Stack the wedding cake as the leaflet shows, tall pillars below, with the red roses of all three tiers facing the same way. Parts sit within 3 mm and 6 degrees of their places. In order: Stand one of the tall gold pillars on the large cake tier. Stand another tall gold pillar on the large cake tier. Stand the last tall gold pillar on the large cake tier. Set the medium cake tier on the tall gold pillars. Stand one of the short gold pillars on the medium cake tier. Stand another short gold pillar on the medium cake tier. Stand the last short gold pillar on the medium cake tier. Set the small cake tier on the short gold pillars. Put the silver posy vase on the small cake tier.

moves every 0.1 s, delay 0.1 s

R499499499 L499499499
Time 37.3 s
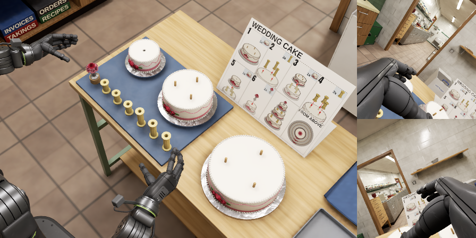C556 R481739376484521597589462523081t513490603i518589604m503590605r489590602l476588586e419791303 L411733466597522493494491401081t513510603i518411604m503410605r489410602l476412586e302747474

R499497499 L499498499
R499493500e500494500 L499493499e500494500
R499487500e500487500 L499487500e500488500
R498480500e499480501 L498480500e499480500
R498473499e501475500 L498474500e500475500
R498467499e504471499 L498467499e501471501
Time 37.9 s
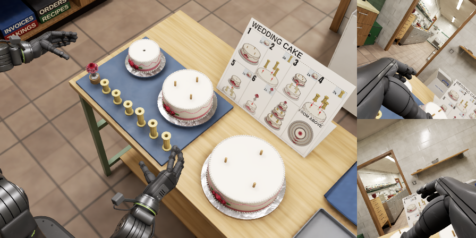C556 R481735376484521597590462523081t513490603i518589604m503590605r489590602l476588586e419786303 L411728466597522493494491401081t513510603i518411604m503410605r489410602l476412586e302741474

R499466499e505470499 L499466499e502470501
R499469500e503471500 L499469499e501471501
R499472500e501473501 L499472500e500473500
R499472500e500473500 L499472500e500473500
R499472499e500473500 L499472500e500473500
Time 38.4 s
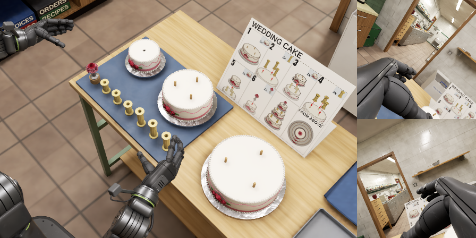C556 R481722376484521597590462523081t513490603i518589604m503590605r489590602l476588586e420774302 L411715466597523493494491401081t513510603i518411604m503410605r489410602l476412586e303729474

R499473499e499473500 L499473499e500473500
R499472499e500473500 L499472499e500473500
R499473499e499473501 L498473499e500474500
R498472500e500472500 L498472499e500473500
R498472500e500472500 L498472499e500472500
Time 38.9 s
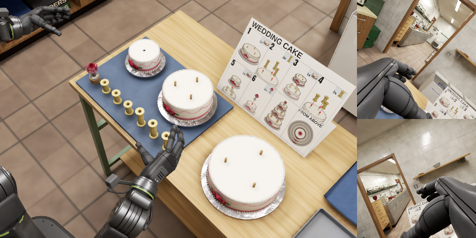C556 R481710375484521597590462523081t513490603i518589604m503590605r489590602l476588586e420762302 L411704466597523493494491401081t513510603i518411604m503410605r489410602l476412586e303718474

R498472500e501472500 L499471500e500472500
R499472499e501473500 L499472500e500473500
R499473499e500474501 L499473500e500474500
R499474499e499474501 L499475499e499474500
R499478499e496475502 L498478499e498476499
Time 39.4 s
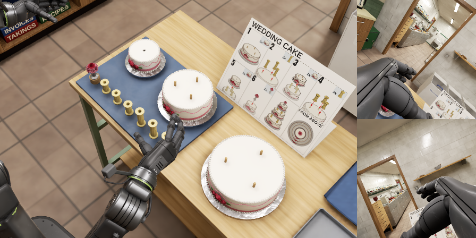C556 R481699376484521597590462523081t513490603i518589604m503590605r489590602l476588586e420751302 L411692466597522492494491401081t513510603i518411604m503410605r489410602l476412586e303706474

R498484499e496481501 L498484499e498481499
R498491500e497489501
hold
L499498500
hold
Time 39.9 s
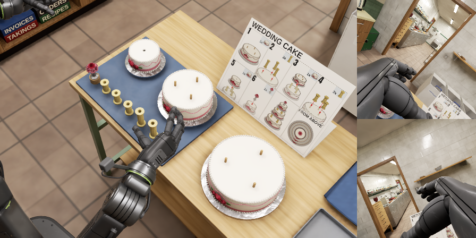C556 R481694376484521597590462523081t513490603i518589604m503590605r489590602l476588586e419746303 L410688466597522492494491401081t513510603i518411604m503410605r489410602l476412586e302702474

R499498499
hold
hold
B502498499
B506493498
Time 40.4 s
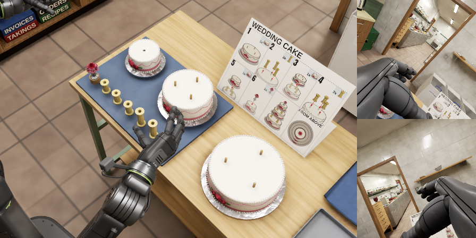C556 R481694375484521597590462523081t513490603i518589604m503590605r489590602l476588586e419746303 L411687466597522492494491401081t513510603i518411604m503410605r489410602l476412586e303702474

B513485495
B520476492
B527467490
B533461488
B538455486
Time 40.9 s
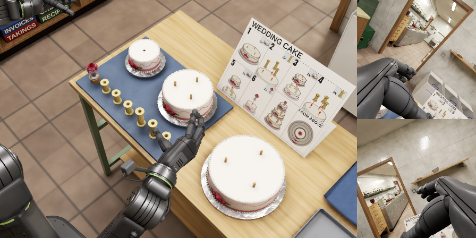C556 R499694372487521597590462520081t513490603i518589604m503590605r489590602l476588586e435746301 L431687465597522490491491401081t513510603i518411604m503410605r489410602l476412586e324702475

B541451484
B543448483
B544446482
B545446483
B544447483
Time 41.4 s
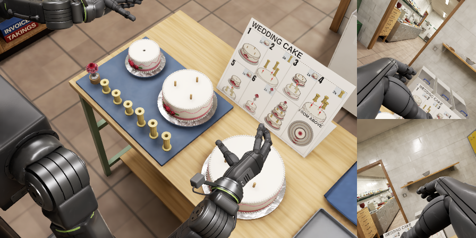C556 R535694363493521598591462515081t513490603i518589604m503590605r489590602l476588586e467746296 L473687460596522484485491401081t513510603i518411604m503410605r489410602l476412586e366702477

B542450484
B538454485
B534459487
B529466489
B523473491
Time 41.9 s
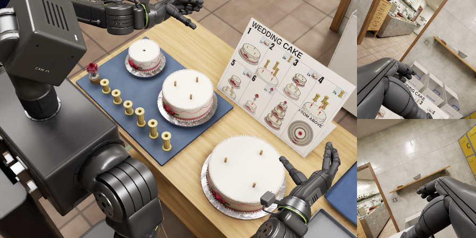C556 R566694354498521598592462510081t513490603i518589604m503590605r489590602l476588586e493746291 L509687453595523479480491402081t513510603i518411604m503410605r489410602l476412586e402701477

B516481494
B509490497
hold
hold
hold
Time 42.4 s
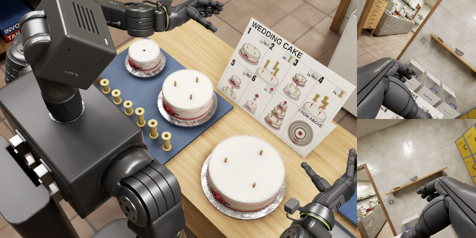C556 R571694352499521598592462509081t513490603i518589604m503590605r489590602l476588586e499746289 L516687452595522478479491403081t513510603i518411604m503410605r489410602l476412586e410701476

hold
hold
hold
Rt500497499i500504498m500501499
Rt500490495i500511494m500507496r500504498l500502499
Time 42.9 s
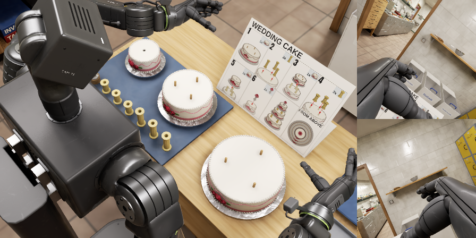C556 R572694352499521598592462509081t513489603i518589604m503590605r489590602l476588586e499746289 L517687452595523478479491403081t513510603i518411604m503410605r489410602l476412586e410702476

Rt500484491i500520488m500512493r500509495l499506496
Rt499483488i500518488m500517489r500516490l498513490
Rt499488490i500513490m500512491r500517488l498514487
Ri500507493m500510492l499510490
Ri500506494r500507494
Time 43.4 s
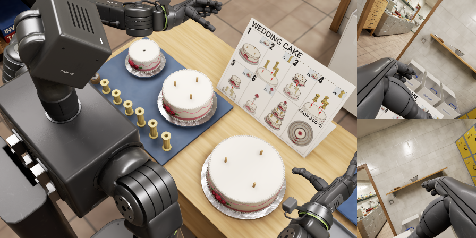C556 R572694352499521598592462509081t512470590i517607595m503607593r489609590l475601575e499746289 L516687452595523478479491403081t513510603i518411604m503410605r489410602l476412586e410702476

Rt501499499i500506494l500503496
Ri500505494r500501499l499503496
Rt501500499i501504495l499503496
R498500501i501503496
R499500505500498501500i501502497
R499500512501496503500i500502497
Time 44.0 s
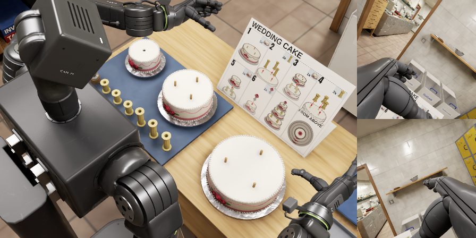C556 R572694352499521598592462509081t513469589i518611592m503611591r489611588l475603572e500746289 L516687452595522478479491403081t513510603i518411604m503410605r489410602l476412586e410702476

R499501521501493505500i500502497
R498503530501490507500i500502496
R497505540500487509500
R495507548499485512500i500501497
R492510556497483514500i500499500
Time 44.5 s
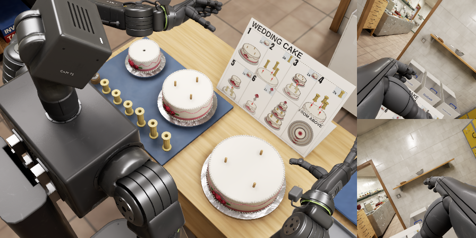C556 R571695364485519597593470521081t513469589i518612589m503611591r489611588l474604571e507744291 L516687452595523478479491403081t513510603i518411604m503410605r489410602l476412586e410702476

R489514561494481516500
R486519564490481518500i500498501
R483525564486481519500e542477510
R481534561482483521500e542473508
R481543554478486521500e541468506
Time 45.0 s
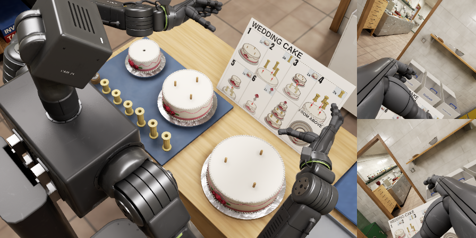C556 R565703389454522586588497548081t513469588i518610590m503611591r489611588l474604571e523737296 L516687452595523478479491403081t513510603i518411604m503410605r489410602l476412586e410701476

R483554544473490521500e539465505
R487563531469494520500e537461503
R491568518466498520500e534460502
R493566508467499519500e532459504
R494557502470499518500e529461509
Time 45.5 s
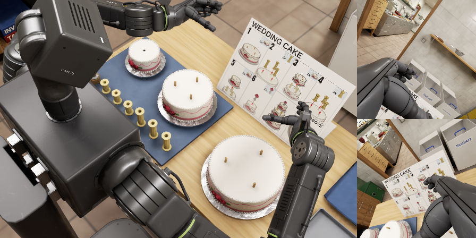C556 R558727405435536567575543550081t513469589i518610590m503611591r489611588l474604571e538722298 L516687452595522478479491403081t513510603i518411604m503410605r489410602l476412586e410702476

R495547498473498517500e526463511
R498539492475499517500e523464512
R504534485476502516500e521464512
R511530477477505515500e517465509
R518526470478508513500e514465506
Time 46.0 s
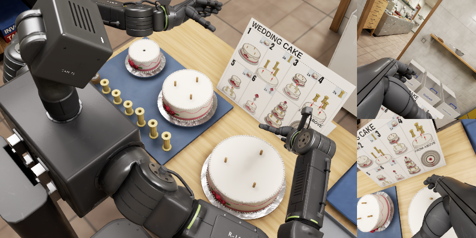C556 R557747402425541552560575528081t513469589i518610590m503611591r489611588l474604571e548707302 L516687452595522478479491403081t513510603i518411604m503410605r489410602l476412586e410702476

R523522463479511512500e510466501
R527518459481513510500e508469500
R530514456482515509500e505471497
R530510456484516508500e504473497
R529506456486516507500e502476495
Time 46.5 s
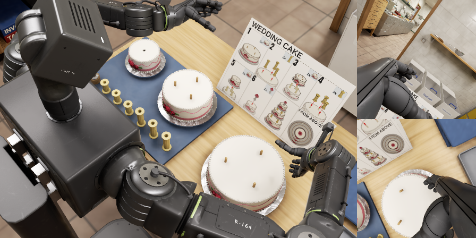C556 R569755387427543553548588496081t513469589i518610590m503611591r489611588l474604571e551694301 L516687452595522478479491403081t513510603i518411604m503410605r489410602l476412586e410701476

R527504457488516506500e501479495
R524502460490515505500e501483496
R521500464492513504500e500485496
R517499469493511503500e500489497
R513499475495510502500e500490497
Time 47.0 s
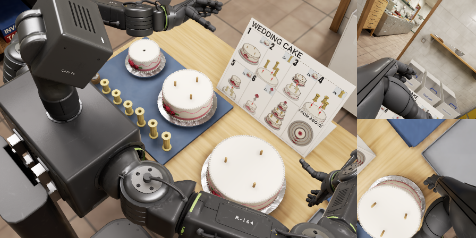C556 R580757370435545561537589473081t513469589i518610590m503611591r489611588l474604571e550686298 L516687452595523478479491403081t513510603i518411604m503410605r489410602l476412586e410701476

R509499482496507502500
R505499489498505501500
R501499494
hold
hold
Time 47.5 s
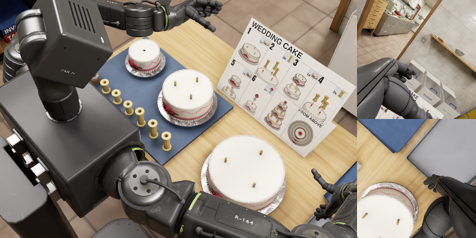C556 R584757364440547565532588466081t513469589i518610590m503611591r489611588l474604571e550684297 L516687452595523478479491403081t513510603i518411604m503410605r489410602l476412586e410701476

hold
hold
hold
R498498500
R497498500
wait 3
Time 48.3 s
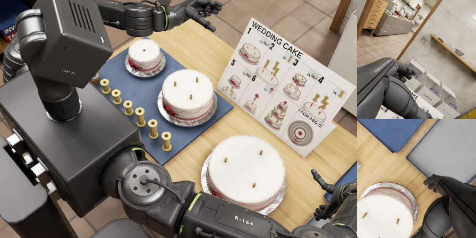C556 R584757364440547565532588466081t513469589i518610590m503611591r489611588l474604571e550684297 L516687452595523478479491403081t513510603i518411604m503410605r489410602l476412586e410701476

hold
Lt500502499i500497498m500499499
Lt500509496i500490495m500493497r500497498l500499499
Lt500515491i500481489m500488493r500492496l499494496
Lt499516489i500484489m500486491r500484490l499489491
Lt499512490m500486489r500483488l498486488
Lt500508493i500495494m500489492l498487487
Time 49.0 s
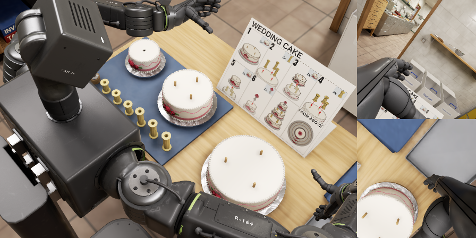C556 R584757364440547565532588466081t513469589i518610590m503611591r489611588l474604571e550684297 L516687452595523478479491403081t512526594i518394594m503398598r489399596l476406581e410701476

Lr500493494
Lm500497498
Ll500498497
L498501500501500501500
L498504499502501503500
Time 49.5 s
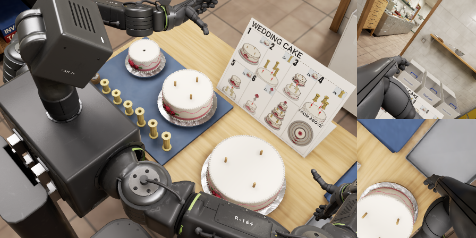C556 R584757364440547565532588466081t513469589i518610590m503611591r489611588l474604571e550684297 L516687452595523478479491403081t513531589i518390590m503389591r489389588l474396571e410701476

L498508499505503506500e499502500
L498514498508505509500e499504499
L498520497512507513500e499504499
L497527495515510517500e498503499
L496532494518513521500e499503499
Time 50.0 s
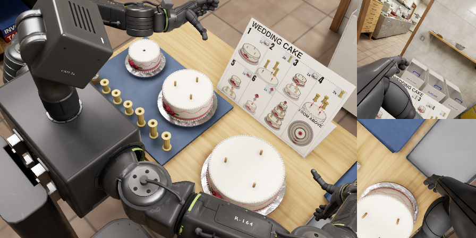C556 R584757364440547565532588466081t513469589i518610590m503611591r489611588l474604571e550684297 L516693451590536475474498403081t513531589i518390590m503389591r489389588l475396572e410702476

L494537493520517524500e498503499
L491541492523520525500e497504499
L488545490525525527500e496504499
L485547489526529527500e495505499
L481548488526533528500e495505499
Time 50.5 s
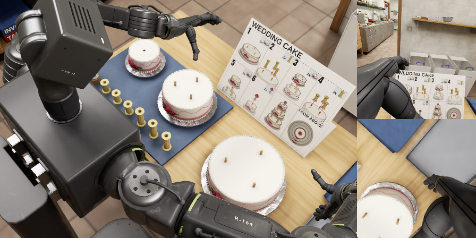C556 R584757364440547565532588466081t513469589i518610590m503611591r489611588l474604571e550684297 L513711448563572472447513416081t513531589i518390590m503389591r489389588l475396571e408704476

L478548488526538527500e495505499
L475547487526542525500e496505498
L473544487525546523500e496506498
L471542487523549520500e495506498
L470539487520552517500e495506498
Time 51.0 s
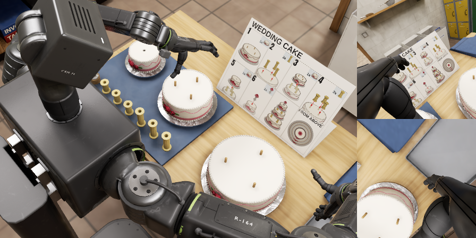C556 R584757364440547565532588466081t513469589i518610590m503611591r489611588l474604571e550684297 L502732443516597482407508465081t513531589i518390590m503389591r489389588l475396571e406707475

L471535487518553513500e496505498
L472531487515554508500e495505498
L474528487512554504500e495505498
L476525488509553501500e495505498
L478522488507551497500e496504498
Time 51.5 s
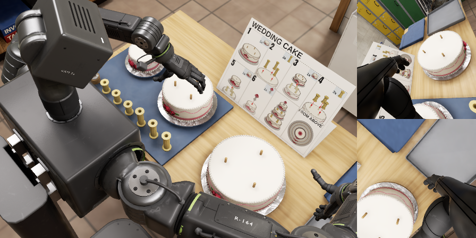C556 R584757364440547565532588466081t513469589i518610590m503611591r489611588l474604571e550684297 L491746438494600503409494540081t513531589i518390590m503389591r489389588l474395571e403709474

L481519488505549494500e496505498
L484516489503546491500
L486513489501542489500
L489511489499538488500
L491509490498533487500e497504498
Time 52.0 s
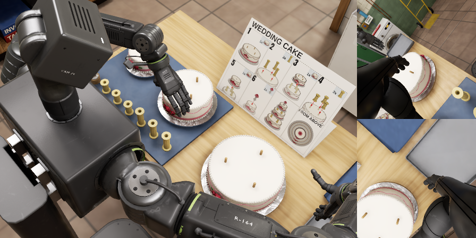C556 R584757364440547565532588466081t513469589i518610590m503611591r489611588l474604571e550684297 L484754433510599509453497588081t513531589i518390590m503389591r489389588l474395570e401711473

L493507490498529487500e498502499
L494505491498524488500e498502499
L495504493498520489500e499502499
L496503494498516491500e499502499
L497502496499512493500
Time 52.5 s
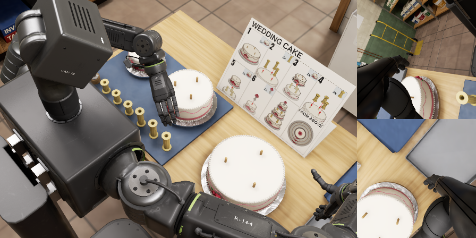C556 R584757364440547565532588466081t513469589i518610590m503611591r489611588l474604571e550684297 L483756429528596499490504599081t513531589i518390590m503389591r489389588l474395570e399712473

L497501497499507495500
hold
hold
L499499500500501500500
L499499500
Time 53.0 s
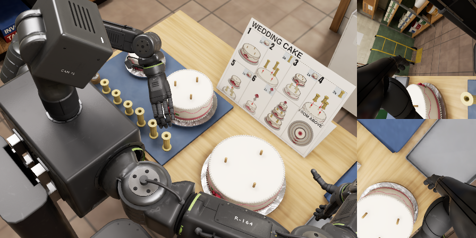C556 R584757364440547565532588466081t513469589i518610590m503611591r489611588l474604571e550684297 L482757428534594495499506600081t513531589i518390590m503389591r489389588l474395570e399712472

hold
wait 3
L497499500
hold
hold
hold
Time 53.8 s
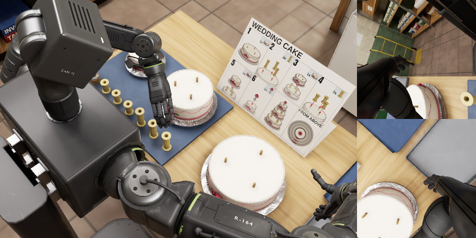C556 R584757364440547565532588466081t513469589i518610590m503611591r489611588l474604571e550684297 L482756428533594495499506600081t513531589i518390590m503389591r489389588l474395570e399712472

L498511498t500498502i500501502m500502502r500502501l501502503
L498524497t500493506i500507506m500508506r500507506l502507507
L499540496t500489509i500512509m500513509r500512509l502511511
L499550495t500490507i500513509m500513509r500511509l501510509
L499557496t500493505i500512508m500512508r500512508l500510508
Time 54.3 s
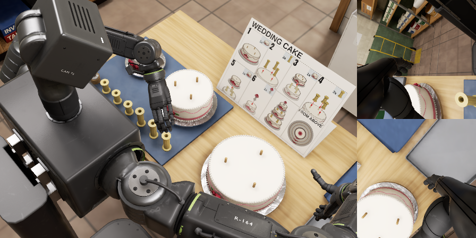C556 R584757364440547565532588466081t513469589i518610590m503611591r489611588l474604571e550684297 L482767427533594495499506600081t513522597i518400598m503400599r489399596l476405580e400717470

L498558496t500495503i500511507m500512506r500512506l500510507e506522488
L498549497t500496502i500512506m500512504r500513504l500510506
L498538498t500495502i500513503m500512501r500512502l501508505
L498522500t500493503i500511501m500511500r500510501l501506503
L498511500t500492504i500511500m500511500
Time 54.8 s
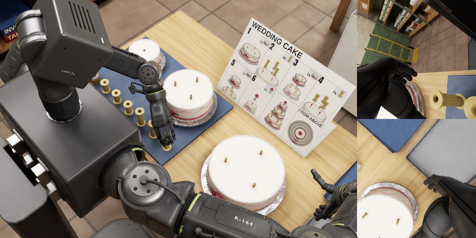C556 R584757364440547565532588466081t513469589i518610590m503611591r489611588l474604571e550684297 L482787426533594495499506600081t513514601i518419606m503418605r490417602l477418589e401724466

Lt500489503i500504500m500506500r500505500
Lt500489502i500504500m500504500r500505500l500502501
Lt500489501r500505500
Lt500491500l500502501
Lt500498500i500503500m500502500l500503501
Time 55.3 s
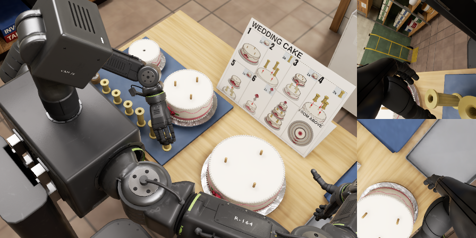C556 R584757364440547565532588466081t513469589i518610590m503611591r489611588l474604571e550684297 L482788426533594495499506600061t513499605i518426605m503425605r490425602l477421590e401725466

Lt500486501i500509500m500505500
L499503501t500498499i500504500m500504500r500504500l500503501
L499511502t500501499i500505500m500505500r500505500l500507501
L499519503t500504499i500505500m500505500r500505500
L499523504t500497500m500505500r500505500l500505500
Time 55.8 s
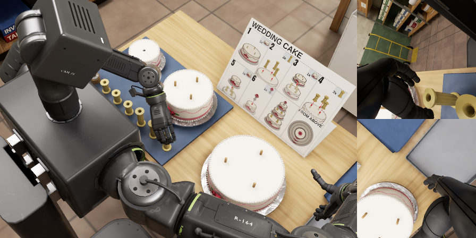C556 R584757364440547565532588466081t513469589i518610590m503611591r489611588l474604571e550684297 L482791426533594495499506600051t513495605i518433605m503431605r490429602l477429592e402726465

L499521504t500496500i500505500m500505500r500505500l500504500
L499514502t500496500i500505500m500505500r500505500l500504500
L499506501t500496500i500505500m500505500r500505500l500504500
Lt500496500i500505500m500505500r500505500l500504500
Lt500496500i500505500m500505500r500505500l500504500
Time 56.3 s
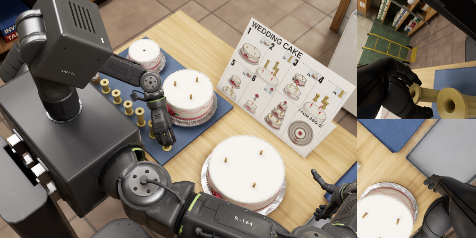C556 R584757364440547565532588466081t513469589i518610590m503611591r489611588l474604571e550684297 L482796427533594495499506600037t513489605i517441605m503439605r490437602l477435592e403728463

Lt500495500i500505500m500505500r500505500l500504500
Lt500495500i500505500m500505500r500505500l500504500
Lt500494500i500505500m500505500r500505500l500504500
Lt500494500i500505500m500505500r500505500l500504500
Lt500494500i500506500m500505500r500505500l500505500
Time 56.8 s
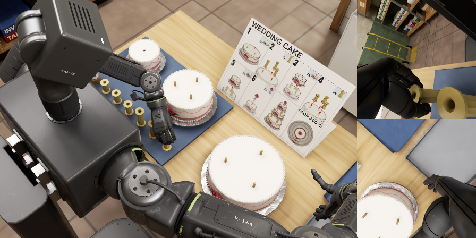C556 R584757364440547565532588466081t513469589i518610590m503611591r489611588l474604571e550684297 L483796427533594495499506600022t513482605i517448606m504446605r490444602l477441592e403728463

Lt500494500i500506500m500505500r500505500l500505500
Lt500499499i500501499m500505500r500505500l500505500
L499496500m500505500r500505500l500505500
L499487500t500496499i500504499m500500499r500506500l500506500
L501474500t501489498i500507499m500500499r500507500l500509500
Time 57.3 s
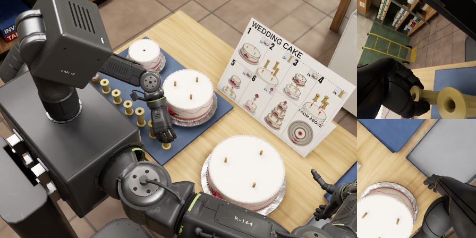C556 R584757364440547565532588466081t513469589i518610590m503611591r489611588l474604571e550684297 L483795427533594495499506600018t513481604i518450605m503452606r490452602l477449592e403728464

L506458499t501487498i500508499m500500499
L516449499500499500500t501487498i499508498m500503499e511482512
L531447499500497500500t501487497i499509497e524484510
R499499500 L544452497499495501500t501486496i499510496m500505498e537488506
L554458494499494501500t501485496i499511496e547492501
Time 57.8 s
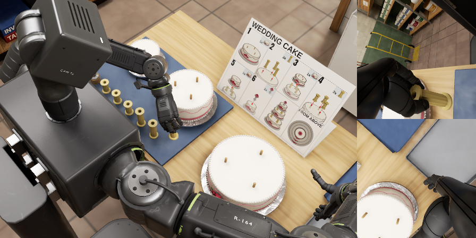C556 R583757364440547565532588466081t513469589i518610590m503611591r489611588l474604571e550684297 L491776427533594496496505600016t513479605i518451606m503451605r490457602l477456592e408722468

L557464488499492501500
L558470480499490501500t501484496
L557476471499488501500
L555482462499487501500
L552488455499486501500
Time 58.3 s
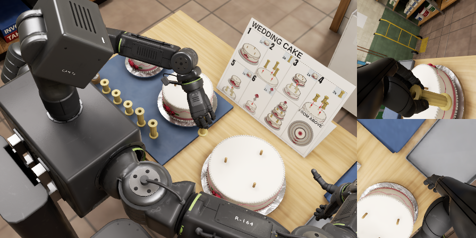C556 R584757364440547565532588466081t513469589i518610590m503611591r489611588l474604571e550684297 L516764419531595499482507598015t512478605i517451606m503451605r490457602l477456592e430720464

L550493451499485501500i499512496e551499473
L547496448499485501500
L546498446499484500500
L544499445499484500500
L543500446499484500500
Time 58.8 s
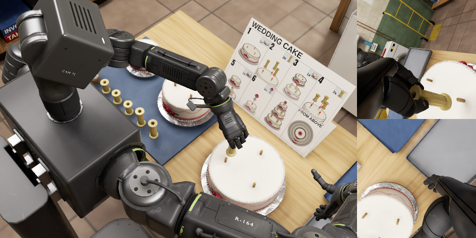C556 R584757364440547565532588466081t513469589i518610590m503611591r489611588l474604571e550684296 L537763398527596504461507592015t512478605i517451606m503451605r490457602l477456592e451720451

L539500450499486501500e541492457
L532500458499488500500e535488464
L523500469499491500500e526489472
L512500482
hold
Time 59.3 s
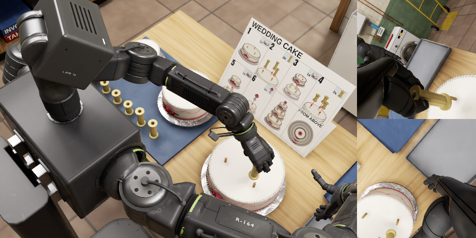C556 R584757364440547565532588466081t513469589i518610590m503611591r489611588l474604571e550684297 L551763382525597507447508584015t512478605i517451606m503451605r490457602l477456592e464717437

hold
hold
hold
L498510499499500499500
L498519498
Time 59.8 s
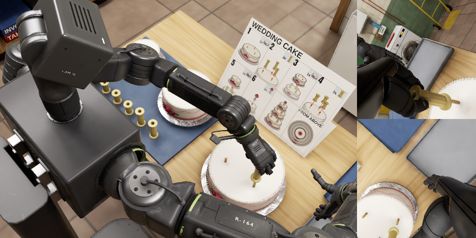C556 R584757364440547565532588466081t513469589i518610590m503611591r489611588l474604571e550684296 L551764382525596507447508584015t512478605i517451606m503451605r490457602l477456592e465717437

L498525498499500499500
L498525499499500499500
L498524499
L498521500
L498514499
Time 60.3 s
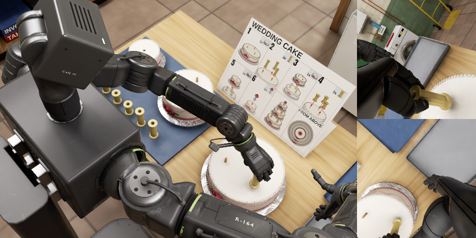C556 R584757364440547565532588466081t513469589i518610590m503611591r489611588l474604571e550684296 L551774381526596505447510584015t512478605i517451606m503451605r490457602l477456592e463722433

L498507500
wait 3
Lt501492498i500506498m500502499
Lt501500500i500501500m500501500
Lt500501500i500499500m500499500r500499500l500499500
Lt500501500i500498500m500498500r500498500l500498500
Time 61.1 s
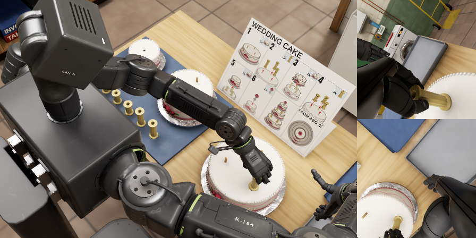C556 R584757364440547565532588466081t513469589i518610590m503611591r489611588l474604571e550684297 L551776381526596505447510584018t512480605i517449607m503450605r490457602l477456592e463723433

Lt500502500i500498500m500497500r500497500l500497500
Lt500503500i500497500m500497500r500496500l500496500
Lt500507500i500489499m500491500r500488500l500490500
Lt500511500i500485499m500486500r500479500l499483501
Lt501514500i500482499m501485500r500476500l500480501
Lt501512500i500485500m501484500r500482500l499479499
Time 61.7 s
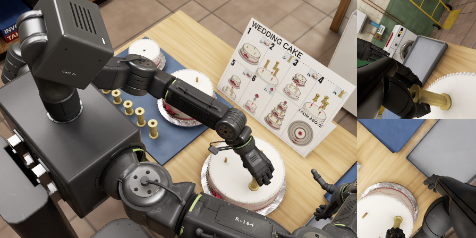C556 R584757364440547565532588466081t513469589i518610590m503611591r489611588l474604571e550684297 L551776381526596505447510584039t512488605i517437606m503438605r490440603l476442593e463723433

Lt500506500i500491500r500489499l500486498
Lt500501500l501492498
Lr500497500l501497499
hold
L499492500
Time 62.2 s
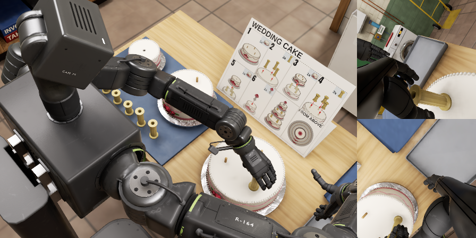C556 R584757364440547565532588466081t513469589i518610590m503611591r489611588l474604571e550684297 L551776381526596505447510584058t513496605i517425606m504425605r489425602l477424591e463723433

L499480500
L492470505500501500500
L479465513501503499500
L464472524501506499500e478490542
L451484532502508499500
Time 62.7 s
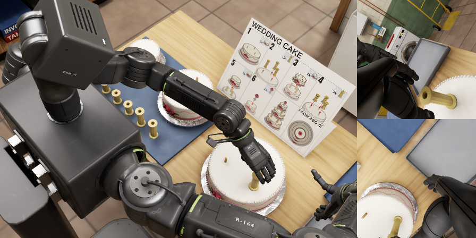C556 R584757364440547565532588466081t513469589i518610590m503611591r489611588l474604571e550684297 L546766385528596505449510585058t513496605i517425606m504425605r489425602l477424591e460720441

L444496538502510499500
L441502539502510499500
L440504540502510499500
L440505540502510499500
L440506540502510499500
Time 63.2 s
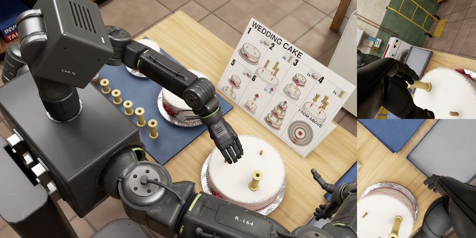C556 R584757364440547565532588466081t513469589i518610590m503611591r489611588l474604571e550684297 L523766400531595505461508592058t513496605i517425606m504425605r489425602l477424591e440719460

L440506540501509499500
L441508541501509500500
L441509541501508500500e442487523
L442511541501507500500
L443513541501506500500
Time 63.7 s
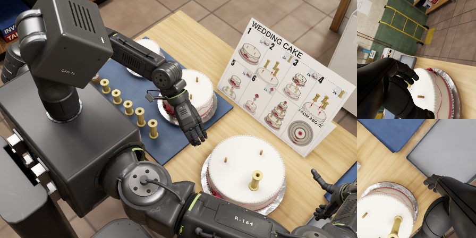C556 R584757364440547565532588466081t513469589i518610590m503611591r489611588l474604571e550684297 L499769417533594503473507596058t513496605i517425606m504425605r489425602l477424591e415716471

L444515542501505500500
L444517542
L447522541501502500500
L452530537501502500500
L463535529
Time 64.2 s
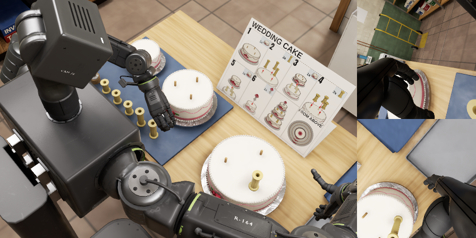C556 R584756364440547565532588466081t513469589i518610590m503611591r489611588l474604571e550684297 L477777433534594502478506597058t513496605i517425606m504425605r489425602l477424591e391712471

L476536518
L488529509
L495517503
hold
hold
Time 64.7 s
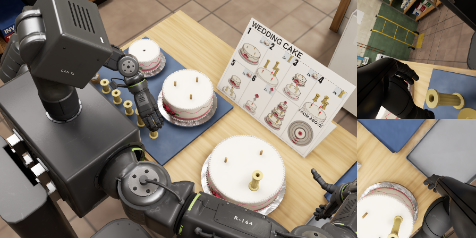C556 R584757364440547565532588466081t513469589i518610590m503611591r489611588l474604571e550684297 L471787438534594502478506597058t513496605i517425606m504425605r489425602l477424591e388714470

hold
L498509501t500499500i500501500m500503500r500502500l500505501e505502500
L498518503500501500500t500496500i500503500m500505500r500505500l500507501
L499525504
L498524503t500496500i500503500m500505500r500505500l500505500
L498516502t500497500i500503500m500505500r500505500l500504500
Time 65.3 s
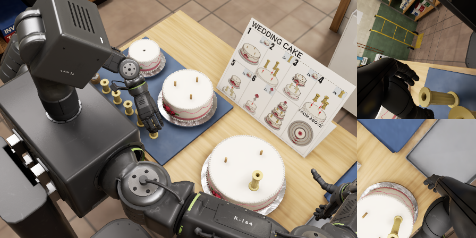C556 R584757364440547565532588466081t513469589i518610590m503611591r489611588l474604571e550684297 L471793439533594502479506598052t513493605i517428606m504430605r490429602l477430592e390717469

Lt500497500m500505500r500505500l500504500
L499502500t500497500i500503500m500505500r500505500l500504500
Lt500496500i501503500m500505500r500505500l500504500
L499500500t500496500i501504500m500505500r500505500l500504500
Lt500496500i500505500m500505500r500506500l500504500
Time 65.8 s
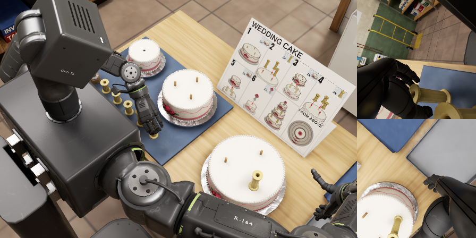C556 R584757364440547565532588466081t513469589i518610590m503611591r489611588l474604571e550684297 L470796439534594502479505598041t513488605i518432606m504437605r490436602l477437592e390718468

Lt500495500i500506500m500505500r500506500l500504500
Lt500495500i500506500m500505500r500506500l500504500
Lt500495500i500507500m500505500r500506500l500505500
Lt500495500i500507500m500505500r500506500l500505500
Lt500495500i500507500m500505500r500506500l500505500
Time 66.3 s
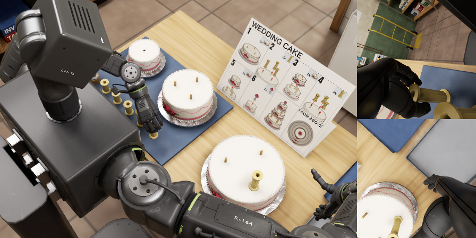C556 R584757364440547565532588466081t513469589i518610590m503611591r489611588l474604571e550684297 L470796439534594502479505598027t513482605i518441606m504445605r490445602l477443592e390718468

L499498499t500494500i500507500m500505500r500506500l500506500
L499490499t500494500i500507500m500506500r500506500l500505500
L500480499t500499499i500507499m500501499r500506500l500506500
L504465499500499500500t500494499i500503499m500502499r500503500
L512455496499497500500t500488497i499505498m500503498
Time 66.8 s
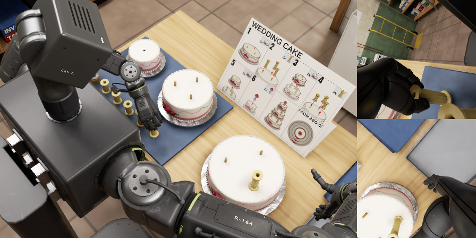C556 R584757364440547565532588466081t513469589i518610590m503611591r489611588l474604571e550684297 L470793439534594502479505598018t513479605i518449606m504449606r489454603l477451592e389715469

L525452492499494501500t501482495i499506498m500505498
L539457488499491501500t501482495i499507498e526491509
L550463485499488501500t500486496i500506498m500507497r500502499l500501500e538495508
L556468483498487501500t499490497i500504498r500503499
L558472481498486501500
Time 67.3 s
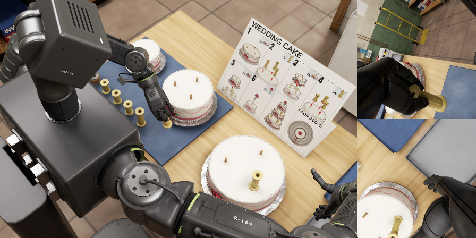C556 R584757364440547565532588466081t513469589i518610590m503611591r489611588l474604571e550684297 L484775436532595505468506595013t514475604i518451605m503447606r489455603l477453592e399711473

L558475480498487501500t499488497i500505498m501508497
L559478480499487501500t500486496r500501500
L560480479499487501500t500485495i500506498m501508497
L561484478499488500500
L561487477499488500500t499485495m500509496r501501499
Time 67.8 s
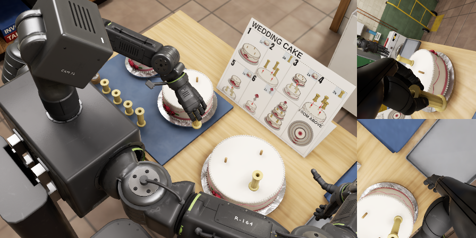C556 R584757364440547565532588466081t513469589i518610590m503611591r489611588l474604571e550684297 L512765427528596509449507586013t514475604i518451605m504447606r489455603l477454592e422713470

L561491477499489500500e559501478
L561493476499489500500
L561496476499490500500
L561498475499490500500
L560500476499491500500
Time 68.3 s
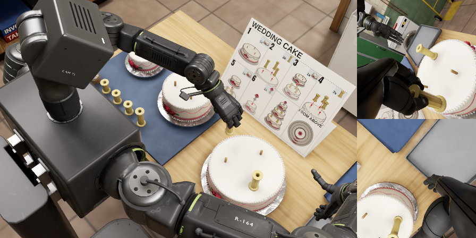C556 R584757364440547565532588466081t513469589i518610590m503611591r489611588l474604571e550684296 L536763419525596510438508578013t514474604i518451605m503448606r490455602l477454592e446713460

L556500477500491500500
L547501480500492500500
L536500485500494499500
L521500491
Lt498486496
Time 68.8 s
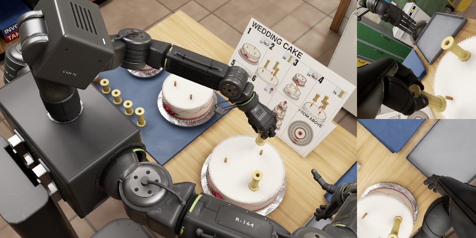C556 R584757364440547565532588466081t513469589i518610590m503611591r489611588l474604571e550684296 L557763411522597512430508571013t514474604i518451605m503448606r490455602l477454592e462713444

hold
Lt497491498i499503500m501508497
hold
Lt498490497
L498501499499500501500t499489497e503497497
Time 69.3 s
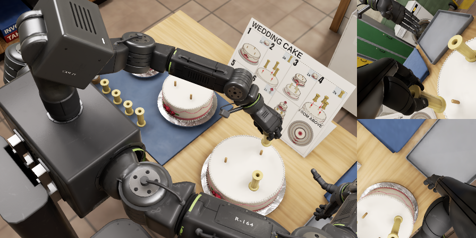C556 R584757364440547565532588466081t513469589i518610590m503611591r489611588l474604571e550684296 L559763410523596512429508570014t512476605i518451605m503448606r490455602l477454592e463713444

L498503499498500503500e505496495
L498506499496500505500e507495493
L498508499495500506500e508497491
L498509499494500506500e508499489
L498509499494499506500
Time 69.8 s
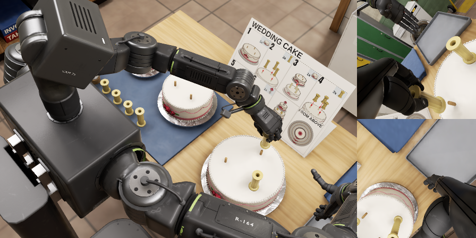C556 R584757364440547565532588466081t513469589i518610590m503611591r489611588l474604571e550684296 L559766410518598508429507570014t512476605i518451606m503448606r490455602l477454592e465711442

L498512499495499505500
L498517499496500504500
L498521499
L498523499499500501500
L498518500t500487496i500503498r500501500
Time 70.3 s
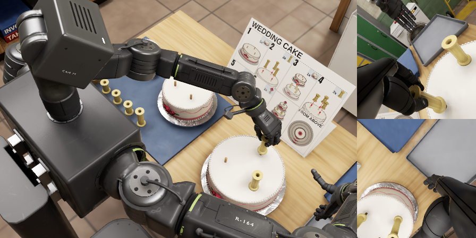C556 R584757364440547565532588466081t513469589i518610590m503611591r489611588l474604571e550684296 L559773409512599501428507569014t512476605i518451606m503448606r490455602l477454592e467715436

hold
Lm501509496
L498500500t499490497i499502499
hold
L498500500m500508497
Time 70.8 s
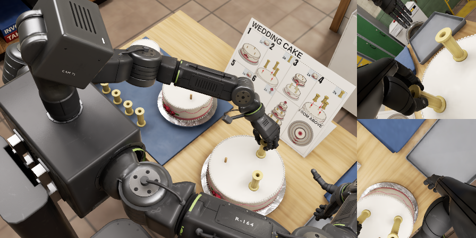C556 R584757364440547565532588466081t513469589i518610590m503611591r489611588l474604571e550684297 L559776409512599502428507569014t513476604i517451605m504448606r490456602l477454592e467716434

Lt499492498i500502500m500506498
Lt500497499i500501500m500502499
Lt500501500i500499500m500499500r500499500l500499500
Lt500501500r500498500l500498500
Lt500502500i500497500m500498500r500497500l500497500
Lt500502500i500497500m500497500r500497500l500497500
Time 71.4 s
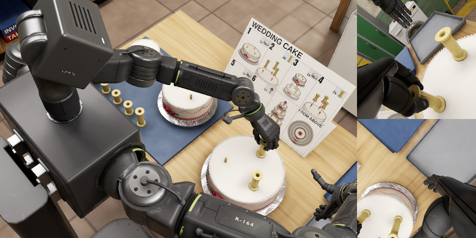C556 R584757364440547565532588466081t513469589i518610590m503611591r489611588l474604571e550684297 L559777409511599502428507569017t513478605i517450605m504446606r490454602l477452592e467716434

Lt500505500i500493500m501493500r500493500l500494500
Lt500510500i500488501m500489500r500483500l499485500
Lt500514500i500483501m500486500r500478500l500482501
Lt500515500i500483500m499485499l500478499
Lt500510500r500488500l500486499
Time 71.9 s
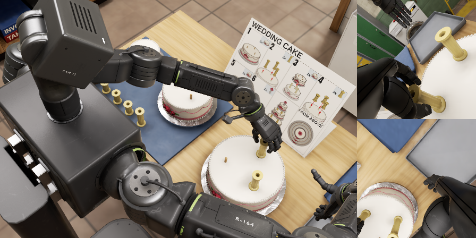C556 R584757364440547565532588466081t513469589i518610590m503611591r489611588l474604571e550684296 L559777409511599502428507569048t513491605i517432606m504431606r490433603l476432593e467716434

Lt500505500r500492500l501492499
Li500498500
Li500499500l500499500
L498497500
L498487500
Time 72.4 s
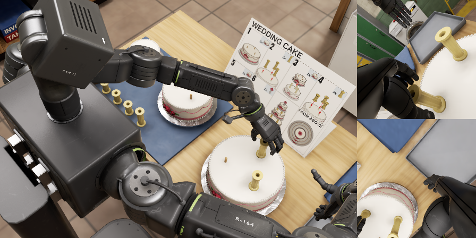C556 R584757364440547565532588466081t513469589i518610590m503611591r489611588l474604571e550684296 L559777409511599502428507569059t513496605i517426605m503425605r490425603l477424591e467716434

L496475501l500499500
L485466507
L471467514500501499500e477487545
L455478523501502499500
L444491528501503499500
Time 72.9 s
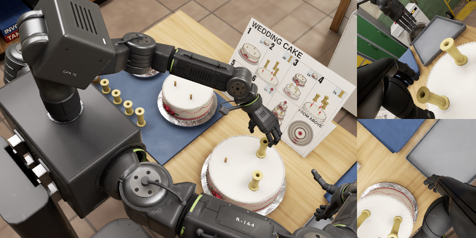C556 R584757364440547565532588466081t513469589i518610590m503611591r489611588l474604571e550684296 L552766413513599503429507570059t513496605i517426605m503425605r490425603l477424591e460712448

L439500531501503499500
L437504531500504499500
L437506531501504499500
L436506530501505499500
L436508529502505498500e441498528
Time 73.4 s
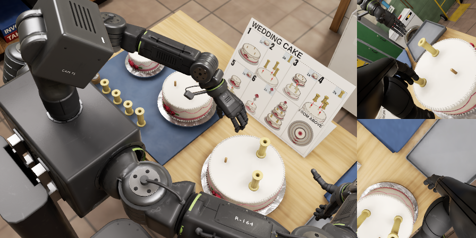C556 R584757364440547565532588466081t513469589i518610590m503611591r489611588l474604571e550684296 L527767425516599504432508573059t513496605i517426605m503425605r490425603l477424591e436713465

L435508528502506498500
L435509527502506498500
L434509526502507497500
L434510525503508497500
L434511524504508496500
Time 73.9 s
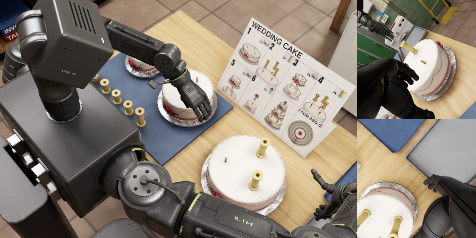C556 R584757364440547565532588466081t513469589i518610590m503611591r489611588l474604571e550684297 L500770436521598506440508579059t513496605i517426605m503425605r490425603l477424591e410711473

L434511523504509496500
L434512523504509496500
L434512522504509496500
L434514522504509496500
L439521520503508496500
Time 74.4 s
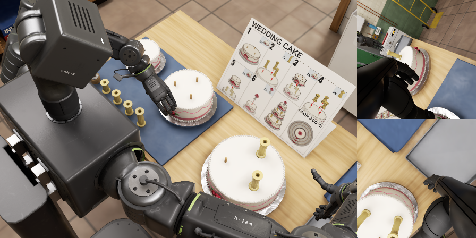C556 R584757364440547565532588466081t513469589i518610590m503611591r489611588l474604571e550684297 L471776446529595509452506587059t513496605i517426605m503425605r490425603l477424591e384706472

L447528518503507496500e466492490
L463533513502505498500e483500493
L479531508502503499500e496506496
L491522503e502508498
Le503504500
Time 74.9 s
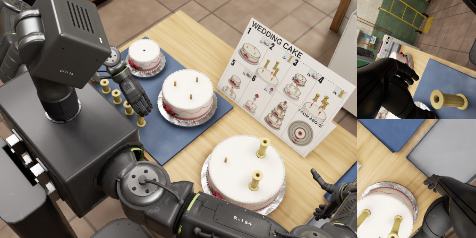C556 R584757364440547565532588466081t513469589i518610590m503611591r489611588l474604571e550684297 L459787450532594510457506590059t513496605i517426605m503425605r490425603l477424591e376706469

hold
hold
hold
hold
L499500500
L499502500t500498500i500503500m500503500r500502500l500503500
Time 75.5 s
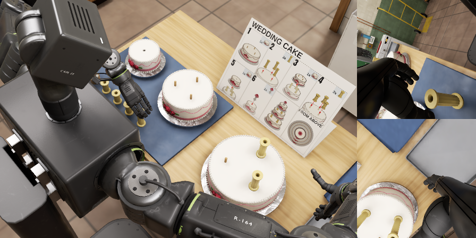C556 R584756364440547565532588466081t513469589i518610590m503611591r489611588l474604571e550684297 L459788450532594510457505590059t513496605i517426605m503425605r490425603l477424591e376706469

L499509501t500496500i500505500m500505500r500504500l500505500
L498518502i500505500l500504500
L498523503500501500500t500496500i500505500m500505500r500504500l499501499
L497524503t500496500i500505500m500505500r500504500l499499499
L498516502t500496500i500505500m500505500r500505500l499498498
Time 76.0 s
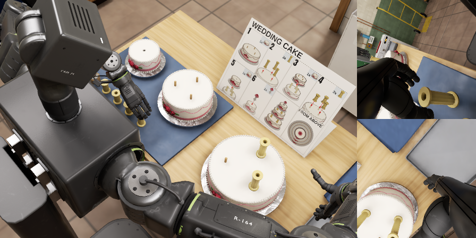C556 R584757364440547565532588466081t513469589i518610590m503611591r489611588l474604571e550684297 L459793451532594509457505590049t513492605i517432605m503431605r490429603l478432593e378710468

Lt500496500i500505500m500505500r500505500
L499502500t500496500i500505500m500505500r500505500
Lt500496500i500505500m500505500r500505500l500502499
Lt500495500i500505500m500504500r500506500l500505500
Lt500496500i500505500m500504500r500506500l500506500
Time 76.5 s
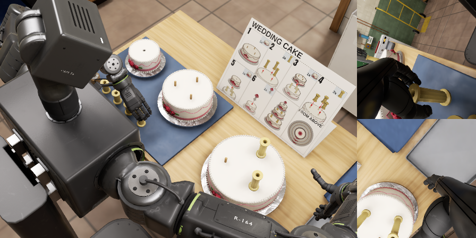C556 R584757364440547565532588466081t513469589i518610590m503611591r489611588l474604571e550684297 L459797451532594509458505590035t513486605i517439605m503439605r490437603l477431591e378711468

Lt500495500i500505500m500504500r500506500l500506500
Lt500495500i500505500m500504500r500506500l500505500
Lt500495500i500505500m500504500r500506500l500505500
Lt500495500i500505500m500504500r500506500l500505500
Lt500495500i500505500m500504500r500506500l500505500
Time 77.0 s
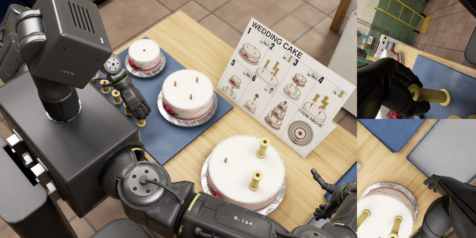C556 R584757364440547565532588466081t513469589i518610590m503611591r489611588l474604571e550684297 L459797451532594509458505590022t513480605i517447605m503444605r490446603l477440592e378711468

L499498500t500495500i500505500m500504500r500506499l500505500
L499490500t500500499i500500499m500504500r500506499l500505500
L500478499i500500499m500505500r500506500l500505500
L506463497t500494499i500504499m501500500r500503500l500507500
L515453494499498500500t500487498i500507499m500500499l500506500
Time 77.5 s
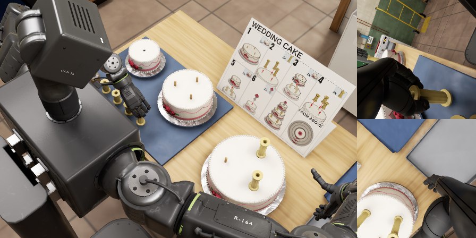C556 R584757364440547565532588466081t513469589i518610590m503611591r489611588l474604571e550684297 L459792451532594510458505590018t513480604i517448605m503450606r490455602l477448592e377708468

L532454488499497500500t501483496i500509498
L546461482499496500500i500509497m500503498l500502500e528497511
L557469478499495500500t502485496i499511497m500505498
L561474476499494500500i499511496
L562476475499494500500
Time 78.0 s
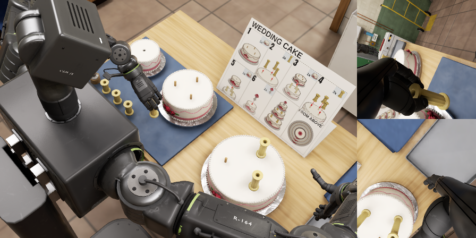C556 R584756364440547565532588466081t513469589i518610590m503611591r489611588l474604571e550684297 L475776446531595510453506588015t513476605i518449606m503448605r490455602l477453592e388707472

L561477474499494500500t502484495i499511496
L560478471499493500500
L559480468499491500500
L557482463498490500500e561509493
L555484459498489501500
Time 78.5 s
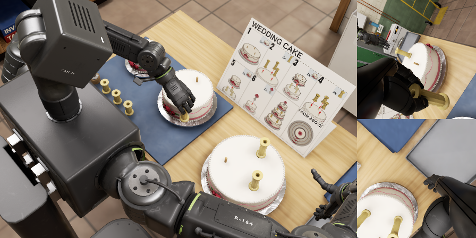C556 R584757364440547565532588466081t513469589i518610590m503611591r489611588l474604571e550684297 L501767435528595512444506583015t513476605i518449606m503448605r490455602l477453592e411711473

L552487454498488501500
L548490450498486501500
L543493446498485500500
L537496445498485500500
L529498452498486500500
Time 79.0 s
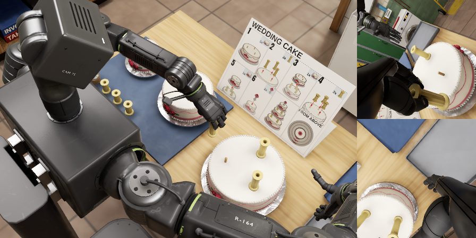C556 R584757364440547565532588466081t513469589i518610590m503611591r489611588l474604571e550685296 L523763415524596514430507571015t513476605i518449606m503448605r490455602l477453592e435718463

L521500462498489500500
L511500477499493500500
L504500488
hold
hold
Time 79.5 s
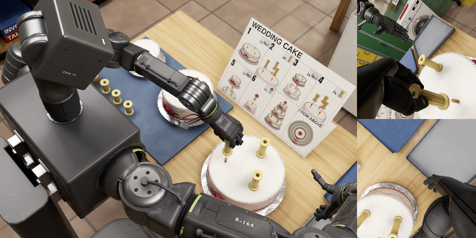C556 R584757364440547565532588466081t513469589i518610590m503611591r489611588l474604571e550684296 L530763403521597515422508562015t513476605i518449606m503448605r490455602l477453592e443722456

hold
hold
L499509500498500501500t502485496i499512496
L499519500496500502500
L498526500495500502500
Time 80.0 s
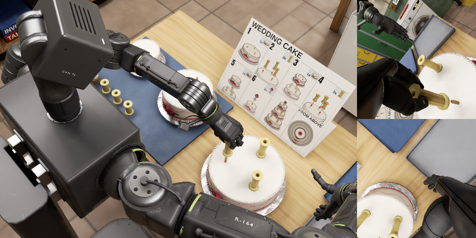C556 R584757364440547565532588466081t513469589i518610590m503611591r489611588l474604571e550685296 L530766403521597513422508562015t513476605i518449606m503448605r490455602l477453592e443723455

L498526500
L498525500
L498523500
L498516499
hold
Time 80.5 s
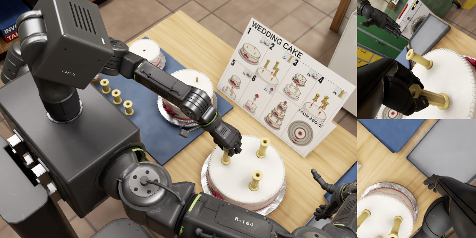C556 R584757364440547565532588466081t513469589i518610590m503611591r489611588l474604571e550685296 L530776403519598510422509561015t513476605i518449606m503448605r490455602l477453592e441728453

hold
hold
Rt500502503i500497502m500497502r500497503l501497504 Lt502488497i499509497m501503499
Rt500508507i500492507m500492507r500491507l502492508 Lt501496499i500503499m500501500
Rt500511509i500489509m500488509r500487509l502491509 Lt500501500i500499500m500499500r500499500l500499500
Rt500510507i500489508m500489508r500489508l501496504 Lt500501500i500499500m500499500r500498500l500498500
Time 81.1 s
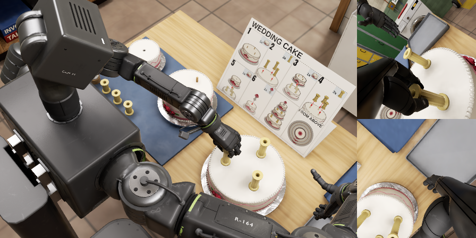C556 R584757364440547565532588466081t513473593i518606594m503606595r489606592l476599577e550685297 L530776403520598510422509561016t513477605i518449606m503448605r490455602l477453592e441728453

Rt500506505i500494504m500494504r500495504l500497503 Lt500502500i500498500m500498500r500497500l500497500
Rt500504502i500496502m500497502r500497502 Lt500502500i500498500m500497500r500497500l500497500
Rt500499500i500497501 Lt500505500i500493500m500494500r500493500l500494500
Rt500507502i500490504m500494502 Lt500509500i500488500m500489500r500487500l500485500
Rt500497498i500500501m500499500 Lt500513499i500485499m500485500r500483500l499483501
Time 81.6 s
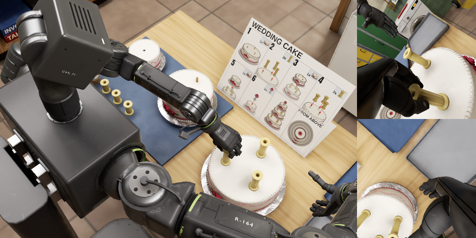C556 R584757364440547565532588466081t513481599i518595600m503597601r489597598l476595581e550685296 L530777403520598510422509561025t512481605i518443606m503443605r490449602l477448592e441728453

Rt500503501i500502499m500499500 Lt500516499i500483499m500483500r500480501l500479499
Rt500513504i500497501m500497501 Lt500517500i500483500m500482500r500478500l500483498
Rt500500501i500502499m500502500 Lt500518499i500485500m500482500r500478500l501485496
Rt500497499m500502500 Lt500518497i500483497m500482498r500480498l500485493
Lt500516494i500484494m500484495r500482495l500485491
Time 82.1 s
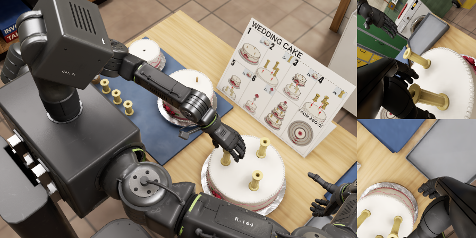C556 R584757364440547565532588466081t513488602i518593601m503595602r489597598l476595581e550685296 L530777403520598510422509561075t512505604i518418606m503416606r490418603l476419590e441728453

Lt500510496m501490496
hold
hold
L498494500m500499500
L498487501499499500500
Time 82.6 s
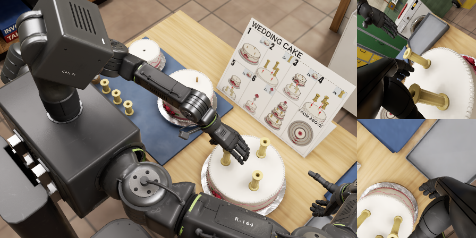C556 R584757364440547565532588466081t513483600i518596600m503597602r489597598l476595581e550685296 L530777403520598510422509561081t512517600i518404600m504404601r489403598l477408583e441728453

L499478501496496503500
L498472503493492505500
L494470508489487508500
L488471516487484509500
L481477524486483510500e483492517
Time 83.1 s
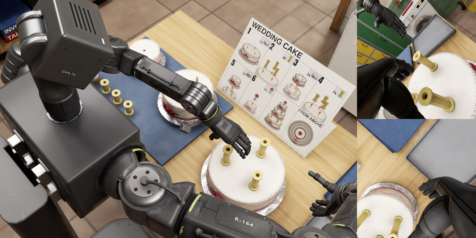C556 R584757364440547565532588466081t513483600i518596600m503597602r489597598l476595581e550685296 L529767404513599503415509552081t512517600i518404600m504403601r489403598l477408583e440725456

L477484529486483510500
L474490532486483510500
L474492532486482510500
L474493533486482511500
R497498501 L474493533486482511500
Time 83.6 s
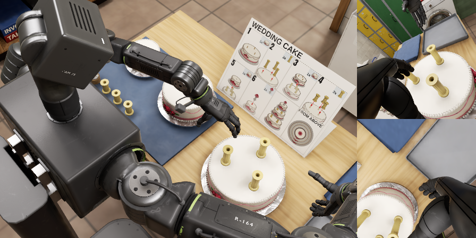C556 R584757364440547565532588466081t513483600i518596600m503597602r489597598l476595581e550685296 L519761415501599484404505528081t512517600i518404600m504403601r489403598l477408583e428723463

R490496508500500499500 L473493533486482511500
R481494518501500498500 L473493533487482511500
R470491531502500497500 L473493533487482510500
R462489541503500497500e502494503 L473493533487482510500
R458489548503500497500e505493510 L472494533487482510500
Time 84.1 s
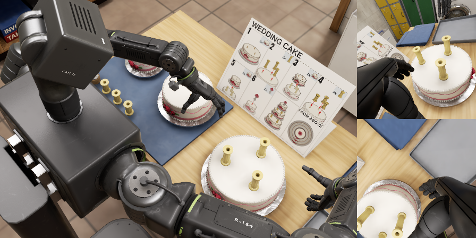C556 R577755371441547566534588467081t513483600i518596600m503597602r489597598l476595581e549683296 L509758428493593464400493502081t512517600i518404600m504403601r489403598l477408583e415721468

R457490551503500497500e507494516 L472494533487481511500
R458492553503500498500e509495523 L473494533488481511500
R459493555e510495531 L473494533488481511500
R461495556502500499500e511494539 L474494533488481511500
R462497556e511493543 L474495533488481511500
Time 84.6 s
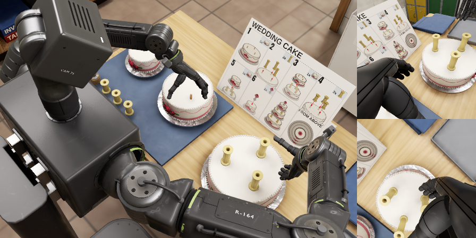C556 R560751393443547567537588470081t513483600i518596600m503597602r489597598l476595581e553681305 L497755441492583445405476477081t512517600i518404600m504403601r489403598l477408583e402716470

R463498557 L476496533489481511500
R463498558 L477497533489481510500
R464498558 L479498534489481510500
R464499557 L480500534489481510500
R464499557e498499559 L482501533489481511500
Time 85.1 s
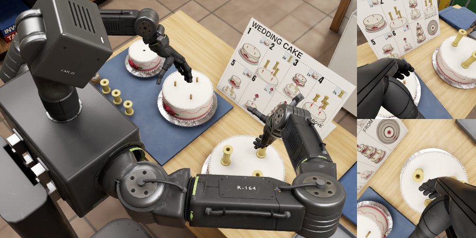C556 R545751417443547567537588471081t513483600i518596600m503597602r489597598l476595581e556679327 L488754455498572431420458458081t512517600i518404600m504403601r489403598l477408583e393713471

R464500557e494498561 L484503533490480511500
R464503557 L487504533490480511500
R465508556500500500500 L490506532490480511500
R466517554499500501500 L493507531490480511500
R469527549498501502500 L495509530491480511500
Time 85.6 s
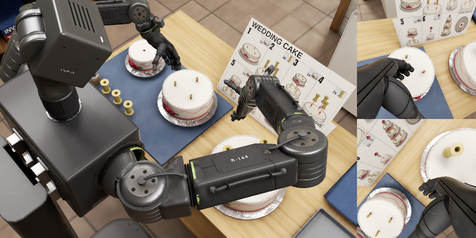C556 R530753441442547567537588470081t513483600i518596600m503597602r489597598l476595581e551681352 L482755469509560421442439446081t512517600i518404600m504403601r489403598l477408583e391711472

R473538541497501503500 L498510528491480511500
R478546531497501504500e475537542 L500511527492480511500
R485545520497501503500 L502512526492480511500
R491537511498501503500 L503512525492479510500
R496523504 L504513523492479510500e518499503
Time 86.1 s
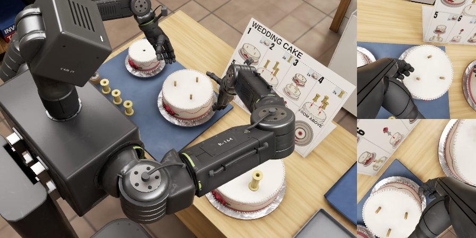C556 R520769456440547565533588466081t513483600i518596600m503597602r489597598l476595581e542694368 L482760482524552418469424443081t512517600i518404600m504403601r489403598l477408583e395712472

L503514522492479510500e517495504
R499504498 L503515521492479511500e519495504
L502517519493479511500
R500500498 L501519516493479511500
L501520511493479511500
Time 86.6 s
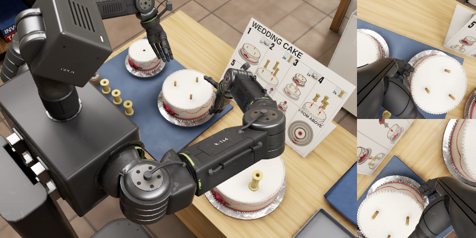C556 R519773457440547565531588465081t513483600i518596600m503597602r489597598l476595581e541697369 L484766491541546422498414448081t512517600i518404600m504403601r489403598l477408583e402711473

L500519506494481510500
L499516502495483509500
L499510500497489506500
hold
hold
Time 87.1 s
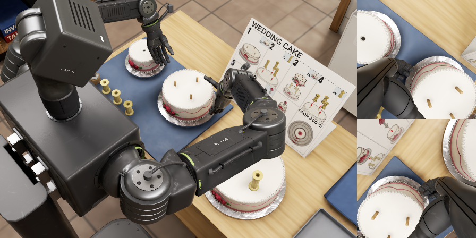C556 R519773457440547565532588465081t513483600i518596600m503597602r489597598l476595581e541697369 L484773494553546429520412458081t512517600i518404600m504403601r489403598l477408583e404713472

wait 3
R500499498
R501499497 L501498497
hold
R501499497 L501498497
hold
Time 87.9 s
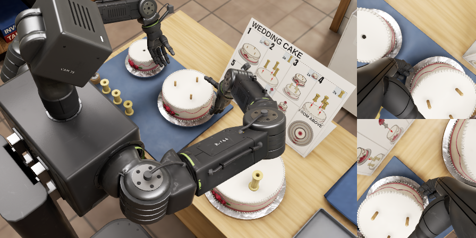C556 R519773457440547565532588465081t513483600i518596600m503597602r489597598l476595581e541697369 L485773494554546429521412458081t512517600i518404600m504403601r489403598l477408583e405713472

hold
hold
R499510498 L500507498499496502500
R499522498 L499516497498493503500
R499535499500499500500 L500531496497490505500
R498543500 L501541495497489505500
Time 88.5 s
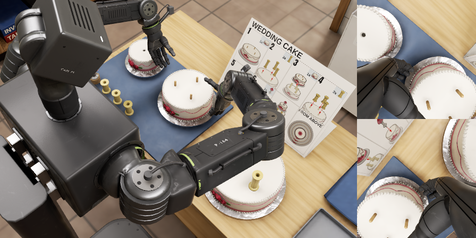C556 R519777456440547565531588465081t513483600i518596600m503597602r489597598l476595581e539701370 L485776494556546431524411460081t512517600i518404600m504403601r489403598l477408583e406715472

R497546501 L502547494498491504500
R496545502 L503546493
R495538503 L504541493
R493530504 L505532492500499501500
R491519506 L507521489
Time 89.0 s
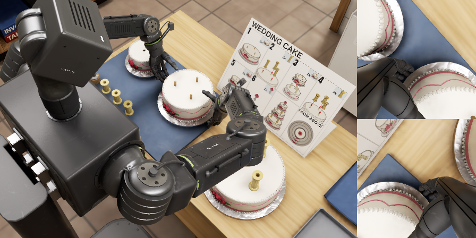C556 R518795458439547564532588466081t513483600i518596600m503597602r489597598l476595581e529715374 L486795492560546435531411466081t512517600i518404600m504403601r489403598l477408583e414723467

R490510508 L508510488
R492503506 L507503490
L504500494
hold
Lr500500501
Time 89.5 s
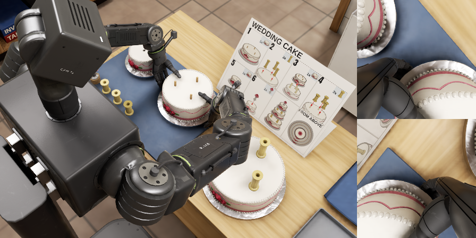C556 R515799460440548564532588465081t513483600i518597600m503597602r489597598l476595581e525717376 L489799489560547436532412465081t512517600i518402599m504403601r490403598l477408583e416724465

Li499502502
hold
Rt500506503m500494503r500495503l500491506 Lt500494503i500499499m500506503r500506503l500507504
Rt500510505m500489504r500489504 Lt500490505i500499499m500511504r500507503
Rt500509503i500495502m500498500r500495503l500496503 Lt500491502i500508503m500503500r500504501l500503502
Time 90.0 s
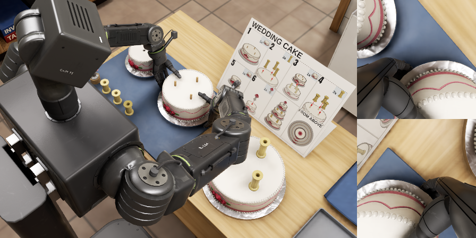C556 R516799460440548564533588465081t513488603i517596600m503592604r489594600l476587586e525717376 L489799490560548436533412465081t512512603i517404600m503407604r489405600l477416588e416724465

Rt500520503i500489504m500496500r500497501 Lt501480503i500514505m500504500r500505502
Rt501534502i500481505m500492500r501495502 Lt501467501i500522506m500508500r500506502
Rt501537501i500480505m500490501r501493502 Lt501463501i500523506m500511501
R498492499e503493501 L502492495i499524506r500507502
R499480498t502537500i499478505m500489502r500492502l500498501 L503480494m500510502
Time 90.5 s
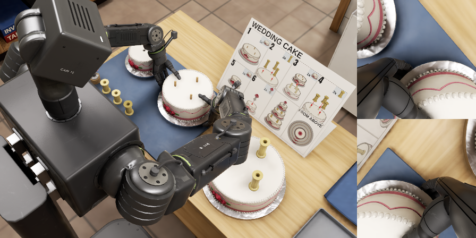C556 R516799460440547565532588466081t513492603i518595601m503592603r490594600l476589585e525717376 L489799490560547436532412466081t512508603i518405601m504408602r489405600l477413586e416724465

R501463496 L504463492e484484512
R501446493t501535500i499475506m500486502 L505445489i499526506m500512502r501508503e480476517
R501434490 L505434486
R501429489t500533500i499476506 L505430485t499469500
R503429487t500532500m501487502e525452485 L508430484t499471500i500525506r501509503
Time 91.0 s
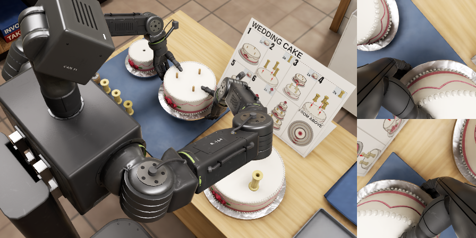C556 R517781458440546565532589466081t513493604i518596600m503593603r489595600l476587586e538702371 L490780487561547436532412466081t513507604i517403600m503406602r489404599l477413586e406716471

R506431485e522452483 L511431482t499472500i500524506m501512502e494472512
R511436478 L516436474e500470512
R516443468 L520442465t498473501e506468511
R522454458 L525453454i499523506e514476508
R526466449 L530465446e521486504
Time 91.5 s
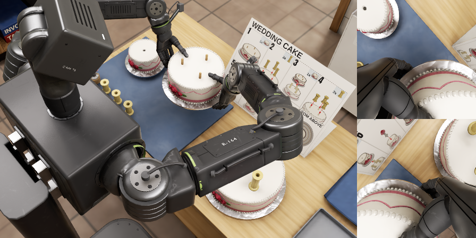C556 R525756446440546565532589466081t513493604i517596600m503593603r489595600l476587586e548684358 L498756476561547436532412466081t513507604i518403600m504407603r489404599l477413586e404704476

R529478445t499533500i499475506m501486502r501491503 L533477441t499471500i499524506e528496500
R531487443 L535487439e533502497
R531493443 L535493438
R531496442 L535496438
R530496442 L534496438
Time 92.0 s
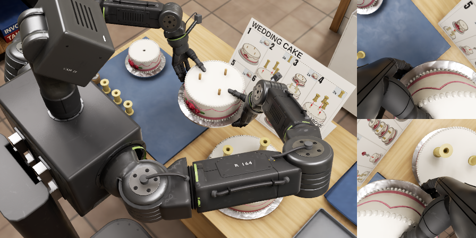C556 R538753425440546565531589466081t513493604i518596600m503593603r489595600l476587586e555681335 L511753455560547435532411466081t513507604i518403600m504406602r489404599l477413586e415705475

R530496442 L534496438
R530497442e498501451 L534496438
R530498443e496501454 L534497438
R530499444e494501458 L533499439
R529501445e492502461 L533501440
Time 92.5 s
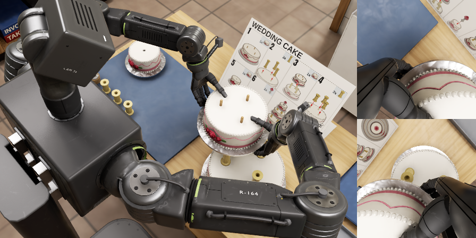C556 R552754401440546565531589466081t513493604i518596600m503593603r489595600l476587586e554682312 L525753431560547435532411466081t513507604i518403600m504406603r489404599l477413586e433708469

R526502451 L529501446
R520502460t499532500m501485502r501490503 L524502455
R512501472 L516501468t498472500i499523506m500513502r502510503e528499483
Le519497489
hold
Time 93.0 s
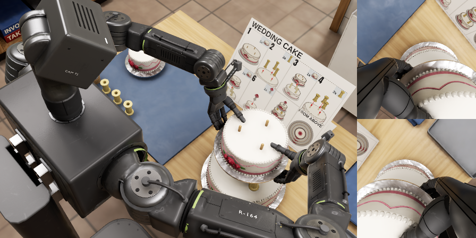C556 R563756385440546565531589466081t512493604i518596600m503593603r489595600l476587586e551683301 L536756414560547435532412466081t512507604i518403600m504406603r490404599l477413586e446710461

L499495497
hold
hold
R495503501 L499503497
R495511502500500499500 L498511498
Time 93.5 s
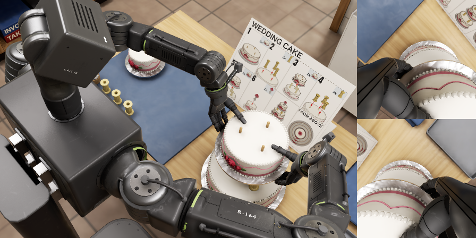C556 R562756385440546565531589466081t512493604i518596600m503593603r489595600l476587586e551683301 L535756414560547435532411466081t512507604i518403600m504406603r490404599l477413586e446710461

R494517503 L497517499501500500500
R495517504 L498517499
R495511503t499531500 L498510499
hold
Lt500473500m500514502r501510503
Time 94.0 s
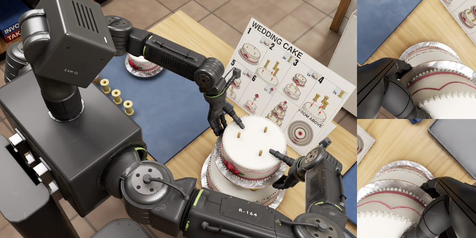C556 R562763385440546565532589467081t512493604i518595601m503592603r489595600l476587586e552686303 L535763415561546436532411466081t512507604i518404600m504407603r490404599l477413586e445713460

hold
L500498497
hold
Rt500516502i499489503m500493501r500496501 L499498498t499486502i499511504m500506502r500504502
R497498501t500501500i500501500m500501500r500501500 L499498499t500499500i500499500m500500501r500499500l500499500
R498498500t500499500i500501499r500501499l500501499 L498498500t500501500i500499499m500499499r500499499
R499498499t500499500i500502499m500501499r500502499l500502499 L497498501t500501500i500499499m500499499r500499499l500499499
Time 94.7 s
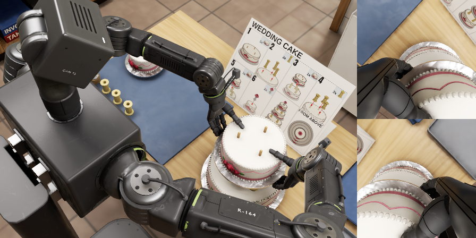C556 R562763385440546565532589466081t513490603i518597600m503594603r489596599l476587586e552686303 L535763415561547436532412466081t513509603i518402599m504405603r489403599l477413586e445714460

R503498495t500499500i500501499m500501499r500502499l500503498 L494498506t500501500i500499499m500499498r500498498l500498499
R510498489t500499500i500502499m500502498r500503498l500503498 L488498514t500501500i500498498m500498498r500497498l500497498
R519496480t500492496i500508494m500509494r500508495l500507495 L485499527501502499500t500508497i500492495m500492494r500492494l500492495
R528494471t498489494m500511493r500507495l500508494 L485499541503504498500t499512494i500493495m500489493
R535489463t500490495i500504497m500507496r500504497e497497490 L489499554504506496500i500496497m500493496r500497497
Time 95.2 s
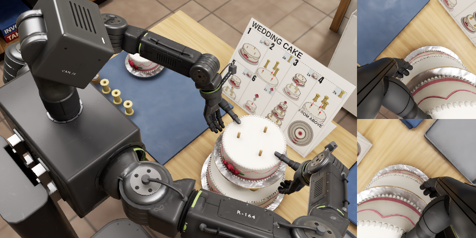C556 R568762380440547565532589466081t512483600i518603595m503601598r489603595l476595581e551686301 L531762422560547435531412464081t512516601i518396595m504398597r489396594l477408582e440713463

R539485458t500495497i500500501m500501500r500499500 L495499563506509495500t499506496i500501500m500499500r500501501
R536483459i500497503m500497503 L499499567506510494500t500502498i500504502m500503502r500504503l499497497
R530484465i500496502r500498501 L502499568507511494500t501500499i500505503m500504503r500503502
R520488475 L502499562507510494500
R511492487i500498501 L501499551506508495500l499497497e502492503
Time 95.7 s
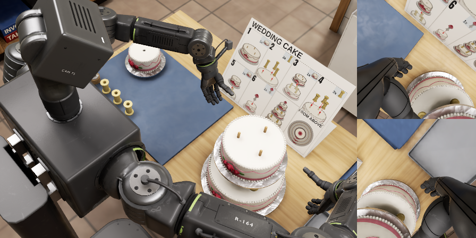C556 R583757365440546565532589466081t512478597i518600597m503601599r489602595l476597578e549685296 L530762448554549431518413453081t513522597i518400597m504399598r489399595l477406581e435710467

L500499535504505497500i500500501
R499498499 L499499520502503498500
hold
hold
hold
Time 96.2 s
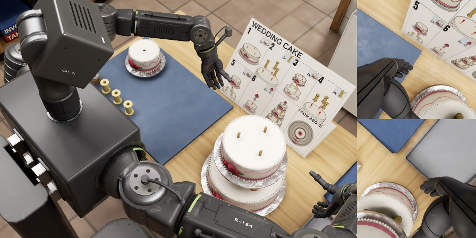C556 R584756363440547565532588466081t512478597i518600598m503601599r489601595l476597578e549685295 L530762458552549430513415450081t513521597i518400598m504399599r489399595l477405580e435709468

hold
hold
hold
R497499502 L497500501
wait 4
L494500503504504498500t500497502i500506504m500504503r500503502l500510507
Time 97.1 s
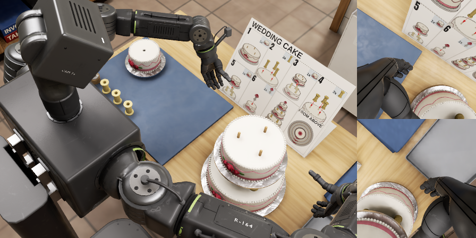C556 R584756364440547565532588466081t512478597i518600598m503601599r489601595l476597578e549685296 L530763458552549430513415449081t513521597i518400598m504399599r489399595l477404580e435709468

L490500506507509495500t500491506i500512507m500510506r500508506l500514509
L485501510510515493500t500489506i500515507m500512506r500511507l500515509
L481502512512518491500t500491505i500516504m500513504r500512505l500509505
L477503515513519491500t500491503i500512502m500512502r500513502l500505502
L474504517513519491500t500489502m500511500r500512500
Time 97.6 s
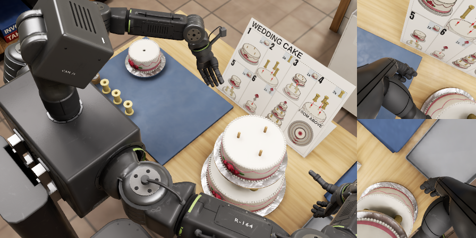C556 R584756364440547565532588466081t512478597i518600598m503601599r489601595l476597578e549685296 L524764462543555428494422437080t513510603i518419605m504415605r490414602l477422591e429709470

L471504518514519492500t500490501i500505500m500511500r500511500
L469505517514519492500t500494500i500504500m500505500r500505500
L468505516514519492500t500496500i500504500m500504500r500504500
L468505514514519493500t500496500i500502500
L467505513515519493500t500491501i500504500m500503500
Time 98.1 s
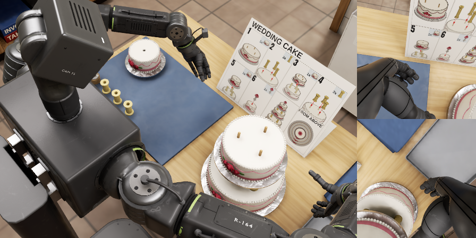C556 R584756364440547565532589466081t512478597i518600598m503601599r489601595l476597578e549685296 L512766469530565431468439428062t513499605i518425605m504425605r490424602l477423591e416709473

L467506511515519494500t500498500i500501500m500501500
L466507509516519494500t500494500i500503500m500502500e470494504
L466507508516519494500t500502499i500498500m500499500
L465507506516519495500
L465507504516518495500t500503500
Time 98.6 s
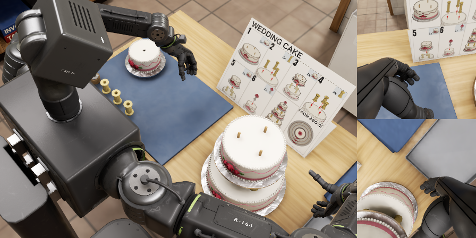C556 R584756364440547565532588466081t512478597i518600598m503601599r489601595l476597578e549685296 L498770473518579441443459428056t513495604i518426606m504426605r490425602l477423591e403706475

L465507501516518496500
L465508499516518496500
L465508497517518496500
L465509495517518497500
L465509493517518497500
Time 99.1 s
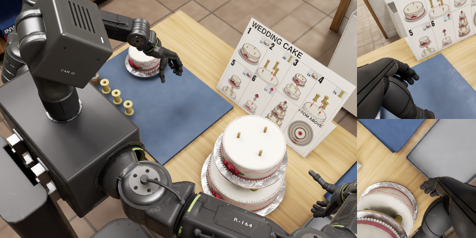C556 R583756364440547565532588466081t512478597i518600598m503601599r489601595l476597578e549685296 L483774473510590459424480438059t513496605i518425605m504425605r490425602l477423591e389704474

L465508491517518497500
L465509490518518498500
L466509489518517498500
L466510488518517499500
L466510487518517499500
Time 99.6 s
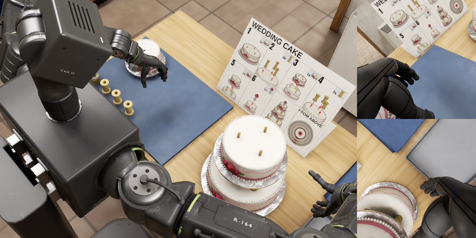C556 R583756364440547565532588466081t512478597i518600598m503601599r489601595l476597578e549685296 L469778470505598482410496456059t513496605i518425605m504425605r490425602l477423591e378702471

L466510487518517500500
L466510487518516500500
L467511487519516500500
L468514488519516500500
L472518489519516500500
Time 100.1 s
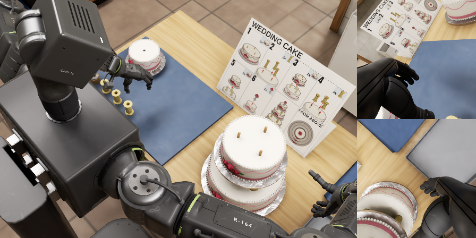C556 R583756364440547565532588466081t512478597i518600598m503601599r489601595l476597578e549685296 L455782466503600508402505479059t513496605i518425605m504425605r490425602l477423591e368700466

L476522491519516501500
L483524492518514501500
L489523494516512502500
L494520496511508501500
L497516498
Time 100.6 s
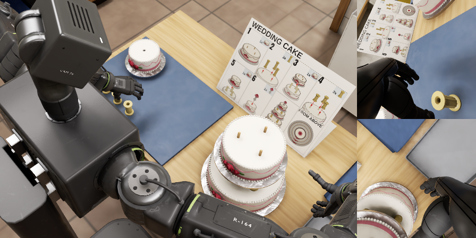C556 R583756364440547565532588466081t512478597i518600598m503601599r489601595l476597578e549685296 L449791463505595531400506500059t513496605i518425605m504425605r490425602l477423591e366704464

hold
L499504500
hold
hold
L497509499t500498500i500502500m500503500r500503500l500505501e505504501
L496518499t500496500i500504500m500505500r500505500l500507501
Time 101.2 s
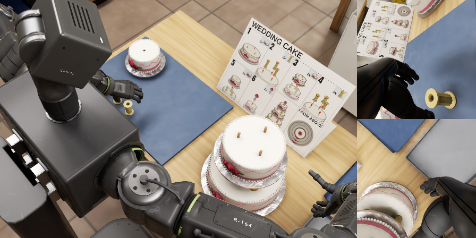C556 R583756364440547565532588466081t512478597i518600598m503601599r489601595l476597578e549685296 L449794463506594533400506501059t513496605i518425605m504425605r490425602l477423591e367706464

L495525499t500496500i500504500r500505500
L495524499t500496500i500504500m500505500r500505500l500504500
L496517499t500496500i500504500m500505500r500505500l500504500
Lt500496500i500505500m500505500r500505500
Lt500496500i500505500m500505500r500505500l500504500
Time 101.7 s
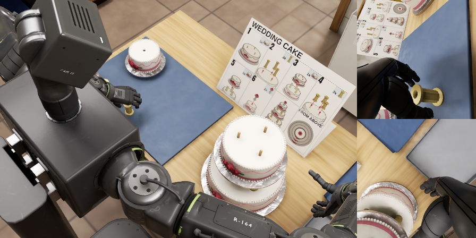C556 R583756364440547565532588466081t512478597i518600598m503601599r489601595l476597578e549685296 L447803463506594533400506501046t513491605i518431605m504433605r490433602l477433592e369711463

Lt500496500i500505500m500505500r500505500l500504500
Lt500496500i500505500m500505500r500505500
Lt500496500i500505500m500505500r500505500l500504500
Lt500496500i500506500m500505500r500505500l500504500
Lt500495500i500506500m500505500r500505500l500504500
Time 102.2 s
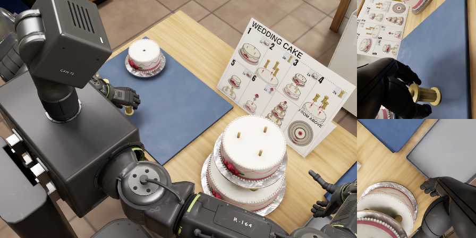C556 R583756364440547565532588466081t512478597i518600598m503601599r489601595l476597578e549685296 L447803463506594533400506501033t513485605i518439606m504440605r490440602l477438592e369711463

Lt500495500i500506500m500505500r500505500l500504500
Lt500495500i500506500m500505500r500505500l500505500
Lt500495500i500506500m500505500r500505500l500505500
L499498500t500495500i500506500m500505500r500505500l500506500
L499489500t500494500i500506500m500505500r500505500l500506500
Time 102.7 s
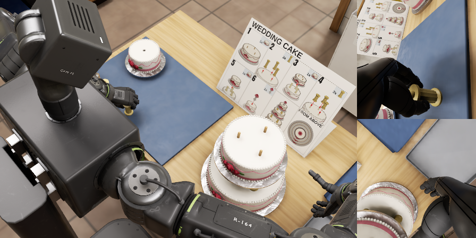C556 R583756364440547565532588466081t512478597i518600598m503601599r489601595l476597578e549685296 L447803463506594533400506501019t513479605i518448606m504448605r490448602l477445592e369711463

L500477499t500497499i500502499m500501499r500506500l500507500
L505461498500501500500t500491498i500504498m500501499
L513450495500503500500t501486496i499507497m500503498
L527446491500505500500t501483495i499509497m500504498
L539449486500507500500t501485495m500505498
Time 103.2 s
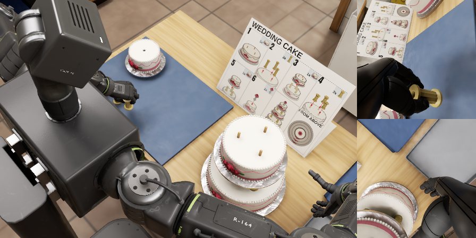C556 R583756364440547565532588466081t512478597i518600598m503601599r489601595l476597578e549685296 L450790462506594533400506503016t513477605i518449606m504448605r490454602l477453592e367703465

L549454483499509500500t501485496i500510497m500506498r500502500l500501500
L554457482499509500500
L556458481499510500500e542503518
L556458481499510500500
L555458481499510500500
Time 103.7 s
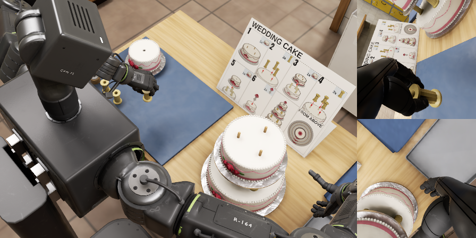C556 R583756364440547565532588466081t512478597i518600598m503601599r489601595l476597578e549685296 L471771456510595531401505515015t513476605i519449606m503448606r489455602l477454592e380704471

L555458481499509500500
L555459481499509500500
L555459481499510500500
L555459481499510500500
L555458481500510499500
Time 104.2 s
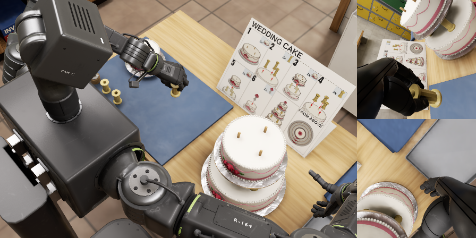C556 R584756364440547565532588466081t512478597i518600598m503601599r489601595l476597578e549685296 L495754449513595528404505528015t513476605i519449606m503448606r489455602l477454592e403702476

L555459480499510499500e560482499
L554460477499510499500e560480495
L553463471499511500500
L551466465499511500500
L548471457499512499500
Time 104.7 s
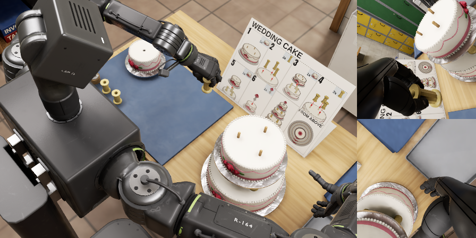C556 R584756364440547565532588466081t512478597i518600598m503601599r489601595l476597578e549685296 L519738439516596525409505542015t513476605i519449606m503448606r489455602l477454592e428694475

L544476451499513499500
L538482445499514499500
L534487441499514499500e550494471
L529492437499514499500e546495469
L525497434499514499500
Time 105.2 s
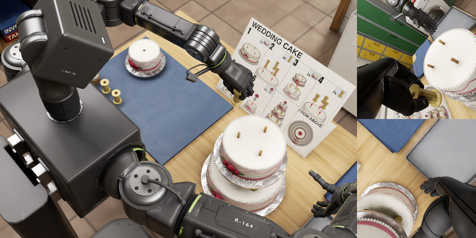C556 R584756364440547565532588466081t512478597i518600598m503601599r489601595l476597578e549685296 L537730418520596520419505559015t513476605i519449606m503448606r489455602l477454592e450691464

L522499433498514499500
L519501436498513500500
L516501445498511500500
L512501457499509499500
L506501474
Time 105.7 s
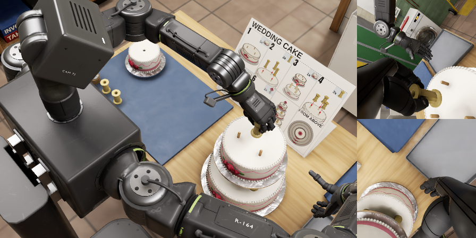C556 R584756364440547565532588466081t512478597i518600598m503601599r489601595l476597578e549685296 L547729392523596514431506572015t513476605i519449606m503448606r489455602l477454592e465691450

L502500488500503499500
hold
L498499500
hold
hold
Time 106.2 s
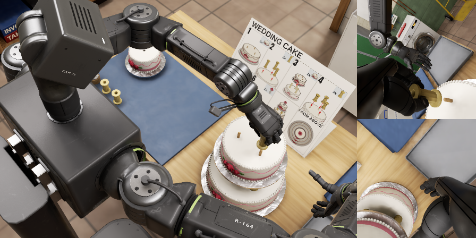C556 R584756364440547565532588466081t512478597i518600598m503601599r489601595l476597578e549685296 L549730387524596513434506575015t513476605i519449606m503448606r489455602l477454592e467692448

L499510499500500499500
L499520499
L499526499500500499500i498510496m501506497
L498526500
L498524500e499510498
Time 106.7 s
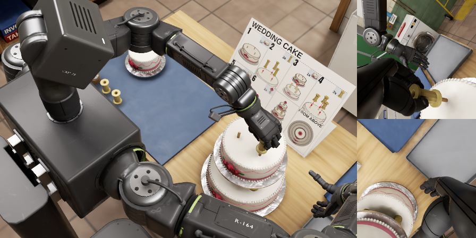C556 R584756364440547565532588466081t512478597i518600598m503601599r489601595l476597578e549685296 L549738387525596513434507575015t513477605i517449605m504449605r490455602l477454592e467696447

L498522500
L498515500
hold
L498502500
hold
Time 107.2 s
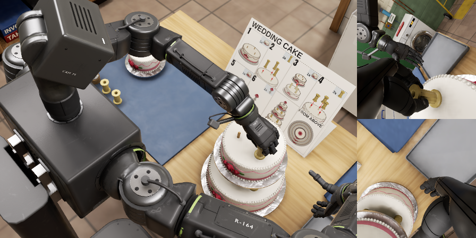C556 R584756364440547565532588466081t512478597i518600598m503601599r489601595l476597578e549685296 L549743387525596513434507575015t513477605i517449605m504449605r490455602l477454592e466698447

hold
Lt501488497i500507498m500504499
Lt500496499i500502499m500501499
Lt500501500i500499500m500499500r500499500l500499500
Li500499500m500499500r500498500l500498500
Lt500502500i500498500m500498500r500497500l500497500
Lt500502500i500498500m500498500r500497500l500497500
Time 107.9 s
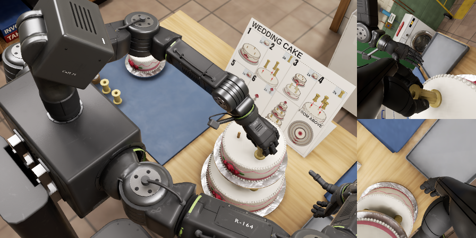C556 R584756364440547565532588466081t512478597i518600598m503601599r489601595l476597578e549685296 L549743387525596513434507575019t513479605i517447606m504447606r490454602l477452592e466698447

Lt500505500i500493500m500494500r500493500l500494500
Lt500509500i500488500m500489500r500483500l500483500
Lt500513500i500484500m500485500r500478500l499482501
Lt500514500i500484500m500484500l498479499
Lr500488500l501487499
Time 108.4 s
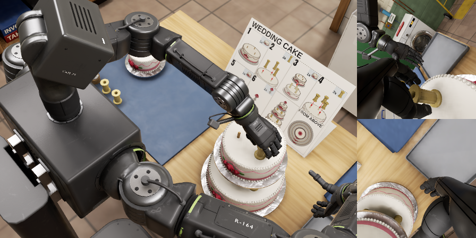C556 R584756364440547565532588466081t512478597i518600598m503601599r489601595l476597578e549685296 L549743387525596513434507575048t513491605i517430606m504431606r489432603l476432593e466698447

Lt500505500r500493500
Ll501497499
hold
L498497500l500499500
L498486500
L497473503
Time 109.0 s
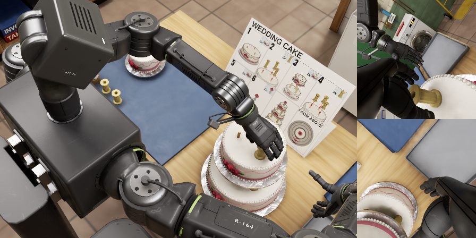C556 R584756364440547565532588466081t512478597i518600598m503601599r489601595l476597578e549685296 L549743387525596513434507575058t513496605i517425606m504426605r489426603l477423591e466698447

L493467516500497500500
L488468533501495500500
L482480551501492500500
L478491562501491500500
R498499501 L476501567500490500500
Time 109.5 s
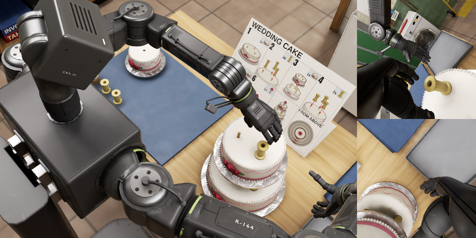C556 R584756364440546565532589466081t512478597i518600598m503601599r489601595l476597578e549685296 L546732398525596515430507571058t513496605i517425606m504425605r489426603l477423591e459693457

L475505568500489500500e460499534
L472508566501488500500
L468510564501488500500
L462514560501487501500
L457518556501487501500
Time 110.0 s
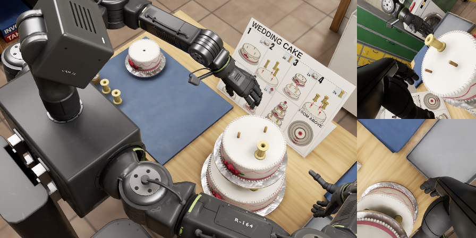C556 R584756364440547565532589466081t512478597i518600598m503601599r489601595l476597578e549685296 L534734425522596519420507559058t513496605i517425606m504425605r489426603l477423591e440694470

L451521550501486501500
L447525545501486501500
L444527539501485500500
L442529533501485500500
L440531528501485501500e442509504
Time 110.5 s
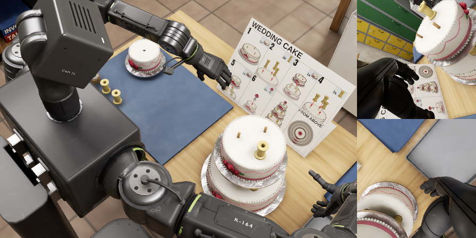C556 R584756364440547565532589466081t512478597i518600598m503601599r489601595l476597578e549685296 L514744445518595524409506541058t513496605i517425606m504425605r489426603l477423591e415699476

L439531526501486501500
L438532525501486501500
L438532524501486500500
L438532524501485500500
L439532524501485501500
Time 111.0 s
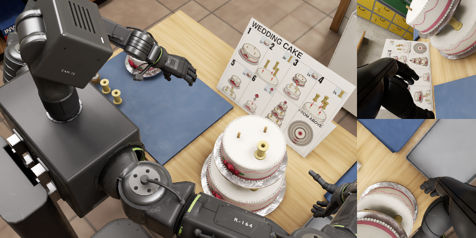C556 R584756364440547565532589466081t512478597i518600598m503601599r489601595l476597578e549685296 L488757456512595529403506522058t513496605i517425606m504425605r489426603l477423591e389702474

L439531524501486501500
L439531524501486501500
L439531525501486500500
L439532524501485500500
L439532524501485500500
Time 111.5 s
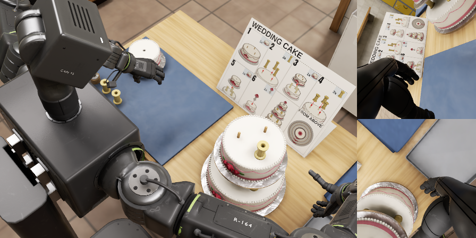C556 R583756364440547565532588466081t512478597i518600598m503601599r489601595l476597578e549685296 L463770466506595532400506501058t513496605i517425606m504425605r489426603l477423591e369698467

L440533524501486501500
L445537522501487501500
L452542519501489501500
L467542512501492500500
L480538506
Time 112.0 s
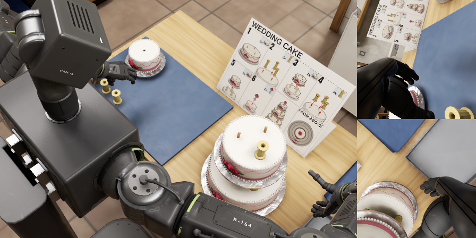C556 R583756364440547565532588466081t512478597i518600598m503601599r489601595l476597578e550685296 L440786475499594533402505482058t513496605i517425606m504425605r489426603l477423591e361697463

L491525502
hold
L499503499
hold
hold
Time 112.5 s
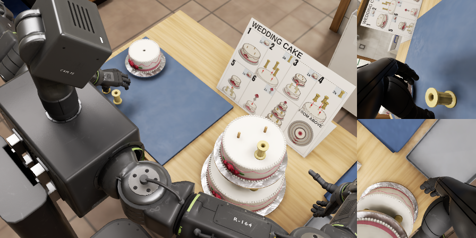C556 R583756364440547565532588466081t512478597i518600598m503601599r489601595l476597578e549685296 L437794476499594534402506480058t513496605i517425606m504425605r489426603l477423591e362700463

hold
hold
hold
L500500500
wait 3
L497509499t500499500i500501500m500503500r500502500l500502501e505504502
L496518498t500497500i500503500m500505500r500504500l500505501
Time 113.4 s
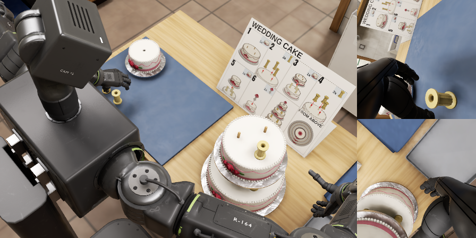C556 R583756364440547565532588466081t512478597i518600598m503601599r489601595l476597578e549685296 L437794476499594534402506480058t513496605i517425606m504426605r489426603l477423591e363700463

L495524498500501500500
L495523499t500497500i500503500m500505500r500505500l500504500
L496516499t500497500i500503500m500505500r500505500l500503500
Lt500497500i500503500m499505500r500505500l500503500
Lt500497500i500504500m499505500r500505500l500504500
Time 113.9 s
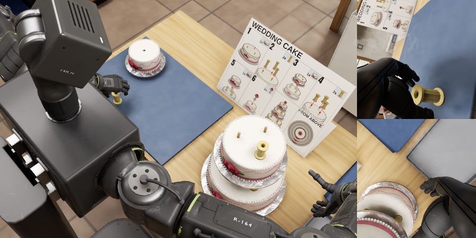C556 R583756364440547565532588466081t512478597i518600598m503601599r489601595l476597578e550685296 L436802476499594534402506481049t513492605i517429606m504433606r490432603l477430592e365705463

Lt500497500i500504500m500505500r500505500
L499500499t500496500i500504500m500506500r500506500l500503500
Lt500496500i500505500m500506500r500506500l500503500
Lt500496500i500505500m500506500r500506500l500503500
Lt500495500i500506500m500506500r500506500l500503500
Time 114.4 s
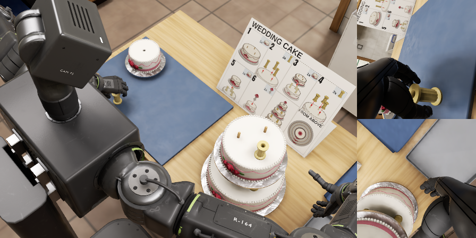C556 R583756364440547565532588466081t512478597i518600598m503601599r489601595l476597578e550685296 L436803475499594534402506481035t513487605i517436606m503442606r490441603l477436592e365705463

Lt500495500i500506500m500506500r500506500l500503500
Lt500495500i500506500m500506500r500506500l500504500
Lt500494500i500507500m500506500r500506500
L499498500t500494500i500507500m500506500r500506499l500504500
L499489500t500494500i500507500m500506500r500506499l500505500
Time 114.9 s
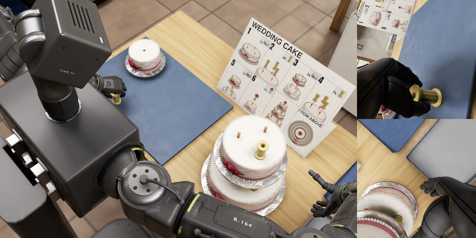C556 R583756364440547565532588466081t512478597i518600598m503601599r489601595l476597578e550685296 L436803475499594534402506481021t513481605i517445606m503450606r490449603l477440592e365705463

L500477500t500499499i500507499m500501499r500506500l500505500
L506461497500501500500i500507499r500505500l500506500
L514450493500503500500t500491498i500504499m500504498r500504500l500509500
L528448487500506500500t501483496i500504498m500506498l500511500
L540452482499508500500t502478495i500506497m501507498
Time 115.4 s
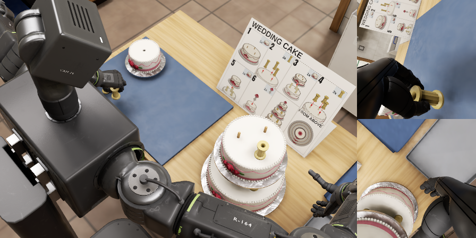C556 R583756364440547565532588466081t512478597i518600598m503601599r489601595l476597578e550685296 L438790474499594534402505482017t513480605i517450606m503451606r489457602l477450592e362697463

L550457478499510500500t501481495i500508497
L555461476499511500500i499510497m501508497
L556463474499511500500t500484496m500509496
L556463474499511500500t499489497i499508497m500508496e537510517
L556463474499511500500e542510517
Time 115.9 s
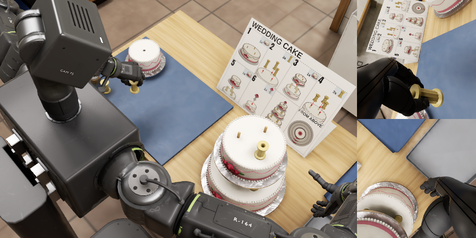C556 R583756364440547565532588466081t512478597i518600598m503601599r489601595l476597578e550685296 L460773466503595532400505496015t514477605i517449606m503451607r489458602l477456592e371700468

L556462475499511500500e547508517
L556463475499511499500t500487497i500507498m501507497e551507515
L556463475499511499500
L556463475499511499500
L556463475499511500500
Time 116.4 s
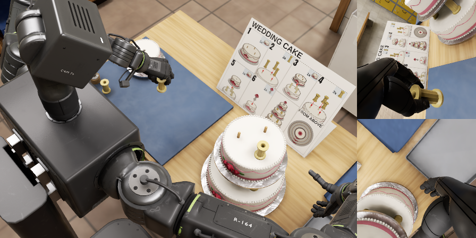C556 R584756364440547565532588466081t512478597i518600598m503601599r489601595l476597578e549685296 L484757456508595530401505512015t514478605i518449606m503451606r489458602l477456592e392702475

L556462475499511500500
L556463474499511500500
L556463473499511499500
L555465471499512499500e563485494
L555468469499513499500t500486496m501508496
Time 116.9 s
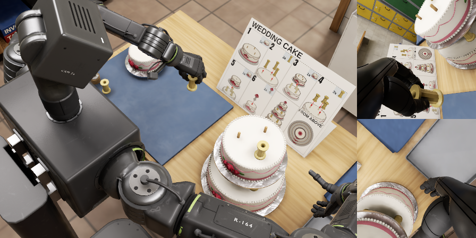C556 R584756364440547565532588466081t512478597i518600598m503601599r489601595l476597578e549685296 L509742445512595527404505527015t514478605i518449606m503451606r489458602l477456592e418699476

L554471466499513499500t500484496i499508497
L553476461499514499500t500483495i499509497m501509496
L552479457499515499500
L551484454499515499500
L549488451498516499500
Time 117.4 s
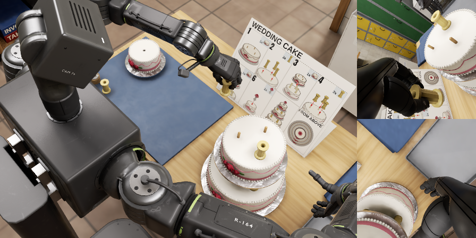C556 R584756364440547565532588466081t512478597i518600598m503601599r489601595l476597578e549685296 L533732430517596523411505546015t514478605i518449606m504451606r489458602l477456592e443694468

L546493449498516499500e551496464
L542497449499516499500e548496461
L534499456499513499500
L526500465499510499500
L515501479499506499500
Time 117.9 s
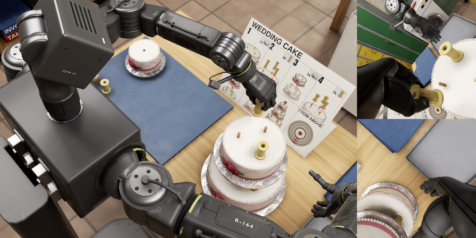C556 R584756364440547565532588466081t512478597i518600598m503601599r489601595l476597578e549685296 L552729410521596517423506564015t514478605i518449606m504451606r489458602l477456592e461692454

L506501490
hold
hold
L498499501500500499500
L498499500m500510495
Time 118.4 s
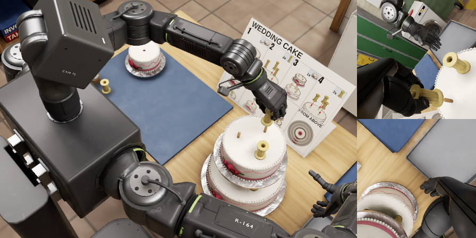C556 R584756364440547565532588466081t512478597i518600598m503601599r489601595l476597578e549685296 L555730406522596515426506567015t514478605i518449606m504451606r489458602l477456592e463693452

hold
L498502500501500499500
L498508500501500497500
L499514500502500496500
L499518500502500495500
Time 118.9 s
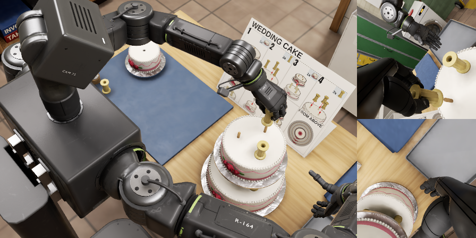C556 R584756364440547565532588466081t512478597i518600598m503601599r489601595l476597578e549685296 L555731406524596516426507567015t514477605i518449606m503451606r489458602l477456592e463694452

L499520500502500496500
L498520500
L498520500
L498519500
L498515500
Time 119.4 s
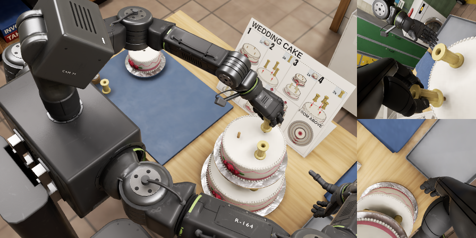C556 R584756364440547565532588466081t512478597i518600598m503601599r489601595l476597578e549685296 L555740406528594518427509567015t514477605i518449606m503451606r489458602l477456592e462700452

L498509499
hold
Lt499484496m501511494
hold
hold
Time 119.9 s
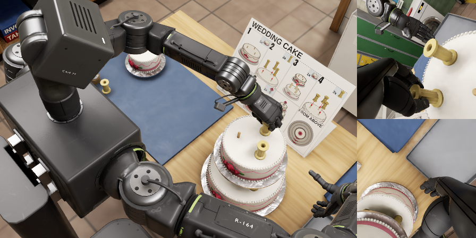C556 R584756364440547565532588466081t512478597i518600598m503601599r489601595l476597578e549685296 L555743406528594518427509567015t514478605i518449606m503452606r489458602l477456592e462701451

hold
hold
L497499501
hold
hold
hold
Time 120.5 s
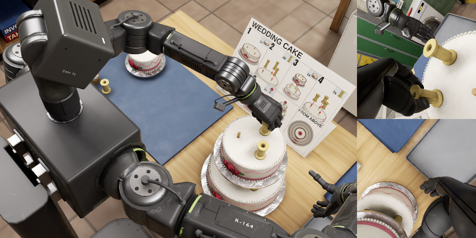C556 R584756364440547565532588466081t512478597i518600598m503601599r489601595l476597578e549685296 L555743406528594518427509567015t513478605i518450606m503452606r489458602l477456592e462701452

Lt499487497i500506498m501508496
Lt500496499i500502499m500503499
Lt500501500i500499500m500499500r500499500l500499500
Lt500501500i500499500m500499500r500498500l500498500
Lt500502500i500498500m500498500r500497500l500497500
Lt500502500i500498500m500498500r500497500l500497500
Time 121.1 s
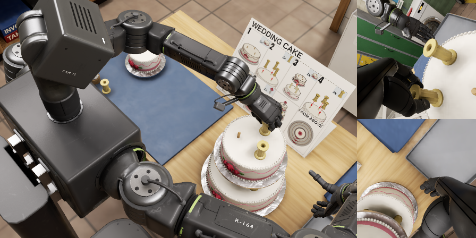C556 R584756364440547565532588466081t512478597i518600598m503601599r489601595l476597578e549685296 L555743406528594518427509567019t514479605i518448606m503450606r489457602l477455592e461701452

Lt500505499i500494499m500493499r500493500l500493500
Lt500508500i500489500m500487499r500486500l500484500
Lt499512500i500485500m501487500r500477500l500479500
Lt499515500i500483500m501484500r500481501l500476499
Lt499510500m501487500r500487501l500486500
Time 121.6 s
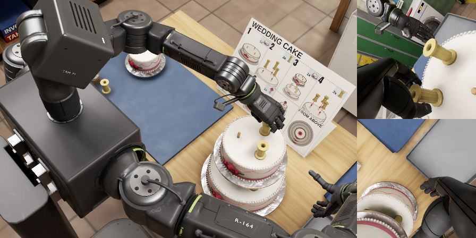C556 R584756364440547565532588466081t512478597i518600598m503601599r489601595l476597578e549685296 L555743406528594518427509567046t513492605i518432606m503434606r489435602l476432593e461701452

Lt500504500r500490500l501494499
Ll501498499
Ll500498499
L498497500
L498486500l499496499
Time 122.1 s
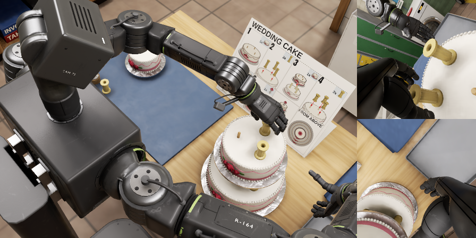C556 R584756364440547565532588466081t512478597i518600598m503601599r489601595l476597578e549685296 L555743406528594518427509567058t513496605i518425605m504425606r489425603l478427592e462701452

L497474501500499499500e503484503
L490467510500494500500
L481468520500487500500
L472479530500481501500
L467491536500478501500
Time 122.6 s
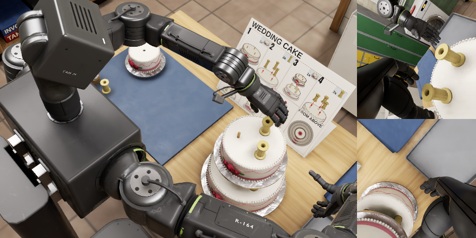C556 R584756364440546565532589466081t512478597i518600598m503601599r489601595l476597578e549685296 L552733410527594521421509561058t513496605i518425605m504425605r489425602l477424591e458695457

L464501539500476501500
L463505541501475501500
L459508542501475501500
L455511543501476501500
L449515543500478501500e458508522
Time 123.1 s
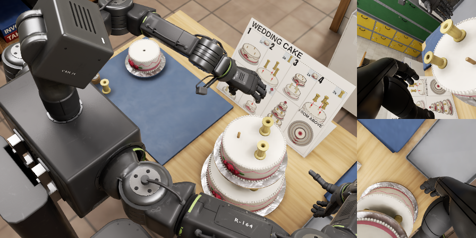C556 R584756364440547565532589466081t512478597i518600598m503601599r489601595l476597578e549685296 L536733426517594529405508531058t513496605i518425605m504425605r489425602l477424591e444697467

L446519542500480501500e454508521
L443522540500482501500
L442524538501485502500
L441525535501487501500
L441527533501489501500
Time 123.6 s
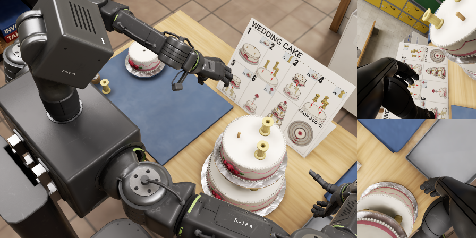C556 R584756364440547565532589466081t512478597i518600598m503601599r489601595l476597578e549685296 L514741443509594532400508505058t513496605i518425605m504425605r489425602l477424591e422701475

L440528531500491501500
L440529531500492501500e437502503
L439529531500492501500e436497500
L440528531500492501500
L440528531500492501500
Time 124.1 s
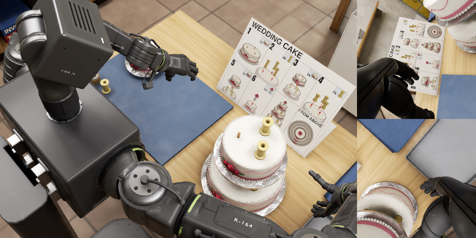C556 R584756364440547565532589466081t512478597i518600598m503601599r489601595l476597578e549685296 L489753456504594534401507492058t513496605i518425605m504425605r489425602l477424591e395703475

L441528531500492501500
L441528530500492501500
L441528530500492501500
L441528530500492501500
L441528531500492501500
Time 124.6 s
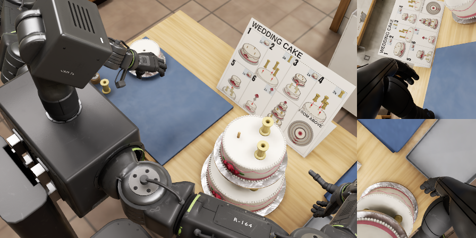C556 R583756364440547565532589466081t512478597i518600598m503601599r489601595l476597578e549685296 L465765468500594533402506481058t513496605i518425605m504425605r489425602l477424591e372698469

L441527530501492501500
L441527530501492501500
L441528530500492500500
L442529530500492500500
L446534527500493500500
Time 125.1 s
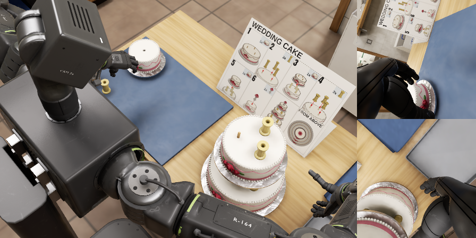C556 R583756364440547565532588466081t512478597i518600598m503601599r489601595l476597578e549685296 L440777481495594534405506470058t513496605i518425605m504425605r489425602l477424591e359691463

L454539523500494501500
L468540515500496501500
L482536508
L492524502
hold
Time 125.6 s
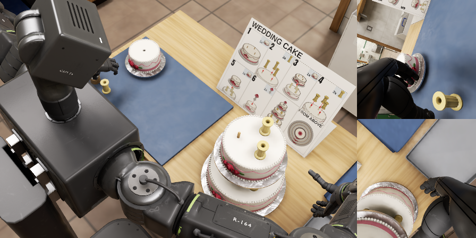C556 R583756364440547565532588466081t512478597i518600598m503601599r489601595l476597578e550685296 L425792489493594533407505464058t513496605i518425605m504425605r489425602l477424591e360694462

L499503499
hold
hold
hold
hold
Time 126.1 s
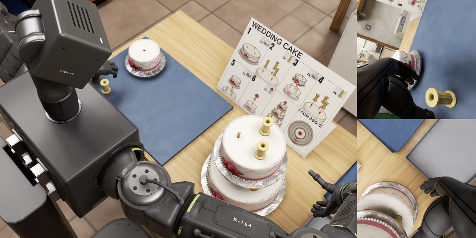C556 R583756364440547565532588466081t512478597i518600598m503601599r489601595l476597578e549685296 L425794489492594533407505463058t513496605i518425605m504425605r489425602l477424591e360695462

hold
L500500500
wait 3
L498509498i500503500m500503500r500502500l500503500
L497518497t500497500i500505500m500505500r500504500l500505500
L496524496i500505500r500504500l500505500e511515504
L496524497i500505500m500505500r500504500l500505500
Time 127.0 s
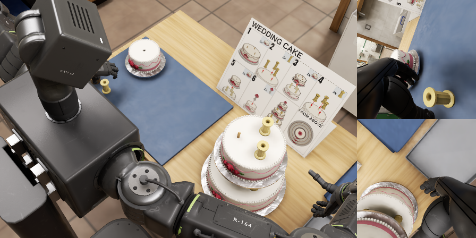C556 R583756364440547565532588466081t512478597i518600598m503601599r489601595l476597578e549685296 L425797488492594533407505463054t513495605i518429605m504429606r489427602l477428592e362698463

L497516498500501500500t500497500i500505500m500505500r500505500l500506500
Li500505500m500505500r500505500l500506500
Lt500497500i500505500m500506500r500505500l500506500
Lt500497500i500505500m500505500r500505500l500506500
L499500499t500497500i500505500m500506500r500505500l500506500
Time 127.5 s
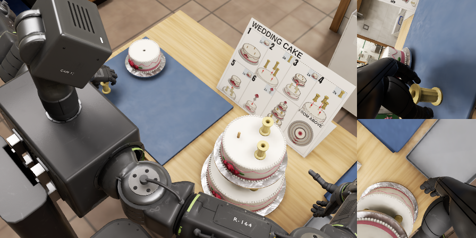C556 R583756364440547565532588466081t512478597i518600598m503601599r489601595l476597578e549685296 L424803488493594533407505464042t513491605i518436605m504436606r489434603l477436592e364700464

Lt500496500i500505500m500506500r500506500l500505500
Lt500495500i500505500m500506500r500506500l500505500
Lt500495500i500505500m500506500r500506500l500505500
Lt500494500i500505500m500506500r500506500l500505500
Lt500494500i500505500m500506500r500506500l500505500
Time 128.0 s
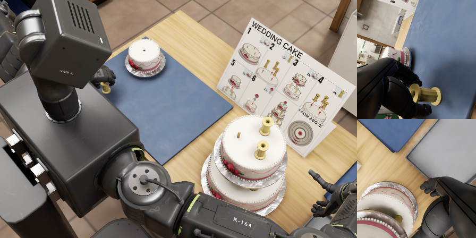C556 R583756364440547565532588466081t512478597i518600598m503601599r489601595l476597578e549685296 L424803488492594533407505464028t513485605i518443605m504445606r489443603l477445592e364700464

Lt500493500i500505500m500506500r500506500l500505500
L499498499t500493500i500505500m500506500r500506500l500505500
L499490499t500493500i500505500m500506500r500506500l500505500
L500479499t500496499i500501500m500502499r500507499l500504500
L505463497500502500500t500490498i499503499m500503498
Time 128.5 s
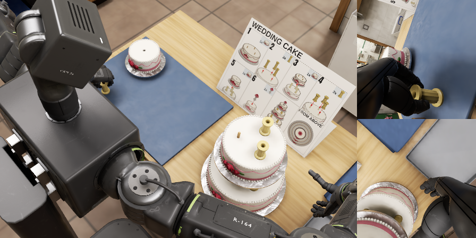C556 R583756364440547565532588466081t512478597i518600598m503601599r489601595l476597578e549685296 L424801488492594533407505464017t513479606i518449606m504451607r489452603l476452592e362698463

L512452493500504500500t501485496i499506498m500504497
L525450485500509499500t501482495i499508497m500506497r500501500
L538454479499513499500i500509497
L547461474499516500500t501483495i500511497m500508497r500502500l501502500
L552465472499517500500
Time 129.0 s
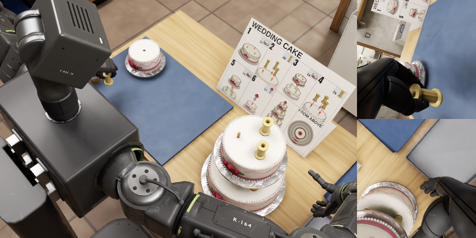C556 R583756364440547565532588466081t512478597i518600598m503601599r489601595l476597578e549685296 L433783483496594533404505474015t513477605i518449606m503450606r489456602l476454592e359691462

L553467470499518500500
L553467470499518500500
L553467470499518500500
L553467470499518499500e530508516
L553468470498518499500e535506518
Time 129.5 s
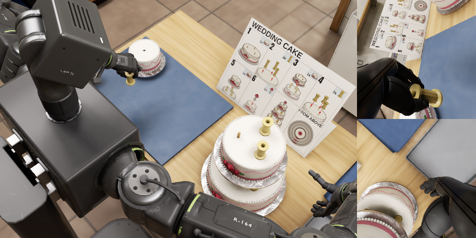C556 R583756364440547565532588466081t512478597i518600598m503601599r489601595l476597578e549685296 L458768470505595532400504501015t513477605i519449606m503451606r489458602l477456592e367694467

L553468470498518500500
L553468470499518500500
L553467470499518500500
L552467470499518500500
L552467470498518500500
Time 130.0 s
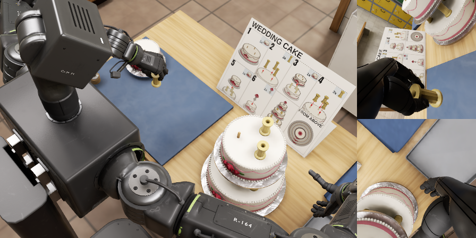C556 R584756364440547565532588466081t512478597i518600598m503601599r489601595l476597578e549685296 L479756459511595528403504524015t513477605i519449606m503451606r489458602l477456592e385695475

L553467470499518499500
L553468470499518499500e559487508
L553468470499518499500
L552468469499517500500
L550470465498517500500
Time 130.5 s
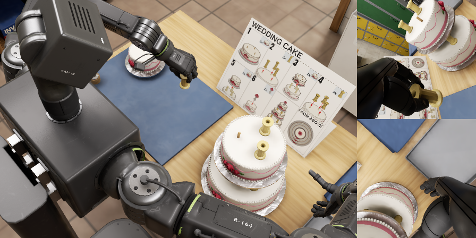C556 R584756364440547565532588466081t512478597i518600598m503601599r489601595l476597578e549685296 L502743447518596523413505548015t513477605i519449606m503451606r489458602l477456592e410691478

L548472461498516499500
L545475456499514499500
L542478451499512499500t500483495i498511496m501508497
L537482446499510499500e557492479
L532487442499508499500
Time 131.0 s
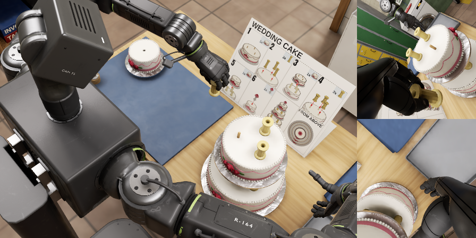C556 R584756364440547565532588466081t512478597i518600598m503601599r489601595l476597578e549685296 L523733430522596517425505566015t513477605i518449606m503451606r489458602l477456592e434687473

L527491439500505499500
L521495439500503499500
L515497447
L509499458
L504500475
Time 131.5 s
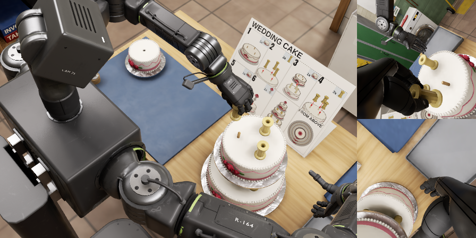C556 R584756364440547565532588466081t512478597i518600598m503601599r489601595l476597578e549685296 L535730404523596515429506570015t512477605i517449606m503451607r489458602l477456592e452686463

hold
hold
L498499500
hold
hold
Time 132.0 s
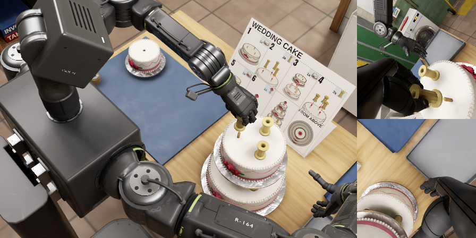C556 R584756364440547565532588466081t512478597i518600598m503601599r489601595l476597578e549685296 L535730401523596515429506570015t512477605i517449606m503451607r489458602l477456592e454686462

hold
hold
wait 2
L498509500499501498500
L498519500499501496500
L498526500e498516500
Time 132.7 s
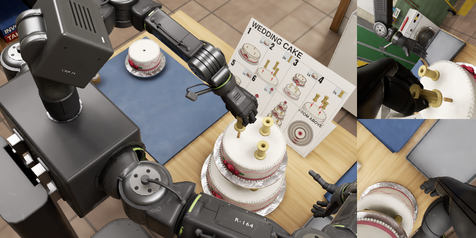C556 R584756364440547565532588466081t512478597i518600598m503601599r489601595l476597578e549685296 L535732401525596514430508571015t512477605i517449606m503451607r489458602l477456592e453688462

L498527500
L498525500t500483495m501509496r500499501
L498522500
L498515500
hold
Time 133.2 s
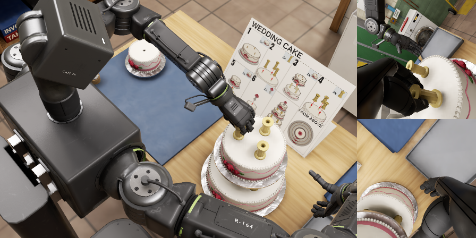C556 R584756364440547565532588466081t512478597i518600598m503601599r489601595l476597578e549685296 L535742401527595514430509571015t512477605i517449606m503451607r489457603l477456592e453694462

hold
hold
hold
Rt500506503i500494504m500494504r500495503l500495504 Lt500492498i500506498m501504498
Rt500511505i500489506m500489506r500490507l500491507 Lt501500500i500501500m500501500
Rt501508504i500496502m500497501r500493505l500495504 Lt500501500i500499500m500499500r500499500l500499500
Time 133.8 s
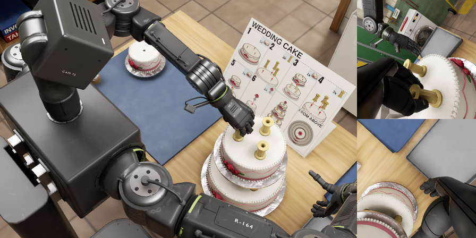C556 R584756364440547565532588466081t512483600i518595601m503596602r489597598l476593582e549685296 L535743401527595514430509571016t512478605i517449606m503450607r489457603l477456592e453695462

Rt501498499i500498501m500498501r500500501l500499500 Lt500501500i500498500m500498500r500498500l500498500
Rt500500501i500497502m500496502r500497501l500497502 Lt500502500i500498500m500498500r500497500l500497500
Rt500501501i500497502m500495503r500496502 Lt500502500i500497500m500497500r500496500l500496500
Ri500496502 Lt500506499i500492499m500489498r500488500l500488500
Rt500510503i500495502m500498500 Lt500510499i500488499m500488498r500484500l500482500
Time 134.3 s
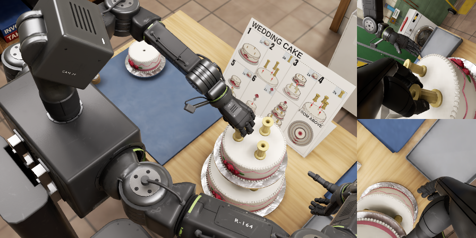C556 R584756364440547565532588466081t513486602i518589604m503590605r489591602l476588586e549685296 L535743401527595514430509571024t512481605i517444606m503445606r489451603l477450592e453695462

Rt500503501i500501500 Lt500514499i500484499m500487499r500481500l500481501
Ri500502499 Lt500516500i500483500m500483500r500481500l499479499
Lt501518500i500483500m500481500r500479499l500483498
Lt501518499i500483500m501480500r500482499l500485496
Lt500513498i500487499m501485500r500484499l501489495
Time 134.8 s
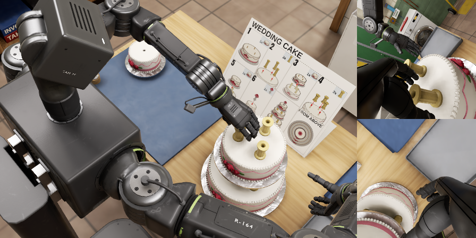C556 R584756364440547565532588466081t513490603i517586605m503589605r489590602l476588586e549685296 L535743401527595514430509571074t513505604i517419606m503419606r489421602l477420590e453695462

Lt500506499r500490500l500492496
hold
Lr500497500
R495493502500500499500 L498497500
R490483507501500497500 L498492500
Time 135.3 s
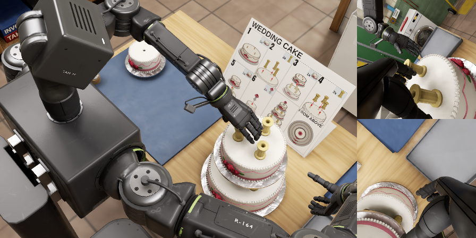C556 R583756364440547565532588466081t513489603i517586605m503589605r489590602l476588586e549685295 L535743401527595514430509571081t513511603i517412605m504410606r489410602l477413586e453695462

R483469513503500495500 L498484500498497501500
R477456518505500493500 L498477500495494504500
R472447522506501492500 L496474504491489507500
R469443526507501492500 L492473511488486509500
R467444530507501492500 L487479519487484510500
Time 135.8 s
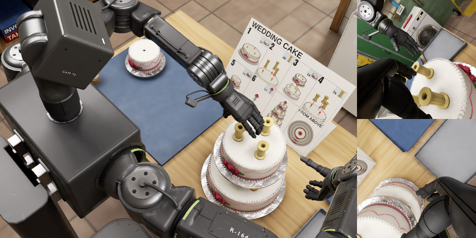C556 R575739371445548569540587471081t513489603i517586605m503589605r489590602l476588586e545681287 L534735402520598508423510563081t513511603i517412605m504410606r489410602l477413586e452691463

R466448536506500492500e497487498 L482489525486484510500
R466455542505500493500 L478499529486483510500
R465462548505500494500 L477504531486483511500
R465471553504500496500 L476507532486483511500e472504515
R466479557 L477507531487483511500
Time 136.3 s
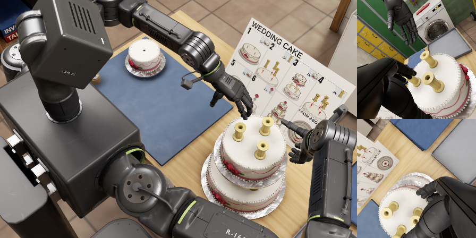C556 R561721389451548572549584477081t513489603i517586605m503589605r489590602l476588586e547676290 L526733413505599491409508540081t513511603i517412605m504410606r489410602l477413586e441692470

R467487560502500499500 L476507531487483511500
R468493562 L476507531487482511500
R468497563 L476506532487482511500
R469499564e512486563 L476506532487482511500
R469500564 L476507532488482511500
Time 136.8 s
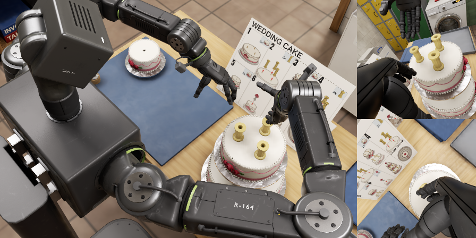C556 R548717415451548573549584478081t513489603i517587605m503589605r489590602l476588586e554670312 L516736425495596472401499514081t513511603i517412605m504410606r489410602l477413586e428694475

R469501563 L476507531488482511500
R469505562500500500500 L477507531488482511500
R470513560499500501500 L478507531488482511500
R472525556497500503500 L479508531489482511500e475499504
R476538549496501505500 L481508531489481511500
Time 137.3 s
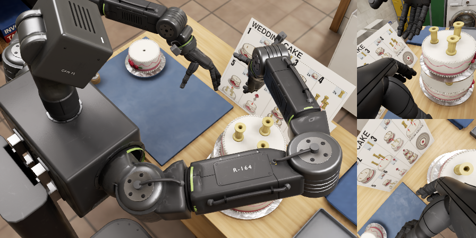C556 R535721440450548572548584477081t513489603i517587605m503589605r489590602l476588586e553669340 L507739438490588453402484490081t513511603i517412605m504410606r489410602l477413586e415696477

R480550539494501507500e489525554 L482508531489481511500
R485559527493501508500e489532544 L484508530489481511500
R489564517493501508500e490537535 L485508530490481511500
R493566510492500508500e488541530 L487508530490481511500
R495562506493500507500 L489508530490481511500
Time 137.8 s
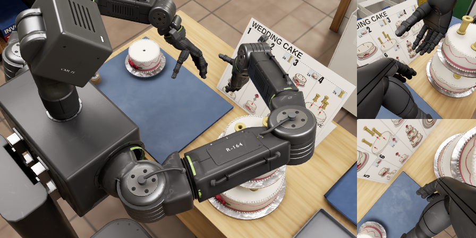C556 R529745453445549567539586468081t513489603i517587605m503589605r489590602l476588586e549681358 L500742451493577437412465468081t513511603i517412605m504410606r489410602l477413586e407695478

R497552503494500506500 L492508530490481511500
R498537501496501504500 L494509529490481511500
R499520499 L497509529491481510500
L499509528491480510500
R499501498500500500500 L502508527491480510500
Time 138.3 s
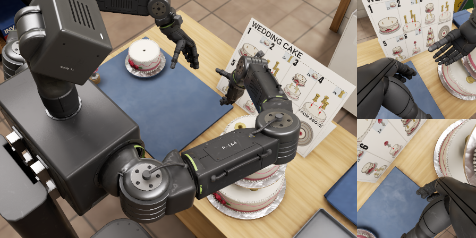C556 R528759454442550564533587463081t513489603i517588605m503589605r489590602l476588586e545691363 L498746464501566425430447452081t513511603i517412605m504410606r489410602l477413586e405695478

L503508526491480511500
L505508525492480511500
L505509524492480511500
L505510523492480511500
R500499498 L504512521492480510500
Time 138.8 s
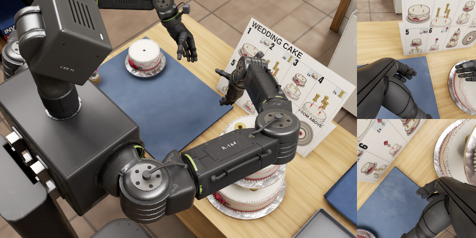C556 R527759454442550564533587463081t513489603i517588605m503589605r489590602l476588586e545691363 L500750474514557419455431444081t513511603i517412605m504410606r489410602l477413586e410696477

L504513520493479510500
L503515516493479510500
L502517513493479511500
L501518508493480510500
L500516504494482509500
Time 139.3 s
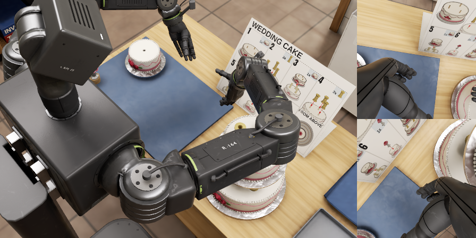C556 R528759454442550564534587463081t513489603i517588605m503589605r489590602l476588586e545691363 L502756482530551419484419443081t513511603i517412605m504410606r489410602l477413586e414699476

L499512501496486507500
hold
hold
hold
hold
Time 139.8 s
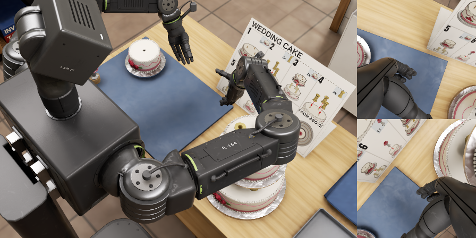C556 R528759454442550564533587463081t513489603i517588605m503589605r489590602l476588586e545691363 L502759483537550422495417445081t513511603i517412605m504410606r489410602l477413586e415700476

L500499499
hold
R500500498
R501500497
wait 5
B500502500
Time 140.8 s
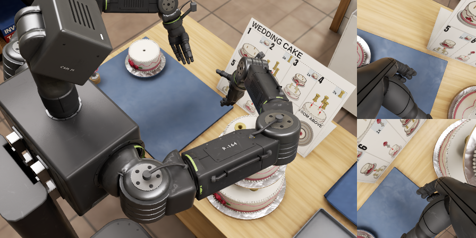C556 R528759454442550564533587463081t513489603i517588605m503589605r489590602l476588586e545691363 L502759483537550422495417445081t513511603i517412605m504410606r489410602l477413586e415700476

B500507500
B500517500
B500527500
B499537500
B499545500
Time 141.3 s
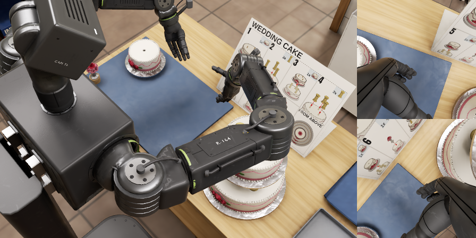C556 R520760462442550564533587463081t513489603i517588605m503589605r489590602l476588586e538691370 L493759491537550422496417445081t513511603i517412605m504410606r489410602l477413586e408700483

B499553500
B500558500
R499499499 B500561500
B500562500
B499563500
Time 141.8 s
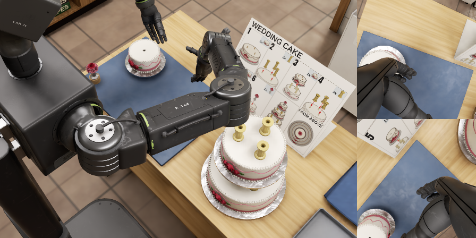C556 R500759482442550564533587463081t513489603i517588605m503589605r489590602l476588586e517691391 L474759512537550422495417445081t513511603i517412605m504410606r489410602l477413586e387700505

B499561501
B499557501
B500552500
B500546500
B499537500
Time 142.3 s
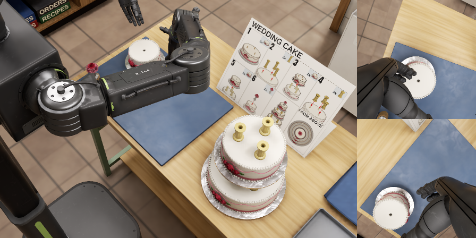C556 R479759503442550564534586463081t513489603i517588605m503589605r489590602l476588586e497691412 L453759533537549421495417445081t513511603i517412605m504410606r489410602l477413586e367700525

B499527500
B500518500
hold
L501499497
hold
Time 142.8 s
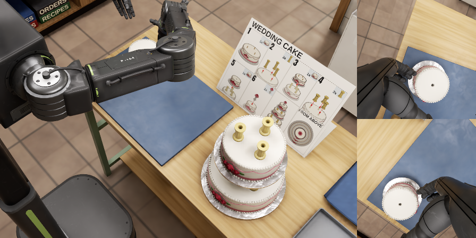C556 R474759509442550564534587463081t513489603i517588605m503589605r489590602l476588586e492691418 L448759538537550422495417445081t513511603i517412605m504410606r489410602l477413586e361700531

hold
hold
hold
hold
hold
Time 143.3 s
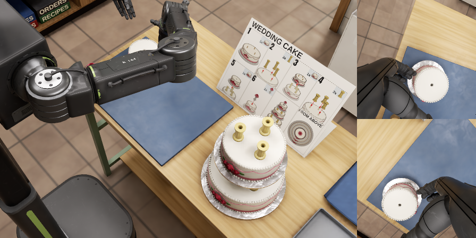C556 R474759509442550564534587463081t513489603i517588605m503589605r489590602l476588586e492691418 L448759538537550422495417445081t513511603i517412605m504410606r489410602l477413586e361700531

hold
hold
hold
hold
hold
hold
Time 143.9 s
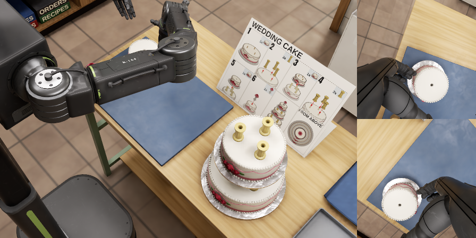C556 R474759509442550564534587463081t513489603i517588605m503589605r489590602l476588586e492691418 L448759538537550422495417445081t513511603i517412605m504410606r489410602l477413586e361700531

hold
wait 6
R499511498 L499506498499496502500
R499525498 L499515498498492504500
R499542499 L498526498496487506500
R500553499 L498533498495483508500
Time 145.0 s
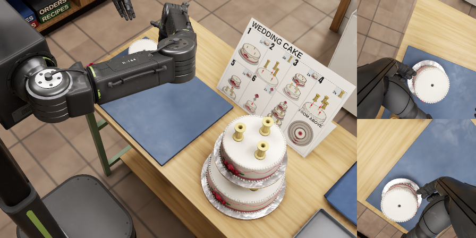C556 R474766509442550564534587463081t513489603i517588605m503589605r489590602l476588586e490695419 L448763538541549423502415447081t513511603i517412605m504410606r489410602l477413586e362701531

R499559500 L498537498495480509500
R497560500 L499539497494480510500
R496557501e472537517 L499543496495480510500
R496552502 L500547496495482509500
R495544504 L501550495497486507500
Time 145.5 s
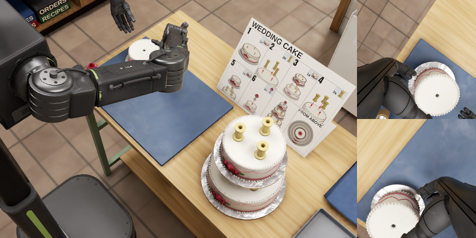C556 R473788510441550564533587463081t513489603i517588605m503589605r489590602l476588586e481711424 L448779538554549431525413457081t513511603i517412605m504410606r489410602l477413586e366709527

R494536504 L503550494
R492523507 L504546493500496502500
R490512508 L505538491
R492504507 L507525489
Rm500500501 L508513487
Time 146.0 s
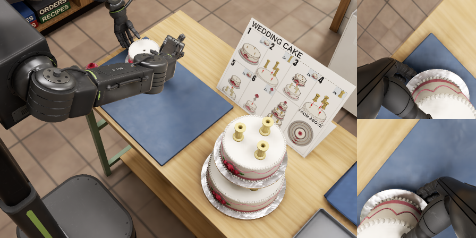C556 R470800513441550564533587463081t513489603i517589604m503589605r489590602l476588586e470719430 L450798536558550435533413463081t513511603i517412605m504410606r489410602l477413586e375719520

L507504489
L505500493500500500500i501500500
Ri501499500 L503500495
hold
Li501502501
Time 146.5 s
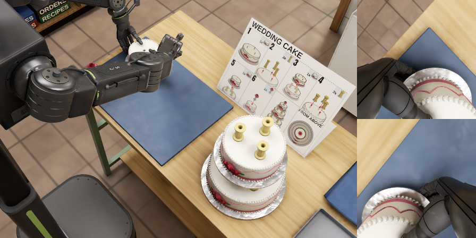C556 R470800513442551564534586463081t513489603i518590604m503589606r489590602l476588586e469719431 L451800534558551436534414462081t513511603i517410604m504410606r489410602l477413586e377719519

hold
Rt500510501m500495499r500494500l501496502 Lt500495501i501501500m500506499r500506500l500503502
Rm500490499r500489500 Lt500490501m500510499r500511500
Rt500514503i500495502m500498500r500495500 Lt500492502i500506502m500502500r500505500
Rt500524502i500487503m500497501 Lt500480503i500512503m500503501r501503501
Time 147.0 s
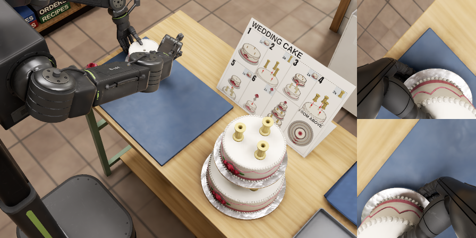C556 R470801513442551564534586462078t513496604i517588604m503585605r489586602l477582589e469719431 L451801534557552437535414462080t513505604i517411604m504415605r489415602l477415588e377719519

Rt501541499i500479504m500493502r501494501 Lt501465501i500520504m500507502r501506501
Rt502543496i500477504m500489501l499502499 Lt502461499i500522504m500510501
R496493499t503542495i499475504m500487501l499501500 L502492494t503458498i500526503m500514500l500501501e500495504
R494483498m500488500r501491502 L501481493i499525503l500504502e492488511
R492468497i499474504 L499466491i499526503m500512499r500507501e483479518
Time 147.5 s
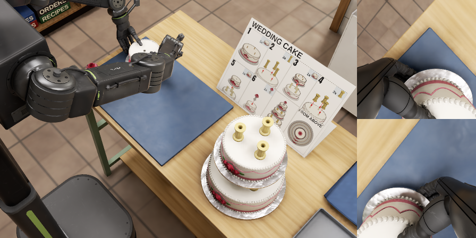C556 R470799513442550565533587463075t513500606i518589604m503586606r489587602l477582589e472718429 L451799534558551436534414462075t513502606i518413605m504416606r489415602l477417588e376718520

R490453495 L497452489i499526503e476473521
R488443493 L495442487e475468522
R488438492 L494437487
R488437493e523456492 L494436487t499460498i500526503r501507501
R489437494t499539494i499473504m501487500 L495436488
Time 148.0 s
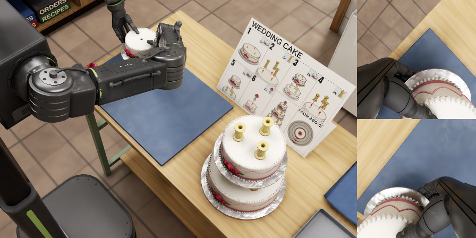C556 R468778510442550565533587463074t514500606i518589604m503586606r489587602l477583589e486702422 L449778531558551437534414463075t514502606i517413605m503417606r489415602l477420590e363706529

R489437494 L495436488
R489437494 L495435488
R489437494 L495436487
R489438494e507463494 L495437487
R489445494 L495443488
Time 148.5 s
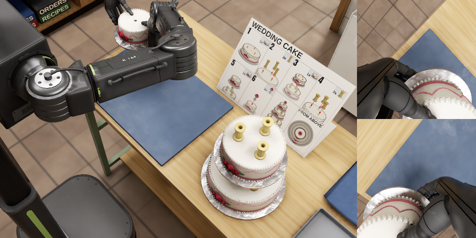C556 R465753507442550565533587463074t513500605i517589604m503586605r489587602l477583589e493686417 L446753528558551437534414463075t513503606i518413605m503417606r489415602l477420590e354694533

R490454495 L496453489
R492468497 L498467491
R494481499 L500480493
hold
hold
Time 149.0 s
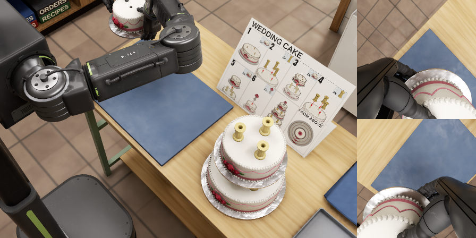C556 R463741506442550565533587463074t513500605i517589604m503586605r489587602l477583589e494678415 L444741527558550436534414463075t513503606i518413605m503417606r489415602l477420590e352689533

hold
Rt499539495 L502497494
hold
B499495500
B498486500
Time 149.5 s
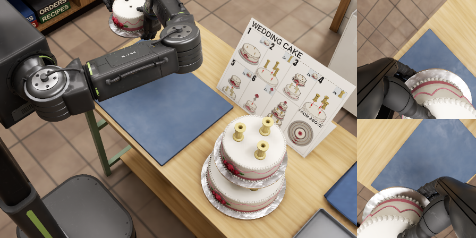C556 R463741506442550564533587463075t512500605i517589604m503586605r489587602l477583589e494678414 L444741527558550436534414463075t512503605i518413605m503417606r489415602l477420590e352689533

B496475500
B495465500
B493455500
B492447501
B491441501
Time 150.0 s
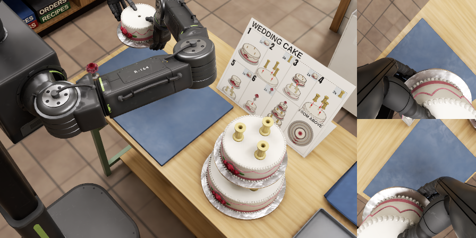C556 R475741489442550564533587463075t512500605i517589604m503586605r489587602l477583589e506678398 L456741510558550436534414463075t512503605i518413605m503417606r489415602l477420590e363689517

B490437500
B489433500
B489431500
B490431501
B490432500
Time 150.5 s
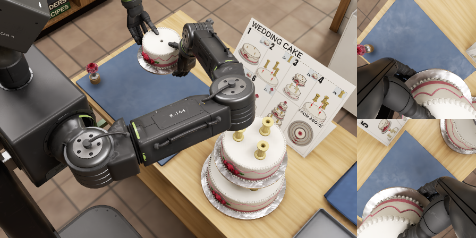C556 R495741461442550564533587463075t512500605i517589604m503586605r489587602l477583589e526678370 L476741482558550436534414463075t512503605i518413605m503417606r489415602l477420590e383689488

Lt502460498i499525503m501511500 B490435500
B491441500
B492447501
B493455501
B494464500
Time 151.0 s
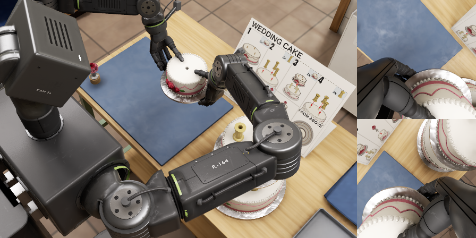C556 R512741436442549564533587463075t512500605i517589604m503586605r489587602l477583589e543678345 L493741457558551436534414463075t512503605i517413605m504417606r489415602l477420590e400689464

B496474500
B498484500
hold
Lt503460498i498525503
hold
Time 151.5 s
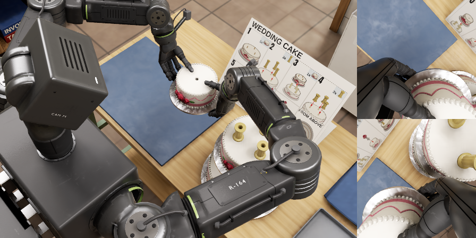C556 R517741430442550564533587463075t512500605i517589604m503586605r489587602l477583589e548678339 L498741451558550436534414463075t512503605i517413605m504417606r489415602l477420590e405689458

hold
hold
hold
hold
hold
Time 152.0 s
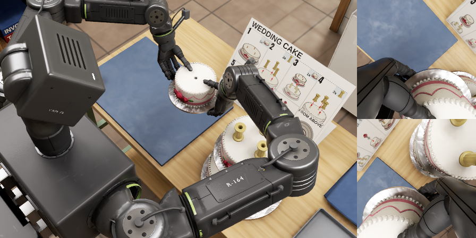C556 R517741430442550564533587463075t512500605i517589604m503586605r489587602l477583589e548678339 L497741451558550436534414463075t512503605i517413605m504417606r489415602l477420590e405689458

hold
R498486499 L504485492
R502472495 L508471488e508487501
R510457487 L515456480e516473502
R517450478501499499500e507477478 L522449472501501499500e522464502
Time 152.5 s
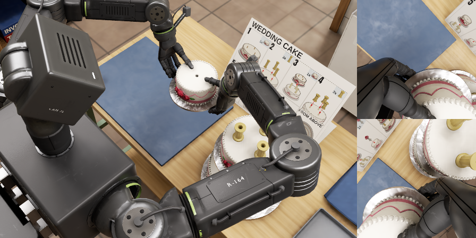C556 R518734429442550564533587463075t512500605i517589604m503586605r489587602l477583589e549675336 L499735450558550436534413463075t513503606i517413605m504417606r489415602l477420590e406686458

R526453469 L531451463e532466498
R533460463501499499500t501539495i499473504m502488500r500490502 L539459456501500499500
R539475457 L544474450
R543485455500499499500e509498454 L548485447
R544494453500499499500e507501455 L549493446500501499500
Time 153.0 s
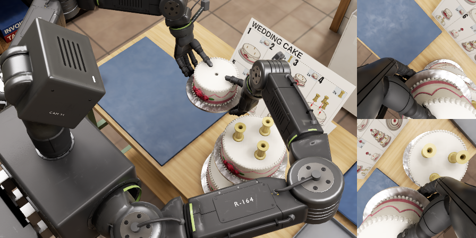C556 R533720414442550565534587464075t513500605i517589604m503586605r489587602l477583589e554670318 L514721435559550437533414462075t513503606i517413605m504417606r489415602l477420590e420676457

R544499452e504502455 L549498445
R542503453 L547502445
R541504455500499499500 L546503447501500499500
R534505462 L539504454t502461498i500525503r500508501
R526505470500499499500 L531504463
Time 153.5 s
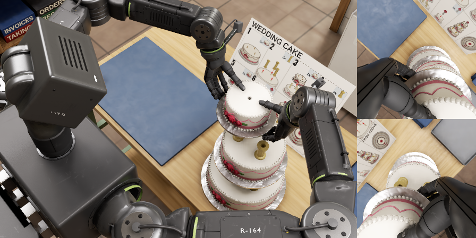C556 R553722394442550565535587464075t513500605i517589604m503586605r488587602l477583589e555673300 L534722415559550437533414462075t513503606i517413605m504417606r489415602l477420590e441676449

R513503483 L518502476
R503500494
L501498494
R494498503 Lt500461498i499525503
hold
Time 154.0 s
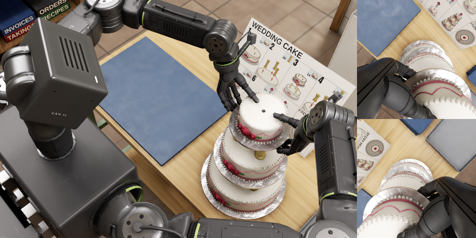C556 R558723390442550564535587465075t513500605i517589604m503586605r488587602l477583589e554674296 L538723410560550437532414462075t514503606i517413605m504417606r489416602l477420590e446676446

hold
R495508502501500499500 L501506496500501499500
R495517503t499538495i500472504m501488500r502490502 L501515497501502499500
R494523504 L500522498
R494522504 L500521498
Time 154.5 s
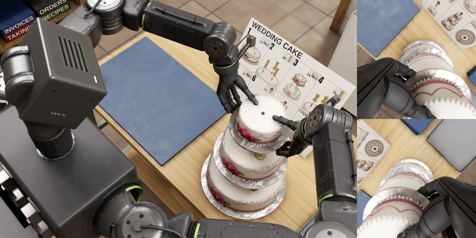C556 R558727390443549565535587465075t512500605i518589604m504586605r489587602l477583589e555676296 L539728410559550437532414461075t513503606i517413605m504417606r489415602l477420590e447679446

R494515504 L500514497
R494507503500500499500 L500506496
R494502502
Lt499461499i500525503r501507501
L500500496
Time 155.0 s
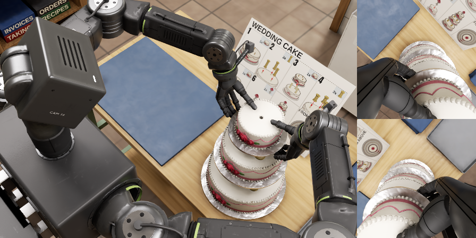C556 R558731390443550566535587465075t513499605i518588605m504585605r490586603l477583589e555677296 L539731411559550437531414461075t514503605i517414605m504417606r488416603l477420590e447681446

hold
Rr501493501
Rt499520500i499487503m500495500r500496501 Lt499480502i500512503m500504500r501503500
R496501502t500501500i500501500m500501500r500501500 L500499497t500499500i500499500m500499500r500499500
R497500502t500499500l500501500 L499499499t500501500i500498500l500499500
R498500501t500499500i500501499m500502500r500502500l500502499 L498499500t500501500i500498499m500498500r500498500l500498499
R502500497t500500501i500502499m500502500r500502500l500502499e500497501 L494499506t500501500i500498499m500498500r500498500l500497499
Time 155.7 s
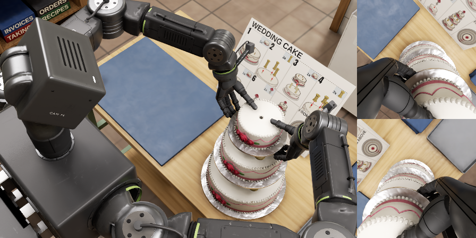C556 R558731390443550565536587465080t513495604i518589604m503586605r489587603l477583588e555677297 L539732411559550437531414461080t514507604i517412605m503416606r489415603l477420590e447681446

R507500493500500500500t500499500m500503500r500503499l500503498 L489499514500500500500t500501500i500497499m500497500r500497500l500497498
R516500485t500492498i501509495m500507499r500507497l500507495 L485499528502502500500t499507497i500492496m500492498r500493498l500493496
R527502477t500491496i500508496m500506498r500505497 L483499542505505499500i501493497m500492498r500493498l500492495e482496511
R536505470i500505497r500503499 L485498555509508499500i501497498r501495498l500492495
R543510465t499497498i500501499 L488498564513512498500
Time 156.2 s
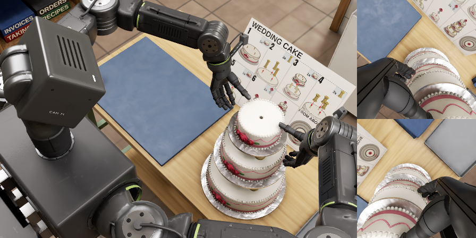C556 R568733382443550565535587465081t513485601i518592603m503593603r489594600l477588585e554678293 L533731426556554437528416453081t513514601i517410604m503407604r489407601l477410584e441680450

R542511465i500500499 L491498569515514498500l500498499
R535511470 L492498572517515497500
R524507479l499502499 L493497572517515497500
R512504489 L492497571517515497500
L492498564516513498500
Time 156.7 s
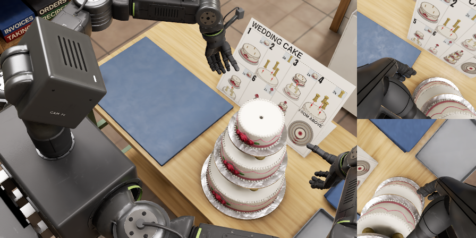C556 R581736373443549565535587465081t512486601i517589604m503593603r489594601l477589585e554680290 L530731452545565439514427433081t513514602i518411604m503407604r490407600l477409583e438680451

R499499499l500502498 L493499553514511498500
L495499536510507499500
L497499519
Rl499503498
Rl499503498
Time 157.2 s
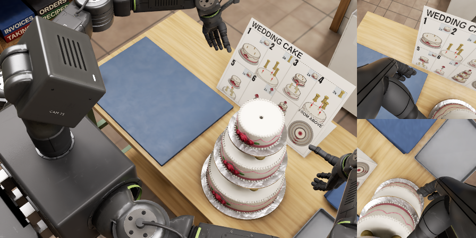C556 R581736372443550565536587465081t512485601i517589604m503593603r489594601l477590585e554680290 L528731467540572443506436423081t513514601i518411604m503407604r490407600l477409583e439680451

Rl499503498
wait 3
R498499501
R497499501
hold
Li500497498
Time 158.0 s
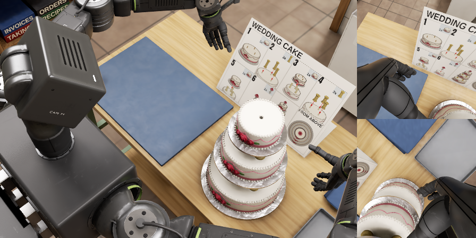C556 R581736373443550565536587465081t512485601i517590604m503593603r489594601l476592583e554680290 L529731467540572444506437423081t513514601i518411604m503407604r490407600l477409583e439680451

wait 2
L489505507504504500500t500494502i500505501m500506501r500505502l500506504e494499503
L479510514508508500500t500489503m500512501r500511502l500510506e486499507
L466518524512511501500t500489503i500505501r500511501l500506504
L457522530514513501500m500507501r500506500
L450526534515513502500i500499499r500503500l500502501
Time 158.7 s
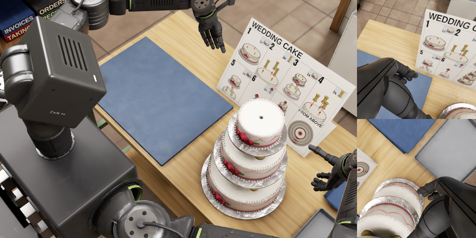C556 R581736373443550565535587465081t512485601i518590604m503593603r489594601l476592583e554680290 L522735472535578448499444417073t513504604i517420607m503418605r490417602l477417588e431680454

L448528535515514502500i500497498
L447529534515514503500e462506509
L447528533515514504500
L445527530515514505500t500498500i501493498
L443526528515514505500t500489501i500498500m500503500
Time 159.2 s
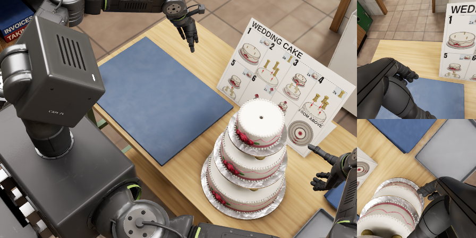C556 R581736373443550565536587465081t512485601i518590604m503593603r489594601l476592583e554680290 L500748487522589460483463408070t513502605i517421607m503419605r490419602l476418589e414683458

L440526524515513506500t499500500i500497499m500500499
L438525521515513506500t500502500i500499499m500499500
L437524517515513507500m500499500e457501498
L436523513515513507500t501500500
L436522509515512507500t500488500i500503501m500504500
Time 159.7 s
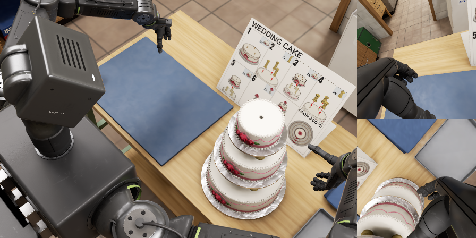C556 R580736373443550565536587465081t512485601i518590604m503593603r489594601l476592583e554680290 L474759497507597478468482407070t513501605i517418606m503419605r490419602l476418589e395685457

L435521506515512508500t500501500i500501500m500500499
L434520504515512509500t500498500i500502500m500501500
L433519502515512509500t500507499i500500499m500498500
L433519501514512510500
L433520501514511510500
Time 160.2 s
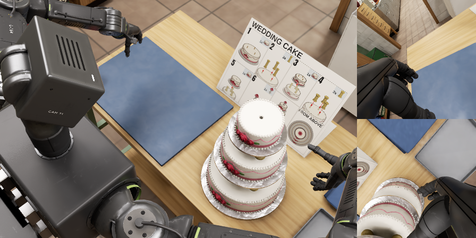C556 R580736373443550565536587465081t512485601i518591604m503593603r489594601l476592583e554680290 L447767500493600500453497412066t513499605i517420606m503420605r490419602l476418589e376686452

L433520501514511511500t500502500
L434521501514511511500
L439527501513510511500
L448533500511508509500
L464536500508505506500
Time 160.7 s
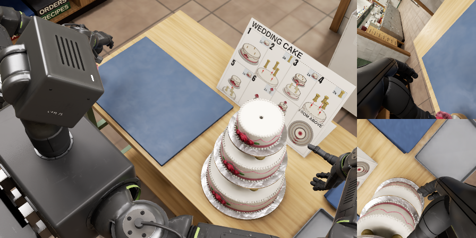C556 R580736373443550565536587465081t512485601i518591603m503593603r489594601l476592583e554680290 L419777501479596521440505420070t513502605i517420605m503420605r490419602l476418589e363687445

L480534499
L492523499
L497511499500500501500
hold
hold
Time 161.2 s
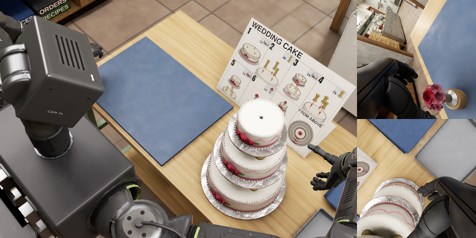C556 R580736373443550565536587465081t512485601i518591603m503593603r489594601l476592583e554680290 L412788502476593527437506423070t513502605i517420605m503420605r490419602l476418589e365691446

hold
hold
hold
L500500499
L501500499
hold
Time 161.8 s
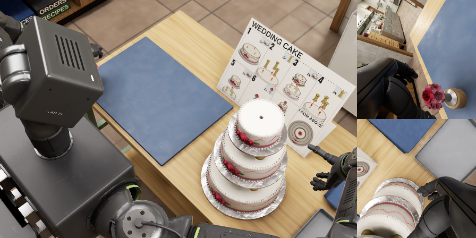C556 R580736373443550565536587465081t512485601i518591603m503593603r489594601l476592583e554680290 L412788501476593527437506423070t513502605i517420605m503420605r490419602l476418589e366691446

hold
hold
L500508499t500498500i500503500m500503500r500503500l500502501
L499517498t500496500i500505500m500505500r500505500l500504502e513507506
L499527498m500505500r500505500
L499530498t500496500i500505500m500505500r500505500l500504502
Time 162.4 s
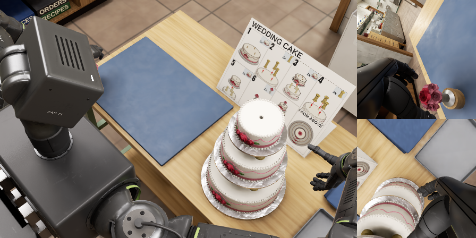C556 R580736373443550565536587465081t512485601i518591603m503593603r489594601l476592583e554680290 L412791501476593526437506423064t513499605i517423605m503423605r490422602l476421590e369693448

L499530497t500496500i500505500m500505500r500505500l500505501
L499525497i500505500m500505500r500505500
L499516497t500496500i500505500m500505500r500505500l500506500
Lt500497500i500505500m500505500r500505500l500505500
Lt500496500i500505500m500505500r500505500l500505500
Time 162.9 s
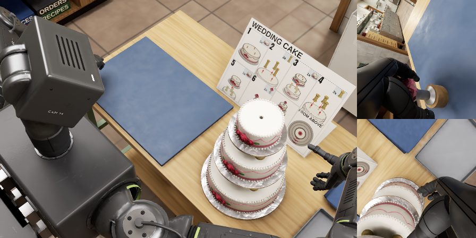C556 R580736373443550565536587465081t512485601i518591603m503593603r489594601l476592583e554680290 L412802501476593526437506423052t513494605i517430605m504430605r490430602l477429592e374698449

Li500505500m500505500r500505500l500505500
Lt500496500i500505500m500505500r500505500l500505500
Lt500496500i500505500m500505500r500505500l500505500
Lt500496500i500505500m500505500r500505500l500505500
Lt500495500i500505500m500505500r500505500l500505500
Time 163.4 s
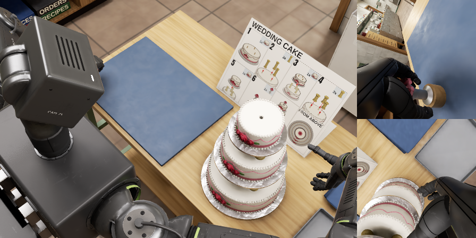C556 R580736373443550565536587465081t512485601i518591603m503593603r489594601l476592583e554680290 L412802501476593527437506423039t513489605i517438605m504438605r490437602l476437592e374699449

Lt500495500i500505500m500505500r500505500l500505500
Lt500495500i500505500m500505500r500505500l500505500
Lt500495500i500505500m500505500r500505500l501505500
Lt500494500i500505500m500505500r500505500l501505500
Lt500494500i500505500m500505500r500505500l500505500
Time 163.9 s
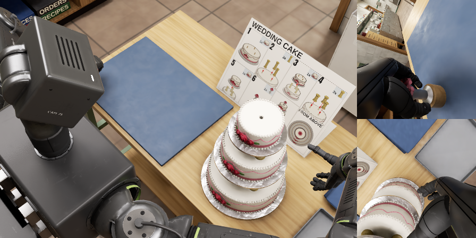C556 R580736373443550565536587465081t512485601i518591603m503593603r489594601l476592583e554680290 L412802501476593527437506423024t513482605i517445605m504445605r490445602l477444592e374698449

Lt500494500i500505500m500505500r500505500l500505500
Lt500494500i500505500m500505500r500505500l500505500
Li500506500m500505500r500505500l500505500
Lt499499500i500501500m500505500r499500500l500505500
L499498499t499496499i500503499m500501500r500501499l500505500
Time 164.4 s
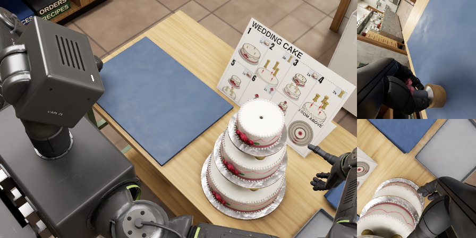C556 R580736373443550565536587465081t512485601i518591603m503593603r489594601l476592583e554680290 L412802501476593527437506423013t513477605i517450606m504452606r490451603l477452592e374698449

L499491499t500490497i500506498m500501499r500502499
L499482499t501484495i500509497m500502498
L499471499t501483494i500510496m500504497
L500465499t501485495i499510496r501503499
L500466499m500504498
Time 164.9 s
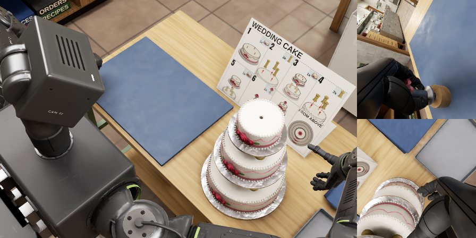C556 R580736373443550565536587465081t512485601i518591603m503593603r489594601l476592583e554680290 L412796501476593527437506423009t513474604i518451606m503453605r489451602l477456592e369694448

L500472499
L500483499
hold
hold
hold
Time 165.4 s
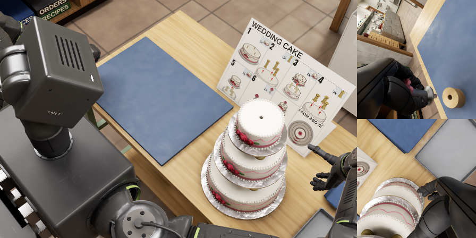C556 R580736373443550565536587465081t512485601i518591603m503593603r489594601l476592583e554680290 L412787501476593527437506423009t513474604i518451605m503453605r490451602l477456592e365690446

L508491493500504500500
L518483486500508500500
L531473478500513500500
L540467472500516500500
L545463468500518500500
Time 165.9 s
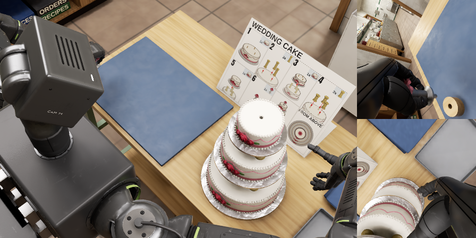C556 R580736373443550565536587465081t512485601i518591603m503593603r489594601l476592583e554680290 L421780495479593529428506431009t513474604i518451605m503453605r490451602l477456592e363688445

L548461467500520500500
L548460466500520499500
L549460466500520499500
L549460466500520499500e508493507
L549460466500520500500
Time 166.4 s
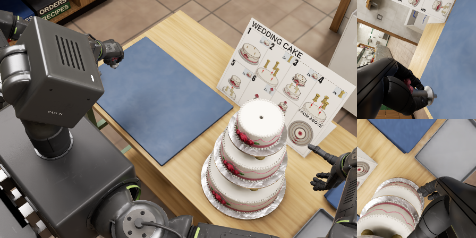C556 R580736373443550565536587465081t512485601i518591603m503593603r489594601l476592583e554680290 L442764482488593534412506454009t513474604i517451605m503453605r490451602l477456592e362685445

L548460466500520500500
L548460466500520500500
L548460466500520500500
L548460467500520500500
L548460467500520500500
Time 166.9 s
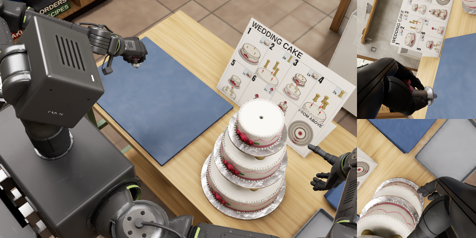C556 R580736373443550565536587465081t512485601i518591603m503593603r489594601l476592583e554680290 L463747469498593536402506481009t513474604i517451605m503453605r490451602l477456592e370682449

Re501500502 L548460467500520500500e535484515
L548460466500520500500e539480514
Re501498502 L548460466500520500500
L548460467500520500500
L548460467500520500500
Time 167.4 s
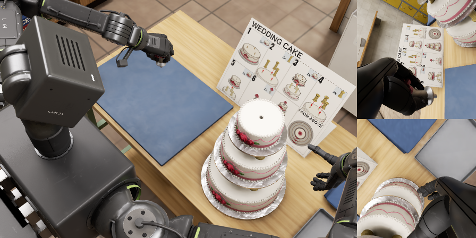C556 R580736373443550565536587465081t512485601i518591603m503593603r489594601l476592583e554680290 L484731455508593536401505510009t513474604i517451605m503453605r490451602l477456592e385674455

L548460467500520499500
L548460466499520499500
L548462465499520499500
L548464464500521500500
L547468461500522500500
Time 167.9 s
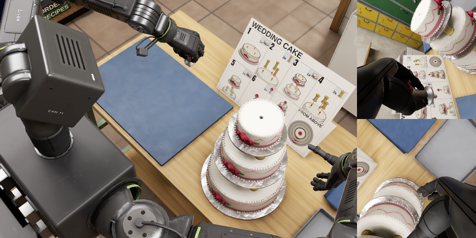C556 R581736373443550565536587465081t512485601i518591603m503593603r489594601l476592583e554680290 L505715442518593532408505538009t513474604i517451605m503453605r490451602l477456592e405665457

L547472459500524499500e552485491
L545478457500524499500
L543482457500525499500
L540487456500524499500
L538492456500525499500
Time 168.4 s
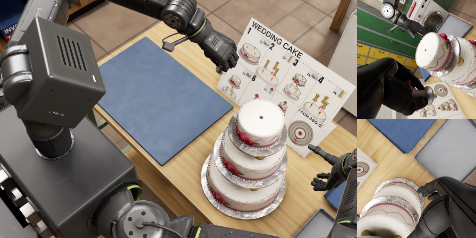C556 R581736373443550565536587465081t512485601i518591603m503593603r489594601l476592583e554680290 L525706424527593524426504567009t513474604i517451605m503453605r490451602l477456592e426661453

L536497455500524499500
L535500455500525499500e551516479
L533503455500524500500
L530504457500523500500
L524505463499520499500
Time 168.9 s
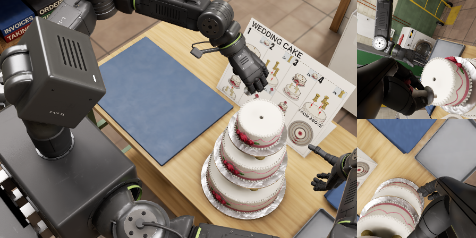C556 R581737373443550565536587465081t512485601i518591603m503593603r489594601l476592583e554680290 L541706405533593513454504589009t513474604i517451605m503453605r490451602l477456592e447668445

L518503471499515499500
L510502483500509499500
hold
hold
L498499499t501486496i499510496
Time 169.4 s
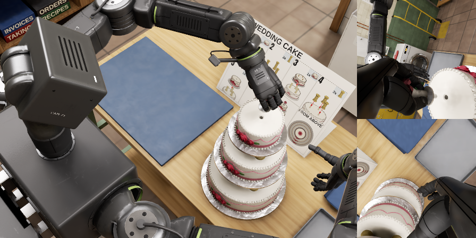C556 R581736373443550565536587465081t512485601i518591603m503593603r489594601l476592583e554680290 L547707398535593508467504594009t513474604i517451605m503453605r490451602l477456592e455671439

hold
hold
hold
hold
L496499501
hold
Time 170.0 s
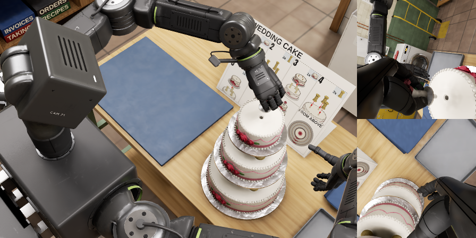C556 R581737373443550565536587465081t512485601i518591603m503593603r489594601l476592583e554680290 L547707398535593508467504594010t513474604i517451605m503453605r490451602l477456592e455671439

hold
hold
hold
L499508500
L499516500499500500500e503509499
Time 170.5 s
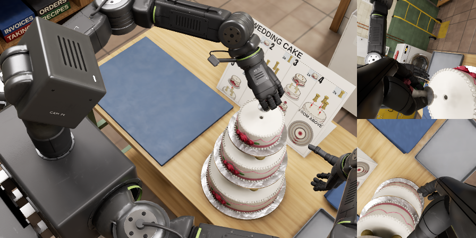C556 R581736373443550565536587465081t512485601i518591603m503593603r489594601l476592583e554680290 L546708398535593508467504594010t513474604i517451605m503453605r490451602l477456592e455672440

L499522500e501512500
L498523500e501510500
L498521500e501512500
L497519500e503510499
L498512500e502509499
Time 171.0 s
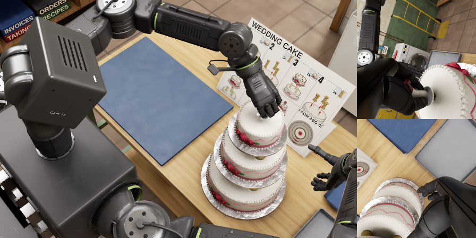C556 R581736373443550565536587465081t512485601i518591603m503593603r489594601l476592583e554680290 L547717398535593507467505594010t513474604i517452605m503453605r490451602l477456592e455676440

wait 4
L498500500t500493498i500505498m500502499r500501499
Lt501500500i500501500m500501500r500500501
Lt500501500i500499500m500499500r500499500l500499500
Lt500502500i500498500m500498500r500498500l500498500
Lt500502500i500498500m500497500r500498499l500497500
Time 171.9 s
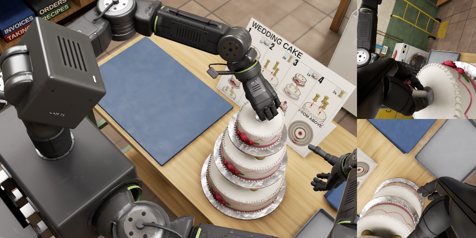C556 R581736373443550565536587465081t512485601i518591603m503593603r489594601l476592583e554680290 L547719398535593508467505594013t513476604i517450605m503452605r490450602l477455592e455677440

Lt500502500i500497500m500497500r500497500l500496500
Lt500507500i500490500m500489500r500491500l500490500
Lt500512500i500486500m500484500r500487500l500480500
Lt499516500i500482500m500485501r500483500l499479501
Lt499518500i501482500m500481500r500481500l500480500
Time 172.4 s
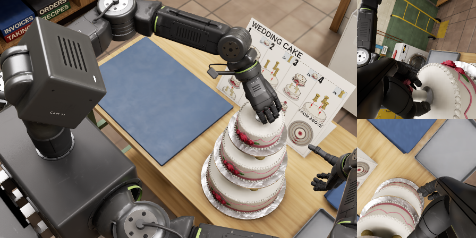C556 R581736373443550565536587465081t512485601i518591603m503593603r489594601l476592583e554680290 L547719398535593508467505594039t513487604i517436606m503436605r490437602l476436593e455677440

Lt500516500i501484500m501483500r500483500l500485498
Lt500509500r500488500l502491497
Ll501493497
Lm500498500
L498493500
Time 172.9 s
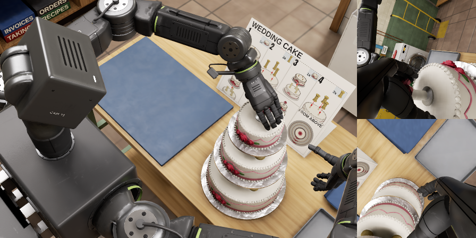C556 R581736373443550565536587465081t512485601i518591603m503593603r489594601l476592583e554680290 L547719398535593508467505594070t512502605i518420606m504420605r490419602l478422590e455677440

L498483500
L498471500
L497461500
L490459504e495480502
L479464512e485481510
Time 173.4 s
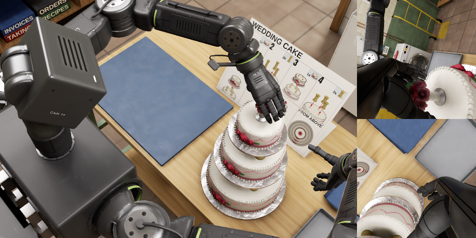C556 R581736373443550565536587465081t512485601i518591603m503593603r489594601l476592583e554680290 L546708398535593508467505594070t512502605i518420606m503419605r490419602l477421590e454672440

L465475522e472487520
L455486530e460495527
L448494534e453501529
L446498536e451504527
L446499535e449506524
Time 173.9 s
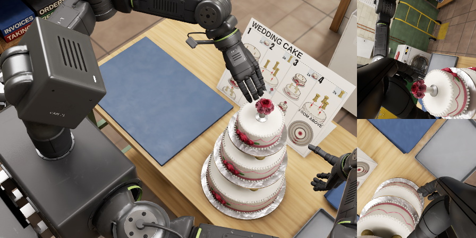C556 R581736373443550565536587465081t512485601i518591603m503593603r489594601l476592583e554680290 L529701409536593508466505594070t512502605i518420606m503419605r490419602l477421590e437669450

L448500534e450507520
L453500530e456506515
L461501524
L473500517
L485501509
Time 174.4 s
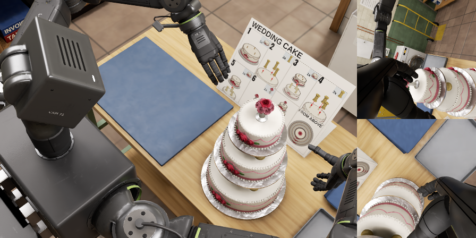C556 R580736373443550565536587465081t512485601i518591603m503593603r489594601l476592583e554680290 L511701421536593508467505594070t512502605i518420606m503419605r490419602l477421590e419671456

L493500504
hold
hold
hold
hold
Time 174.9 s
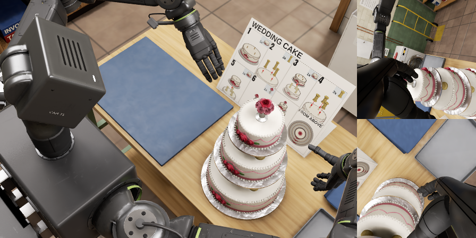C556 R581737373443550565536587465081t512485601i518591603m503593603r489594601l476592583e554680290 L510701422535593508467505594070t512502605i518420606m503419605r490419602l477421590e417671457

hold
hold
hold
hold
hold
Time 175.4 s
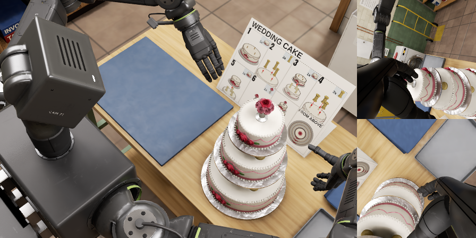C556 R581736373443550565536587465081t512485601i518591603m503593603r489594601l476592583e554680290 L510701422535593508467505594070t512502605i518420606m503419605r490419602l477421590e417671457

hold
hold
hold
hold
hold
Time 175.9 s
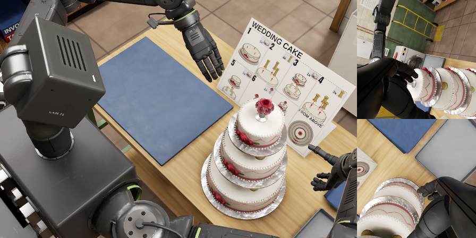C556 R581736373443550565536587465081t512485601i518591603m503593603r489594601l476592583e554680290 L510701422535593508467505594070t512502605i518420606m503419605r490419602l477421590e417671457

done
